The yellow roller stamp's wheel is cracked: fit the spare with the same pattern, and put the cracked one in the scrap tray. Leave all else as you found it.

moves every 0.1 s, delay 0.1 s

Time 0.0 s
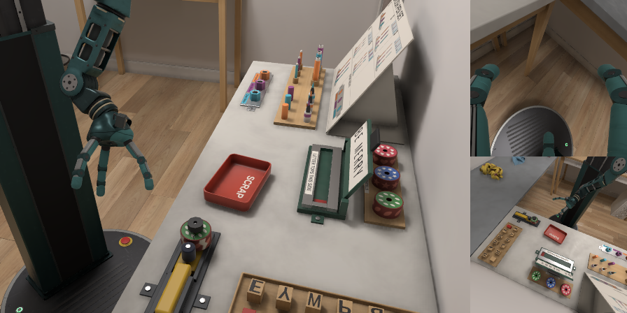C535 R433640426504569428400504498148t500416653i573542653m427542653e436543489

hold
R500498497501499497500t500506500i495497500m505497500
R499495493503498492500t500512500i490494500m510494500
R499492489506496487500t500511500i490494500m510494500
R498489486507495484500t500509500i491495500m509495500
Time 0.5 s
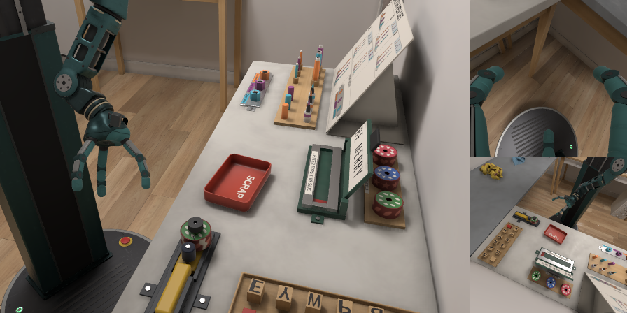C535 R434639424511571430401512496134t500425653i565538653m435538653e435544488

R498486484509495481500t500506500i491495500m509495500e486513485
R498484484510495479500t500505500i491495500m509495500
R499483485511495480500t500505500i491495500m509495500
R502482484511493483500t500507500i491495500m509495500
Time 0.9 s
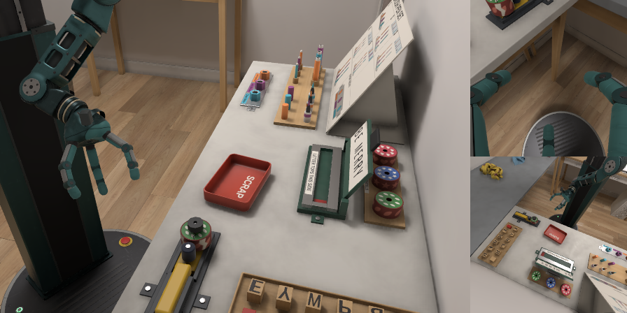C535 R433633418536572441409540493112t500433653i555532653m445532653e429549483

R506483484513491487500t500508500i491495500m509495500
R511483482515490492500t500508500i490494500m510494500
R516482480516491497500t500508500i490494500m510494500
R522481478518492501500t500508500i490494500m510494500
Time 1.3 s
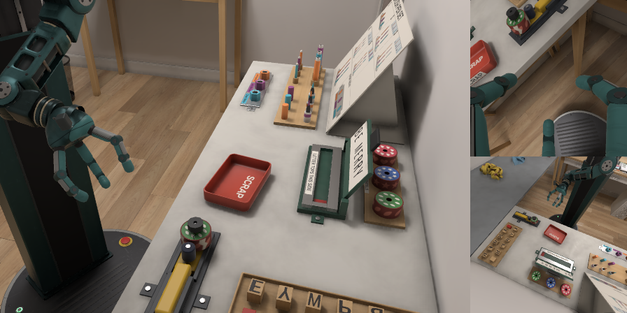C535 R437625411555575462418556491089t500442653i544525653m456525653e413554482

R528481476519494505500t500508500i490494500m510494500
R532481475519497509500t500509500i489494500m511494500
R535481476518500512500t500512500i489494500m511494500
R537481476516504515500t500512500i495497500m505497500
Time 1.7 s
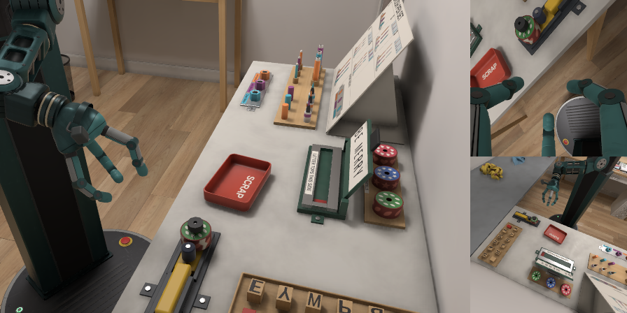C535 R449618401549586488413549500064t500453653i532518653m468518653e399557473

R538481477514507516500t500513500i495497500m505497500
R538481477511510516500t500510499i498499499m502499499
R539481478509512517500t500512496i482490493m518490493
R537483480506514517500t500503500i498499500m502499500
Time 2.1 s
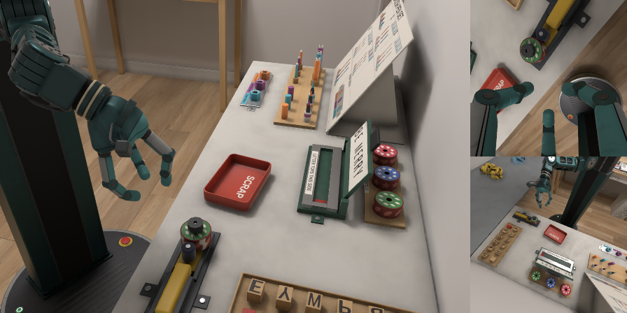C535 R464610391527596502405526518044t500468652i526515652m474515652e400559454

R535484482504515517500t500506499i494496498m506496498
R533485483502515516500t500499502i507504503m493504503
R529487485501515514500t500500501
R523489488500513512500
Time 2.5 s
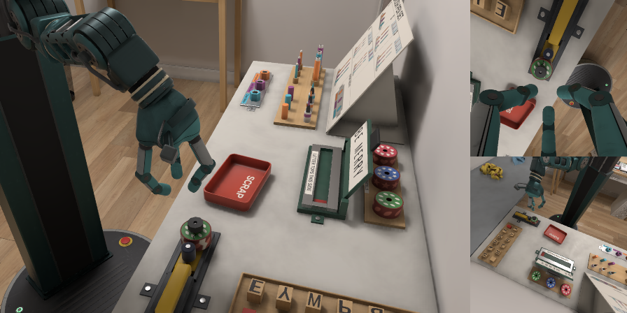C535 R478603383503600504408501538034t500473652i521512651m479512651e414556438

R517491491499510509500
R509495496
R502499499499502501500
R499500501
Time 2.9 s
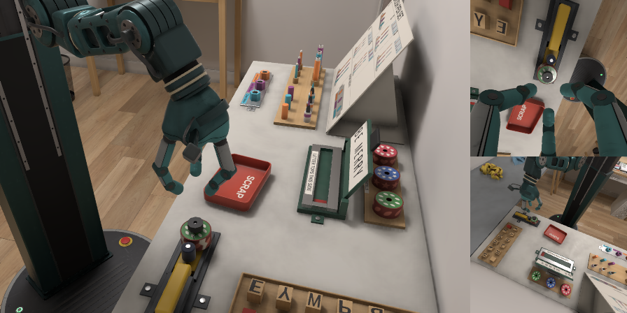C535 R484600380493600504413492549040t500472653i524514653m476514653e425552431

hold
R500501500
R500506499e500505500
R500512500e500512500
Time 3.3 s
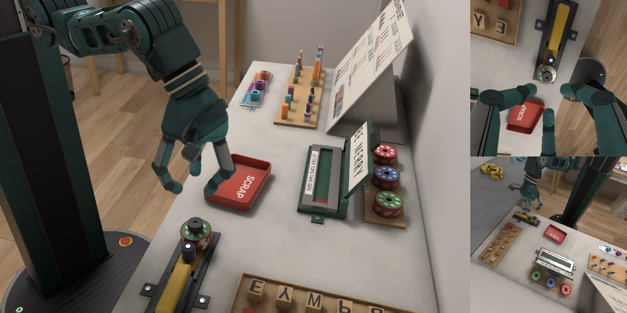C535 R484601380493600504413492549040t500472653i524514653m476514653e425552431

R500515500e500515500
R500510500e500511500
hold
hold
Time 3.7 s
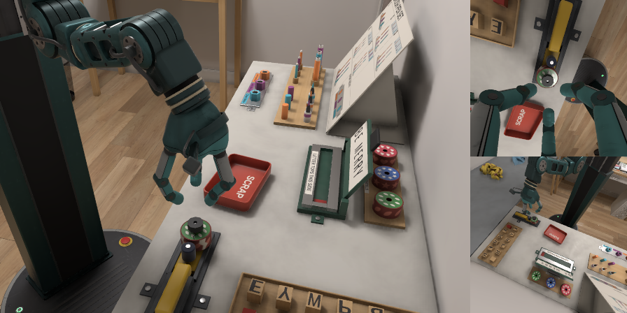C535 R484606380493600504413492549040t500472653i524514653m476514653e425557431

hold
hold
R498510504500499500500
R497520508
R497525508500499500500
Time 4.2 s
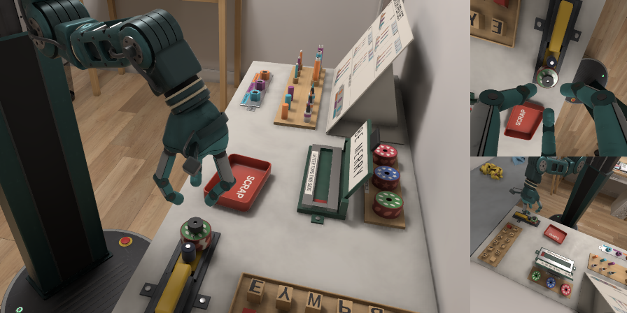C535 R483607380493600504413493549040t500472653i524514653m476514653e424557432

R499522504500499500500
R500514501
hold
hold
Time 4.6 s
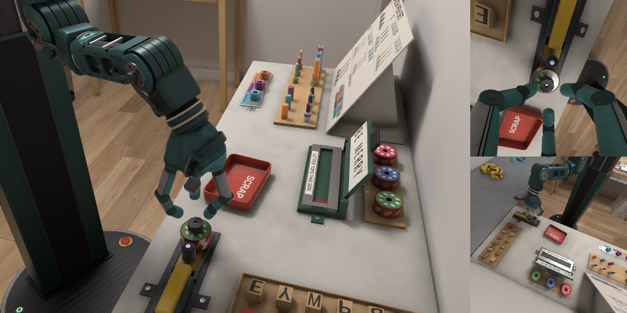C535 R483616382493600504413492548040t500472653i524514653m476514653e423558433

hold
R499508500
R499517500
R500521499
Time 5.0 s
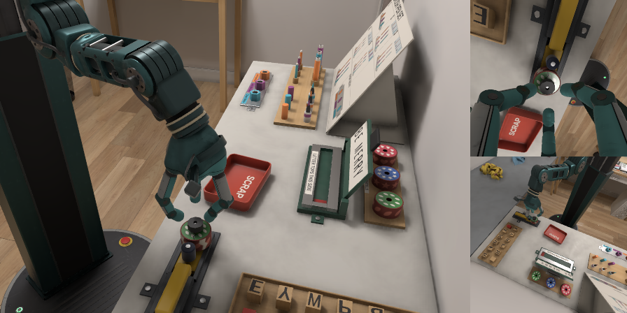C535 R483618382493600504413492548040t500472653i524514653m476514653e423558433

R501518499
R500511500
hold
hold
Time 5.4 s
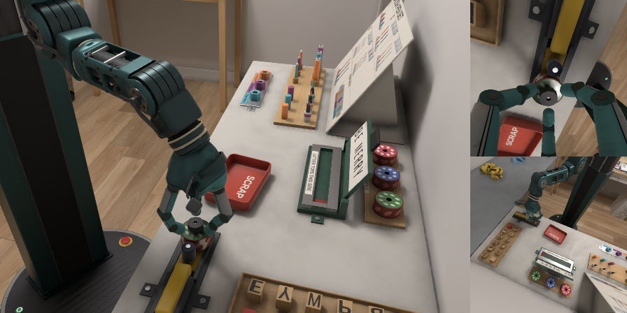C535 R483624382493600504413492548040t500472653i524514653m476514653e423558433

R500500500
hold
Rt500503500i497498500m503498500
Rt500505500i495497500m505497500
R501501499t500505500
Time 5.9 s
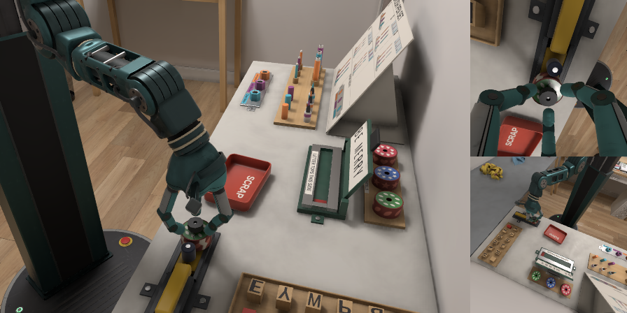C535 R483624382493600504413492548039t500472653i524514653m476514653e423558433

Rt500505500i495497500m505497500
R500501500500499501500t500505500i495497500m505497500
R500501500500494501500t500505500i495497500m505497500
R500500500500487500500t500505500i499500500m500500499
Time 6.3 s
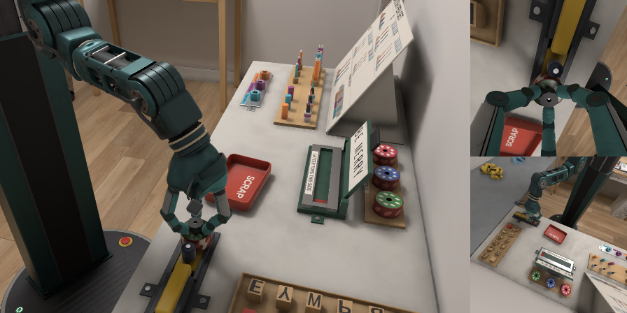C535 R483625382493600504412492548026t500479653i518511653m481511653e424558433

R500500500500476500500t500502499i496498498m504497498
R500500500500464500500t500507496i489494494m512493494
R499501501501453500500t500511494i483490491m519489490
R499500500500444500500t500512494i483490491
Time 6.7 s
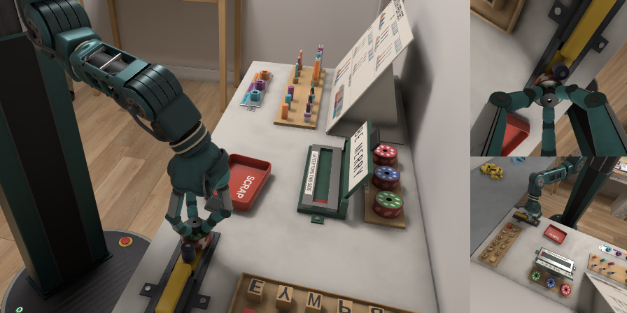C535 R483625382491600501402491516023t500481652i517510653m482510653e424557430

R500500499500440499500t500513494i481489489m518490490
R501500500501440500500i483490490m516491491
R500500500501440500500
R500500500500440500500
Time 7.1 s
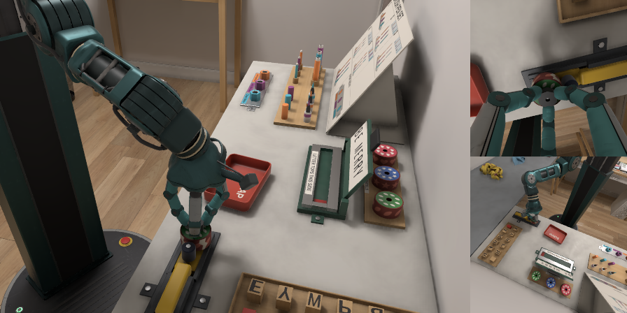C535 R483625382493600494422491438021t500480652i515509652m484509652e429552422

R500500500500440500500
R500499500500440500500
R500499500500440500500
R500500500500440501500
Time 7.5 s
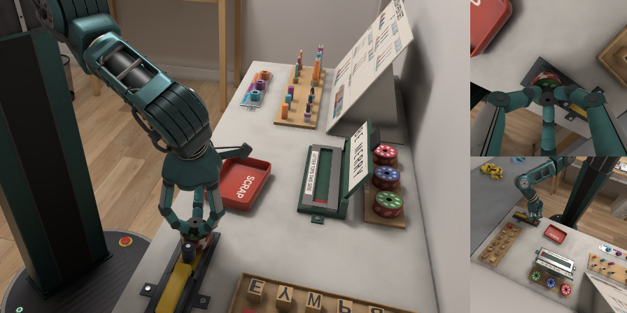C535 R483625382501600492498492400021t500480652i515509652m484509652e439543414

R500500500499440501500i484490491m516490491
R500499500500440500500i485490491m515490491
R500500500500440500500t500516493i485490491m515490492
R500500500500440500500i485490491m515489492
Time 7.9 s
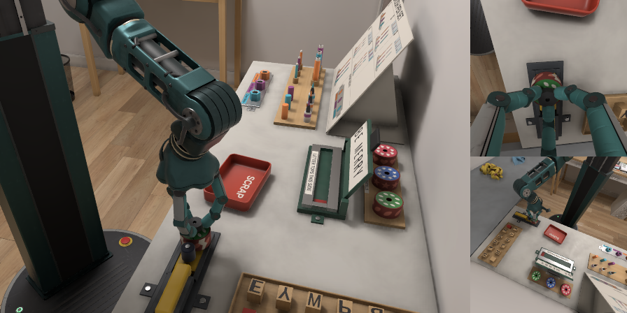C535 R483625382506600494568491427021t500480652i515509652m484509652e448536412

R500500499499440500500i485489491m515489492
R500500499499441500500i485489491m515489492
R500500499499440500500i485489491m515489492
R500501499500440500500i485489491m515489491
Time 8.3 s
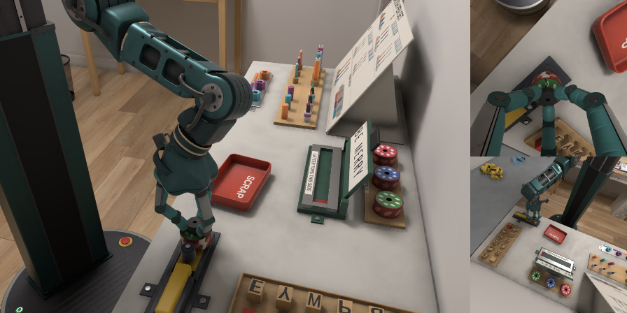C535 R483625382509600501599491505021t500480652i515509652m485509652e446543421

R500501499500440500500i485489491m515489491
R500500499500441500500i485489491m515489491
R500500499500441500500i485488491m515489491
R500500499500441499500i485488491m514488491
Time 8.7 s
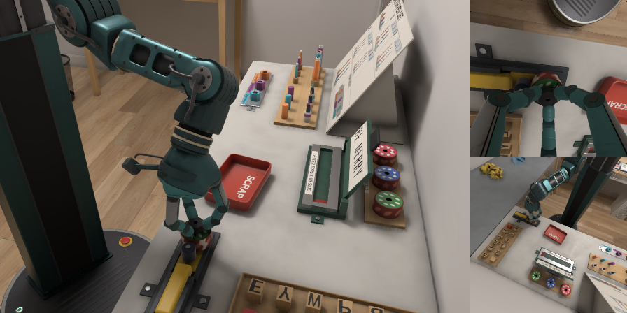C535 R483625382504600508550491586021t500480652i516509652m484509652e437552429

R500501499500441499500i485488491m514488491
R500501499500443499500i485488491m514488491
R500500499500453499500i485488491m515488491
R500501499500466499500i486488491m515488491
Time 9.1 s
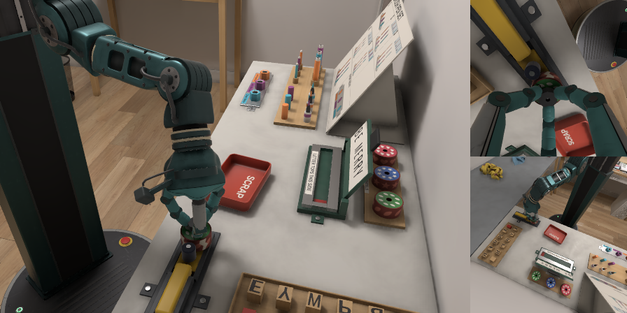C535 R483625382496600508468492594021t500480652i515509652m484509652e427557434

R500501499500481499500i486488491m515488491
Ri486488491m514487491
R500501499i486488491m514487491
Ri486488491m514487491
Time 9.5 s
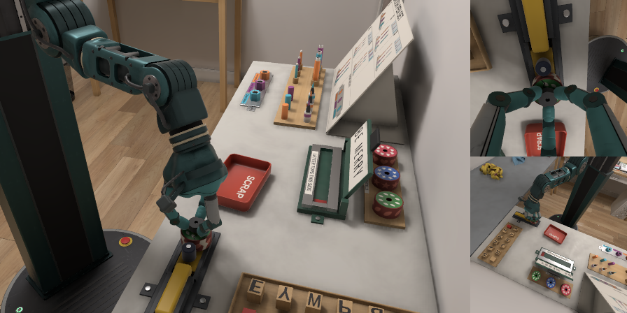C535 R483625382495600505440493579021t500480652i515509652m484509652e424558434

R500500499500500500500t500516492i486488491m514487491
Ri486488491m514487491
Ri487488491m514487491
Ri487488491m514487491
Rt500514493i488489492m513489492
R500501499501503500500t500507497i494495497m506494497
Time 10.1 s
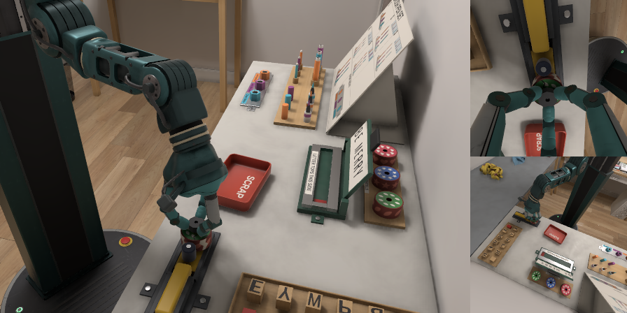C535 R483625382495600505439493579021t500480652i515509652m484509652e424558435

R500501499502506500500t500499500i500500501m500500501
R500501499502514500500i501501500m499500500
R500501499501525500500t500498500i501501500m499501500
R500501500501539500500t500498500i502501499m499501499
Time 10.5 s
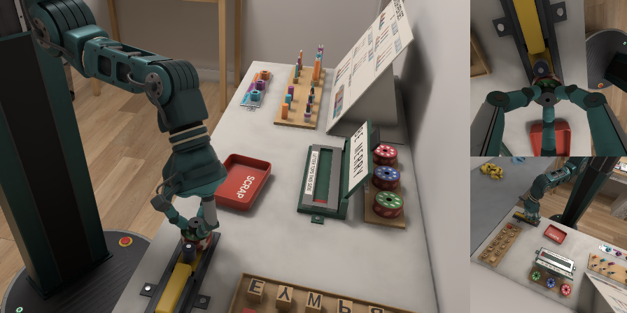C535 R483625382496600506451492587025t500478653i517510653m482511653e425558434

R500501500501550500500t500496500i503502500m498501499
R500501500501557500500t500497500m498501499
R500500501500560501500t500499500i502501500
R500500500500561501500i502501500
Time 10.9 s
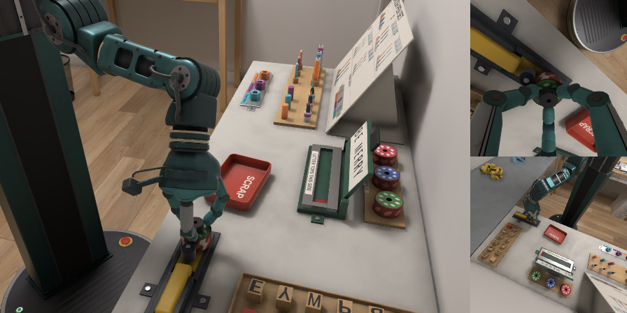C535 R483625382502600509521491597031t500475653i519511653m480512652e431555432

R500500500500562500500
R500500500500562500500
R500499500500561501500
R500499500500561501500
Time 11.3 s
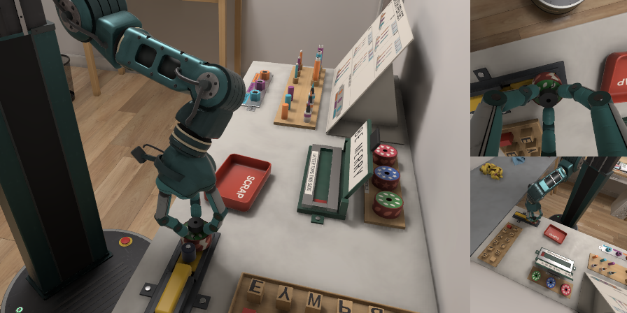C535 R483625382508600504590491543032t500475653i521512653m479512652e441548425

R500499500500561500500
R500499500500561500500
R499500500501561500500
R499500500501561500500
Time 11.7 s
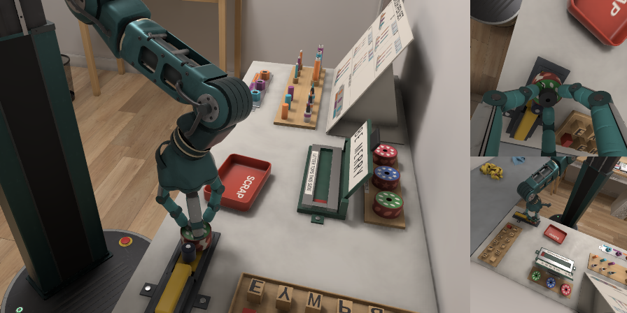C535 R483625382507600496590492457032t500475653i521512653m479512652e449537415

R500500500500561500500
R500500500500561500500
R500500500500561500500
R500500500500561499500
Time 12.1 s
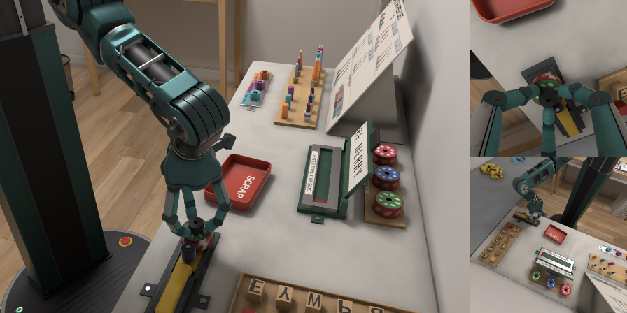C535 R483625382501600492522492403032t500475653i521512653m479512652e444538412

R500500500500561499500
R500500500500561500500
R500500500500561500500
R500500501500561500500
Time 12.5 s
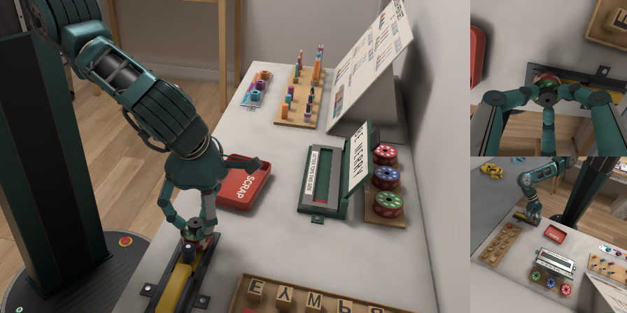C535 R483625382494600493438491422032t500475653i521512653m479512652e433549418

R499500501500560499500
R499500500500560500500
R500501500500559500500
R501500500499552499500
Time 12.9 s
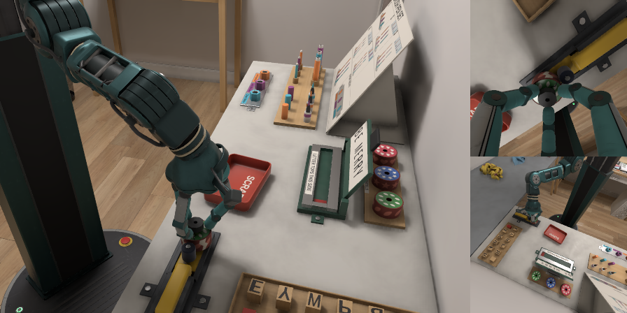C535 R483625382491600500400491499032t500475653i521512653m479512652e425556428

R501500500499540499500
R501500500500525500500
R500500500500511500500
hold
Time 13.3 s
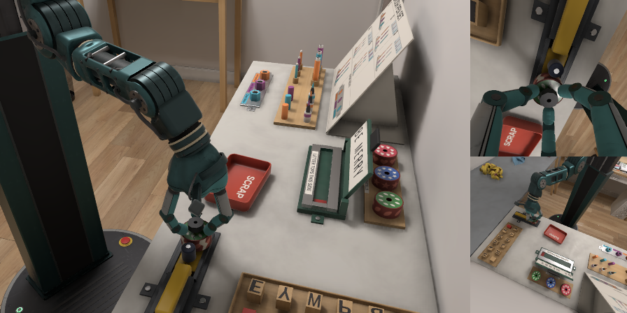C535 R483625382493600504412492547032t500475653i521512653m479512652e424558432

hold
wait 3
R500501501
hold
R499500501
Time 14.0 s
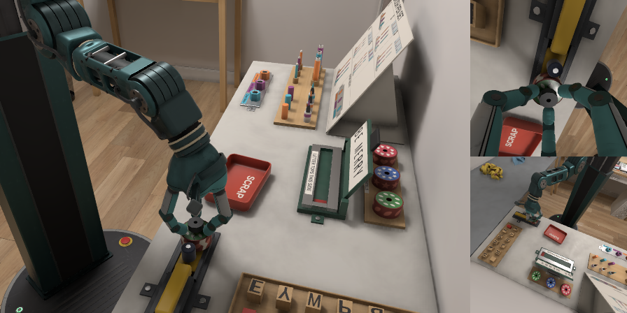C535 R483625382493600504412492548032t500475653i521512653m479512652e423558433

hold
hold
R501500499500498500500t500503500i497499500m502499500
R501499499500494500500t500505500i496497500m504498500
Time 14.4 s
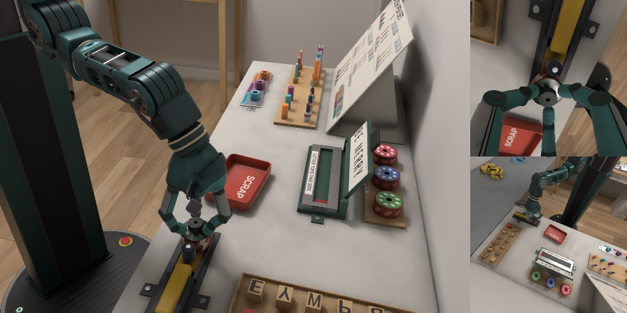C535 R483625382493600504412492548032t500475653i521512653m479512652e423558433

R500499499500484500500t500505500
R500500500500472500500t500505500i495497500m504498500
R500500501500459500500t500501500i495497500m500500499
R500500500500448500500t500503498i496497498m504498498
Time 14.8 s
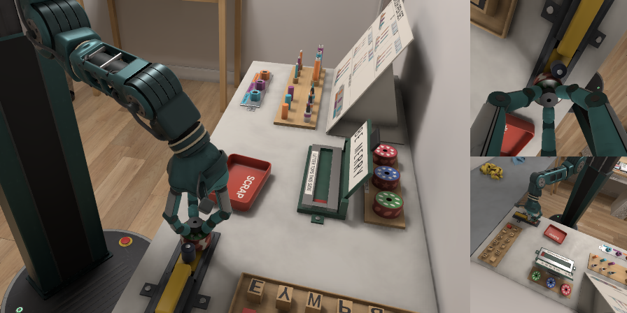C535 R483625382492600502404492526025t500480653i518510653m481511653e424558431

R500500500500442500500t500508496i491495494m509495495
R500500500500439500500t500513494i487493492m514492493
R501500500500438500500
R500499500501439500500m512493495
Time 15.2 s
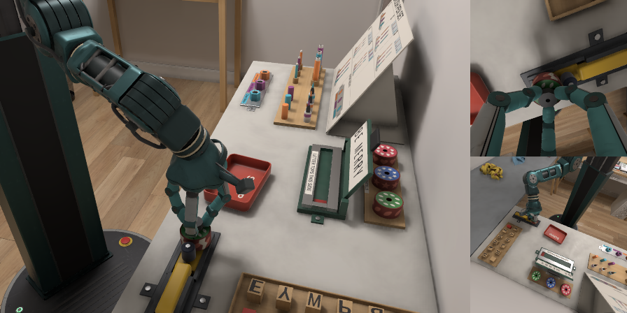C535 R483625382492600496409491458022t500480652i516509652m483510652e428554424

R500499500500439500500
R500499500500439500500
R500499500500439500500
R500500500500439501500
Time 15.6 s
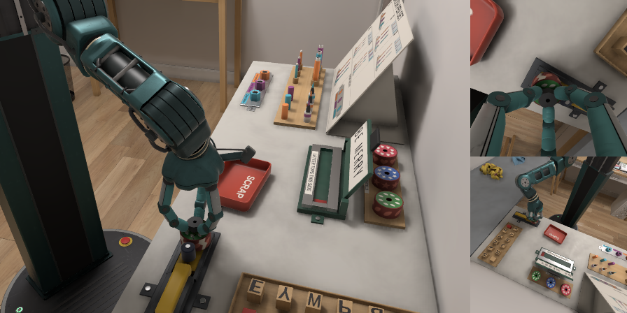C535 R483625382499600491487491401022t500480652i516509652m483510652e438545415

R500500500500439501500
R500499499500439500500
R500499499500439500500
R500500499500438500500
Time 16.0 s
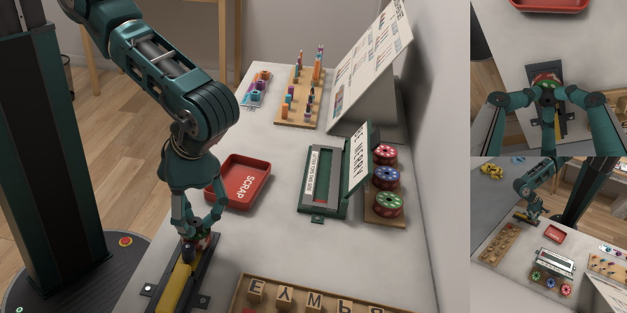C535 R483625382506600494569491428021t500480652i516509652m484510652e448536412

R500500499500439500500
R499500499499439500500i488492494m511492494
R500500499499439500500i489492494m511492494
R500500499499439500500i488492493m510492494
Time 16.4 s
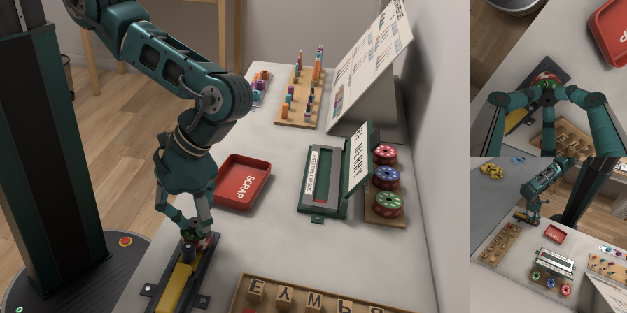C535 R483625382509600501599491509021t500480652i516509652m484509652e446542420

R500500499500439500500i488492493m510492494
R499500499500439500500i488491493m510492494
R500500499499439500500i489491494m511492495
R500501499499439500500i489491494m511492495
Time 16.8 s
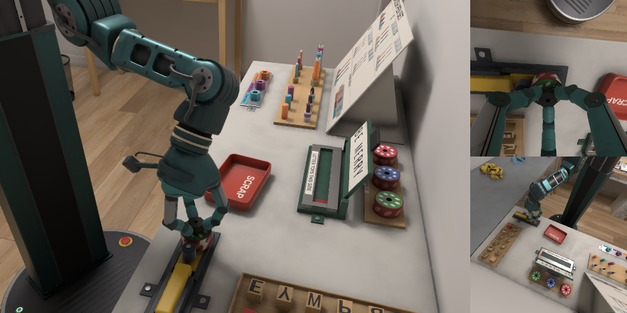C535 R483625382505600508555491583022t500480652i516509652m483510652e437552429

R500501500500439500500i489491494m511492494
R500501500500442500500i489491494m511491494
R500501499500452499500i489491494m511491494
R500500499500463499500i489491494m511491494
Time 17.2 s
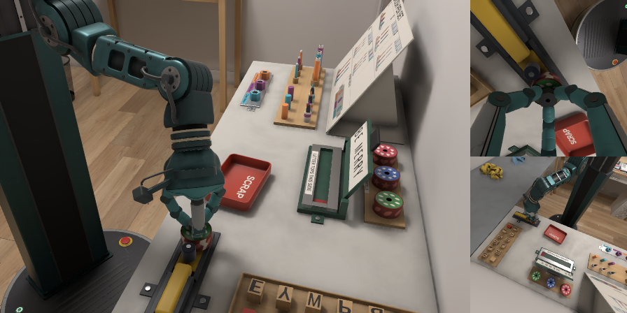C535 R483625382497600508471491595021t500480652i516509652m483510652e428557434

R500500499500479500500i489491494m511491494
R500501499500492500500i489491494m510491494
Ri489491494m510491494
Ri489491494m511491494
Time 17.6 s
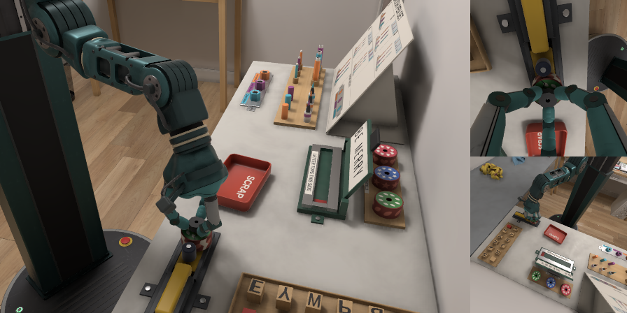C535 R483625382495600506440492580021t500481652i516509652m483510652e425558434

Rt500510496i491492495m509492495
R500500500500503500500t500504498i496497498m504497498
R500500500500506500500t500499500i501500500m499500500
R499501500500515500500t500499500
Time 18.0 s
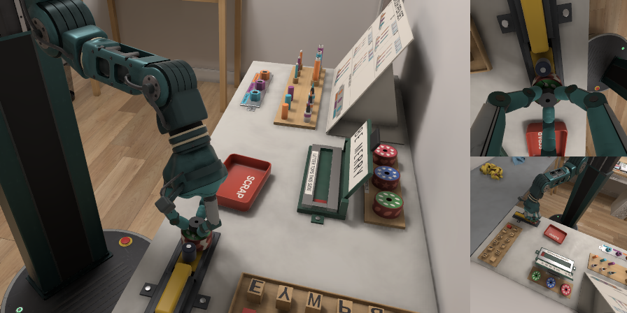C535 R483625382496600506442492581023t500480653i516509652m483510652e425558434

R499501500500525501500t500499500i502501500m499501500
R500501500500539501500t500498500i502501500m499501500
R500500500500551500500t500497500i503502500m498501500
R500500500500558500500i502501500
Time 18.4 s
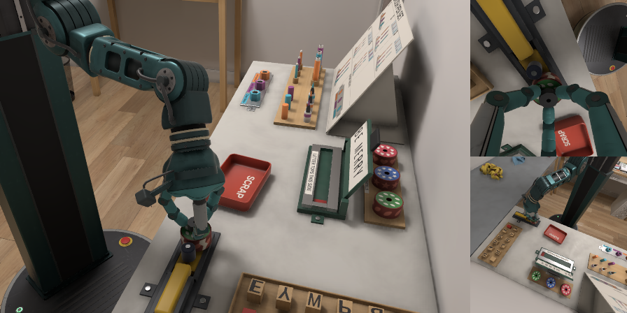C535 R483625382498600508482492598027t500477653i518511652m481511652e427557434

R500500500500560500500i502501500
R500499500500561500500
R500499500500561500500i501501500
R500499500500561501500
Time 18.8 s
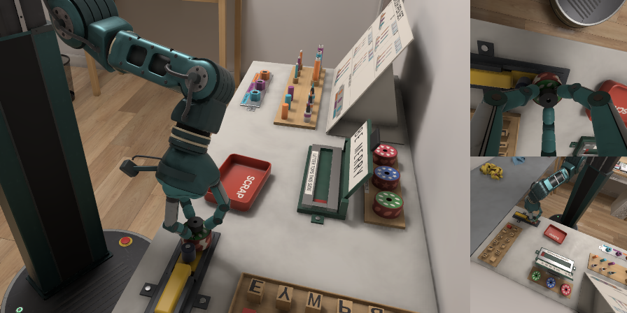C535 R483625382505600507555491583031t500476653i520512652m479512652e436552429

R500500500500561501500m499500500
R500500500500561500500
R500499500500562500500
R500499500501561500500i501500500
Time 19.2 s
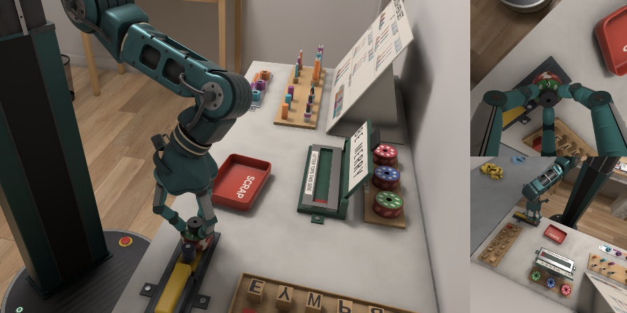C535 R483625382509600499600491497032t500476653i521512652m479512652e446542420

R500499500501561500500
R500499500500561500500
R500500500500561500500
R500500500500561500500
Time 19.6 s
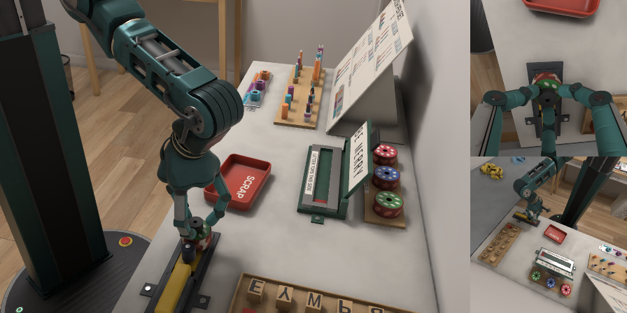C535 R483625382505600493561492421033t500476653i521512652m479512652e448536412

R500500500500561500500
R500500500500561499500
R499500500500561499500
R499500500500561499500
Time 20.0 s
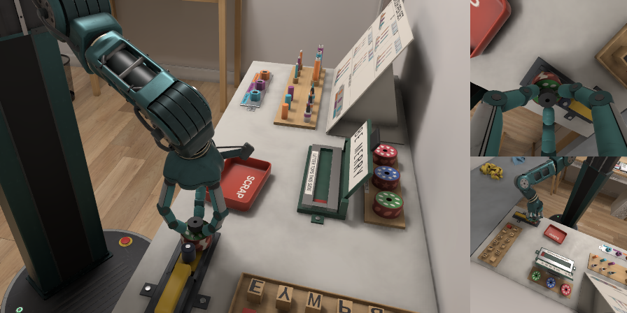C535 R483625382498600491475491403033t500476653i521512652m479512652e438544415

R500500500500561500500
R500500500500561500500
R500500500500561500500
R500501501500560499500
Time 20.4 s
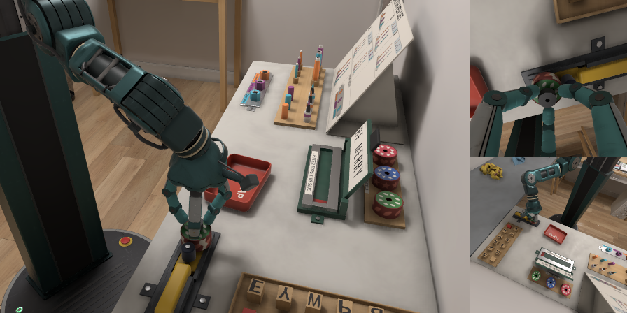C535 R483624382492600496409491459033t500476653i521512652m479512652e429553423

R500500500500558499500
R500500500500550500500
R501500500500539500500
R501500500499524500500
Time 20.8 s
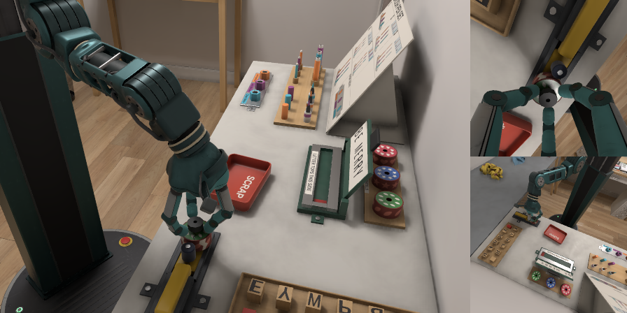C535 R483624382492600503407491535033t500476653i521512652m479512652e424557431

R500500500499510500500
hold
hold
R500500501t500501500
R500500502501497500500t500506500i496498500m504498500
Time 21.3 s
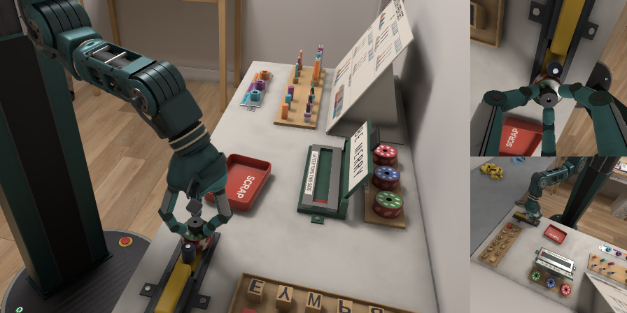C535 R483624382493600503413492548033t500476653i521512652m479512652e424558433

R500501502501493500500
R499501501500483500500t500506500i496498500m504497500
R499500500500472500500t500500499i496498500m504497500
R499500501500459500500t500499499i500500499m502499500
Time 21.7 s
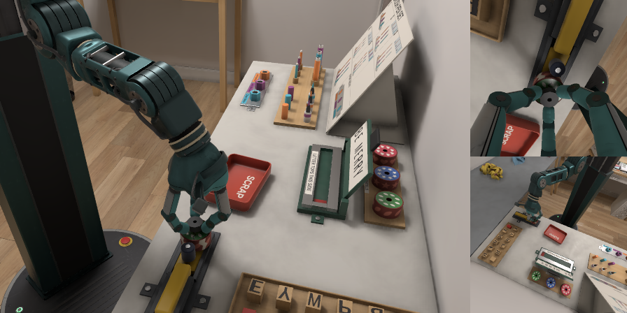C535 R483625382492600503407492537025t500480653i519511653m482510653e423558432

R500500500501448500500t500506497i495497497m505497497
R501500500501442500500t500512496i491494495m509495495
R501499499500440500500t500515495i487492494m513493493
R500499500500439499500t500513495i487492494
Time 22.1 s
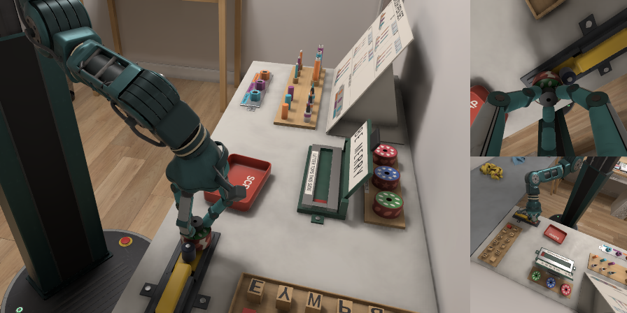C535 R483625383491600498406491468023t500480652i518510652m484509652e427555426

R500499500500438499500
R500499500500438500500
R500499500500439501500
R500499500500439501500
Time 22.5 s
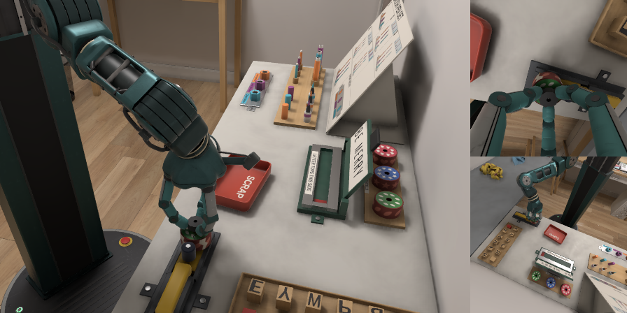C535 R483625382497600492466491406022t500481653i517510652m484509652e435547417

R500499500500439500500
R500499500500439500500
R500499500500439500500
R500500500500439500500
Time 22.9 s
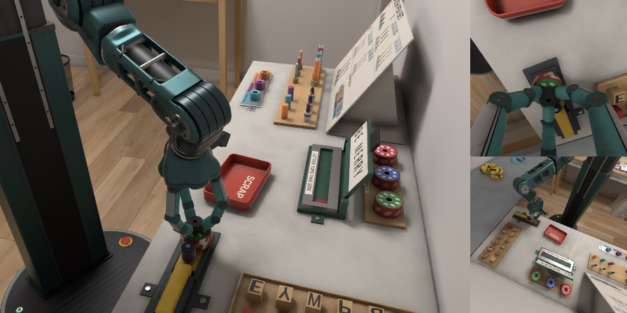C535 R483625382504600492542491410022t500481653i517510652m484509652e445538413

R500500500500439501500
R501500500500439501500
R501500500500439500500
R500500500499439500500
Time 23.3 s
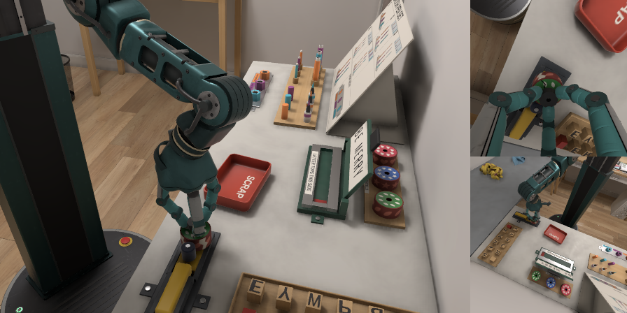C535 R483625382508600499599492487022t500481653i517510652m484509652e448540418

R499500500499439500500
R500500500500439500500
R500500500500439500500
R500500500500438499500m511492494
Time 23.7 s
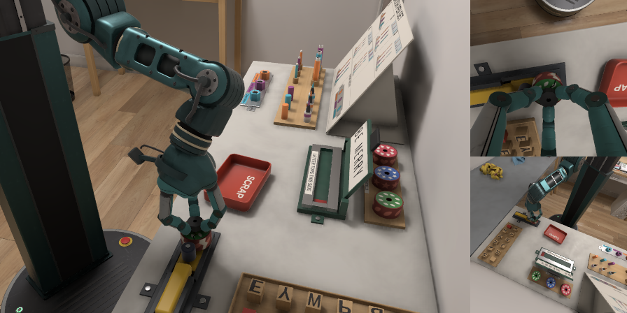C535 R483625382506600506572492569022t500481653i517510652m484509652e439550427

R500500500500439499500m511492494
R500500500500440500500m511492494
R500500500499442500500m511492494
R500500500499451499500t500513494m511492494
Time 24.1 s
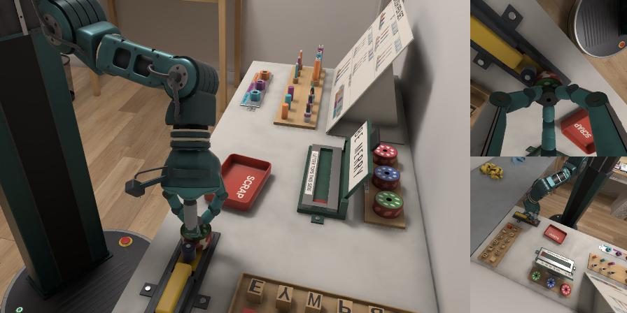C535 R483625382499600509492491599022t500481653i517510652m484509652e429556433

R499500500500463499500m511492494
R500500499500479500500t500512495i489493495m509493495
R500500499500492500500t500510496i492495496m506494496
Rm506494496
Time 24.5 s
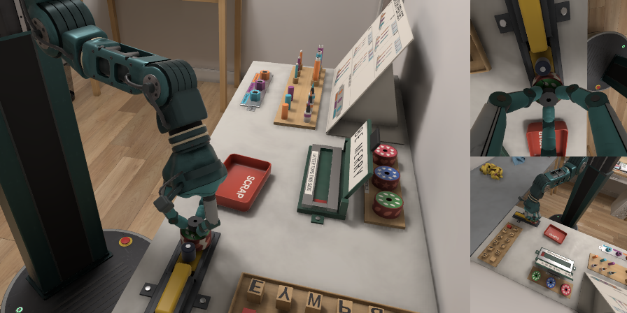C535 R483625382495600506441492580022t500481653i517510652m484509652e425558434

Rm507494496
Rt500508497i493495497m506495497
R499500500500502500500t500503499i497498499m503498499
R499500500500506500500t500499500i501500500m499500500
R500500500500515500500
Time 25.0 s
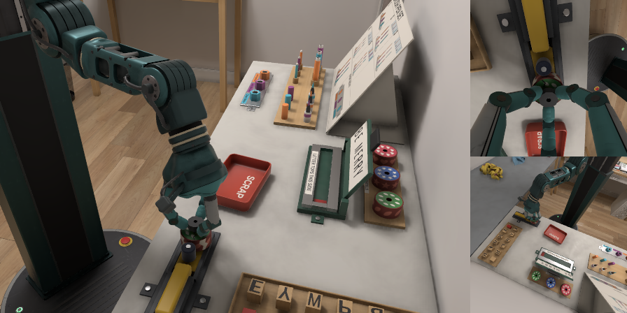C535 R483625382496600506441492580023t500480653i518510652m483510652e424558434

R500500500500525500500t500499500i502501500m498501500
R499500500501538500500t500498500i502501500m498501500
R499501500501550501500t500496500i503502500m497502500
R500500500500558501500i502501500m498501500
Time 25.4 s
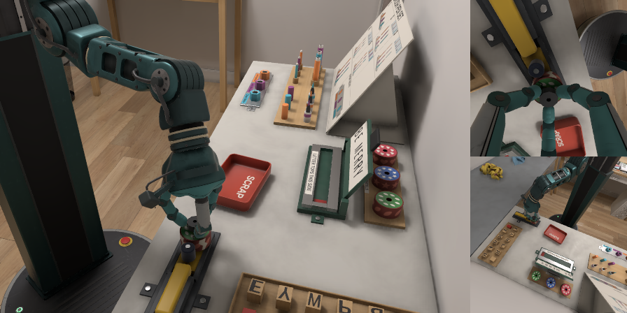C535 R483625382498600508472492596027t500478653i519511652m481511652e427557434

R501499500499561500500t500498499
R501499500499561500500
R500500500500561500500m499500500
R500500500500561500500
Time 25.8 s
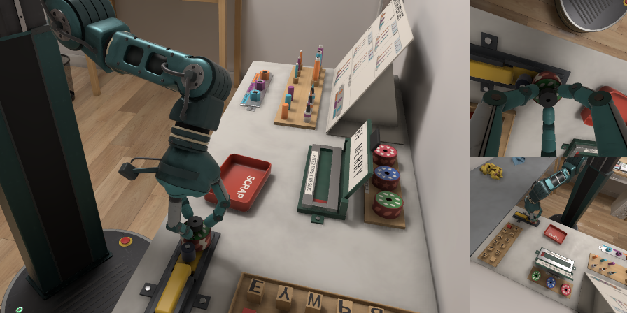C535 R483625382505600507555492583032t500475653i521512652m480512652e436552430

R500500500500561500500
R500499500501561500500
R500499500501561500500
R500499500501561501500
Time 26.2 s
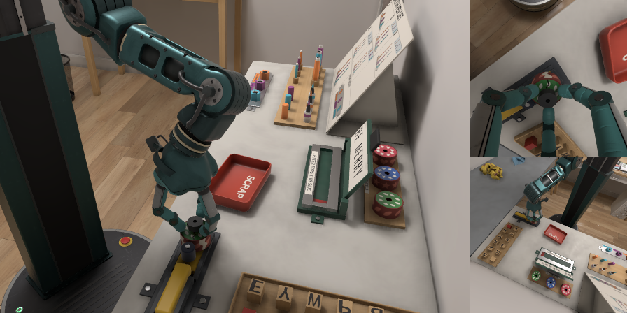C535 R483625382509600500599491509033t500475652i521512652m479512652e445543421

R499499500500561501500
R500499500500561500500
R500500500500561500500
R500500500500561500500
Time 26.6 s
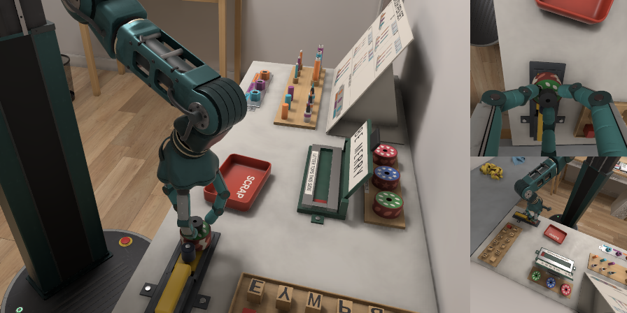C535 R483624382505600493569492428033t500475652i521512652m479512652e447537413

R500500500500561499500
R500500500500561499500
R500500500500561499500
R500500500501561500500
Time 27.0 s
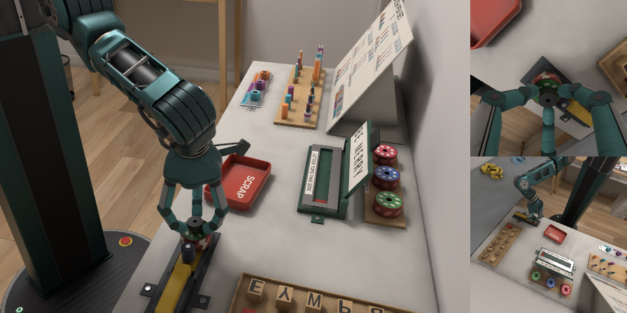C535 R483624382498600491487491401033t500475652i521512652m479512652e438544415

R499500500501561500500
R500500500500561500500
R499500501499561500500
R499500500499559500500
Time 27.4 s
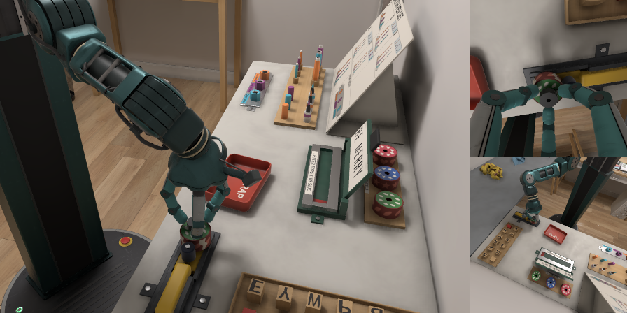C535 R483624382492600496414492449033t500475652i521512652m479512652e429553423

R500500500500559500500
R501500500500551499500
R501500500499539499500
R500501500499524500500
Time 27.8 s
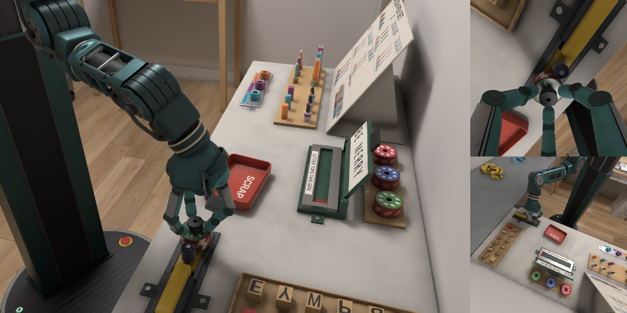C535 R483624382492600503404492528033t500475652i521512652m479512652e424558431

R500500501500510500500
R500500501
hold
hold
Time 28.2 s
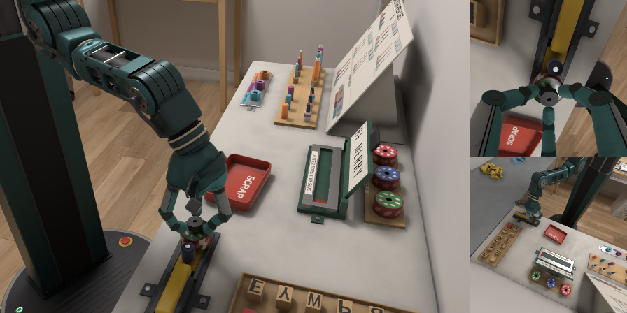C535 R483624382493600504413492548033t500475652i521512652m479512652e423558433

R500500500500498500500t500505500i496498500m504498500
R500501500500495501500
R500501500499487501500t500505500i496498500m504498500
R500500500500477500500t500505500i496498500m504497500
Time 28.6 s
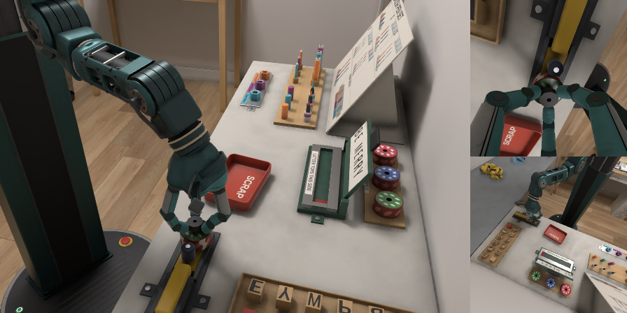C535 R483624382492600504410492543026t500479652i518511653m482511653e423558433

R499500500500464500500t500505500i499500500m501500500
R500500500500452500500t500503499i496498498m504498498
R500501500500443500500t500506496i491495495m509495495
R500501500501440500500t500510494i486492492m514492492
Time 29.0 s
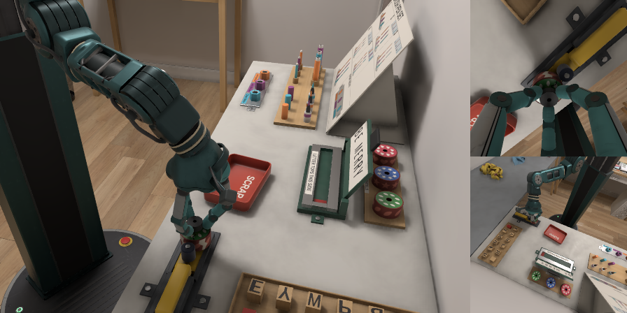C535 R483624382491600498401491487024t500481653i518510653m482510653e425557429

R500500500501439500500i486492493m514492493
R500499500500439500500
R500499499500439500500
R500499500500439500500t500510496
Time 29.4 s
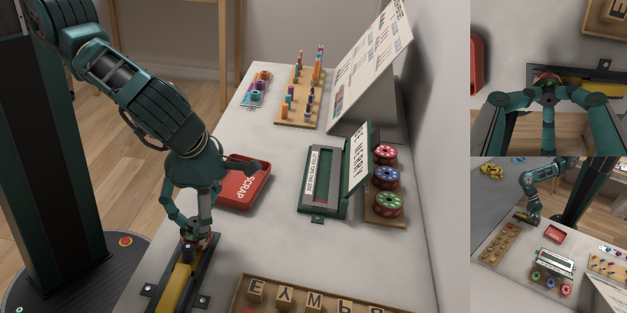C535 R483625382496600492448491415022t500481652i517510652m484510652e432550420

R500499500500439500500
R500499500501439500500
R500499499500439500500
R500499500500438500500
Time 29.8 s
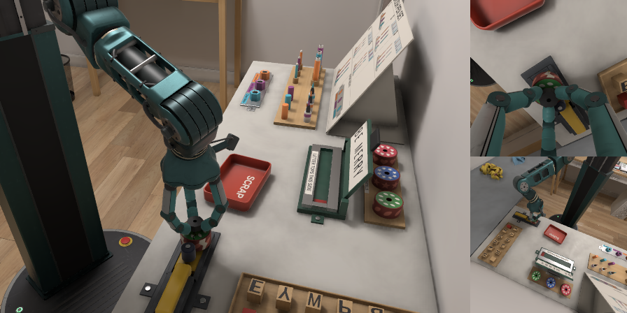C535 R482625382503600492523491403022t500481652i517510652m484509652e442541413

R500500500500439501500
R501499500500439501500
R501499500500439500500
R500500500500439500500
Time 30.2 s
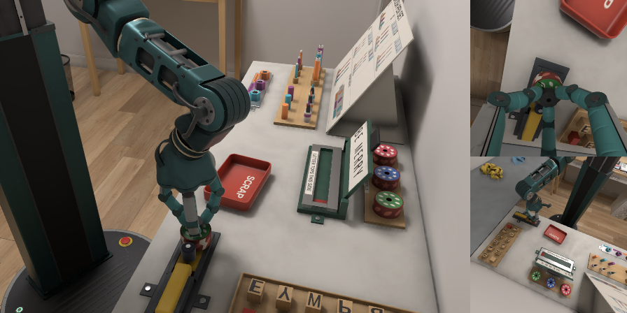C535 R483625382508600497590492458022t500481652i517510652m484509652e449537414

R499500500499439500500
R500500500499439500500
R500500500500439500500
R500500500500439500500
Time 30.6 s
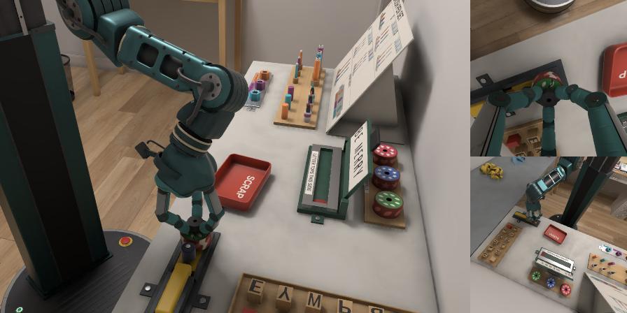C535 R483625382507600505584492554022t500481652i517510652m484509652e443546424

R500500500500439500500
R500500500500438500500
R499500500500439499500
R499500501500441499500
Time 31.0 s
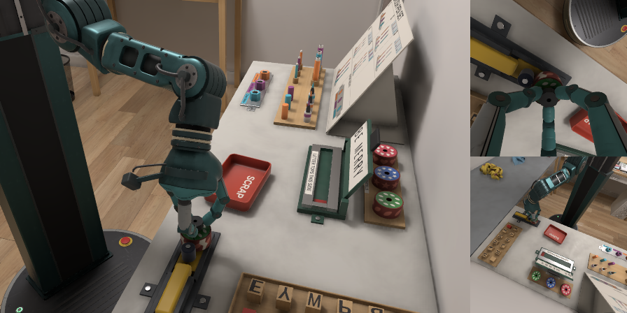C535 R483625382500600509510491599022t500481652i517510652m484509652e433554431

R500500500499447499500
R500500499499459500500
R500500499500473500500
R500500500500487500500
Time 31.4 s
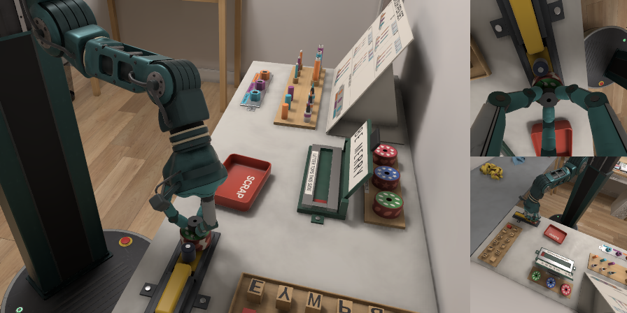C535 R483624382495600506445492583022t500481652i517510652m484510652e425558434

hold
hold
R499500499500503500500t500508496i490494495m510494495
R499500500500507500500t500503498i496497498m504498498
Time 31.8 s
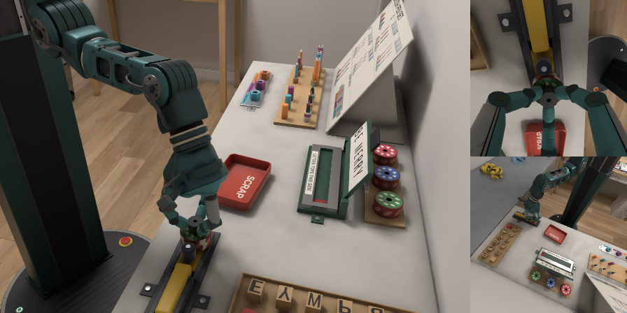C535 R483624382495600506440492579022t500481652i517510652m484510652e425558434

R499500500500517500500t500499500i501500500m499500500
R500500500501528500500t500499500
R500500500501542500500t500498500i501501500m499501500
R499500500500553500500t500498500i502501500m498501500
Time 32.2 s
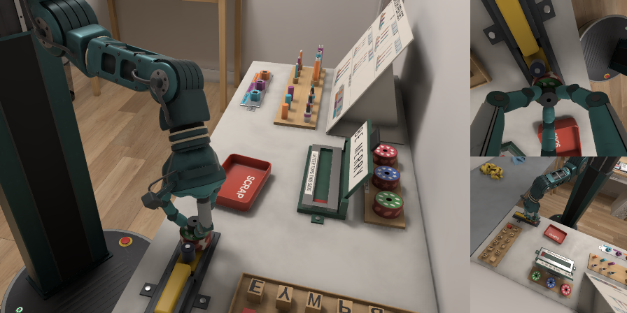C535 R483624382497600508460492591025t500479652i518510652m482510652e426558434

R500500500499559501500t500498500i503501500
R501500500500560501500i502501500
R501499500500561500500m499501500
R500499500500561500500t500499500
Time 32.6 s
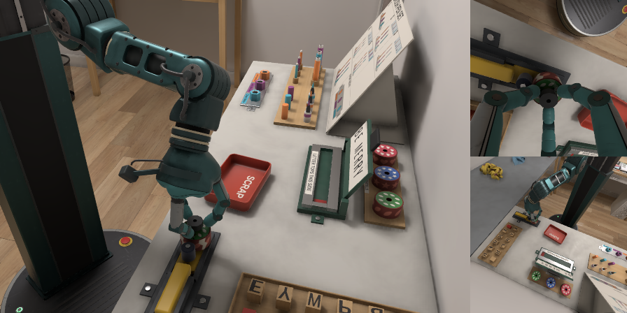C535 R483625382503600508539491592030t500477652i520512652m480511652e435553431

R500499500500560500500i501501500m499501500
R500500500500560500500t500499500
R500500500500560501500
R500499500500560501500
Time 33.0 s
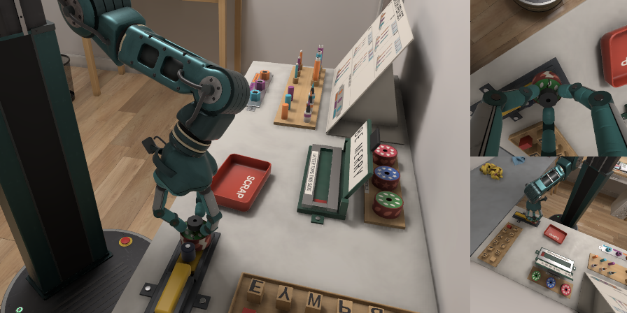C535 R483625382509600501598491516032t500476652i521512652m479512652e444545423

R500499500500560500500
R499499500501560500500
R499499500501560500500
R500499499500560500500
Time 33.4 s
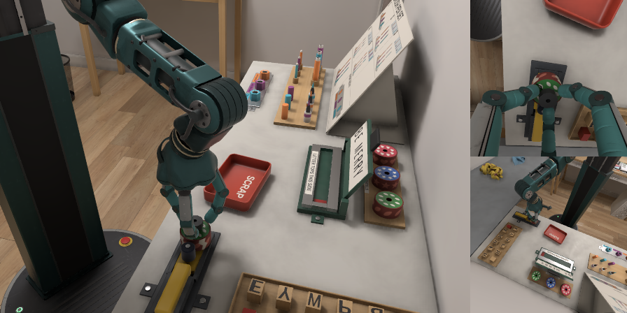C535 R483624382506600495575492435032t500476652i521512652m479512652e448537414

R500500500500560500500
R500500500500560499500
R500501500500559499500
R500500500500559500500
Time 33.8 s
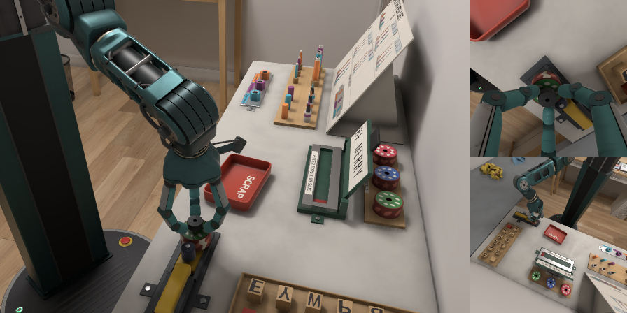C535 R483624382500600491497491400032t500476652i521512652m479512652e440542414

R500500500500560500500
R500500501500561500500
R500500500500560499500
R500500500500558499500
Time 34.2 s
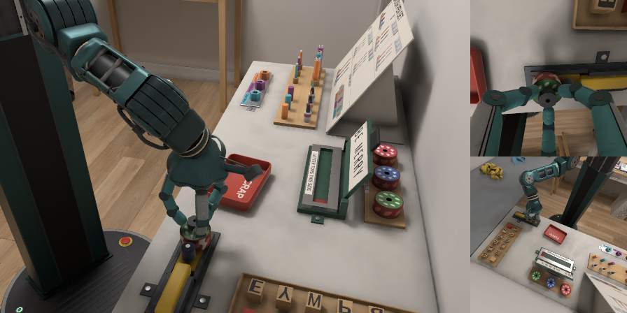C535 R483624382493600495421491439032t500476652i521512652m479512652e431551421

R499500500500547500500
R500500501500533500500
R501500500500518499500
hold
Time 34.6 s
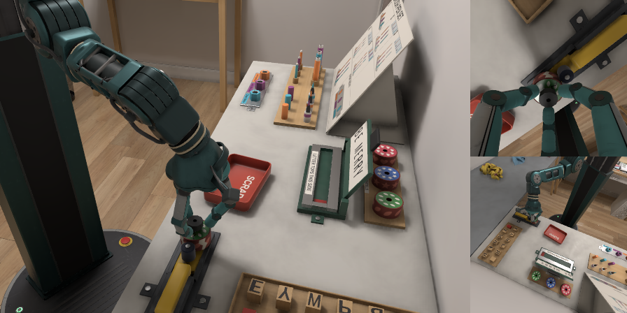C535 R483624382492600500400492495032t500476652i521512652m479512652e425556428

hold
hold
R499500500499497501500t500504500i496498500m504497500
R499500501499492501500
R500500501500483501500t500504500i496498500m504497500
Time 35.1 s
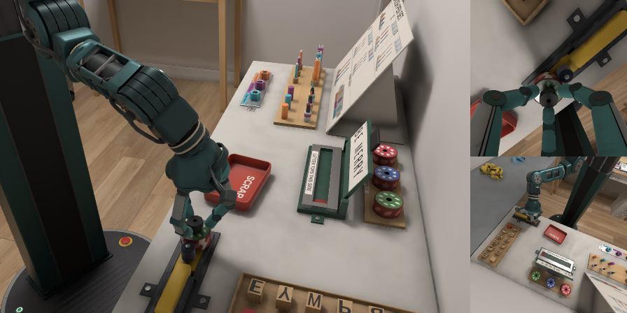C535 R483624382492600499400492496031t500476652i521512652m480512653e425557429

R500500500500473500500t500504500i496498500m505497500
R499500500500458500500t500499500i496498500m501500500
R499500500500446500500t500502499i497498498m503498498
R500500500500441500500t500506497i492496496m508495495
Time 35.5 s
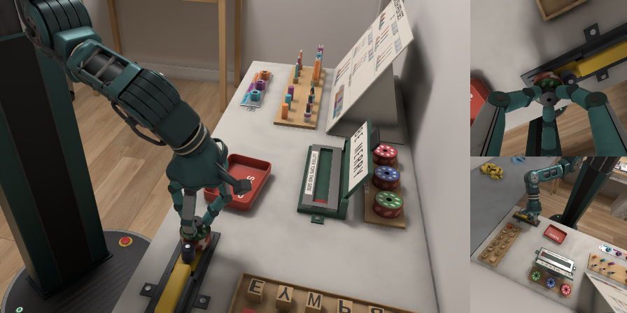C535 R483624382492600495410491458024t500479653i518510653m483510653e427555425

R500500500501440500500t500511495i488493493m513492493
R500500500501440501500t500512495i488493494m514492493
R500499500500440501500i488493494m513492494
R500499500500440500500m512493494
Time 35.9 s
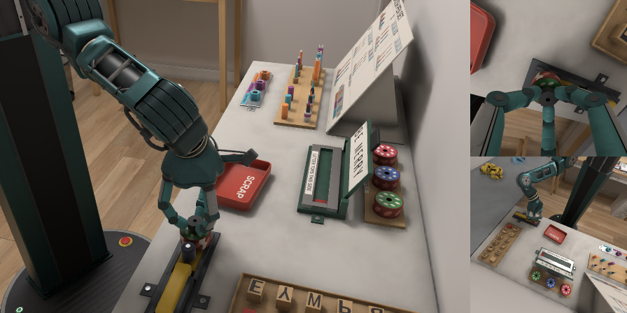C535 R482624382498600491474491404021t500480652i516509652m484509652e436547416

R500499500500440500500
R500499500500439500500
R500500500500440500500
R500500500500440500500
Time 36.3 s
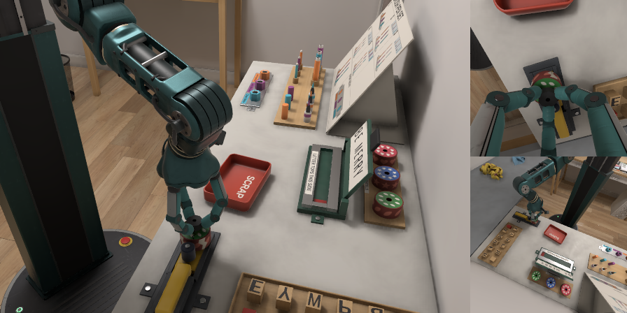C535 R482624382505600492548491413021t500480652i516509652m484509652e445539413

R500500500500439500500
R500500500500439501500
R500500500499440501500
R500500500499440500500i489492494m511492494
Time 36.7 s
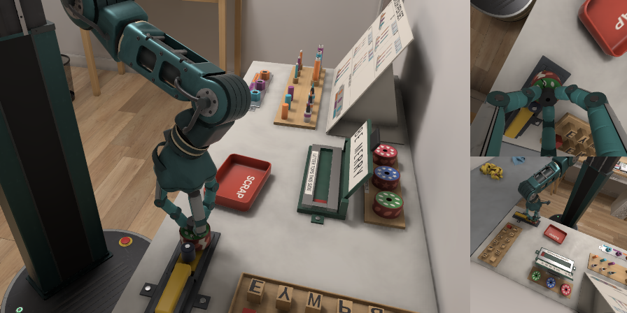C535 R483624382509600500599491493021t500480652i516509652m485509652e447541418

R499500500500440500500i489492494m511492494
R499500500500440500500i489492494m511492494
R500500499500441500500i489492494m511492494
R500500499500440500500i489492494m511491493
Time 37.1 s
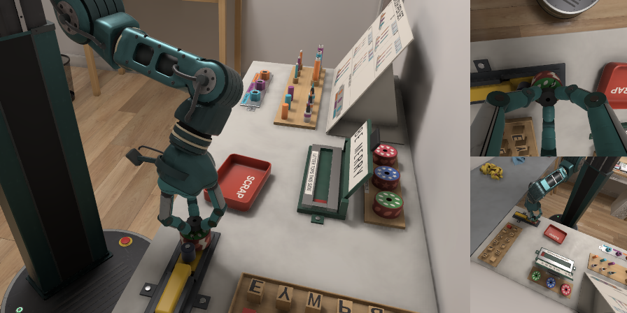C535 R483624382506600507568491572021t500480652i516509652m484509652e439550428

R500500500500440500500i489492494m511491494
R499500500500441499500i489492494m511491494
R500500500500444499500i490492494m511491494
R500500500499453499500i490492494m511491494
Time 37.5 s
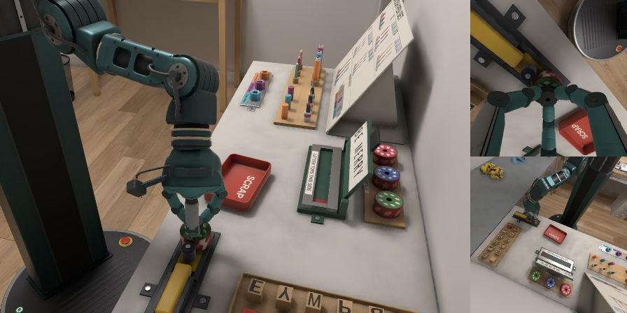C535 R483624382498600509488491599021t500480652i516509652m484509652e429556433

R500500499499466499500i490492494m511491494
R500498499500481500500i490492495m511491494
R500496499501493500500i490491495m511491494
Ri490491495m511491494
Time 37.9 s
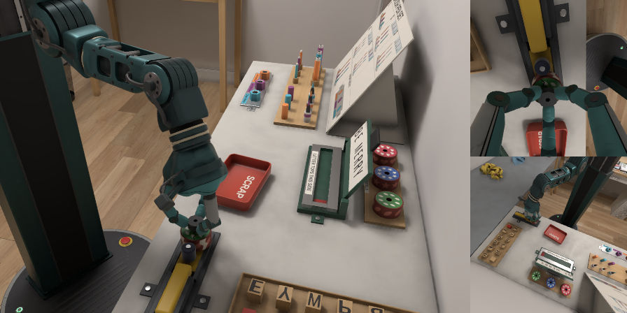C535 R483624382494600506440492580021t500480652i516509651m484509652e425558434

R499499500i492492495m510491494
R499500500500500500500i490491494m511490494
Rt500510496i492492495m509492495
R500499500500501500500t500509496i495494496m506493496
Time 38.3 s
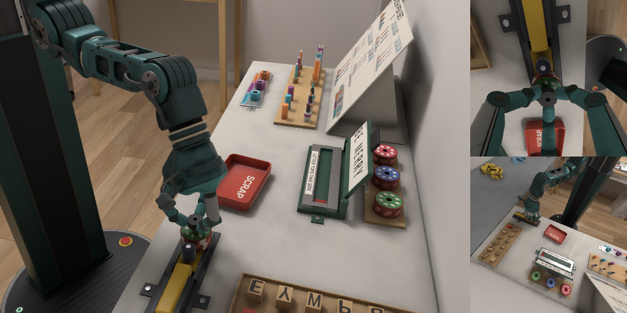C535 R483623382495600507440491579021t500480652i516509652m484509652e425558434

R500492500500505500500i495494496m506493496
R502485501500510500500i495494497m506493496
R511486506500515500500i494493497m507493496
R521492512500519500500i494493497m506493496
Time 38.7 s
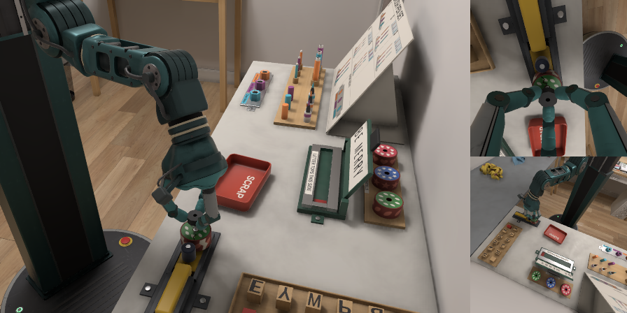C535 R483620382495600507445492583022t500480652i516509651m484509652e425558434

R531501519500525500500i494493497m506493496
R537509521499528500500t500510496i494493497m507492496
R531518517499524500500t500511495i492492495m508491495
R521524512500518500500t500512495i491491495m510490495
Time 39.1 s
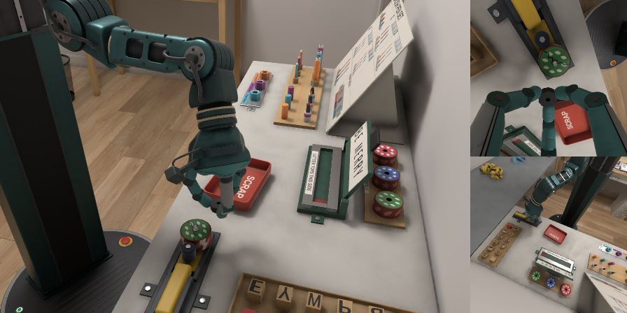C535 R495620389498600508476492597022t500480652i516509652m484509652e435554434

R510526506500511500500i490490494m510490494
R503524502i491491494m510490494
R500522500i491491495m510490494
R500520500i491491495m510490494
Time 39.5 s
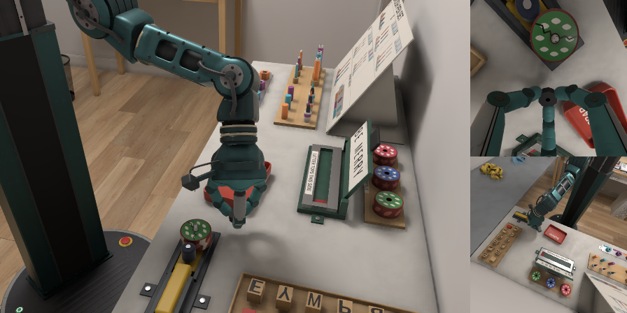C535 R501629392499600508494492600021t500480652i516509652m484509652e445548432

R500513500i491491495m510490494
Rt500509496i496493497m505493496
R500501500i496493497m505493496
Ri496493497m505493497
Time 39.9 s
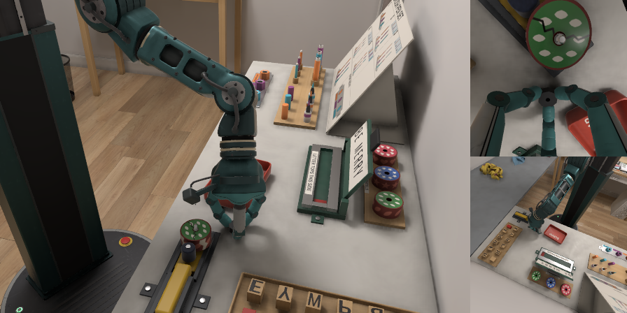C535 R501636392499600508494492600022t500480652i516509652m484509652e448545431

Rt500510496i495493497m506492497
Ri495493497m506492497
Ri495493498m506492497
Ri495493497m506492496
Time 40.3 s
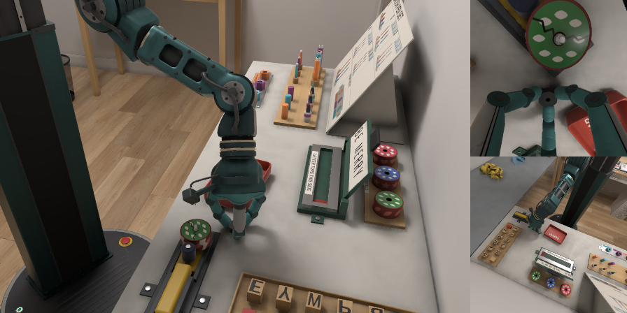C535 R501636392499600508494492600022t500480652i516509652m484509652e448545431

Ri495493497m506492497
R500499499i495493497m506492497
Ri495493497m506492497
Ri495493497m506492496
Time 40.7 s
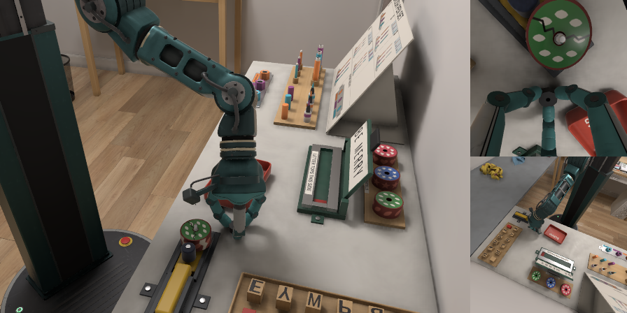C535 R501636392499600508494492600022t500480652i516509652m484509653e448545431

Ri495493497m506492496
Rt500506498i497496499m503496498
Rt500501500i500499500m500499500
Rt500499500i501500500m499500500
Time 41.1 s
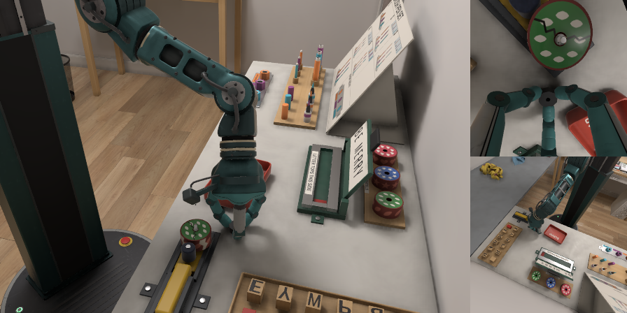C535 R501636392499600508494492600022t500480652i517510652m484509653e448545431

Rt500499500i501501500m499501500
Rt500498500i502501500m498501500
Rt500498500i503501500m498501500
Rt500492500i507504500m492505500
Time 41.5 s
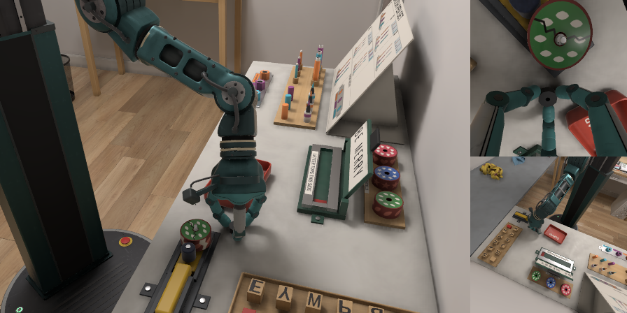C535 R501636392499600508494492600026t500477653i518510653m482510653e448545431

Rt500487500i511507500m488507500
Rt500484500i515509500m485509500
Rt500484500i515509500m485509500
hold
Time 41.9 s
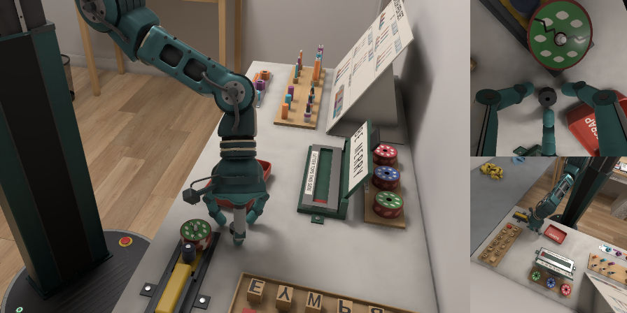C535 R501636392499600508494492600051t500465653i528516653m471516653e448545431

hold
hold
hold
R500495500
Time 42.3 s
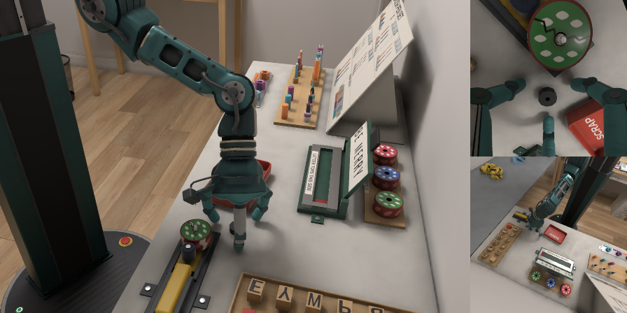C535 R501636392499600508494492600073t500454653i538522653m461522653e448545431

R501484500
R497477499495500499500
R489475496485498498500
R480476494477497497500
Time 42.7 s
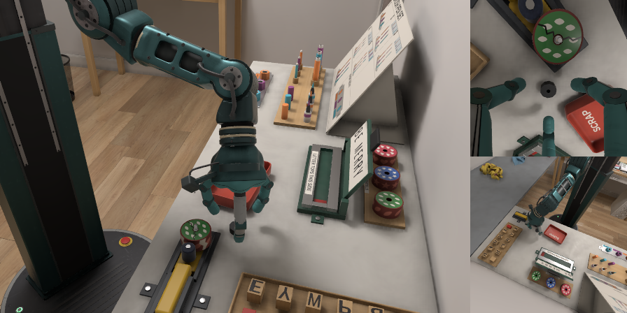C535 R500629391500600502493498600074t500454653i539522653m461522653e444549433

R474480491467497495500
R470485488460497494500
R470489487459496495500
R475494488463495495500
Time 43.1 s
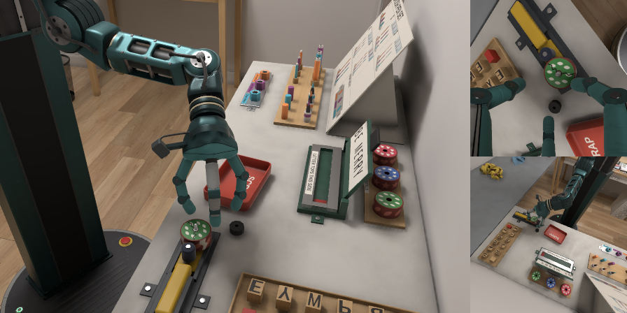C535 R489620385506589455490546588074t500454653i539522653m461522653e425560446

R484505491475496496500
R493515493486497498500
R499520494
R500520496498500500500
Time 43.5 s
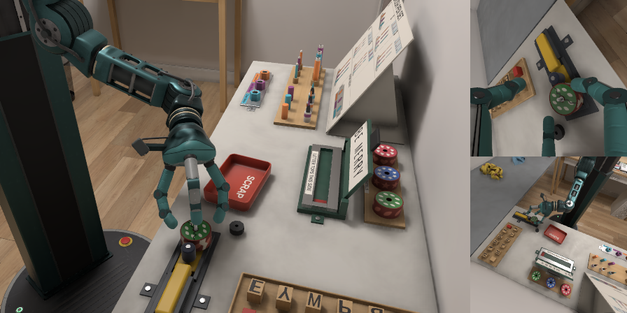C535 R483623381512570430489571569074t500454653i539522653m461522653e418562449

R500513498
hold
hold
R499500500
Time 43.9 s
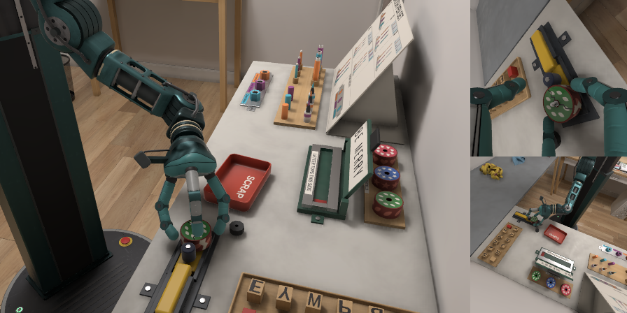C535 R483627380512569429489572568074t500454653i539522653m461522653e423561448

hold
hold
Rt500506500i496497500m505497500
Rt500511500i491495500m510494500
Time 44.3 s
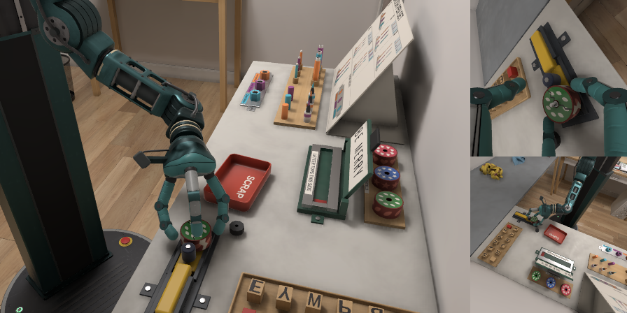C535 R483627380512570429489572569074t500454653i539522653m461522653e423561448

R500500500t500512500i490494500m510494500
Rt500505499i494496499m506496499
Rt500509497i488493496m512493496
Rt500513495i481489493m519489492
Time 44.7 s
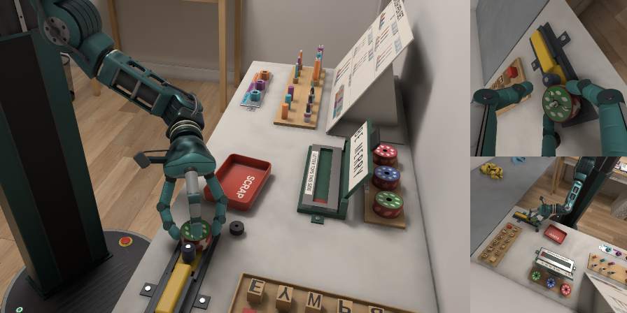C535 R483627380512570429489572569055t500466652i532518653m468518653e423561448

Rt500513495i480489492m520489491
Rt500507497m519489492
R500495500t500502500
R500485500t500499501i482490493m517490494
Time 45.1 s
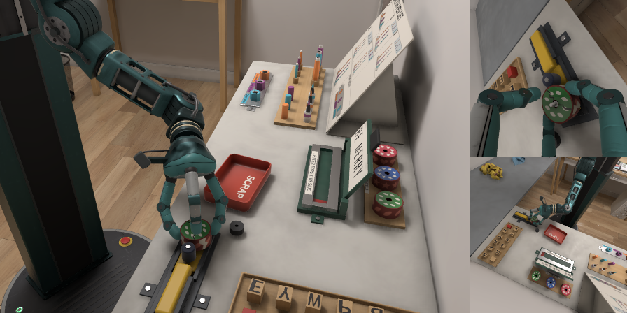C535 R483627380512570429489572569044t500479647i531518652m470517652e423561448

R500475500t500498501i483490494m516491494
R500469500t500489504i497498500m502499500
R501468502500499500500i496498500m502499501
R503471507500496500500m503498501
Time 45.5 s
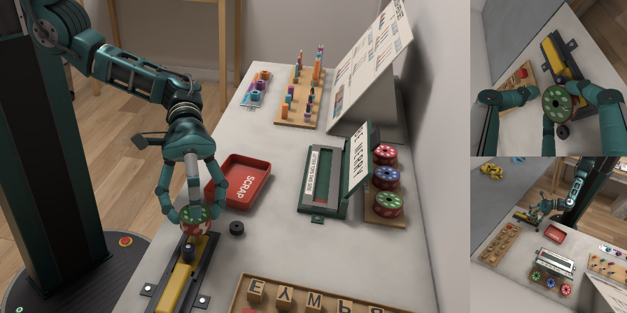C535 R483616380512570429489572569050t500472651i531518653m469518652e417562450

R508481517500491500500i494497500m505497500
R515495530499485500500m506496499
R520506540499480500500i493496499m507496499
R522511544500477500500m507496498
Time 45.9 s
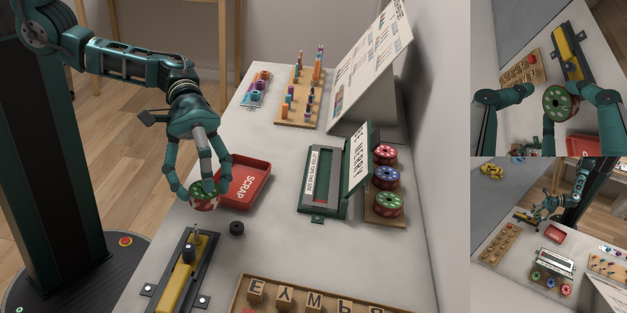C535 R487610387521570431480572567053t500468652i531518654m468518654e410564452

R522512543500477500500i492496498m508495498
R522512543500478500500i492495497
R521513543501478500500i491495497m509495497
R521512541501478500500
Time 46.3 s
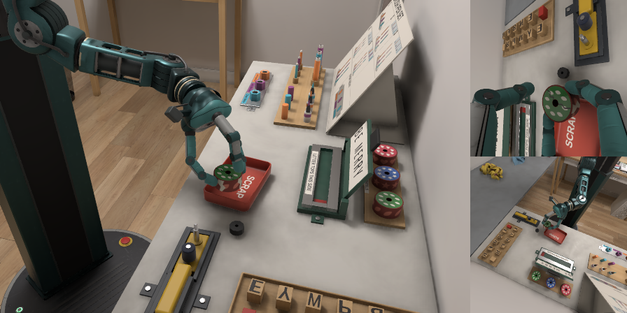C535 R498615406541569441459572556053t500468652i531518654m469518654e405564454

R519511537500480500500i491495497m510494497
R515509529500484500500i490494496m511494496
R510506520501489500500
R505502509i489494496m512493496
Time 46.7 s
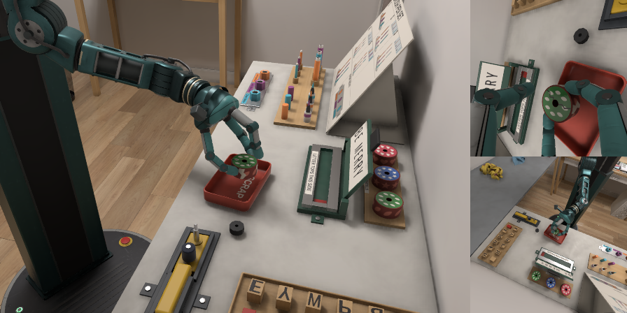C535 R507620423557570456444572542052t500468652i531518653m469518653e404564455

Ri488493496m512493496
R500500500500499500500
Ri487493496m513493495
hold
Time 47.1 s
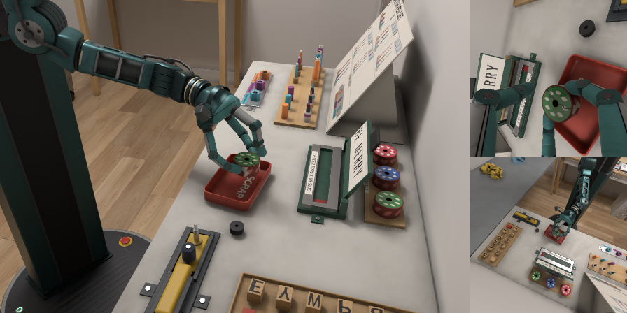C535 R508620424558570458443572540052t500468652i531518653m469518653e404564455

Ri486492495m513492495
R500505500m514492495
R499513500500501499500i485491495
R499518500m515492495
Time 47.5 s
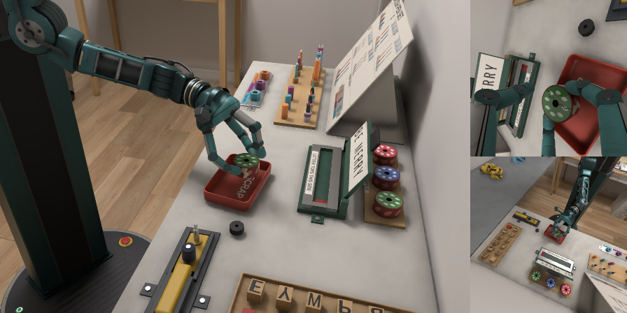C535 R507622424558570458443572540052t500468652i531518653m470518653e405564455

R499519501i484491495
R500516501m515491495
R500513501i483490495m516491495
R499508500
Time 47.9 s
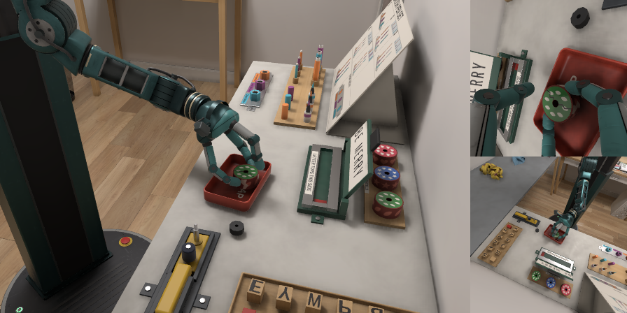C535 R507629425559569458444572541052t500468652i531518653m470517653e409564455

R500503500i483490494m517490494
Ri482490494
Rm518490494
Rt500498501i484491494m516491495
Rt500492501i489494495m511494496
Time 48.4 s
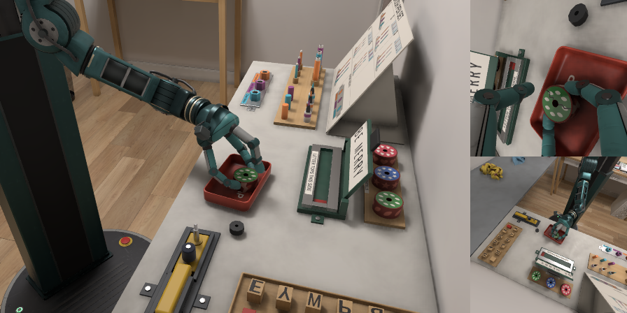C535 R507631425558569458444572541052t500468652i530517653m469518653e411564455

Rt500489500i493496495m507496496
Ri494497496m506497496
Ri496497497m504497497
Ri497498498m503498498
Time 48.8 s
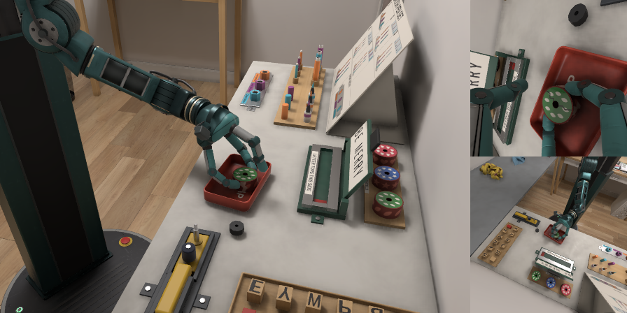C535 R507631425558569458444572541060t500457652i531518651m469518651e411564455

Ri498499499m502499499
Ri499499499m501499499
Ri501500500m500500499
Ri501501500m499500500
Ri502501501m498501501
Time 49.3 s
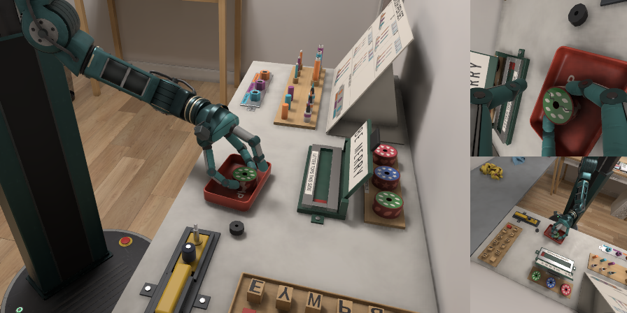C535 R507631425558569458444572541062t500456652i532519650m468519650e411564455

R497493502i503502501m498501501
R493483504i504502501m496502501
R489477501503506501500i504502501m496502501
R486477494507513503500
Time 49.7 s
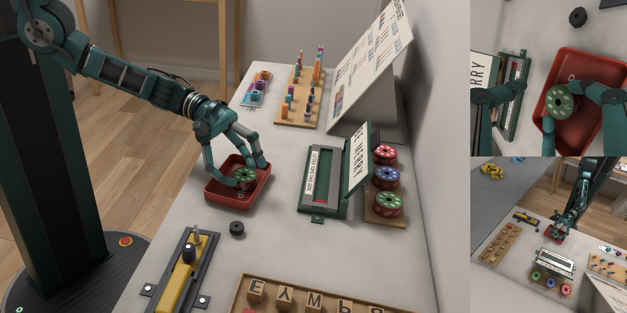C535 R506629425558569458444572541065t500456652i534520651m466520651e407564455

R484481485514521505500
R483486477520529508500
R481490472527532510500
R480491469533530509500
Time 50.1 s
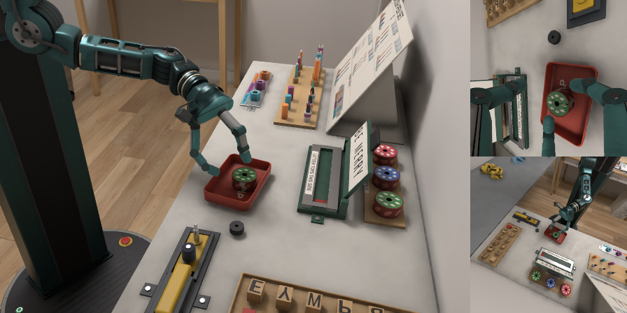C535 R500620421545578457453562563070t500456652i537522652m463522652e404564455

R478491466539526504500
R477491465542521498500
R476492467541513490500
R478493470536505481500
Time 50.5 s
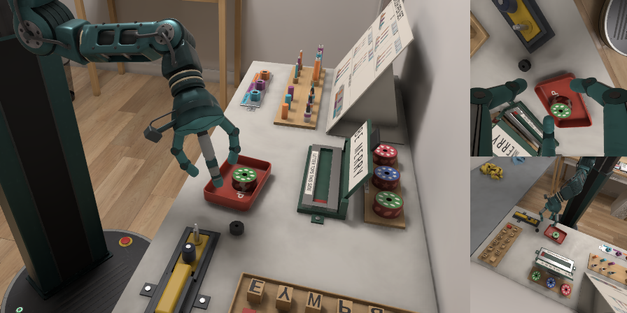C535 R490616409526596489483516597070t500456652i537522652m463522652e409564451

R479493472528501476500
R482494477519499475500
R487496483510498478500
R494498491504499487500
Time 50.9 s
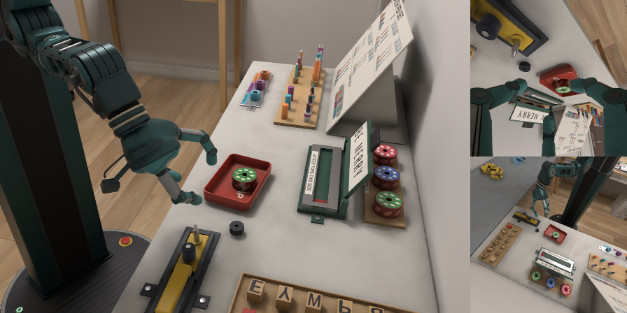C535 R481613396555577532485471595070t500456652i537522652m463522652e406564447

hold
hold
hold
B501500501
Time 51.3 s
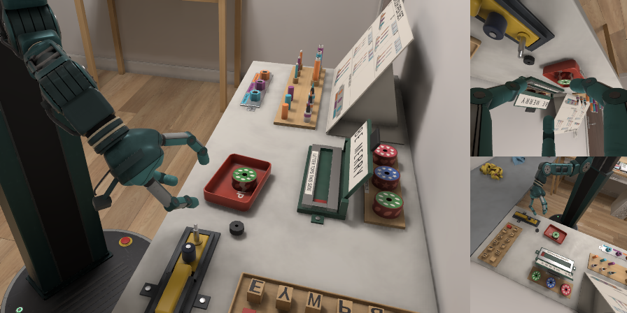C535 R479612394563569535481470593070t500456652i537522652m463522652e405564447

B507500505
B518500511
B530501519
B541501526
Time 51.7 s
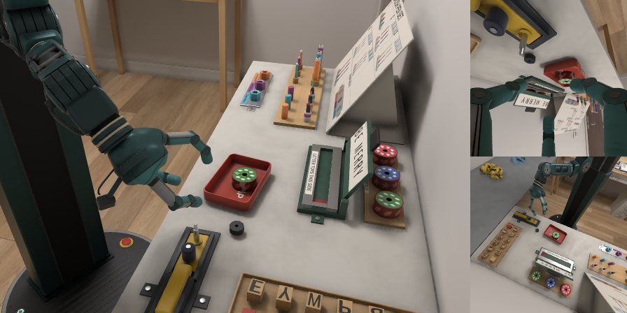C535 R481611394563569535480470593070t500456652i537522652m463522652e407564445

B550501531
R503501499 B557502535
B563502540
B566502541
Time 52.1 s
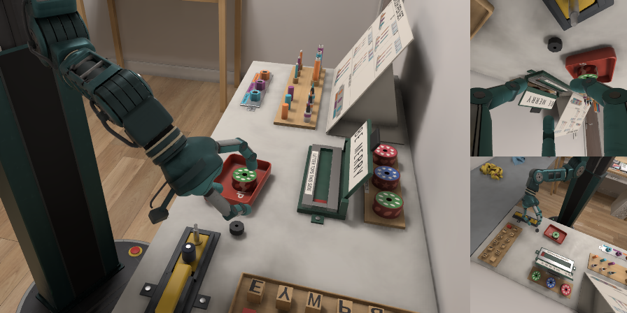C535 R504612389559569541472470591070t500456652i537522652m463522652e425564434

B568503541
B566503542
B564502539
B559502535
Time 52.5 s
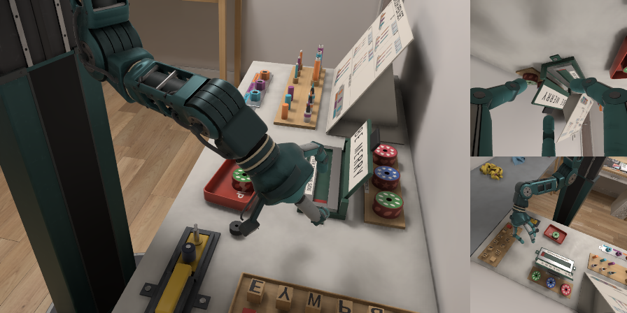C535 R535612386554569548460470587070t500456652i537522652m463522652e451564421

B552502533
B543501528
R498499501 B534501520
B523501513
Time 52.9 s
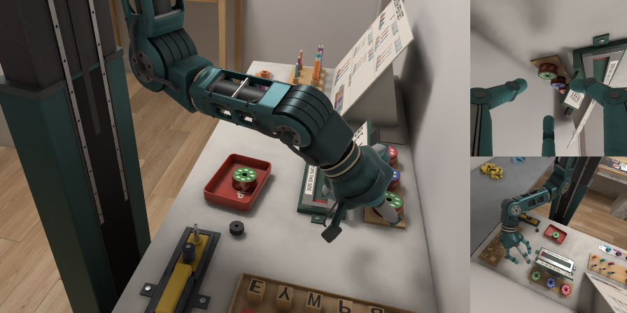C535 R560612387548569553452470582070t500456652i537522652m463522652e472564413

B511501507
R497498500
hold
hold
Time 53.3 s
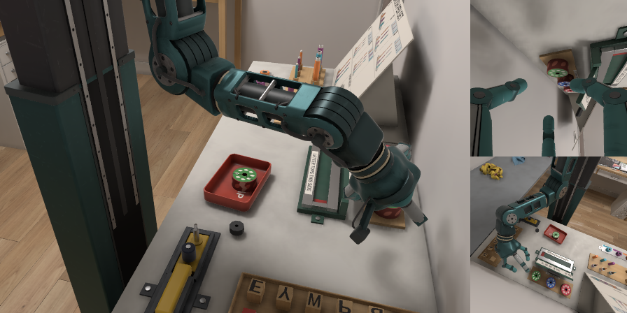C535 R567612387547569555450470581070t500456652i537522652m463522652e478564411

hold
hold
hold
hold
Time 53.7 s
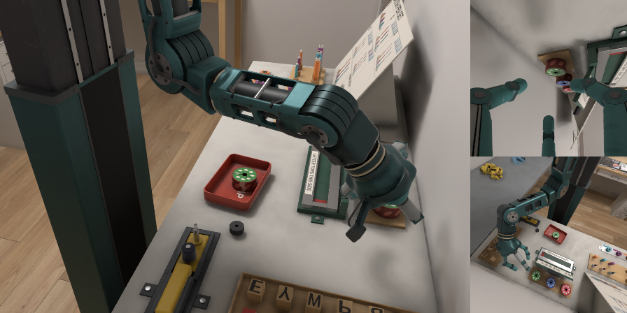C535 R566612387547569555450470581070t500456652i537522652m463522652e478564411

hold
R501506505500495500500 B500500500
R504514511500489500500
R506521516500483500500
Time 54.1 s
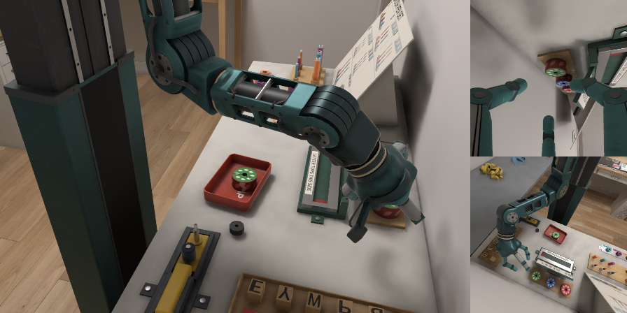C535 R566612388546569556448470580070t500456652i537522652m463522652e479564410

R507524518500481500500
R506522516500483500500
R504516512499487500500
R501508507500492499500
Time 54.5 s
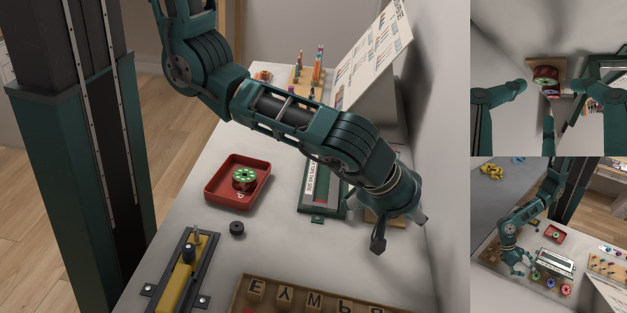C535 R568622395530569566430470564070t500456652i537522652m463522652e486562406

hold
R500500500500500500500
R500500500
hold
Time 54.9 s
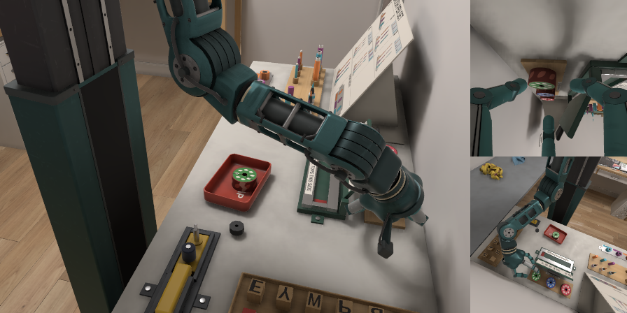C535 R569624397526569568425470559070t500456652i537522652m463522652e488562405

R501501501
R505504507
R509508514
R511509518
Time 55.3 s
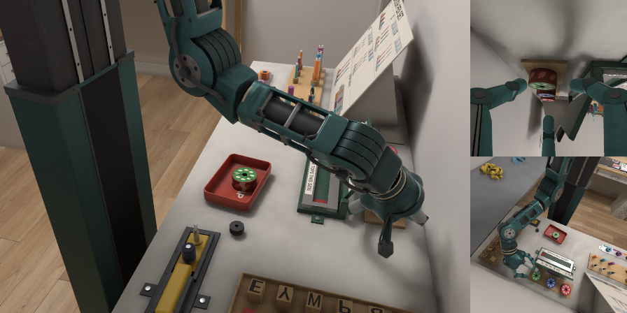C535 R569625398526569567425470559070t500456652i537522652m463522652e488562405

R511509517
R509508514
R508507511
R504504506
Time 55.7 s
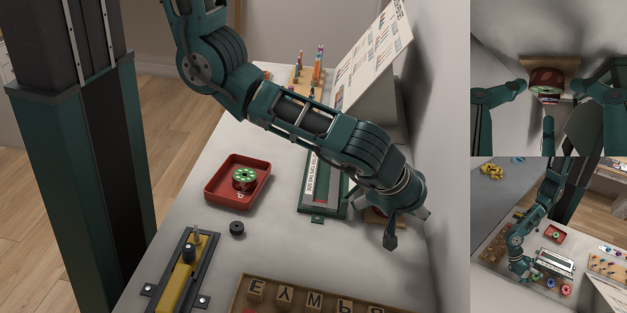C535 R574628404526569567425470559070t500456652i537522652m463522652e491561406

R502501502
hold
hold
Rt500503500i498499500m502499500
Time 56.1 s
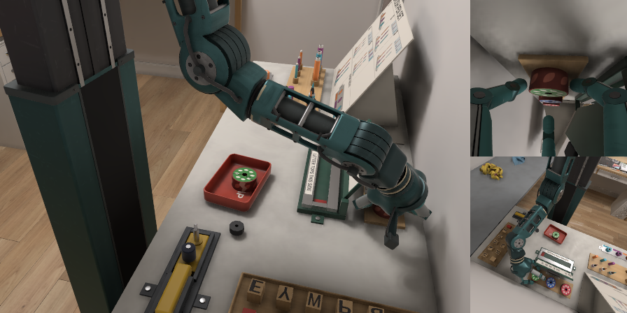C535 R575630407526569567425470560070t500456652i537522652m463522652e492561406

Rt500508500i493496500m507496500
Rt500502500i498499500m502499500
Rt500506498i491495498m509495498
Rt500503500i497499500m503499500
Rt500504501i497498501m503498501
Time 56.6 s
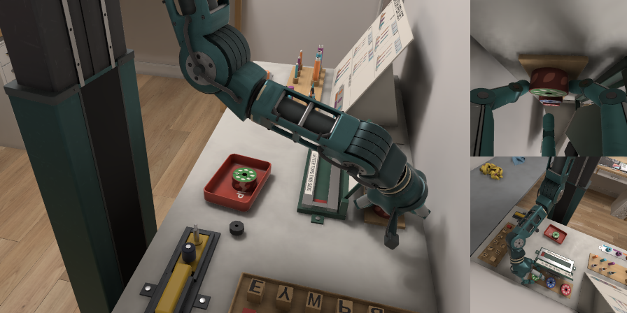C535 R575630407526569567425470560060t500461652i533519652m467519652e492561406

Rt500502500i497498500m502499500
Rt500507498i489493497m509495497
Rt500513496i482489493m516491494
Rt500514496i481489493m515491494
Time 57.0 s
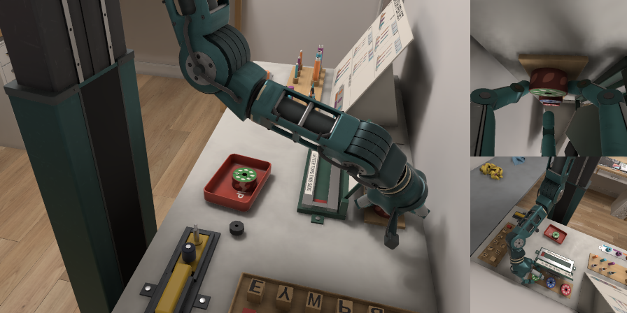C535 R575630407526569567425470560053t500463652i531518652m472516651e492561406

R499499498t500517495i480488492m512493495
R494496491t500518495m506496498
R490493482t500516495i482490493m501499500
R486491476t500514496i484491495m497502502
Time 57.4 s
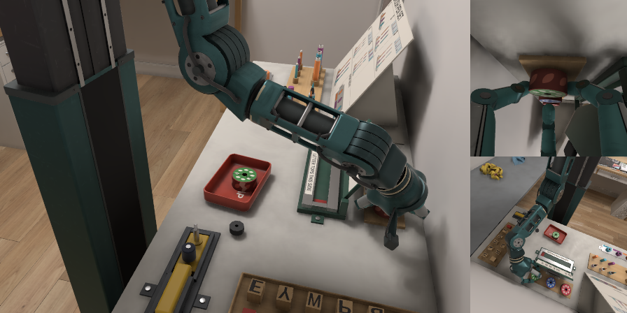C535 R574629405526569567425470560039t500464652i530517652m488507645e491561406

R485489473t500511497i488493496m494504503
R484489472500501501500t500508498i490494497m492505504
R486488473500505501500t500507498i491495497m493504503
R491485480500518500500
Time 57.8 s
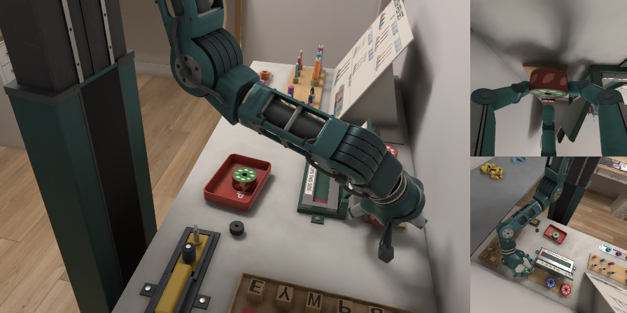C535 R569625396526569567426470560043t500464652i530517652m484509648e488561404

R497481487500532500500t500509498i489494497m499500500
R500481494500538501500t500512497i486492496m504498499
R503482497500537500500t500514496i484490494m506496497
R505482498500537500500t500513496
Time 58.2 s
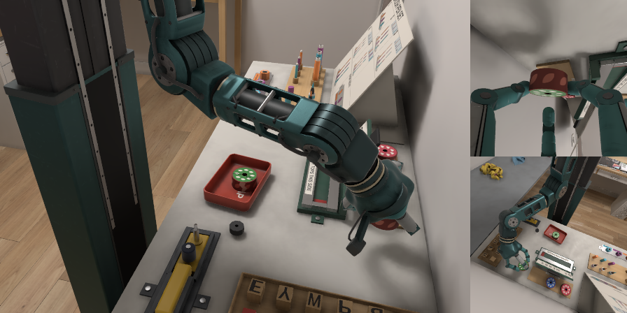C535 R566618387549570552455470584046t500464652i530518652m480511649e477564411

R506483497500537500500t500511497i485491495m501499499
R507483496500538500500t500509498i488493497m497502502
R507482496500540500500t500508498i489494497m495503503
R506481496500540500500t500507498i490494497m495503502
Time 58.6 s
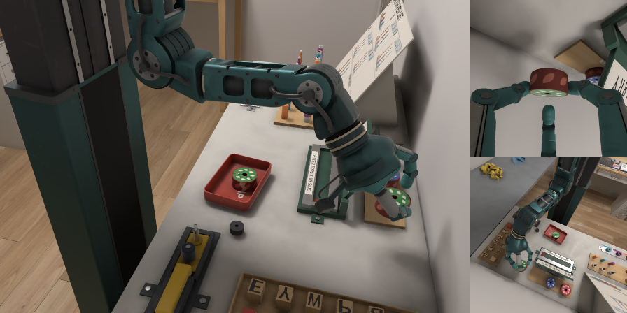C535 R568611386567570524497470595043t500464652i530517652m484509647e469564417

R505483496500534499500t500507498i491495497m496502501
R505488497500524499500t500506499i492495498m497502501
R503495498500512500500t500508498i490494497m499500500
R501499499500504500500t500510497i487493496m503498499
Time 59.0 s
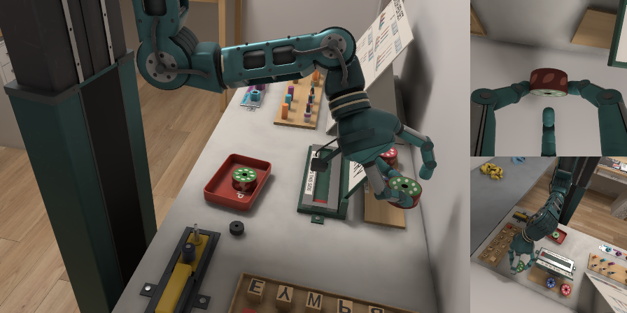C535 R571603383570569485548470583048t500464652i530518653m479512650e474564416

hold
hold
Ri488493496 B499500499
Rt500509498i489493496m499500500 B492500495
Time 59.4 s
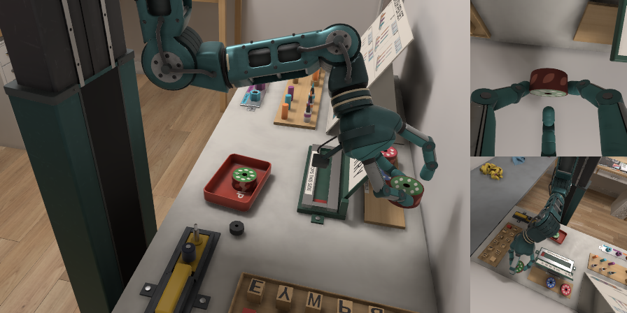C535 R571603383570569482551470581046t500464652i530518653m481511649e475564416

Rt500508498i489494497 B482500488
Ri490494497m498501501 B470500481
Rt500507498 B459501475
R496497501t500508498 B449501468
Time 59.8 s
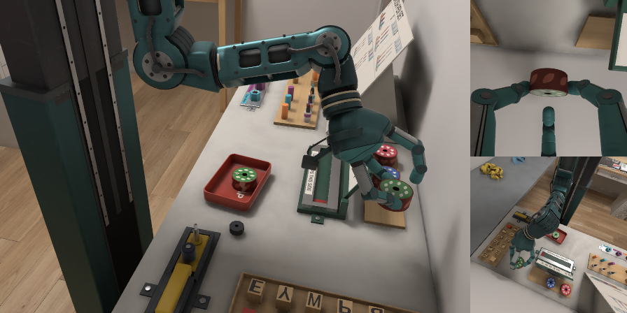C535 R564604381569570480553470579046t500464652i530518653m480511649e468564418

B442502464
B438502461
R500500500 B434502458
B433503458
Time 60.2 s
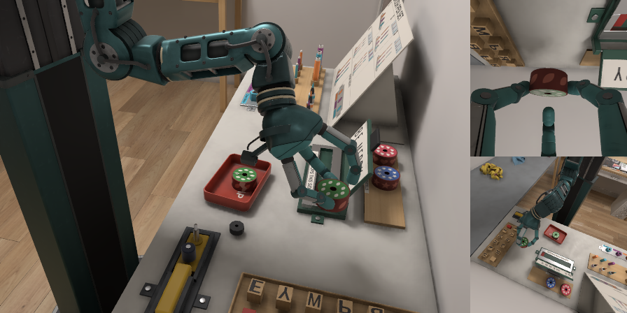C535 R537603380567569473561470573047t500464652i530518653m480512650e446564427

B434503457
B438502461
B443502465
B450502468
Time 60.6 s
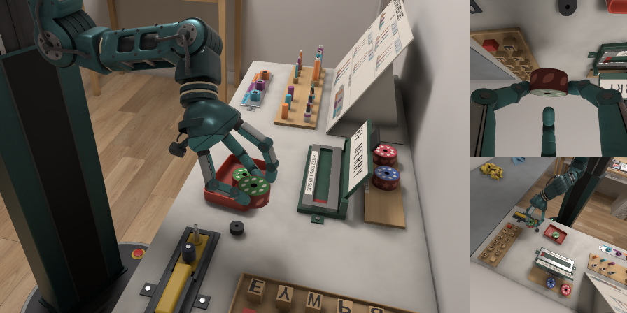C535 R505603383563569465570470565047t500464652i530518653m480512650e421564440

B459501473
B470501482
R502501499 B481501488
B492501494
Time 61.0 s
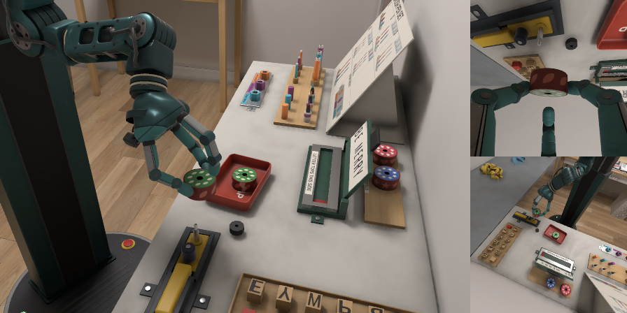C535 R485603387560569460575470559047t500464652i530518653m480512650e406564450

hold
hold
hold
hold
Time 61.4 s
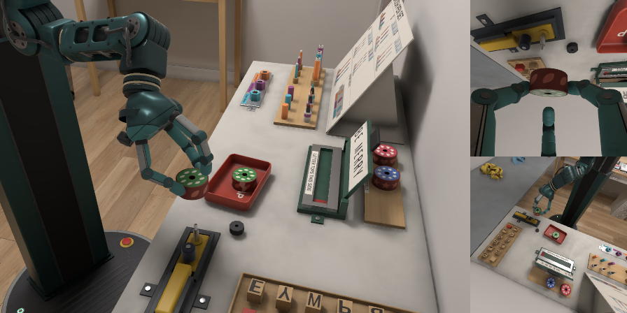C535 R484603387559569459575470559047t500464652i530518653m480512650e405564452

hold
hold
hold
hold
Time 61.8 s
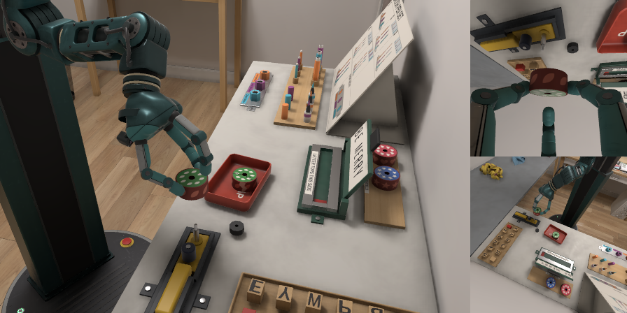C535 R483603387559569459575470558047t500464652i530518653m480512650e405564452

R501507497500505500500 B500500500
R501514495499512499500
R502521492499517499500
R502524491499519499500
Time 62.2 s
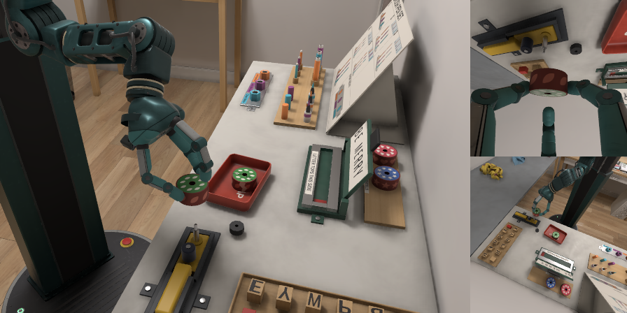C535 R484606386556569454580470552047t500464652i530518653m480512650e406564451

R503522491500517499500
R502517493500513499500
R501509496500507500500
hold
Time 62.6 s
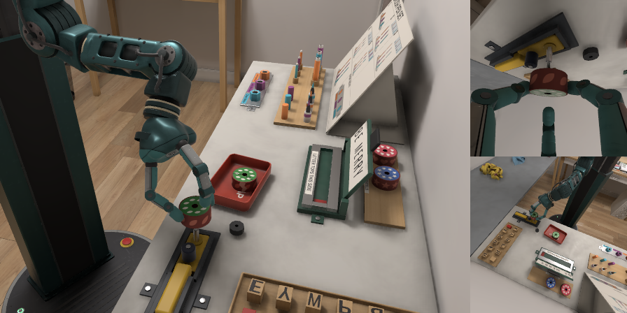C535 R484615382545567441589469532047t500464652i530518653m480512650e414563448

hold
R499499501500500500500
hold
R500501500
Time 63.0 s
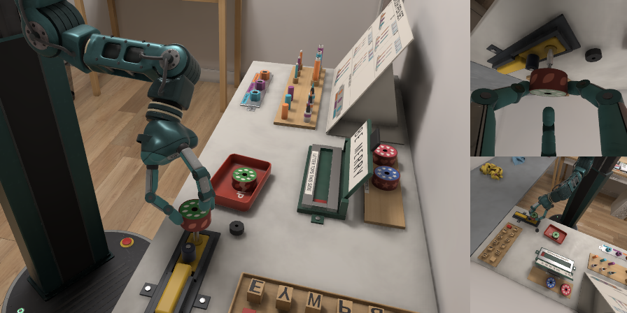C535 R484616381543568440590469530047t500464652i530518653m480512650e415563447

R501502499
R500504499
R500505500
R500506500
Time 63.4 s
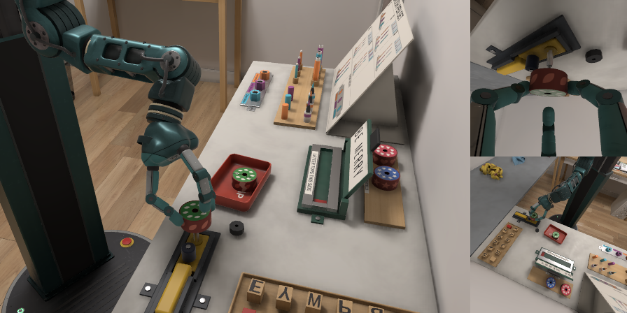C535 R484616381543568440590469530047t500464652i530518653m480512650e415563447

R500505500
R500505500
R500506500
R500506500
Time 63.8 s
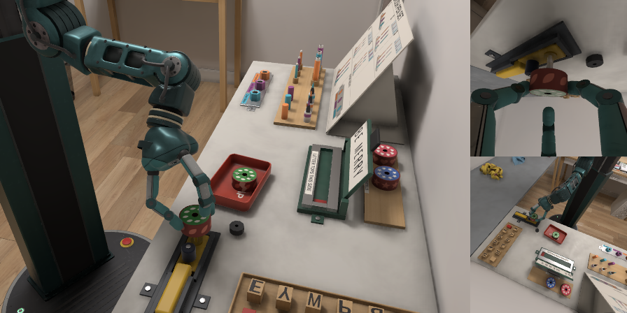C535 R484619381543568440590469530047t500464652i530518653m480512650e416563447

R500506500
R500505500
R500506500
R500506501
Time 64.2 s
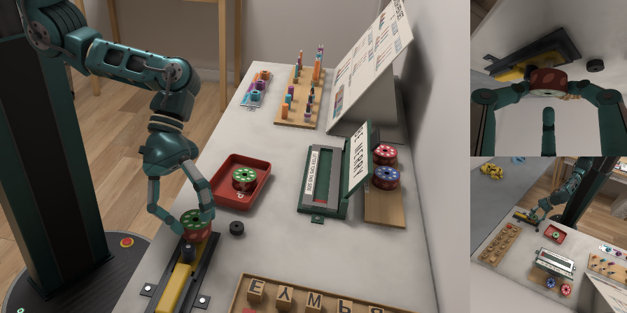C535 R484622381543568440590469530047t500464652i530518653m480512650e416563447

R500505501
R499506500
R500506500
R500506500
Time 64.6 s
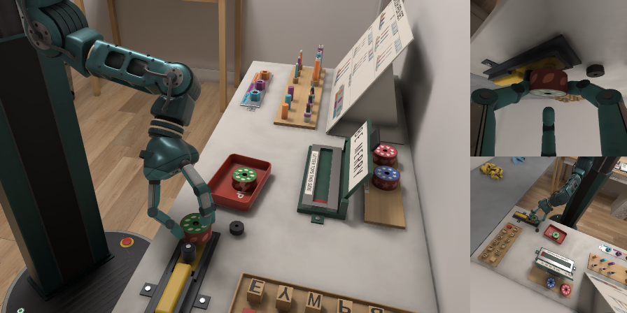C535 R484624381543568440590469530047t500464652i530518653m480512650e417563447

R500506500
R500505500
R500504500
hold
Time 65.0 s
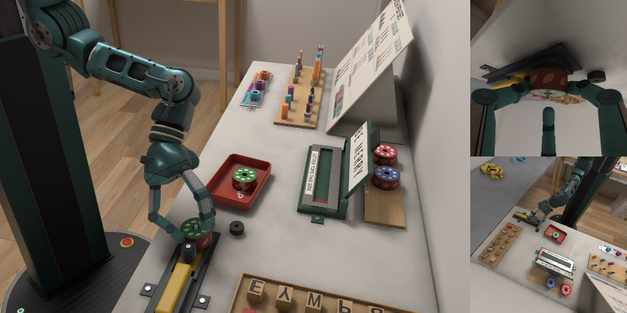C535 R484627381543568440590469530047t500464652i530518653m480512650e417562446

hold
hold
Rt500504499i495497499
Rt500500499i499500500
Rt500499500i501500500m499501500
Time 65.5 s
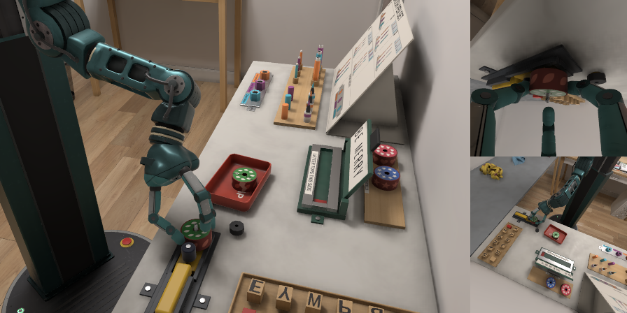C535 R484627381543568440590469530047t500464652i531518653m480512650e418562446

Rt500499500i501501500m498501500
Rt500498500i502501500m497502500
Rt500498500i502501500m497502500
Rt500491500i507504500m487507502
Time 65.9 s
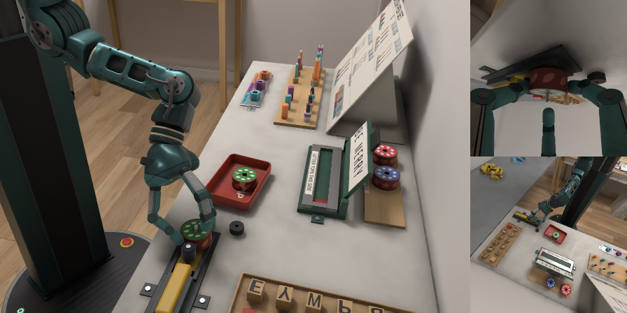C535 R484627381543568440590469530052t500461652i533519653m478513650e418562446

Rt500493500m486508502
Rt500497500i504502500m488507502
Rm493504501
R500494500
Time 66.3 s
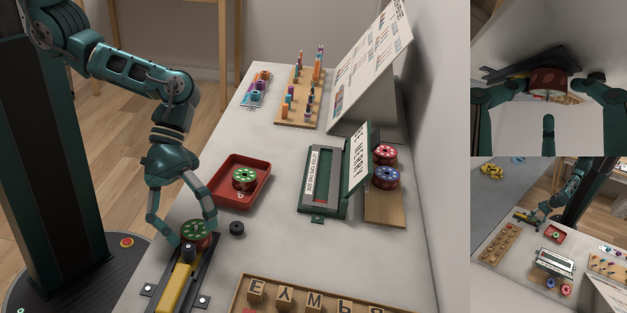C535 R484627381543568440590469530070t500454652i538522653m465520652e418562446

R500483501
R502478502501496503500
R505481504504487508500
R510490505507477515500
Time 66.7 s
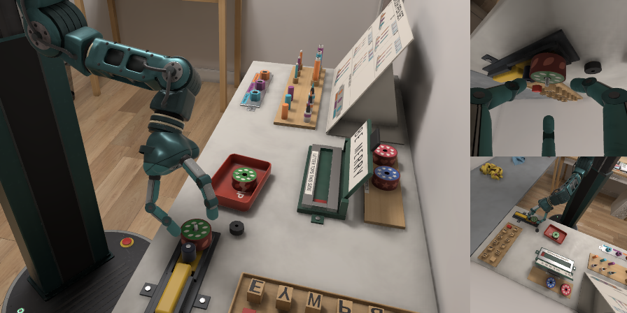C535 R485621382544570443590472534072t500456652i538522653m462522653e416563447

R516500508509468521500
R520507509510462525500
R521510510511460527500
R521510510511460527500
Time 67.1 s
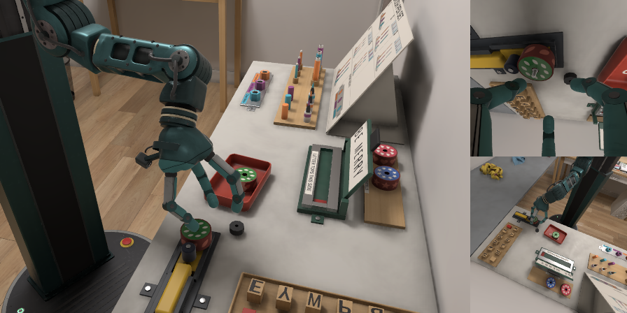C535 R492622386538589475570489570072t500456652i538522653m462522653e422561443

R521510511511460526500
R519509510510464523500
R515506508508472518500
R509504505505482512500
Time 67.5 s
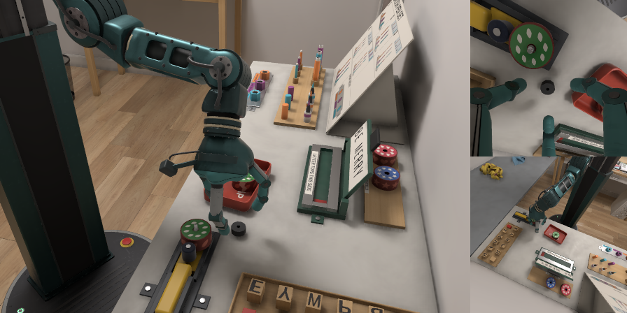C535 R499626391509599504526493596072t500456652i538522653m462522653e439553435

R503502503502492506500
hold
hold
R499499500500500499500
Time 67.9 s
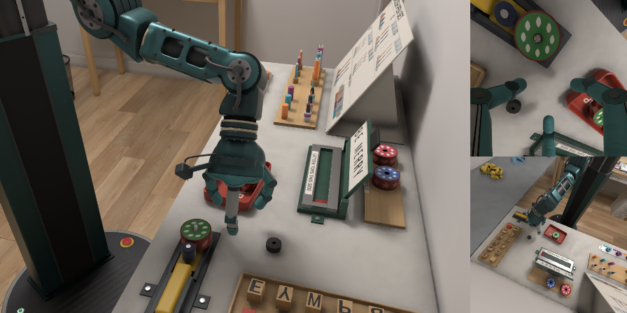C535 R501627392501600508516492598072t500456652i538522653m462522653e446548432

R500500500
hold
B504500501
B517500502
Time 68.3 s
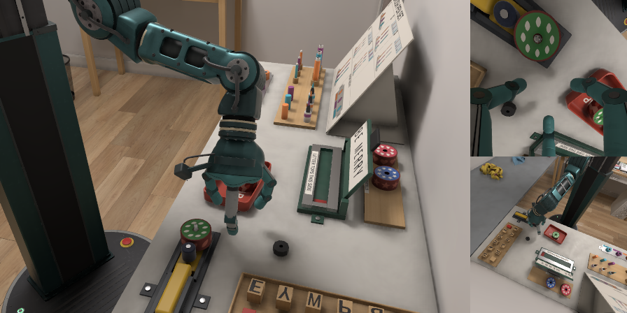C535 R501627392501600508516492598072t500456652i538522653m462522653e446549432

B533500504
B545500505
B548500506
B542500506
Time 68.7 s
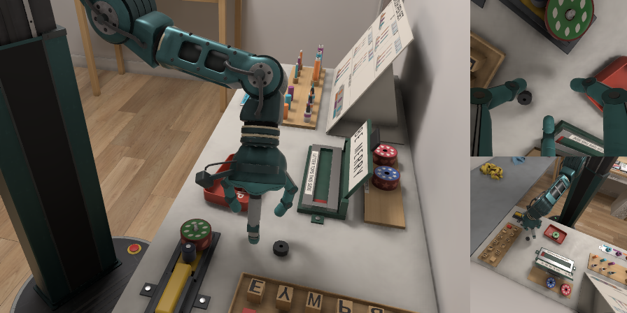C535 R512626384502600508514492599072t500456652i538522653m462522653e455549425

B528500504
hold
hold
hold
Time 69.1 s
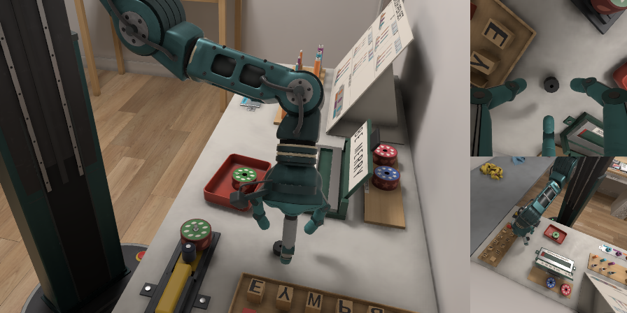C535 R521628378501600509513491599072t500456652i538522653m462522653e465549417

hold
hold
hold
hold
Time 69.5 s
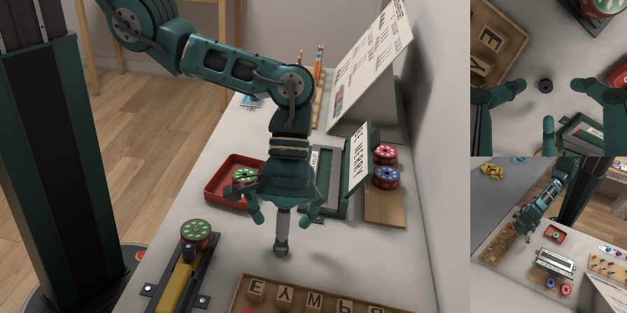C535 R520627379501600508513492599072t500456652i538522653m462522653e464549417

hold
hold
hold
R501511499t500501500i499499500m501499500
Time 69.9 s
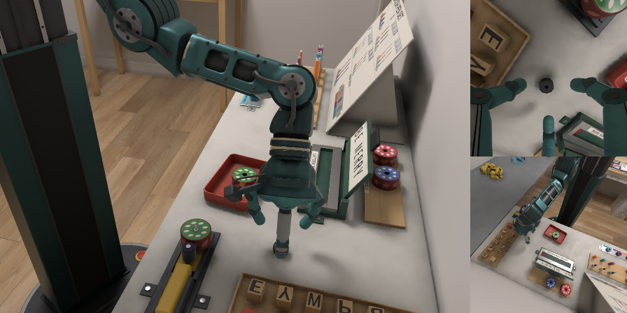C535 R520626379501600508513492599072t500456652i538522653m462522653e464549417

R501521498t500507500i494496500m506497500
R501522499t500512500i489494500m511494500
R500518500t500512500i489494500m511494500
R500510500t500511500i490494500m510494500
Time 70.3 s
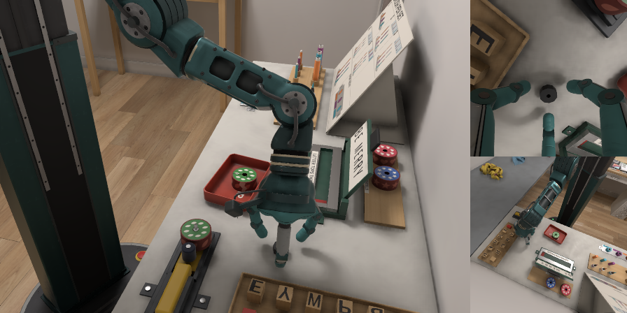C535 R520633378501600508513492599060t500462653i533519653m467519653e467546416

Rt500504499i494496498m506497498
Rt500501500i498499500m502499500
Rt500502499i497498499m503498499
Rt500501501i499499501m500500501
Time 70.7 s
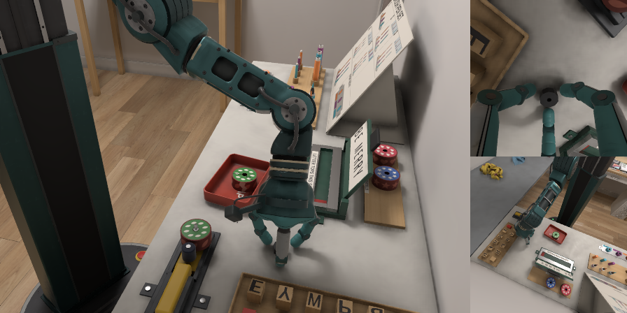C535 R520636378501600508513492599040t500470652i524514652m476514652e470544415

Rt500504500i496498500m504498500
Rt500504500i496498500
Rt500505500i495497500m504498500
Rt500504500i496498500m504498500
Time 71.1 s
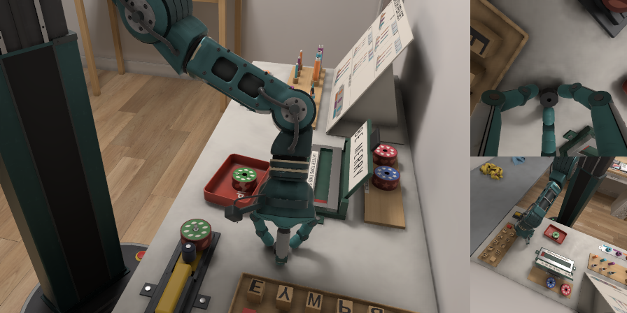C535 R520636378501600508513492599032t500475652i520512652m479512652e469544415

Rt500504500i496498500m504498500
Rt500505500i496497500m504498500
Ri498499500m499500500
Rt500501500i497498499m502499499
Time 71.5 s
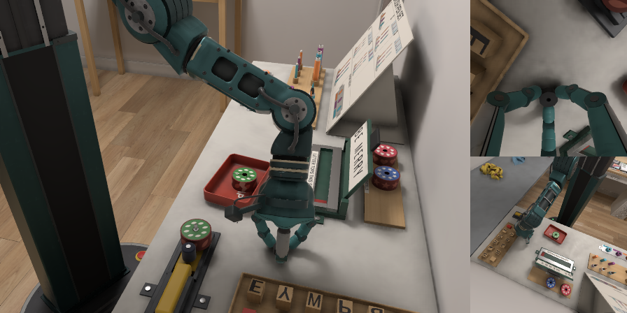C535 R520636378501600508513492599025t500479653i517510653m482511653e469544415

Rt500504497i492495495m508495496
Rt500508496i487493493m513492494
Rt500507497i490494495m510494496
hold
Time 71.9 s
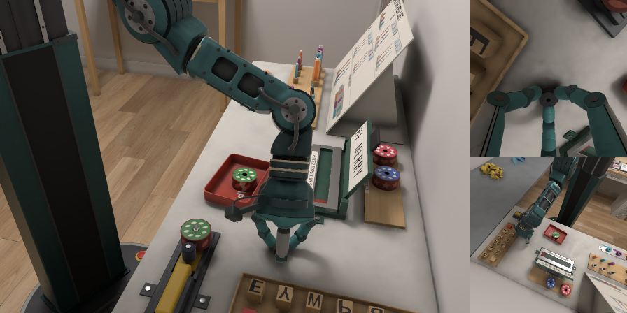C535 R520636378501600508513492599022t500480652i516509652m483510652e469544415

hold
R500498500500499500500t500507497m510494495
R500489500500492500500i490494495
R499478500500484500500
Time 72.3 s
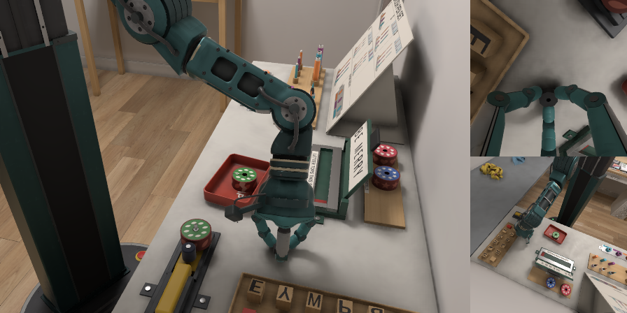C535 R520635378501600508511492599022t500480652i516509652m483510652e469545415

R492470496500474500500i489494495
R483468491500467500500t500509496i487493493m512493494
R472476484499465500500t500510496i486492493m513492493
R465486479499466500500
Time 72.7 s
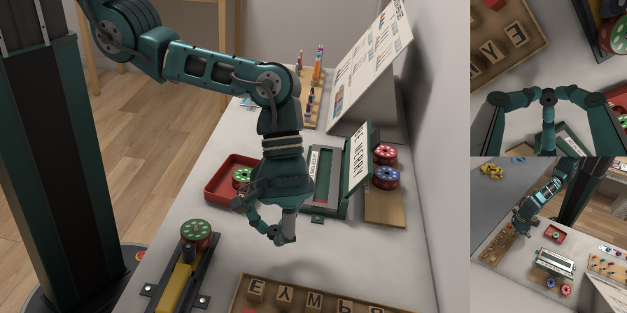C535 R517624377498600508478492597022t500480652i516509652m483510652e456554419

R466492479500471500500
R474494483500478500500
R486497491500488500500
R495500497
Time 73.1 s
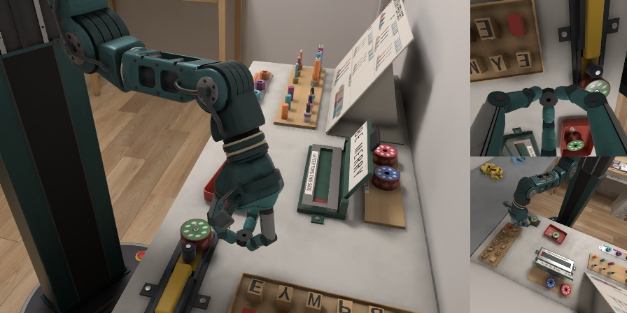C535 R503619369496600506439493579022t500481652i516509652m483510652e443559420

hold
hold
hold
B492500499
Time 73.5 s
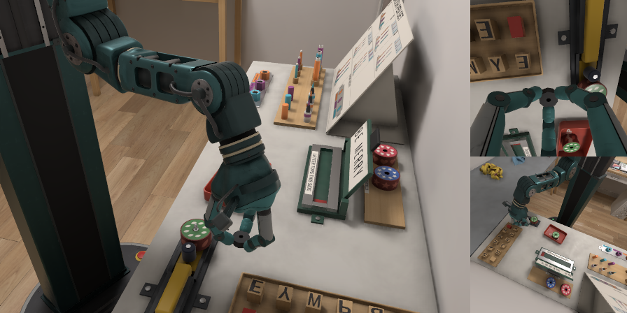C535 R502620369495600506438493578022t500481652i516509652m483510652e442559420

B477500497
B461500494
B453500492
B453500492
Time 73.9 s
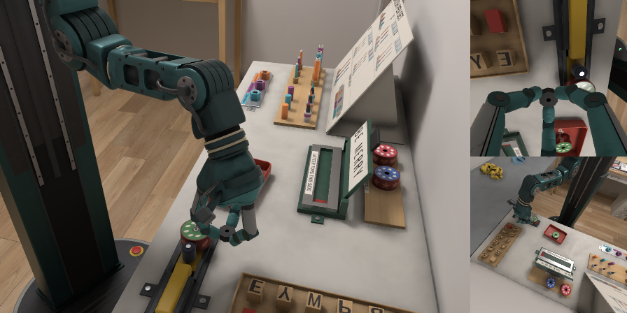C535 R494620374495600506439492579022t500481652i516509652m483510652e436559425

B463500493
B480500496
hold
hold
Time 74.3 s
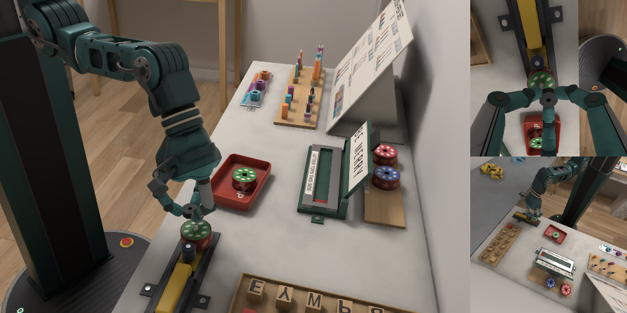C535 R481619384496600505440494580022t500481652i516509652m483510652e423559435

hold
hold
hold
hold
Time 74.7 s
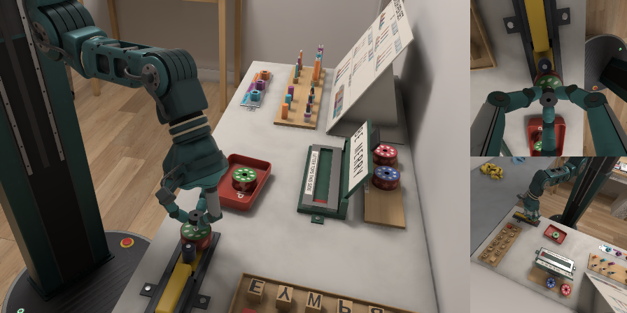C535 R483620382495600506440492580022t500481652i516509652m483510652e424559435

hold
hold
hold
hold
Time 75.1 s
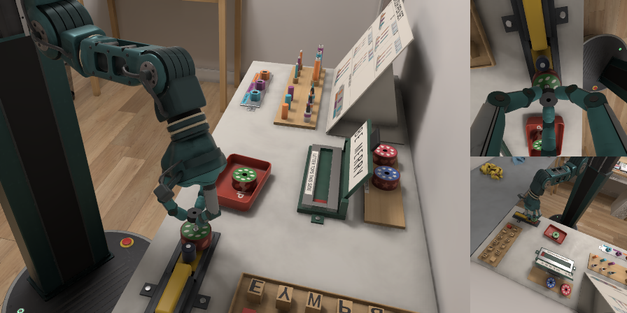C535 R483620382495600506440493580022t500481652i516509652m483510652e424559435

hold
R499501500
R500503499
R501505498
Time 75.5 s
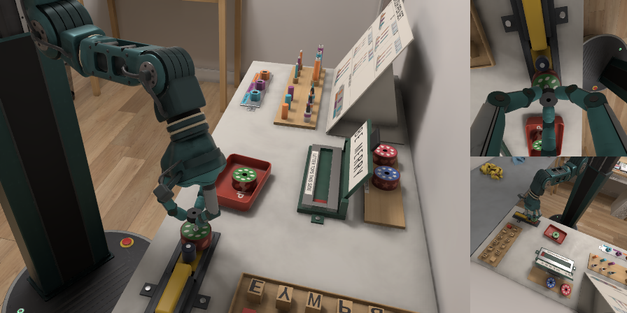C535 R483620383495600506440493580022t500481652i516509652m483510652e424559435

R501506499
R500506500
R499505501
R499505501
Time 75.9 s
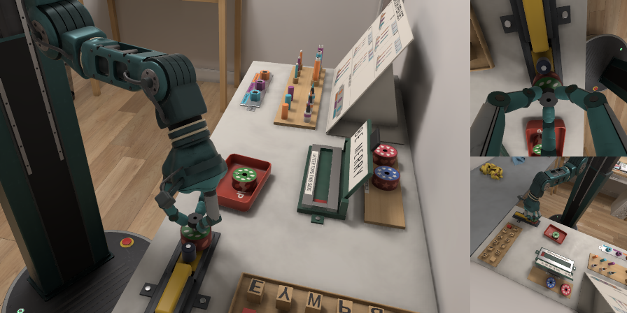C535 R483623382495600506440493580022t500481652i516509652m483510652e424559435

R500504500
hold
R500501500
hold
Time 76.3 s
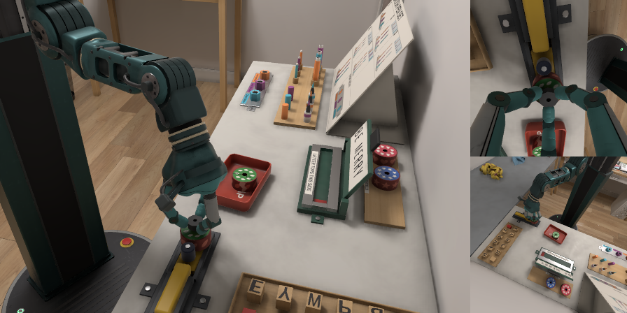C535 R483624382495600506440493580022t500481652i516509652m483510652e424559435

hold
R500499500
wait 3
R500499499500506500500
R500499499500513500500
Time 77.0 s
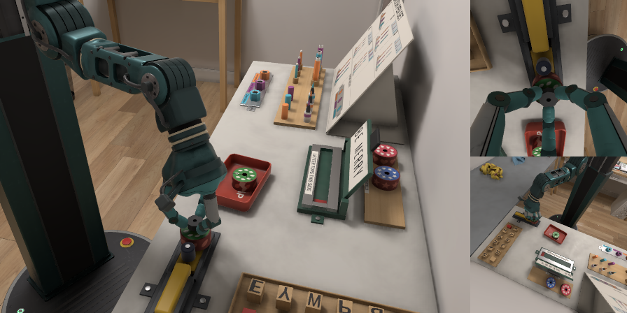C535 R483624382495600506440493580022t500481652i516509652m483510652e424559435

R500499500500525500500
R499500500501536500500
R500500500501547500500i486493493m513494494
R500499500500555501500
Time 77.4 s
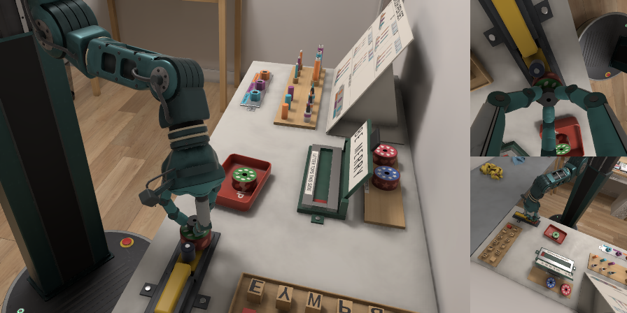C535 R483624382498600508470492595022t500481652i516509652m483510652e426558434

R500499500499560501500
R500500500499560500500
R501500500500560500500
R501499500500560500500i486493493m513494494
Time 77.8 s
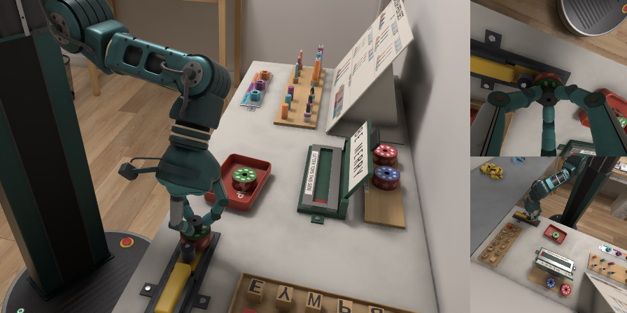C535 R483624382504600507550492586022t500481652i516509652m483510652e435554430

R500499500500560500500i486493493m513494494
R500499500500560500500i486493493m513494494
R500499500501559500500i486493493m513494494
R500499500501559500500i486493493m513494494
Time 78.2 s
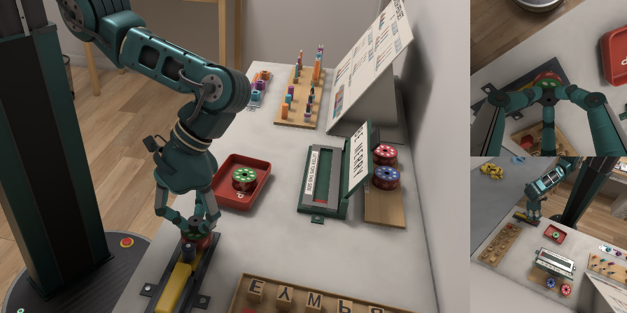C535 R483624382508600501598492516022t500481652i516509652m483510652e445546422

R500499500500559500500i486493493m513494494
R500499499500560500500i486493493m513494494
R500500499500560500500i486493493m513494494
R500500499500560500500i486493493m513494494
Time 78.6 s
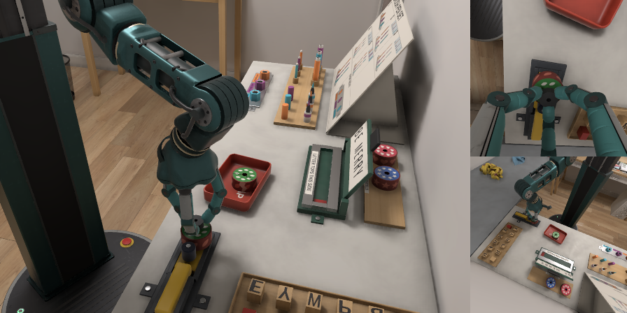C535 R483624382507600495582492444022t500481652i516509652m483510652e447540414

R500500500500560500500i486493493m513494494
R500500500500560499500i486493493m513494494
R500500499500560499500i486493493m513494494
R499500499500559499500i486493493m513494494
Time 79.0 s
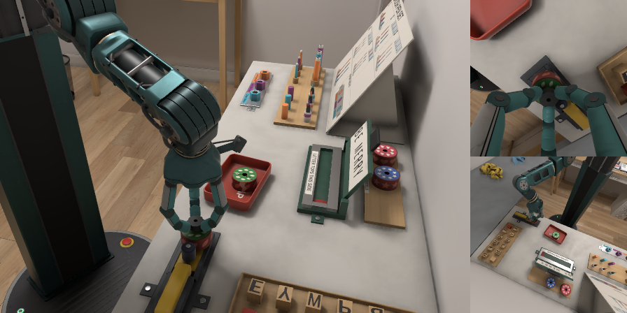C535 R483624382500600492509492401022t500481652i516509652m483510652e439545414

R499500499500559500500i486493493m513494494
R500500499500560500500i486493493m513494494
R500500499499560500500i486493493m513494494
R499501500499560500500i486493493m513494494
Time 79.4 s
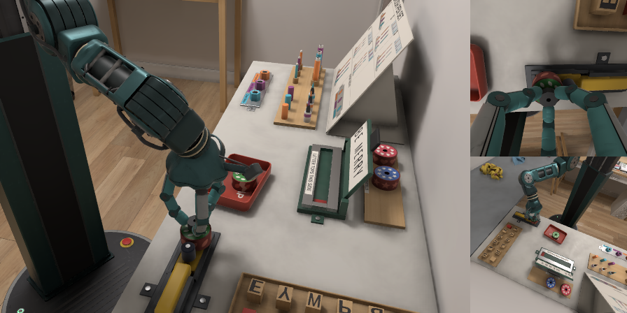C535 R483624382493600496423492437022t500481652i516509652m483510652e430553422

R499501500499559500500i486493493m514494494
R500500500499556499500i486493493m514494494
R500500499500546499500i486493493m514494494
R500500500500535499500i486493493m514494494
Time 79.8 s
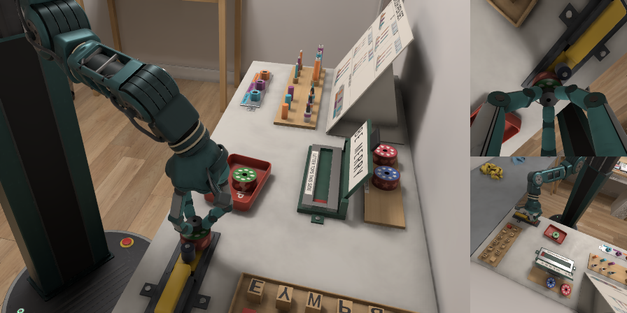C535 R483624382492600501402492517022t500481652i516509652m483510652e424558431

R501500500499520500500i486493493m514494494
Ri486493493m514494493
R500500500i486493493m514494493
Ri486493493m514494494
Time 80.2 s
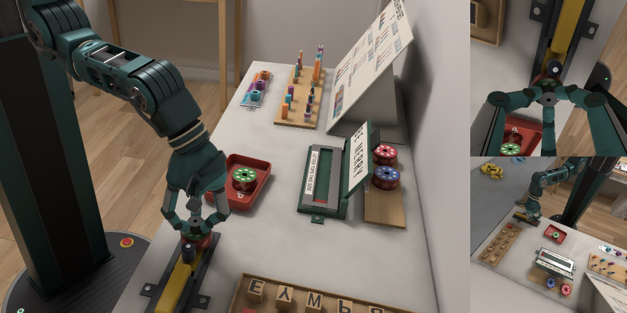C535 R483624382493600503413493548022t500481652i516509652m483510652e423559433

Rt500508497i489494495m511496495
R499499500501498500500t500503499i496498498m504498498
R499500500501494500500t500499500i501500500m499500500
R500500500500484500500t500499500
R500500500500473500500t500498500i501501500m499501500
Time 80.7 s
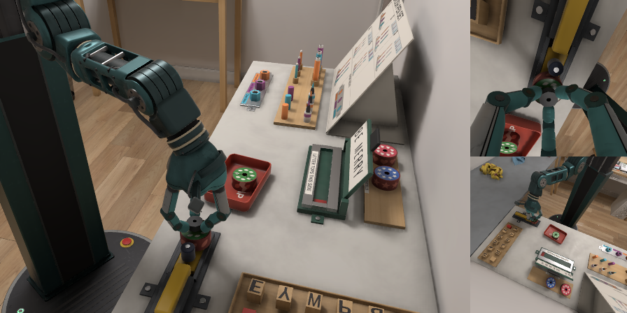C535 R483624382493600503409492542025t500479652i517510653m482510653e423559433

R500500500500460500500t500498500i502501500m498501500
R500500500500449500500t500497500i502501500
R500500500500442500500
R500500500500440500500
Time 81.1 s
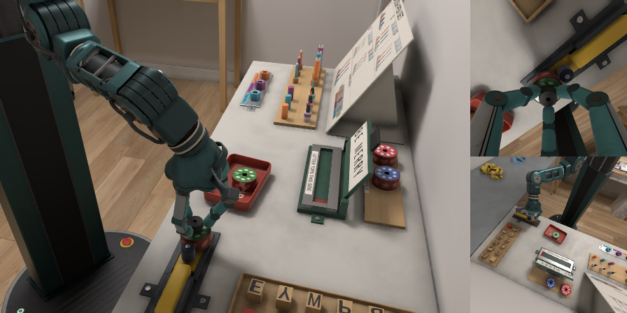C535 R482624382492600498402492480029t500476652i519511653m480511653e425557429

R500499500500439500500i502501500m499501500
R500499500501439500500
R500500500501439500500
R500500500500439500500
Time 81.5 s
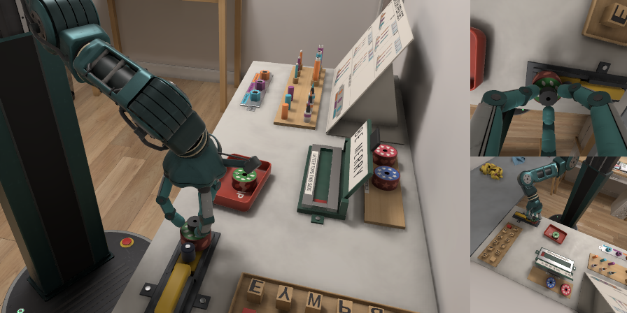C535 R482624382496600493453492412032t500476652i521512653m479512653e432551419

R500499500500438500500
R500499500500439500500
R500499500500439500500
R500500501500439501500
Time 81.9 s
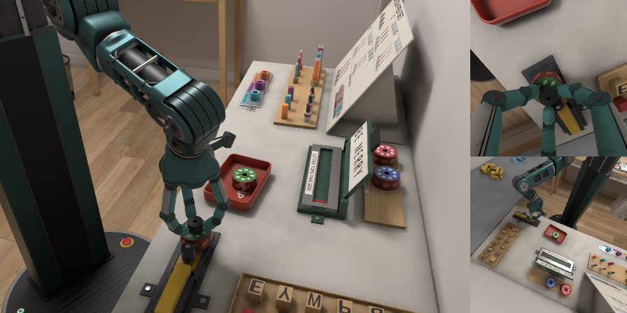C535 R482624382504600492540491409032t500476652i521512653m479512653e442543413

R501500501500439501500
R500500500500439501500
R500500500500439500500
R500500500500439500500
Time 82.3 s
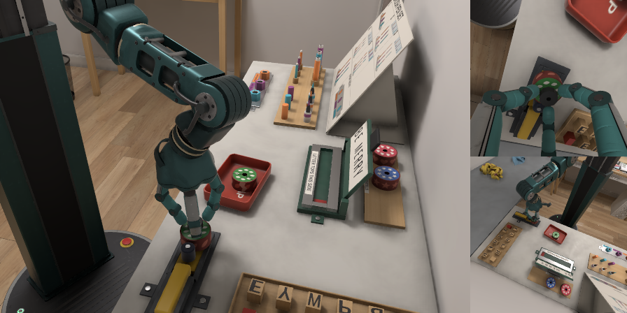C535 R482624382508600498596492474032t500476652i521512653m479512653e447541416

R500500500500439500500
R500500500499439500500
R500500500499439500500
R499500500500439500500
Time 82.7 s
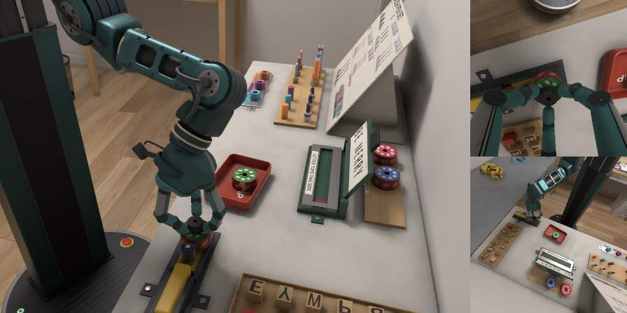C535 R483624382507600505580492559032t500476652i521512653m479512653e441549425

R500500501500439500500
R500500501499439500500
R500500500499440500500
R499500500500441500500
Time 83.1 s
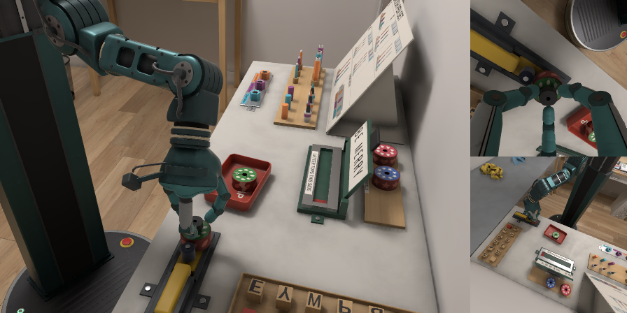C535 R483624382501600508515492599032t500476652i521512653m479512653e431556432

R499500499500450500500
R500500499499463499500
R500500499499478499500
hold
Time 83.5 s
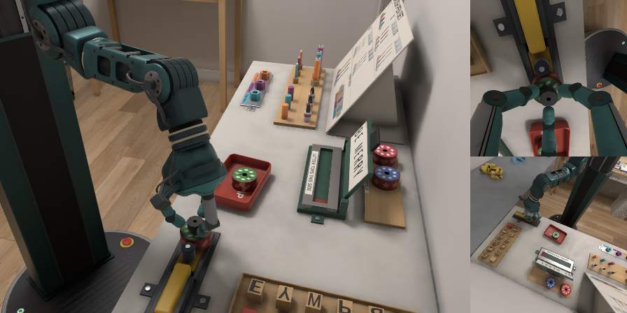C535 R483624382496600506443493582032t500476652i521512653m479512653e425559434

hold
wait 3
R500501501
R500502501
hold
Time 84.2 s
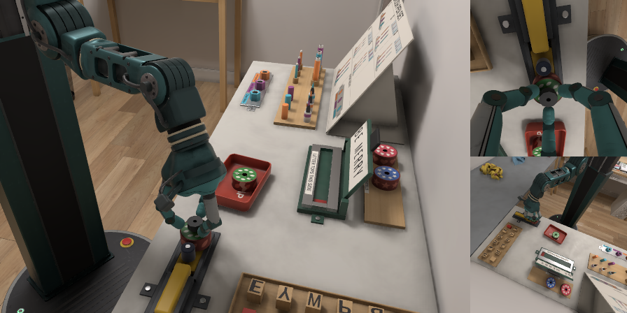C535 R483624382496600506440493580032t500476652i521512653m479512653e424559435

hold
R500499500501502500500t500501500i498499500m502499500
R500499499501507501500t500505500i495497500m505497500
R500500499501517501500
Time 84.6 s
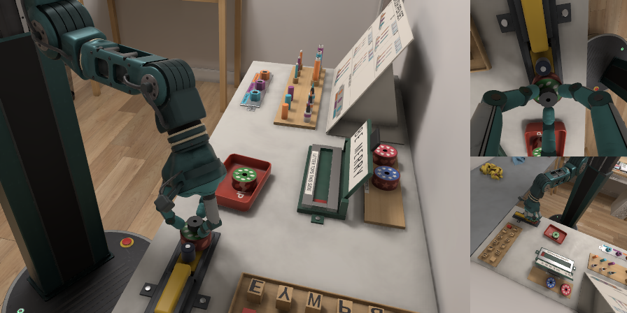C535 R483624382496600506441492580032t500476652i521512653m479512653e424559435

R500500500500527500500t500505500i495497500m505497500
R500500500500541500500t500499500i495497499m501499499
R500501500500552500500t500503499i496498498m505497498
R500501500500558500500t500507497i492495495m509494495
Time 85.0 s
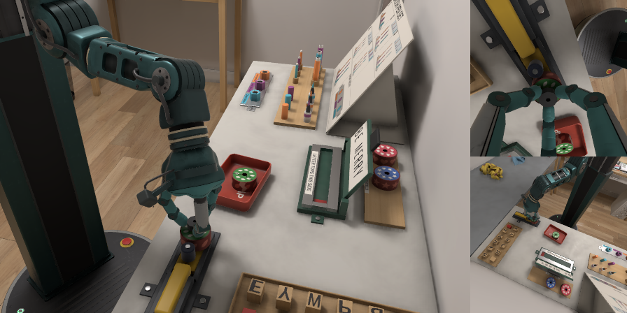C535 R483624382498600509476491597024t500479653i517510653m482510653e427558434

R500500499500560501500t500512495i488493493m515491493
R500500499500562501500t500512495i487492493m515491492
R501500499500561500500
R500499499500561500500
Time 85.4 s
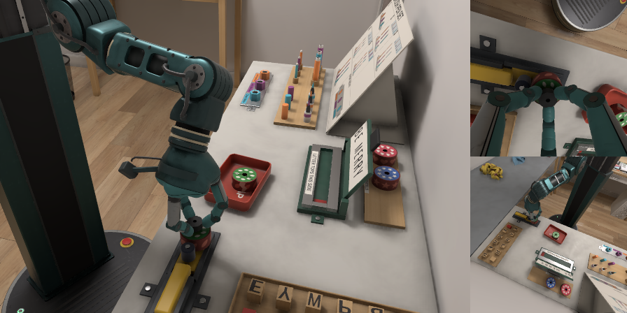C535 R483624382505600507558491581022t500480652i516509652m483510653e436553429

R500499500500561500500
R500500500500561500500
R500500500501562500500
R500499500501562500500
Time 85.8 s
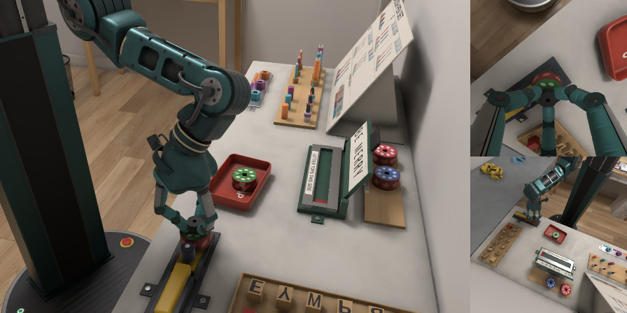C535 R483625382509600499599491506021t500480652i515509652m484510652e445545421

R500500500501561499500
R501500500501562499500
R501500500501562499500t500512495i488493494m513491493
R501500500501562499500m513491493
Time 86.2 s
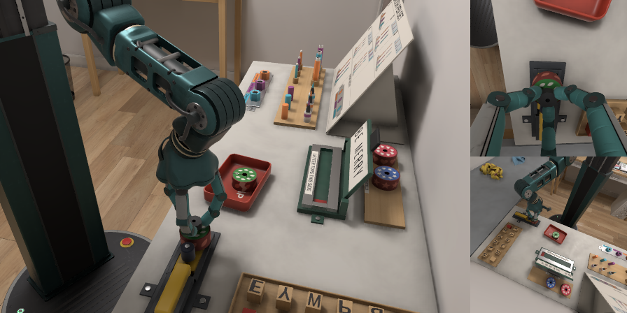C535 R483624382505600493567491426021t500480652i515509652m484510652e446540414

R501500500500562498500m513491493
R501500500500562498500m513490493
R501500500500562498500m513490493
R502500500500562499500i489492494m513490493
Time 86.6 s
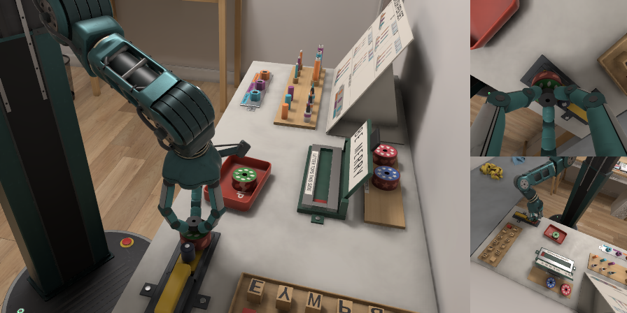C535 R482624382497600491484491402021t500480652i515509652m483510653e437547416

R502500500500563499500i489492494m513490493
R501500500499562498500i489492494m513490493
R501500500499562498500i489492494m513490493
R501500500499561499500i489492494m513490493
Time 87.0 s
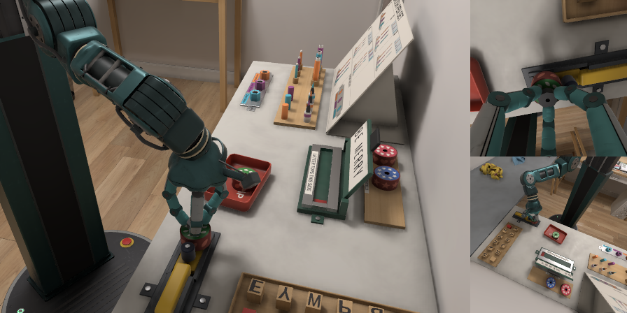C535 R482625382491600496413490451021t500480652i515509652m484509653e428554424

R501500499499559499500i489492494m513490493
R501500499499549498500i489492494m513490493
R501499499498537498500i489492494m513490493
R501499499499521499500t500510495i491493495m511490493
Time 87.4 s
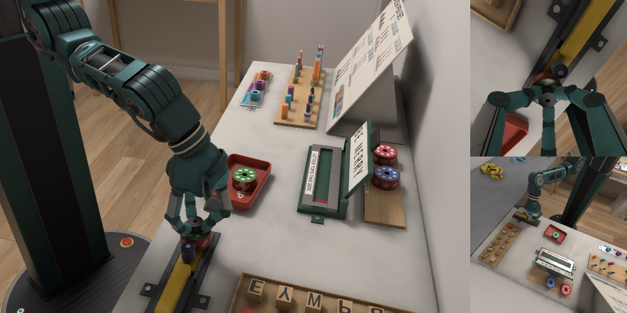C535 R482625382491600503403490523021t500480652i515509652m484510653e424558431

R502500500499508500500t500509496i493494496m508492495
R501500500i493495497m508492495
Ri493494497m508492495
Rt500508497i494495497m507493496
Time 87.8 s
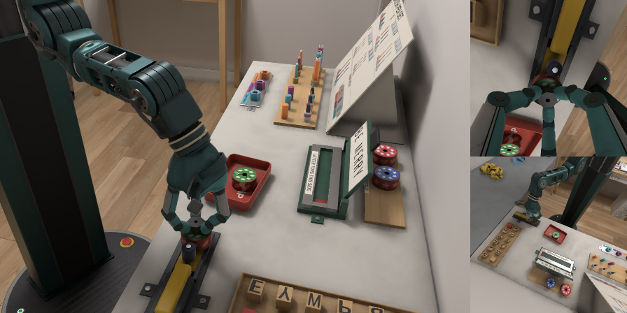C535 R483625382492600504412492547022t500480652i516509652m483510652e423559433

R500500500500498500500t500503499i497498499m503497499
R500500500500495500500t500499500i500500499m499500500
R500500500500486500500t500499500i501501500
R501500500500475500500t500498500i501501500m499501500
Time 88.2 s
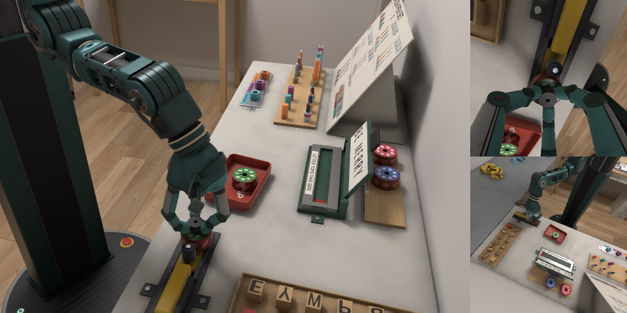C535 R483625382492600504411492545023t500479653i516509653m483510653e423559433

R500500500501461500500t500498500i502501500m498501500
R500500501501449500500t500497500i503502500m497502500
R500500500500442500500
R501500500500440500500
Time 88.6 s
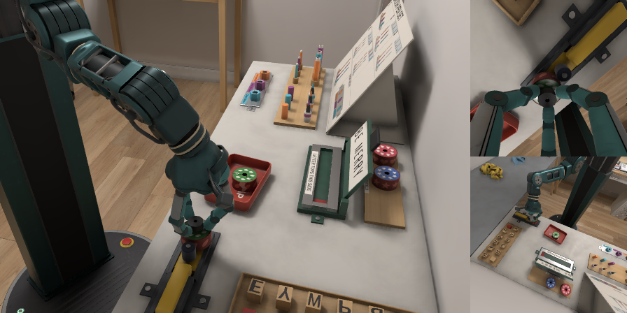C535 R482625382491600500400491503028t500476653i518510653m481511653e425557429

R501499500500439500500t500500499i502501500m499501500
R500499500501439499500
R499500499501439500500
R500500499500439500500
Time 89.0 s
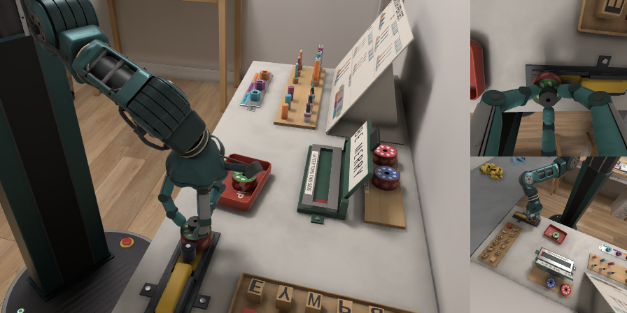C535 R483625382495600493443491418033t500475652i521512653m479512653e432551420

R500499500500439500500t500500501
R500499501500439500500
R500500501500439501500
R500500500500439501500
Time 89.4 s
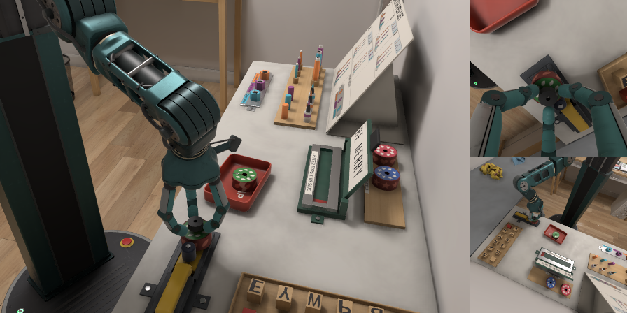C535 R483625382503600491528491404033t500475653i521512653m479512653e442543414

R500499500500439500500
R500500500500439500500
R500500500500439501500
R500500500500439501500
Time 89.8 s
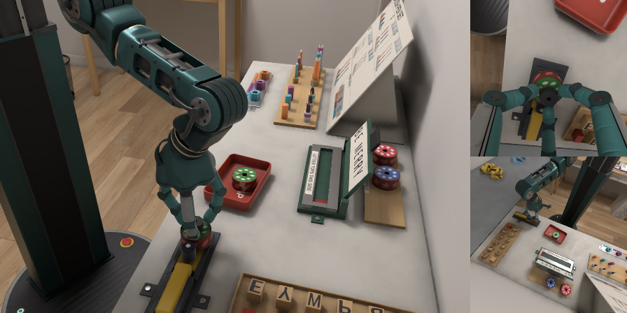C535 R483625382508600497592491462033t500475653i521512653m479512653e446541416

R500500500500439500500
R500500500500439500500
R500500500500439500500
R500500500499439500500
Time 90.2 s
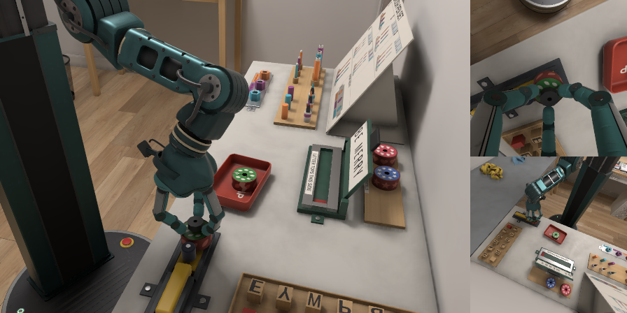C535 R483624382508600505587491548033t500475653i521512653m479512653e442549425

R500500500499439500500
R500501501500439500500
R500501501500439500500
R500500500500441499500
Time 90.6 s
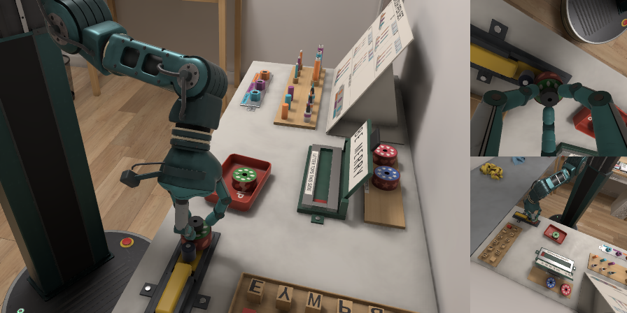C535 R483625382501600509517491598033t500475653i521512653m479512653e432556432

R500500499500450499500
R500500499499461499500
R499500499499476500500
R499500499500490500500
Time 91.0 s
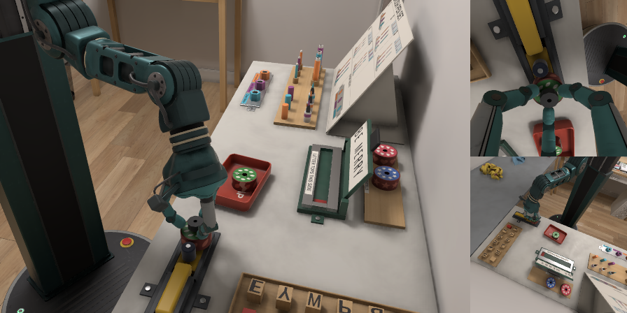C535 R483625382496600507447492584033t500475653i521512653m479512653e425559434

R500500500
hold
Rt500502500i499499500m501499500
R500500501500502500500t500506500i495497500m505497500
R500500501500505500500
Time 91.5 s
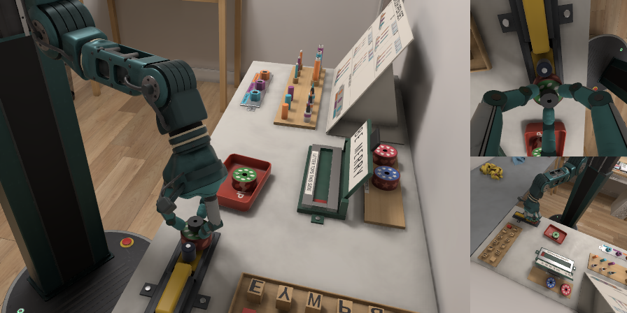C535 R483625382495600507439492579033t500475653i521512653m479512653e425559434

R500500501500513500500t500506500i495497500m505497500
R499500500500522500500t500502499i499499499m502499499
R499501500500535500500t500505497i493496496m507496496
R499501500500549500500t500509496i488493494m512493494
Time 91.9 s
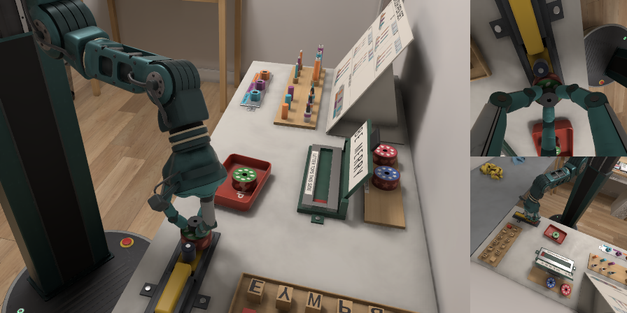C535 R483624382497600507455492589024t500480653i518510653m482510653e425559434

R500500500500557500500t500509496i489494495
R500500500500560501500t500509496i488493494m513493494
R501500500500561501500t500510496i487493494m514492493
R501500500500561500500t500511495i487492493m515492492
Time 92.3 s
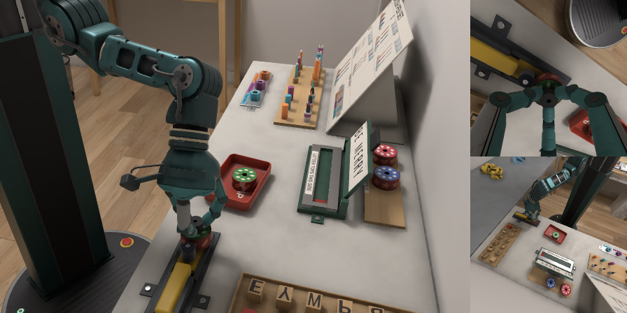C535 R482625382503600508530491595022t500481652i517510652m483510653e433555431

R500499500500561500500
R500499501500561500500
R501500500500561500500
R501500500501562500500
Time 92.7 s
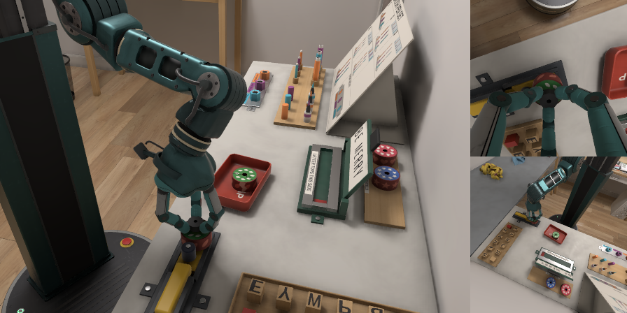C535 R483625382508600503588492546021t500482652i517510652m483510652e443548424

R500499500501562500500
R500499500501561500500
R501500499500561500500
R501500499500562500500
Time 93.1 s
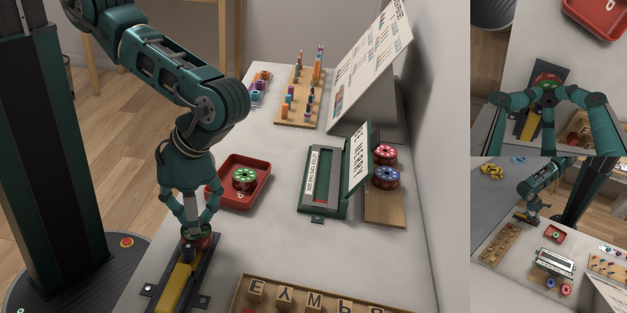C535 R483625382507600496586492450021t500482652i516510652m483510652e447540415

R500499500500562500500
R500500500500561499500
R500500499500561499500
R500500499500561500500
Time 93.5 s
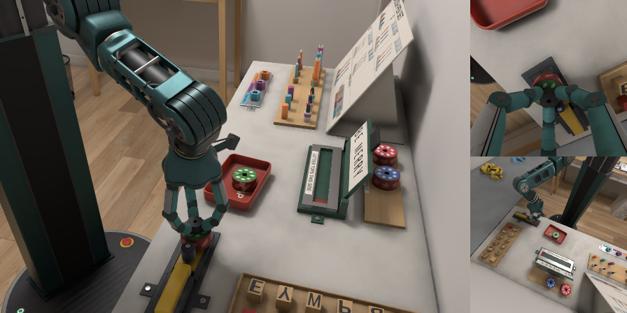C535 R483625382501600492514492401021t500482652i516510652m483510652e441544414

R500500499500561500500
R500500500500561499500
R500500500499562499500
R499500500499562500500
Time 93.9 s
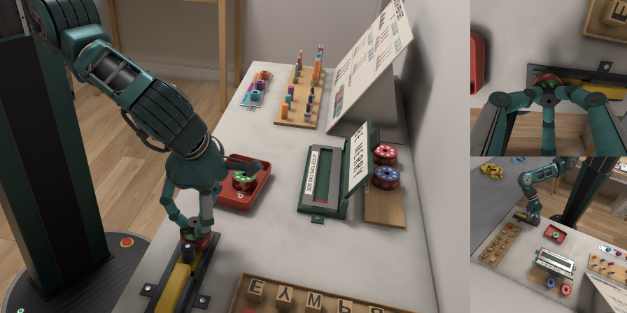C535 R483625382494600494432492427021t500482652i516510652m483510652e431552420

R499500500500561500500
R500500500500559500500
R500500500499552500500
R500500500499541500500
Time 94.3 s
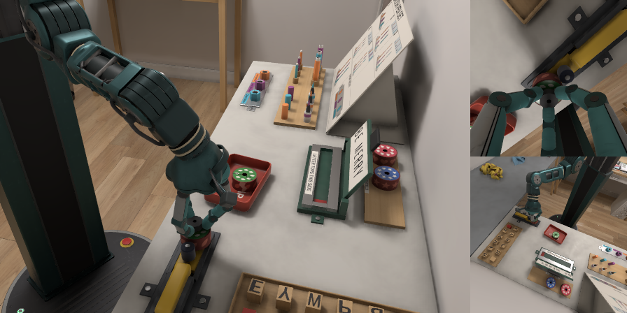C535 R483625382492600502401492507021t500482652i516510652m483510652e424558430

R500500500499527500500
R500500500499513500500t500508497i489495495m512493494
Rt500507497i491496496m510494495
Ri491496496
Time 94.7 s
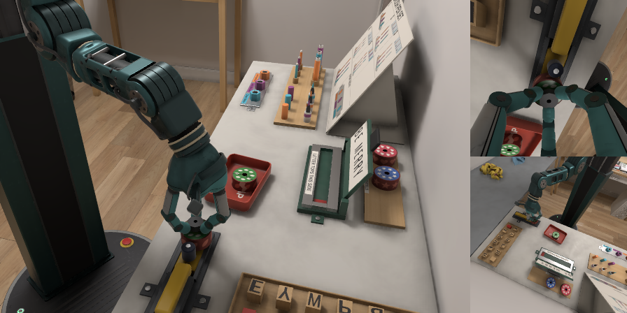C535 R483625382493600504413492548022t500482652i517510652m483510652e423559433

Ri491496496
R500500500500499500500t500504498i495498498m506496497
R500500500500496500500t500501500i499500500m501500500
R499500500500489500500t500499500i501500500m499500500
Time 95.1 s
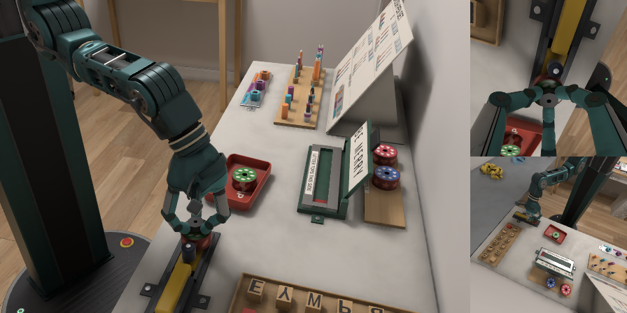C535 R483625382493600503412493547023t500481652i517510652m483510653e423559433

R499500501500479501500t500498500i501501500m499501500
R500500501501467501500t500498500i502501500m498501500
R500500501501454500500t500498500i502501500
R500500500500445500500t500497500i503502500m497501500
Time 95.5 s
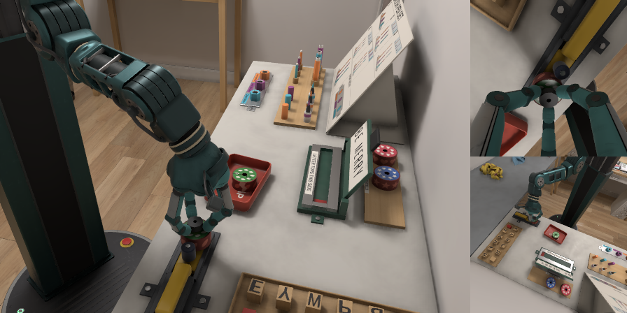C535 R483625382491600502402491520027t500478653i518511652m481511653e424558431

R500500500500440500500i502501500
R500499499500439499500
R500499499501439499500
R500500500500439500500
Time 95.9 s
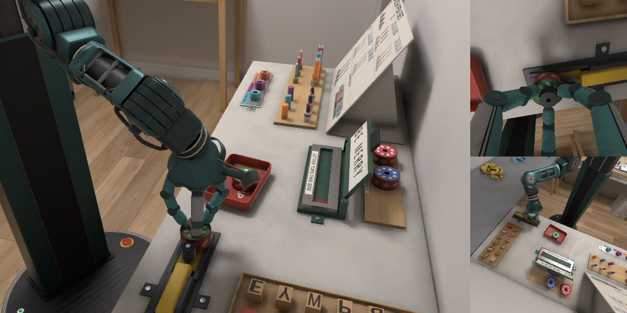C535 R483625382494600494427492432032t500475653i521512653m479512653e429554423

R500500500500439500500
R500500500500439500500
R500499500500439501500
R500499500500439501500
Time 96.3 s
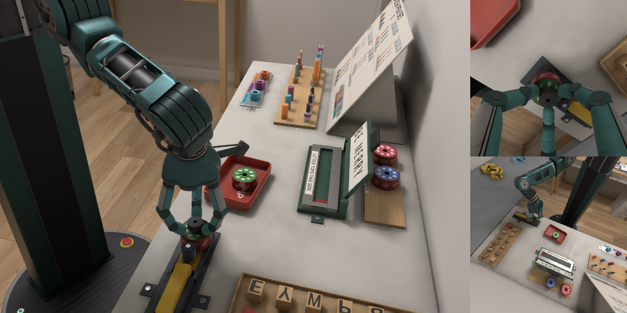C535 R483625382501600491508491401033t500475653i521512653m479512653e438546415

R501499500500440500500
R500500500500439500500
R500500501500439501500
R500499500500439501500
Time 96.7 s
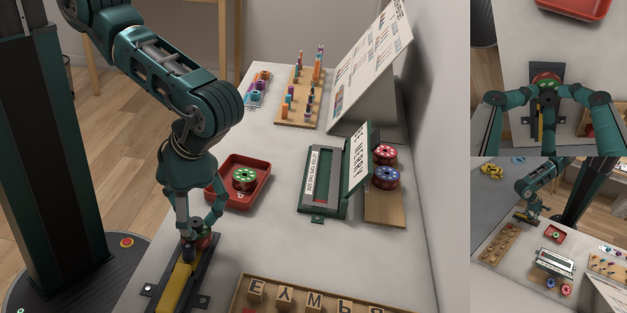C535 R483625382507600495582491444033t500475653i521512653m478512653e446540414

R500500500500439500500
R500501500500439500500
R500500500500439500500
R500500500499439500500
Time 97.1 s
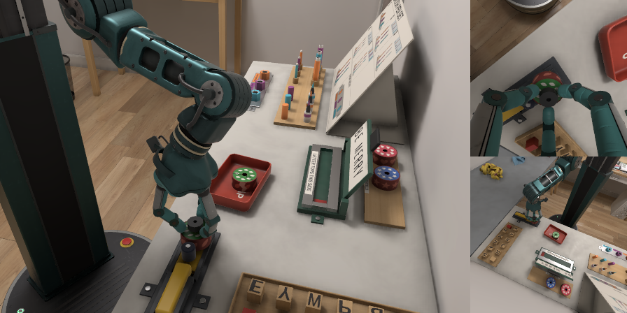C535 R483625382508600503595491529033t500475653i521512653m478512653e445545421

R500500500499439500500
R500500500500439500500
R500500500500439500500
R499500500500439500500
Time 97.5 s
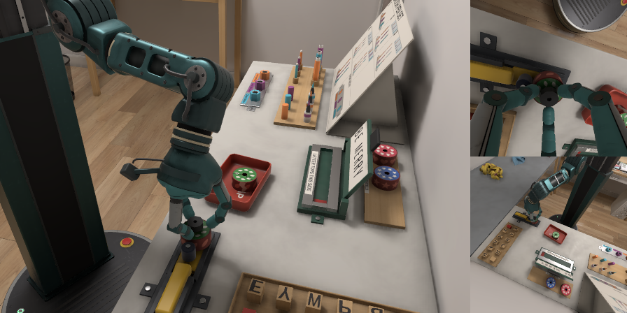C535 R483625382503600508537491593033t500475653i521512653m478512653e436554430

R499500501500440500500
R500500500499446499500
R500500499499457499500
R500500499499470499500
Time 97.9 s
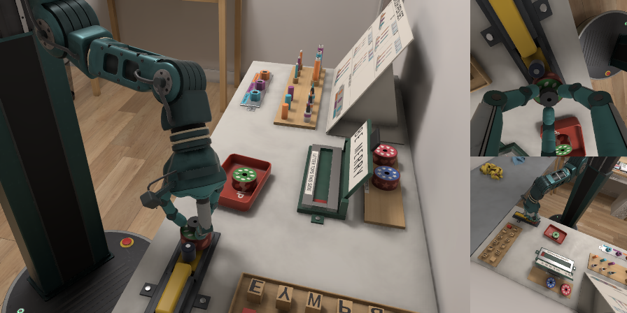C535 R483625382496600507457492590033t500475653i521512653m478512653e427558434

R500500500500484500500
R499501500
hold
hold
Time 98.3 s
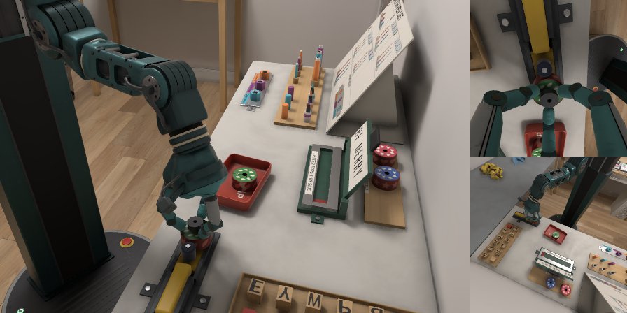C535 R483625382495600506439492579033t500475653i521512653m478512653e425559434

R500500500500503499500t500505500i496498500m504498500
R500500500500508499500t500506500i495497500m505497500
R499500500500517500500t500506500m505497500
R500500500500527501500t500506500i495497500m505497500
R500500500500541501500t500504498i496498498m504497498
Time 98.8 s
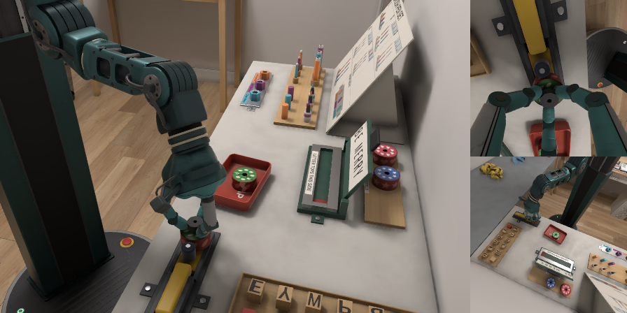C535 R483625382497600507450492586025t500480653i518510653m482511653e425559434

R500500501500552500500t500507496i491495495m510494495
R500500501500558500500t500511494i486492492m514492492
R500500500500561500500t500512494i486492492m514492492
R500500500500562500500t500511495
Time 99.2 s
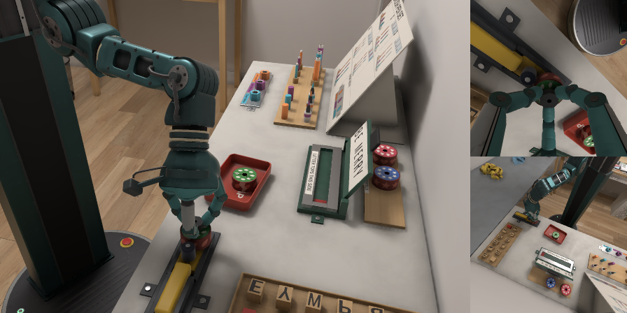C535 R483625382502600508517492598022t500481652i517510652m483510653e431556432

R501499501500562501500
R501499501500561501500
R501499500500561500500
R500499500501561500500
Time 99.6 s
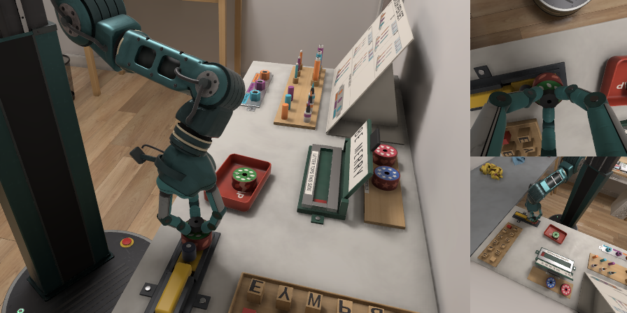C535 R483625382507600503588492547021t500482652i516509652m483510653e442549425

R500499500501562500500
R501499500501562500500
R501499500501561500500
R501499500500561499500
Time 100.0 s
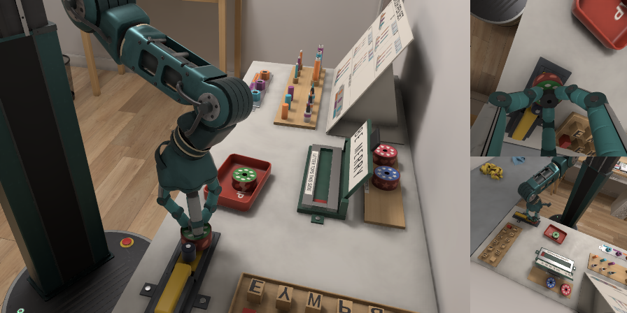C535 R483625382507600496592492461021t500482652i516509652m483510653e448540416

R501500499500562499500
R500500499500561499500
R501500499500562499500
R501500499500562499500
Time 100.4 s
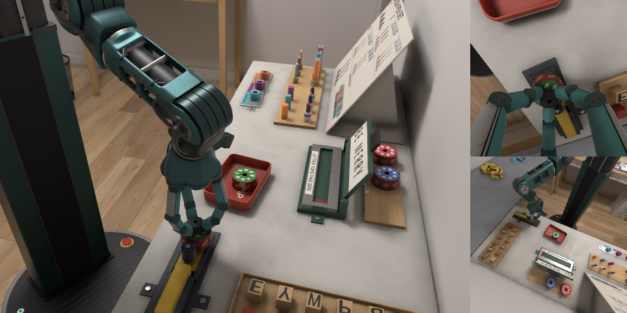C535 R483625382502600492538492408021t500482652i516509652m483510652e443542413

R501500498500562499500
R500500498500562499500
R500500499499562499500
R500500499499561499500
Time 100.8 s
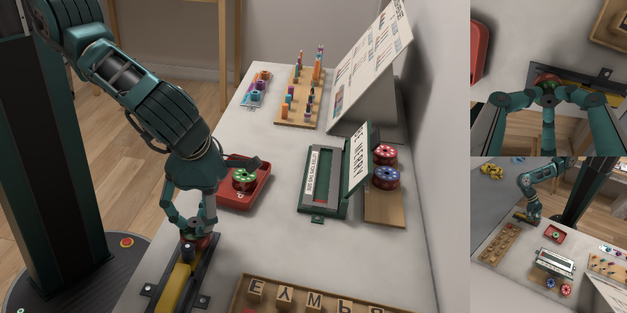C535 R483625382494600494442492419021t500482652i516509652m483510652e433550419

R500500499499561499500
R500500499499561499500
R500500499498559499500
R500500500498549499500
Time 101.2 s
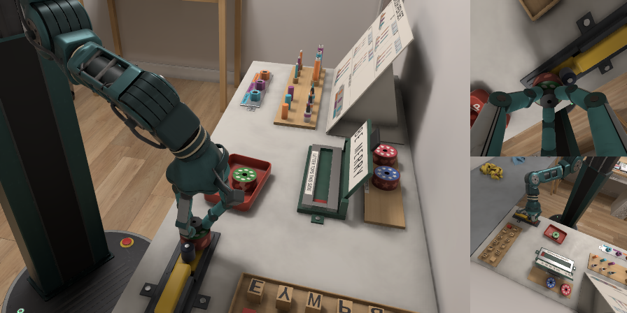C535 R483625382491600501401491495021t500482652i516509652m483510653e425557428

R500499500499536500500
R500499499499521500500
hold
Rt500509496i489494494m513492493
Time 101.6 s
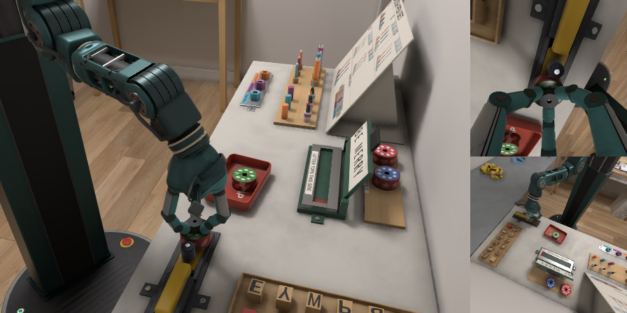C535 R483625382493600505412492547021t500482652i516509652m483510652e423559433

Rt500507497i491495496m510494495
hold
Ri491495496
R500500500500499500500t500504498i494497497m506496497
R500500500500497500500t500501500i499499500m501499500
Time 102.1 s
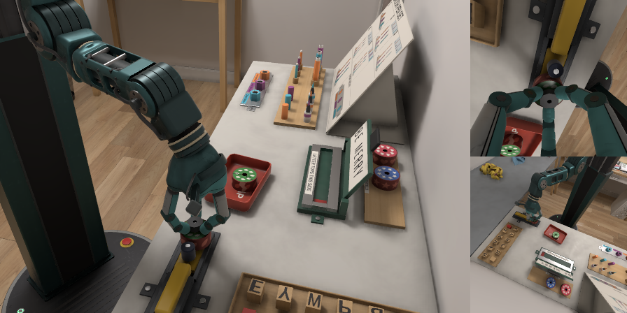C535 R483625382493600504413492548022t500482652i517510652m483510653e423559433

R500499500500491500500t500499500i501500500m499500500
R500499500500480500500t500499500i501501500m499501500
R500500500500468500500t500498499i502501499m498501499
R499500500500454500500t500498499
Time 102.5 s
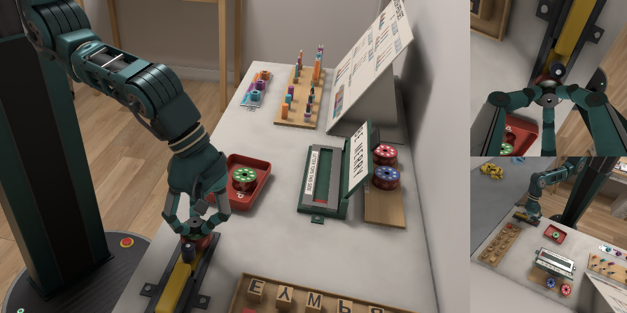C535 R483625382493600503406492534025t500480653i518510653m481511653e423559432

R500500500500445500500t500497500i503502500m497502500
R501500500500441500500i502501500m498501500
R500499500500440500500
R500499500500440500500t500499500
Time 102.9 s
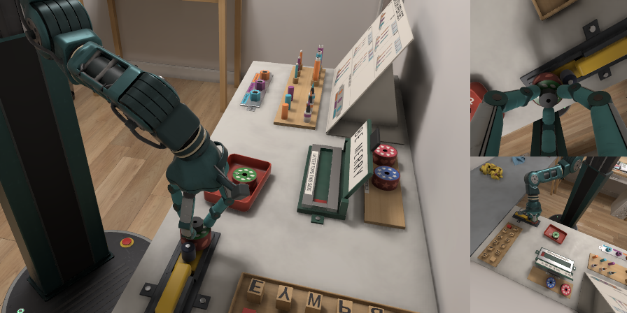C535 R483625382492600497408492461031t500477652i520512652m479512652e427555425

R500500500501440500500t500499500i501500500
R500500500501439500500
R500499500501440500500
R500499500500440500500
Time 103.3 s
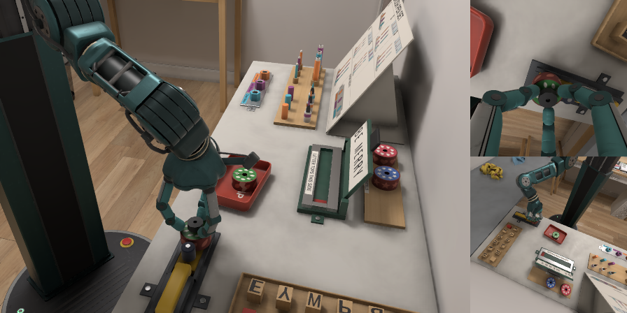C535 R483625382498600492471492405032t500476652i521512652m478512652e436548416

R500499500500440500500
R500500500500440500500
R500499500500440500500
R500499501500440501500
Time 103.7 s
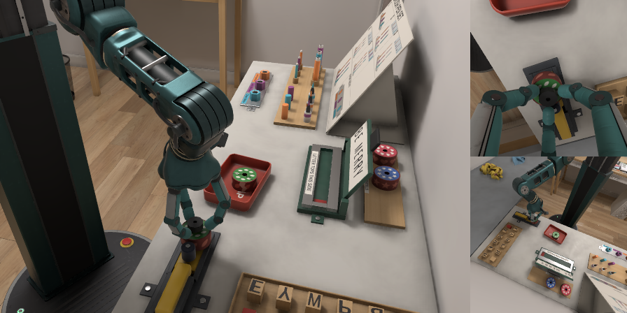C535 R483625382504600493546492412033t500476652i521512652m478512652e445540412

R500499500500440501500
R500500500500440500500
R500500500500440500500
R500500500499440500500
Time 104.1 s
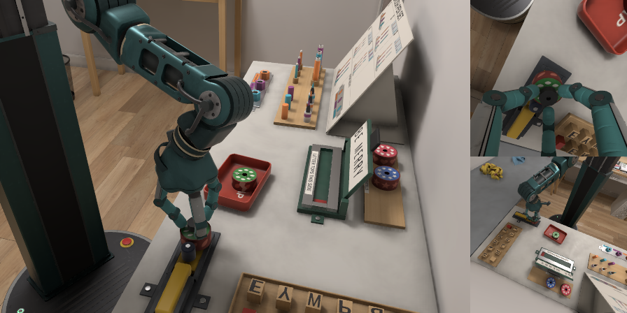C535 R483625382508600500599492490033t500476652i521512652m478512652e447542418

R500500500499440500500
R500501500500441500500
R500500500500440500500
R500500500500440500500
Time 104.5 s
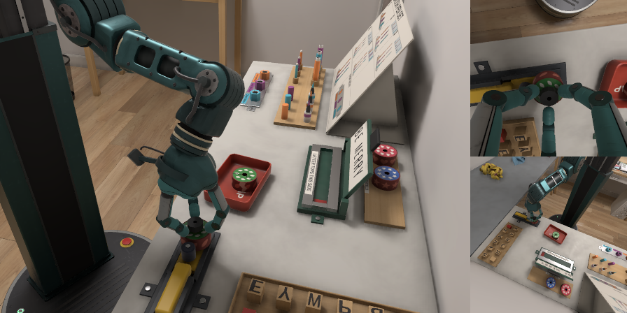C535 R483625382506600506571492570033t500476652i521512652m478512652e439551427

R499500501499440500500
R500500501500440499500
R500500500500445499500
R500500499499457499500
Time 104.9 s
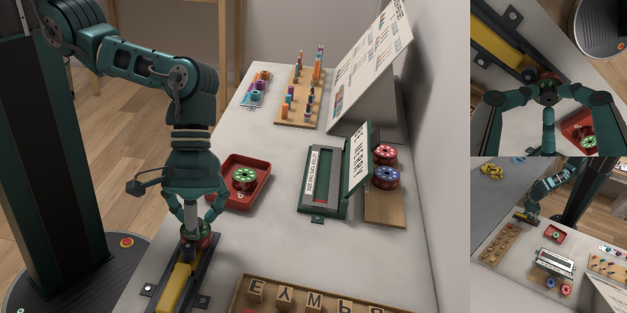C535 R483625382499600509491491599033t500476652i521512652m478512652e429557433

R500500499499471500500
R500500499500486500500
hold
hold
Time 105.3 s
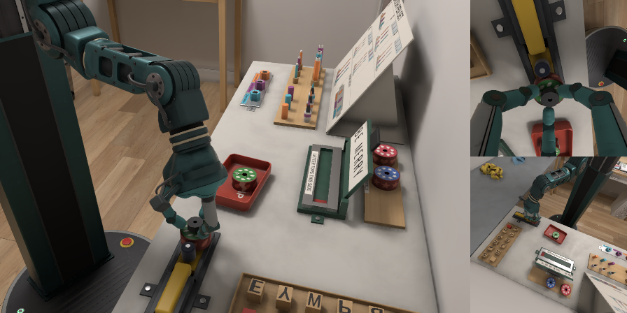C535 R483625382496600507448492585033t500476652i521512652m478512652e425559434

R499500501500503500500t500501500i499500500m501499500
R498500501500508500500t500505500i497498500m504498500
R498500501500517501500
R499500500500528501500t500505500i497498500m504498500
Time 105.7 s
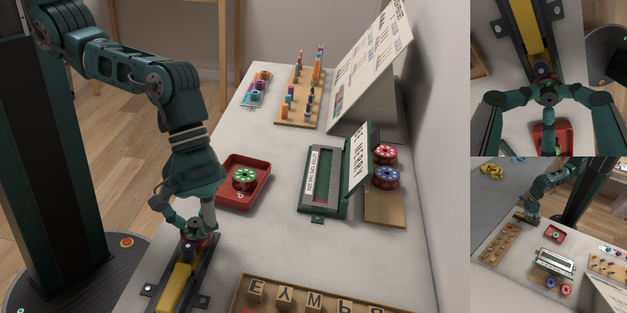C535 R483625382497600507452492587030t500477652i520512652m479512652e425559434

R500500500500542500500t500499500i496498500m504497500
R500500500500553500500t500499500m504497500
R500500500500559500500t500501499i501500500m501499499
R500500500500560500500t500507498i496498498m505497497
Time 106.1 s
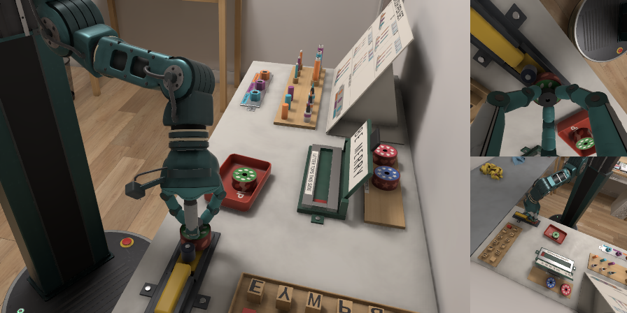C535 R482625382500600508496492600025t500479653i517510652m482510653e430557433

R500500499500560501500t500512496i491495495m510494494
R500500500500560501500t500513495i487493494m514492493
R500499500500560501500
R500499500500560500500
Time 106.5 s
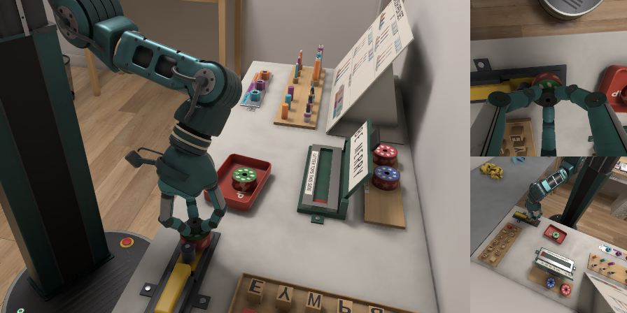C535 R483625382507600505581492558022t500480653i516509651m483510652e440550426

R500499500500560500500
R500500500500560500500i489493494
R500500500501560500500
R500499500501560500500
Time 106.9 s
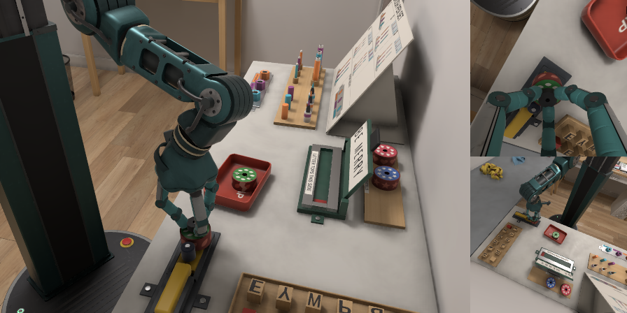C535 R483625382508600498599492485021t500480653i515509651m484509652e447542417

R499499500500561500500t500510496i492495496m510493495
R500500500500560500500t500511495i491494495m512492494
R500500500500560500500t500511495i488492493m512492493
R500500499500561500500i487492493m513491493
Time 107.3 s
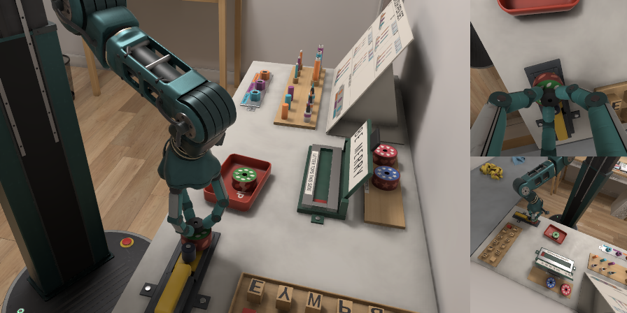C535 R483625383503600493542492410022t500482652i517510652m483510652e444541413

R500500499500561499500i488492494m514491492
R500500500500560499500i488492494m512492493
R500500499499561499500
R500500498499561500500
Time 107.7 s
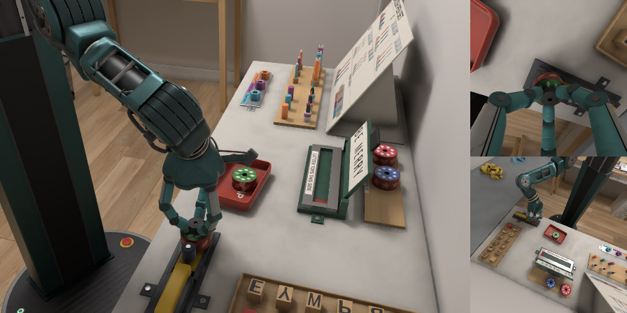C535 R483625383496600493458492410021t500482652i518510652m484509652e434549418

R500501499500561500500
R500501499499561500500
R499501499499560500500
R499501500499557500500
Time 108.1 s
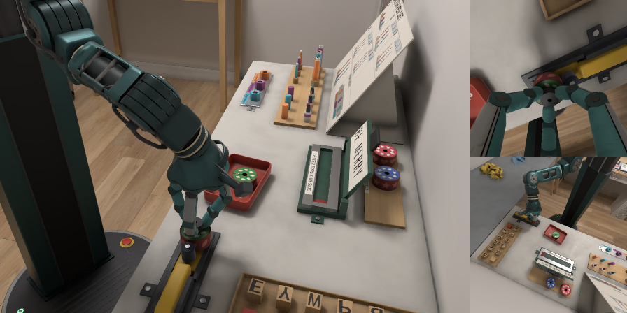C535 R483625382492600498403492476021t500482652i516509652m483510652e426556427

R499500499499547500500
R500500499499535499500
R500501499499521500500
Rt500509496i486491493
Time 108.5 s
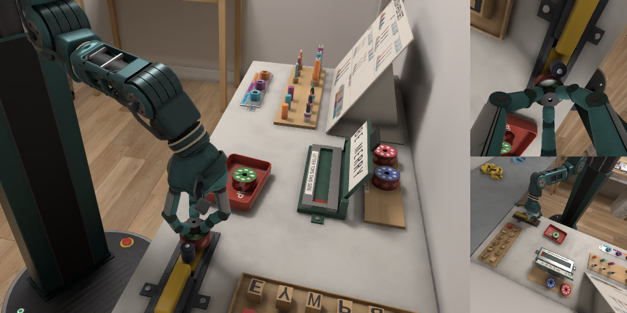C535 R483625382493600503410493542022t500482652i517510652m483510652e423559433

R499500501
Ri488493493
hold
R499500501500499500500t500504498i494496497m508496497
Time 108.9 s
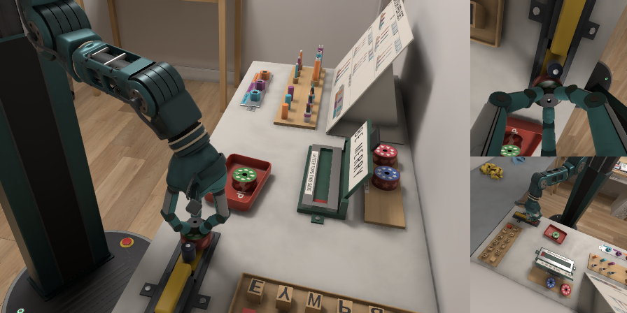C535 R483625382493600503413492548021t500482652i516509652m482510652e423559433

R499501501500496500500t500500501i500500501m501500500
R499501501500489500500t500499500i501500500m499500500
R500501501500479500500t500499500i501501500m499501500
R500501501500466501500t500499499i502501499m498501500
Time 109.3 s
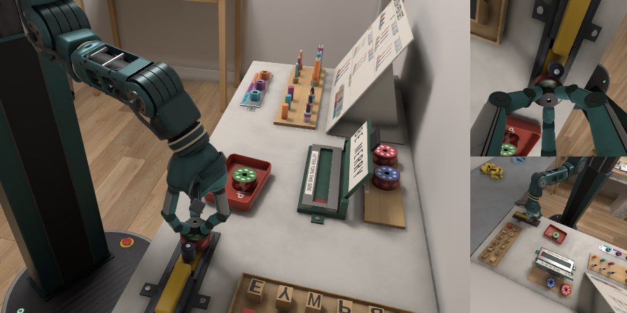C535 R483625382493600503409493541024t500481653i517510652m481511652e423559433

R499500501500453501500t500498499m498501499
R500499500501444500500i502501500m498501500
R500499500501441499500t500499499m499500500
R501499499500439499500
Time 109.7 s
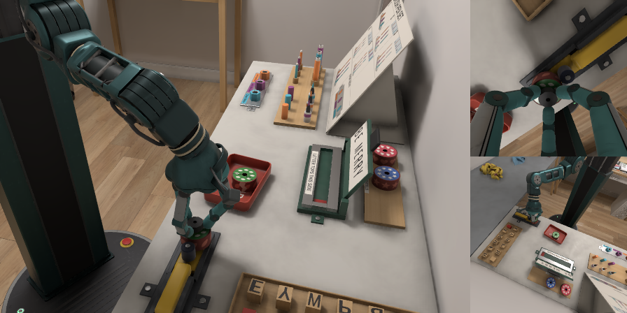C535 R482625383491600498403491479029t500478652i519511652m479512652e425557428

R500500499500439500500
R500500499500439500500t500499500i501501500
R500500500500439500500t500499501
R500499500500439500500t500499501
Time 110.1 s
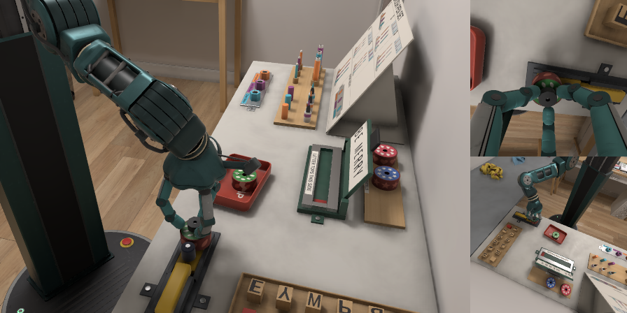C535 R482625382497600492455492411030t500477651i519511652m479512652e433550418

R500499500501439501500
R500499500501439501500i501501500
R501499501500439500500
R500500500500439500500
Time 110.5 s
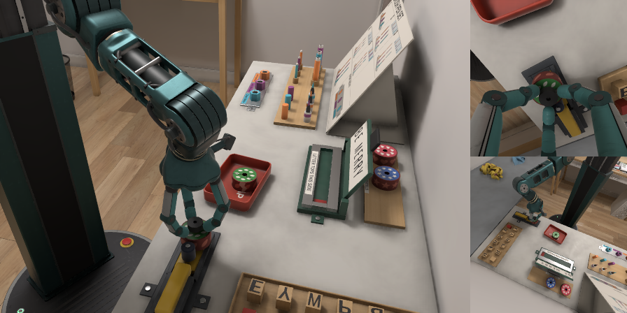C535 R482625382503600493541492409031t500476652i520512652m479512652e444541412

R500500500500439500500t500499500
R500499500500439500500
R500500500500439500500
R500500500499438500500
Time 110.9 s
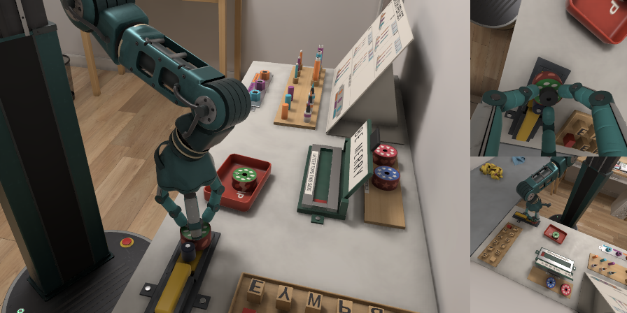C535 R483625382508600498593492465032t500475652i521512652m479512652e447541417

R500500500499439500500
R500500501500439500500
R500500500500439500500
R499501500499439500500
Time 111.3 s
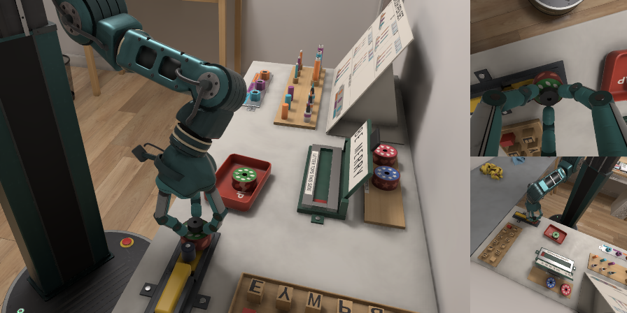C535 R483625382507600505579491560033t500475652i521512652m479512652e440550426

R499501500499439500500
R500500501500439500500
R500500501500441500500
R500500500499446499500
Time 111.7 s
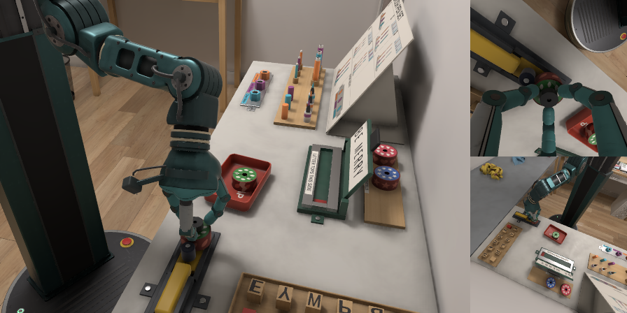C535 R483625382501600508513492599033t500475652i521512652m479512652e430557433

R500500499499457499500
R500500499499471500500
R500500499500486500500
hold
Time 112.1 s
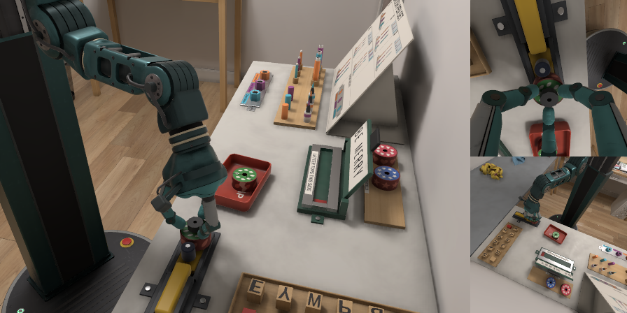C535 R483625382495600506443493582033t500475652i521512652m479512652e425559434

hold
hold
R499500501500503500500t500504500i497498500m503498500
R499500501500508500500t500505500m504498500
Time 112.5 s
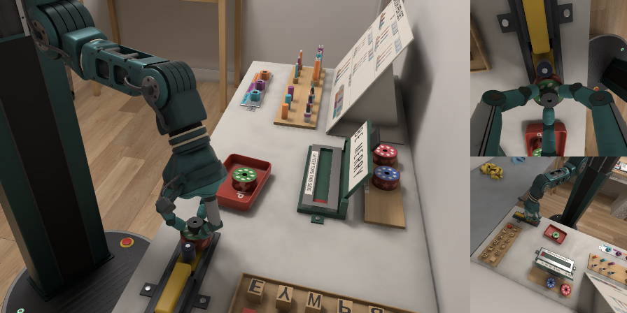C535 R483625382496600506440492580033t500475652i521512652m479512652e424559434

R500500500500517500500t500505500
R500500500501527500500t500505500i497498500m500500501
R499500500501541501500t500499500i497498501m499500500
R499500500500552501500t500501500i500500501m501500500
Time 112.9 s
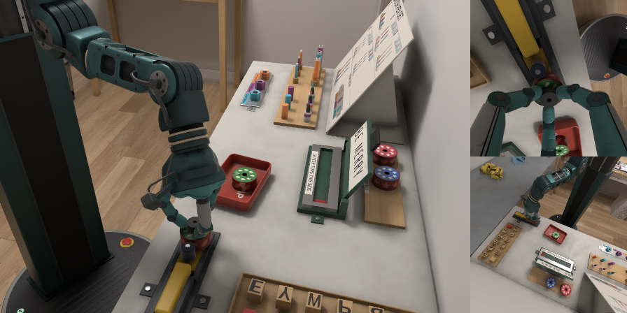C535 R483625382497600508460492591025t500480653i518511652m482511653e426559434

R500500500500559500500t500505498i496498498m506496497
R501500500500561500500t500510496i491495494m512493494
R500500500500561501500t500512495i487493493m515492493
R500500501500561501500m513493494
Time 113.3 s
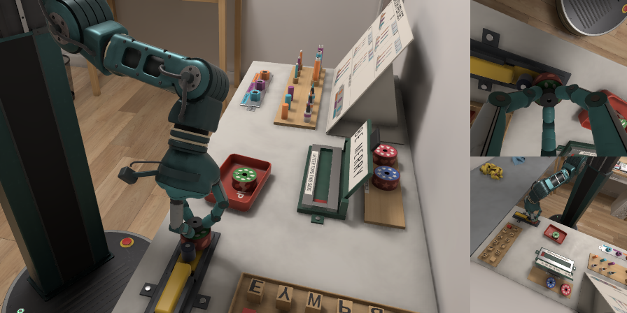C535 R483625382505600508550491586022t500481652i516509651m483510652e434555431

R500499500500561500500t500509496i491495495m512493494
R500500501500562500500t500511495i489494495m512493494
R500500501500561501500i488493494
R500499500500562501500
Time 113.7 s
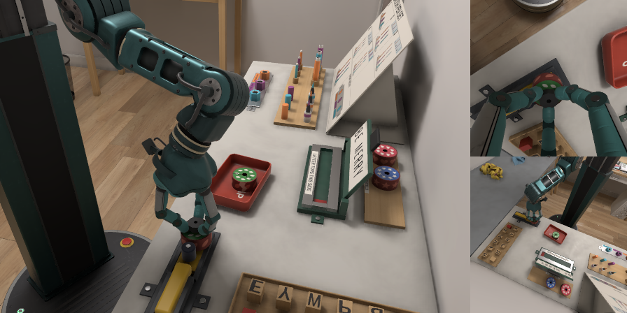C535 R483625383509600501598491516022t500482652i516509651m483510652e443547423

R500499500501562500500
R500500500501562499500
R501499499500562500500
R500499499500562500500
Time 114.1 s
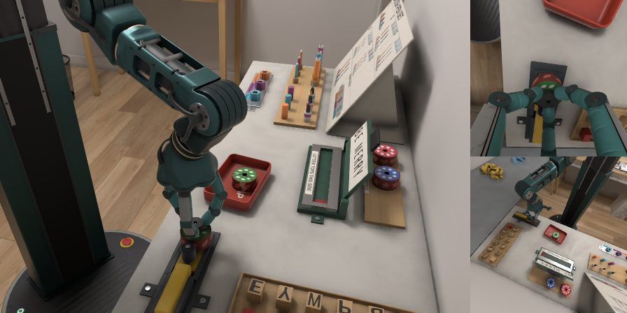C535 R483625382506600494574492433022t500481652i516509651m483510652e447540414

R500500500500562499500
R500500499500562499500
R500500498500562500500
R500501499500562500500i490494495m515492492
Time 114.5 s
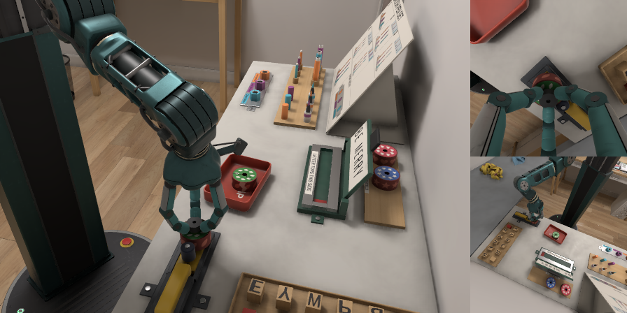C535 R483625382499600492494492401022t500481652i516509651m483510652e440544414

R500500499499562499500m513494493
R500500498499562499500m511495494
R500501499500562499500i488493494m513494494
R500500499499562500500i487492494m512495495
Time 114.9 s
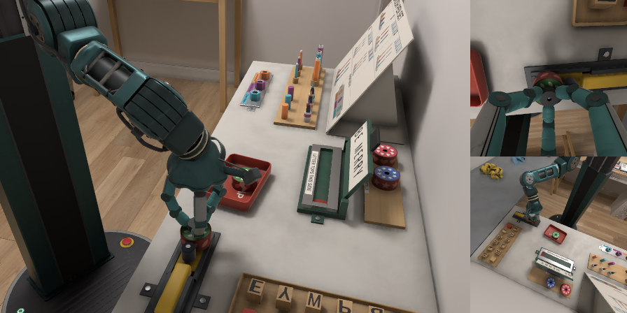C535 R483625383493600496419492443022t500481652i518510652m484509651e430553421

R499500498499561500500i488493494m511495495
R499501499499559500500i488492494m513494494
R500501499499549500500i489493494m513494493
R500500499498537500500i489493494m512495494
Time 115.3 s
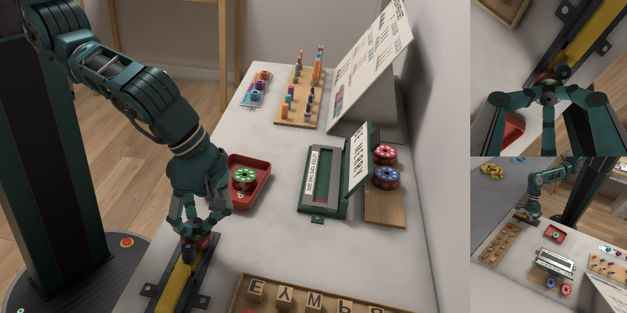C535 R483625382492600503403492524021t500481652i517510652m484509652e424558430

R499500499499522500500m512495494
Ri488492494m514494494
R500501501500502500500i490493495m515494493
Rm515494493
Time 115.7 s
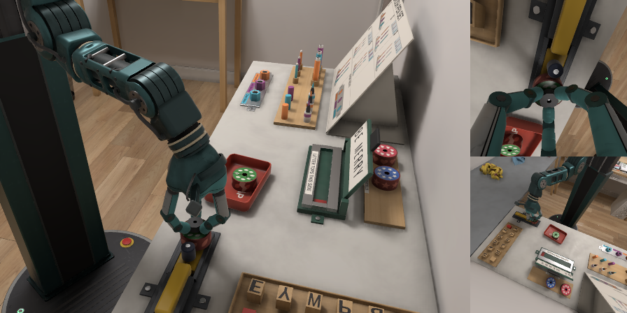C535 R483625382493600504413492548021t500482652i516509651m482510652e423559433

Rm515494493
R499500501t500508497i492495496m513495494
R499500501500498501500t500503499i496498499m506498498
R499500501500495501500t500499500i501500500m499500500
R499501501500486500500
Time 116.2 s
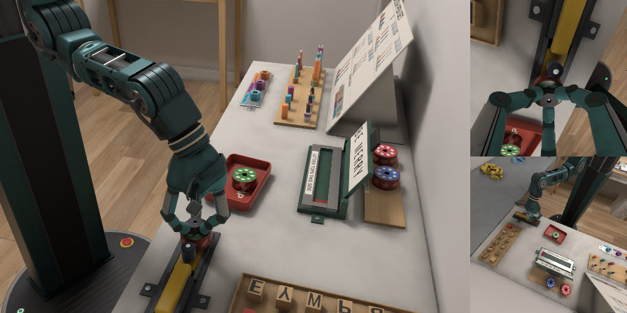C535 R483625382493600504412492547022t500482652i516509651m482510652e423559433

R500501501500476500500t500499500i501501500m498501500
R500500501500462500500t500498500i502501500m498501500
R500500500500451500500i503501500m498501500
R500500500500445500500t500499499
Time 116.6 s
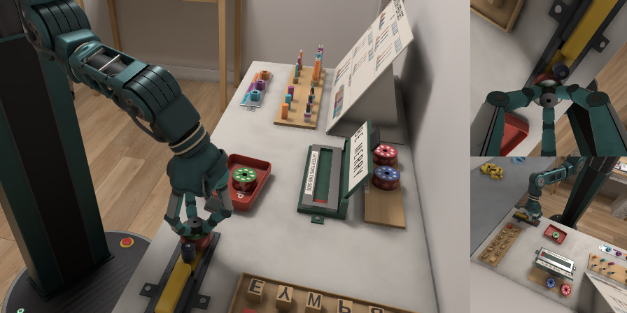C535 R483625382491600501401491514027t500479653i518510652m480511652e424558431

R500499500500444500500t500499499i500500499
R500499499500443500500
R500499499501443500500
R500499500501444500500t500499501i501501501
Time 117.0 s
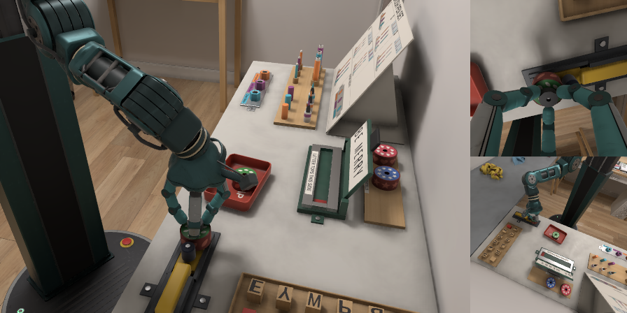C535 R482625383493600495416491447030t500477652i519511651m479512653e429554423

R500500500500444500500i502501501
R500500500500444500500
R500499500501444500500t500499500i501501501
R500499500501444500500
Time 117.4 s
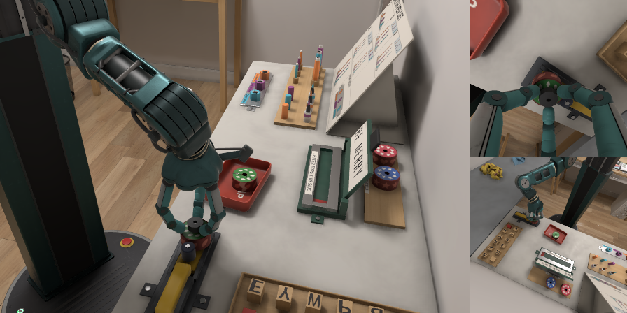C535 R482625382499600491493491401031t500476652i520512652m479512653e438546415

R500499500500444500500
R500500500500444500500
R501500500500444500500
R500500500500443500500
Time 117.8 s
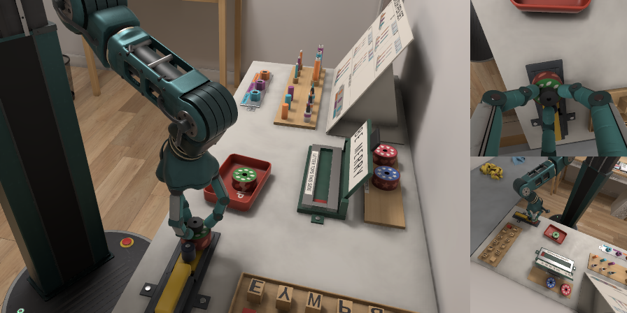C535 R482625382506600494568492427032t500475652i521512652m479512653e446540413

R500499500499444500500
R500500500499444500500
R500500500500444500500
R500500500500444501500
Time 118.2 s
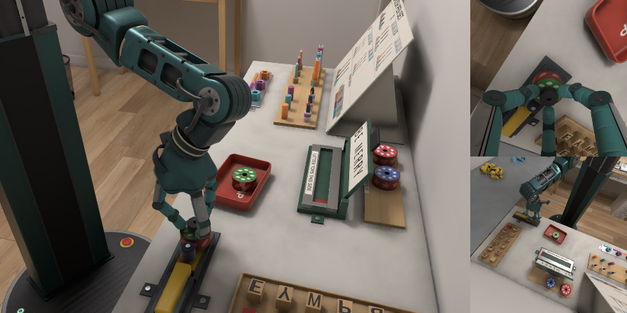C535 R483625382509600500600491501032t500475652i521512652m479512653e445544420

R500500500499443500500
R500500500499443500500
R500500501500445500500
R500500500500453500500
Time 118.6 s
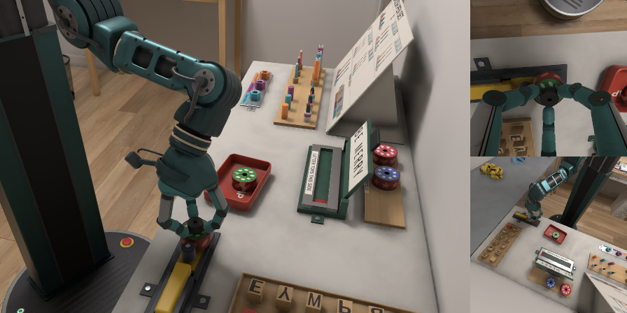C535 R483625382506600506566492574032t500475652i521512652m479512653e438552428

R499500500499465500500
R500500500499480500500
R500500500500492500500
hold
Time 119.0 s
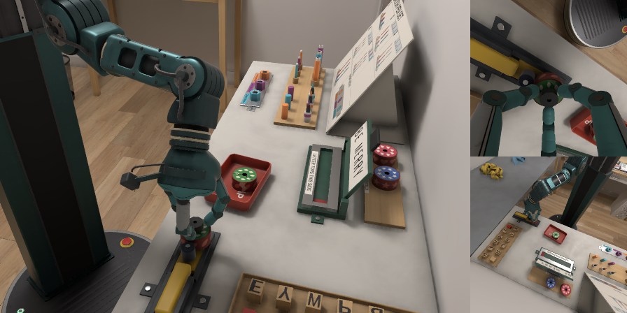C535 R483625382501600507519492598032t500475652i521512652m479512653e432556432

hold
R500500501500504499500t500501500i498499500m502499500
R500500501500508499500t500505500i496497500m504497500
R500500500500517500500
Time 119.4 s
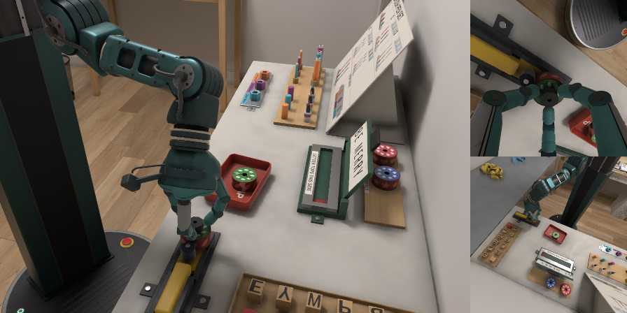C535 R483625382502600508520492598032t500476652i521512653m479512653e432556432

R500500500500527500500t500505500i495497500m505497500
R501500500500540500500t500499500i495497500m501500500
R501500501501550500500t500505497i493496496m508496496
R500500500501554500500t500512494i486492491m515491491
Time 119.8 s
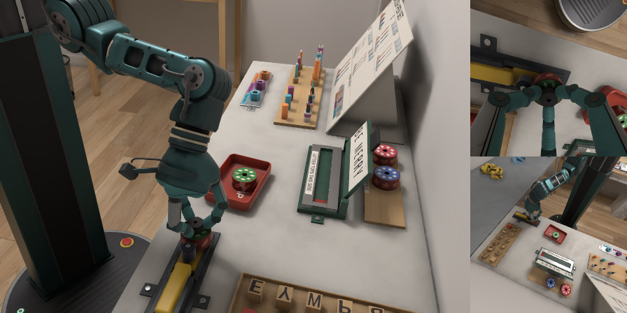C535 R483625382505600507547492588024t500480653i518510653m482510653e436553430

R499500500500555501500t500518492i482489488m521488488
R499500500500555501500m519489489
R500499501500555500500t500515493i481489489
R500499499500556500500m521488488
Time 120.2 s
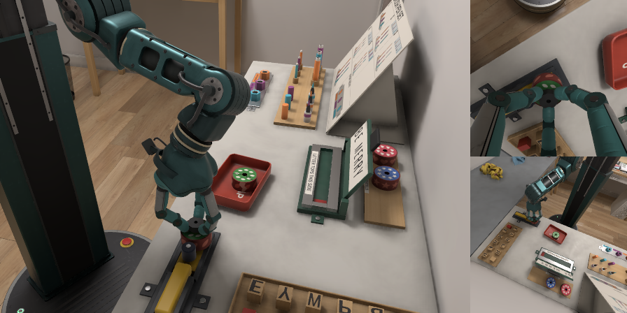C535 R483625383508600501598492520021t500483651i515509651m482510653e444546422

R500500500500495500500i483490490m521487487
Ri484490491m518489489
Ri482489490m518489489
hold
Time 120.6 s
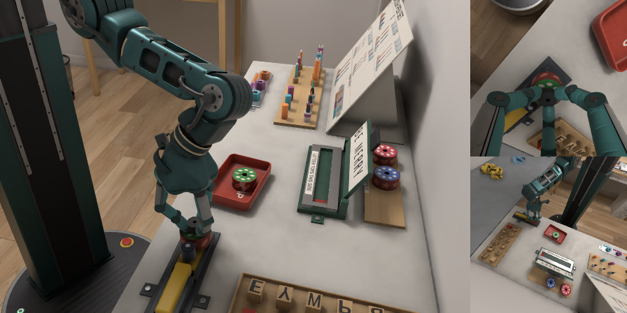C535 R483625382508600500600492504021t500480652i515509651m485509652e445545421

hold
R500500500501505500500
R500500500501511500500
R500500501500516500500i484489490m517488489
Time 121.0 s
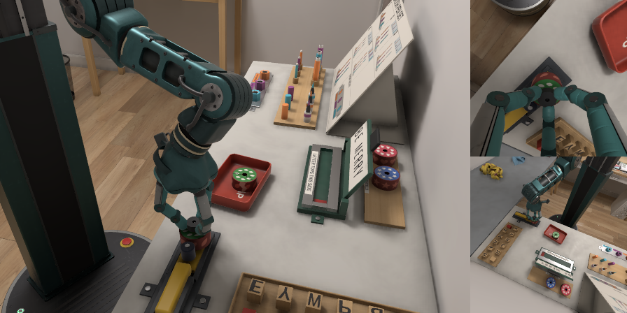C535 R483625383508600500600492503020t500480652i515509651m485509652e446544420

R500500501500518500500i484489490m517488489
R500500501501519500500i484489490m517488489
R500500501501518500500i484489490m517488489
R500500500500499500500t500516492i483488490m517488489
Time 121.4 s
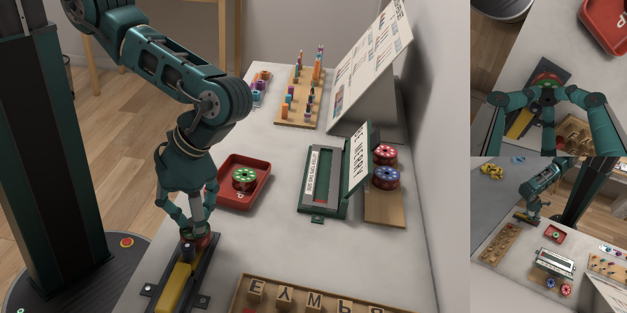C535 R483625382508600498598492480021t500480652i515509651m484509652e447542417

Rt500515493i481487489m517488490
Ri481487489m516488490
Ri481487489m517488490
Rt500514493i481487489m517488490
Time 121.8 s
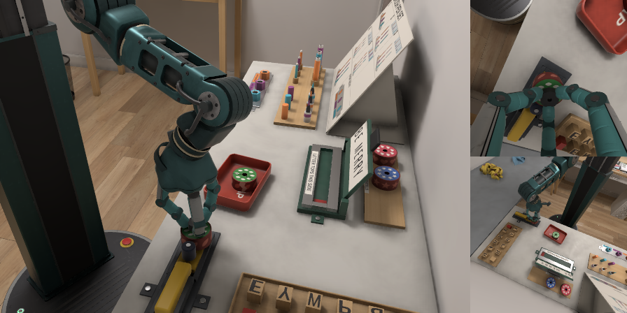C535 R483625382508600498597492478021t500482651i517510652m485509651e447542417

Rt500513494i482488490m515490491
Rt500506497i492494496m507495496
Rt500499500i500500501m499500500
Ri501500500
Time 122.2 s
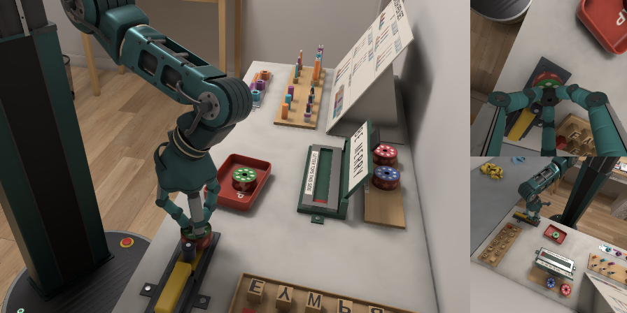C535 R483625382508600498597492477022t500481651i518510652m484509652e447542417

Rt500498500i501501500m499501500
Rt500498500i502501500m499501500
Rt500496500i503502500m498501500
Rt500490501i508505500m491505500
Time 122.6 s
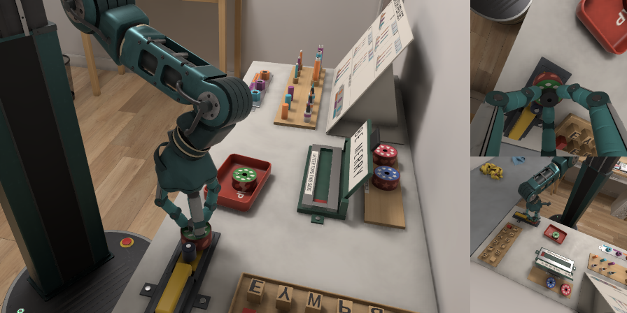C535 R483625382508600498597492477027t500479652i519511653m482511652e447542417

Rt500489501i509505500m489507500
Rm491505500
hold
hold
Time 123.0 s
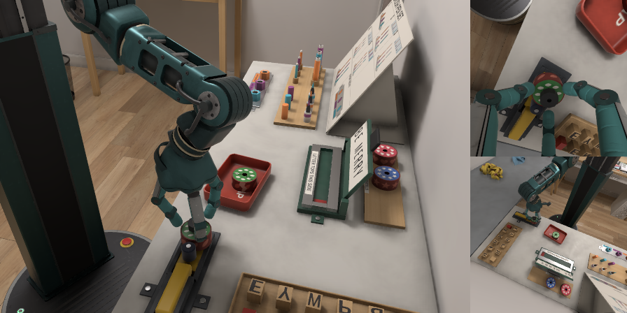C535 R483625382508600498597492477048t500468653i528516653m472516652e447542417

hold
R501495500497500497500
R502488499494500492500
R501485500492500490500
R498483501489500487500
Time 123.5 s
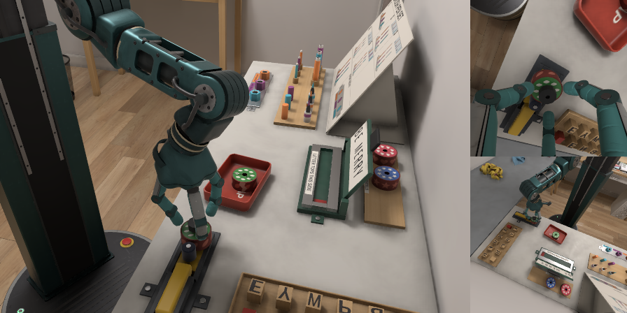C535 R483623382513599494596486478050t500467653i529517653m471517652e443547421

R496482503486500484500
R494481505484500483500
R484482514483499483500
R470482526483499484500
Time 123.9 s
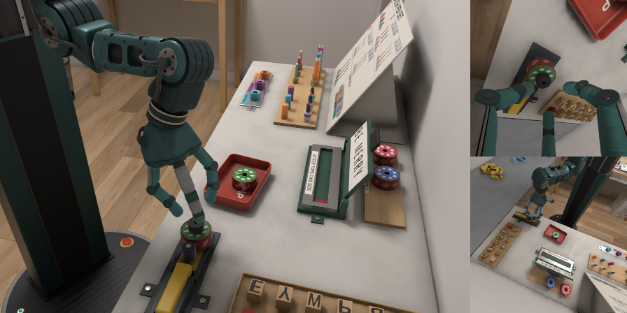C535 R483615383533591475591463483050t500467653i529517653m471517652e427558434

R466484528486499487500
R472487524489500490500
R484492514493500494500
hold
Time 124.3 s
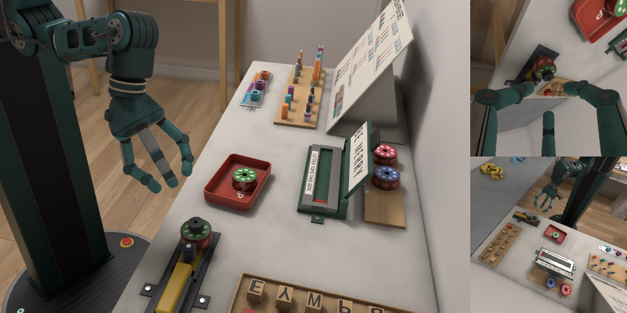C535 R471608393549576458582444494050t500467653i529517653m471517652e403564452

R500501499
R501501499
hold
hold
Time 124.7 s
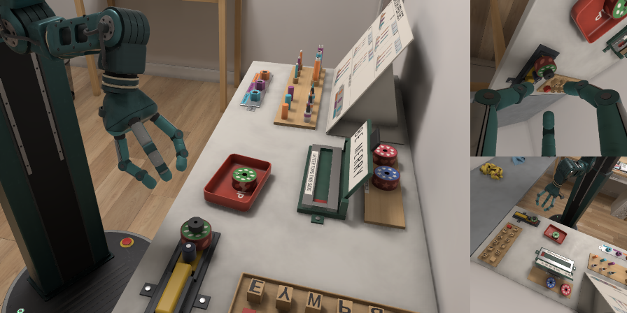C535 R470607394550574456581442495050t500467653i529517653m471517652e400564454

hold
hold
hold
hold
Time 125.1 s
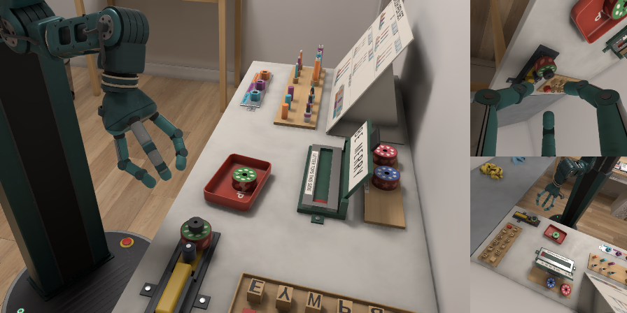C535 R469607394550574456581442495050t500467653i529517653m471517652e400564454

hold
hold
hold
hold
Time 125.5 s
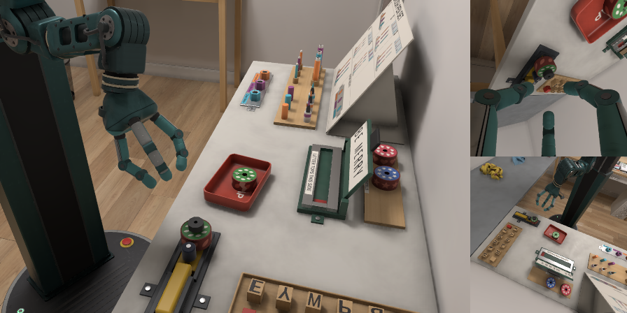C535 R470607394550574456581442495050t500467653i529517653m471517652e400564454

hold
hold
hold
hold
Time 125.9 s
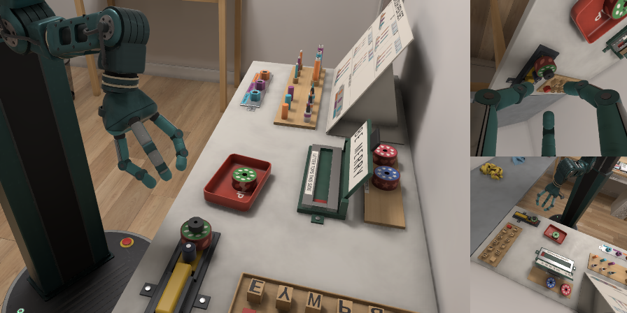C535 R470607394550574456581442495050t500467653i529517653m471517652e400564454

done
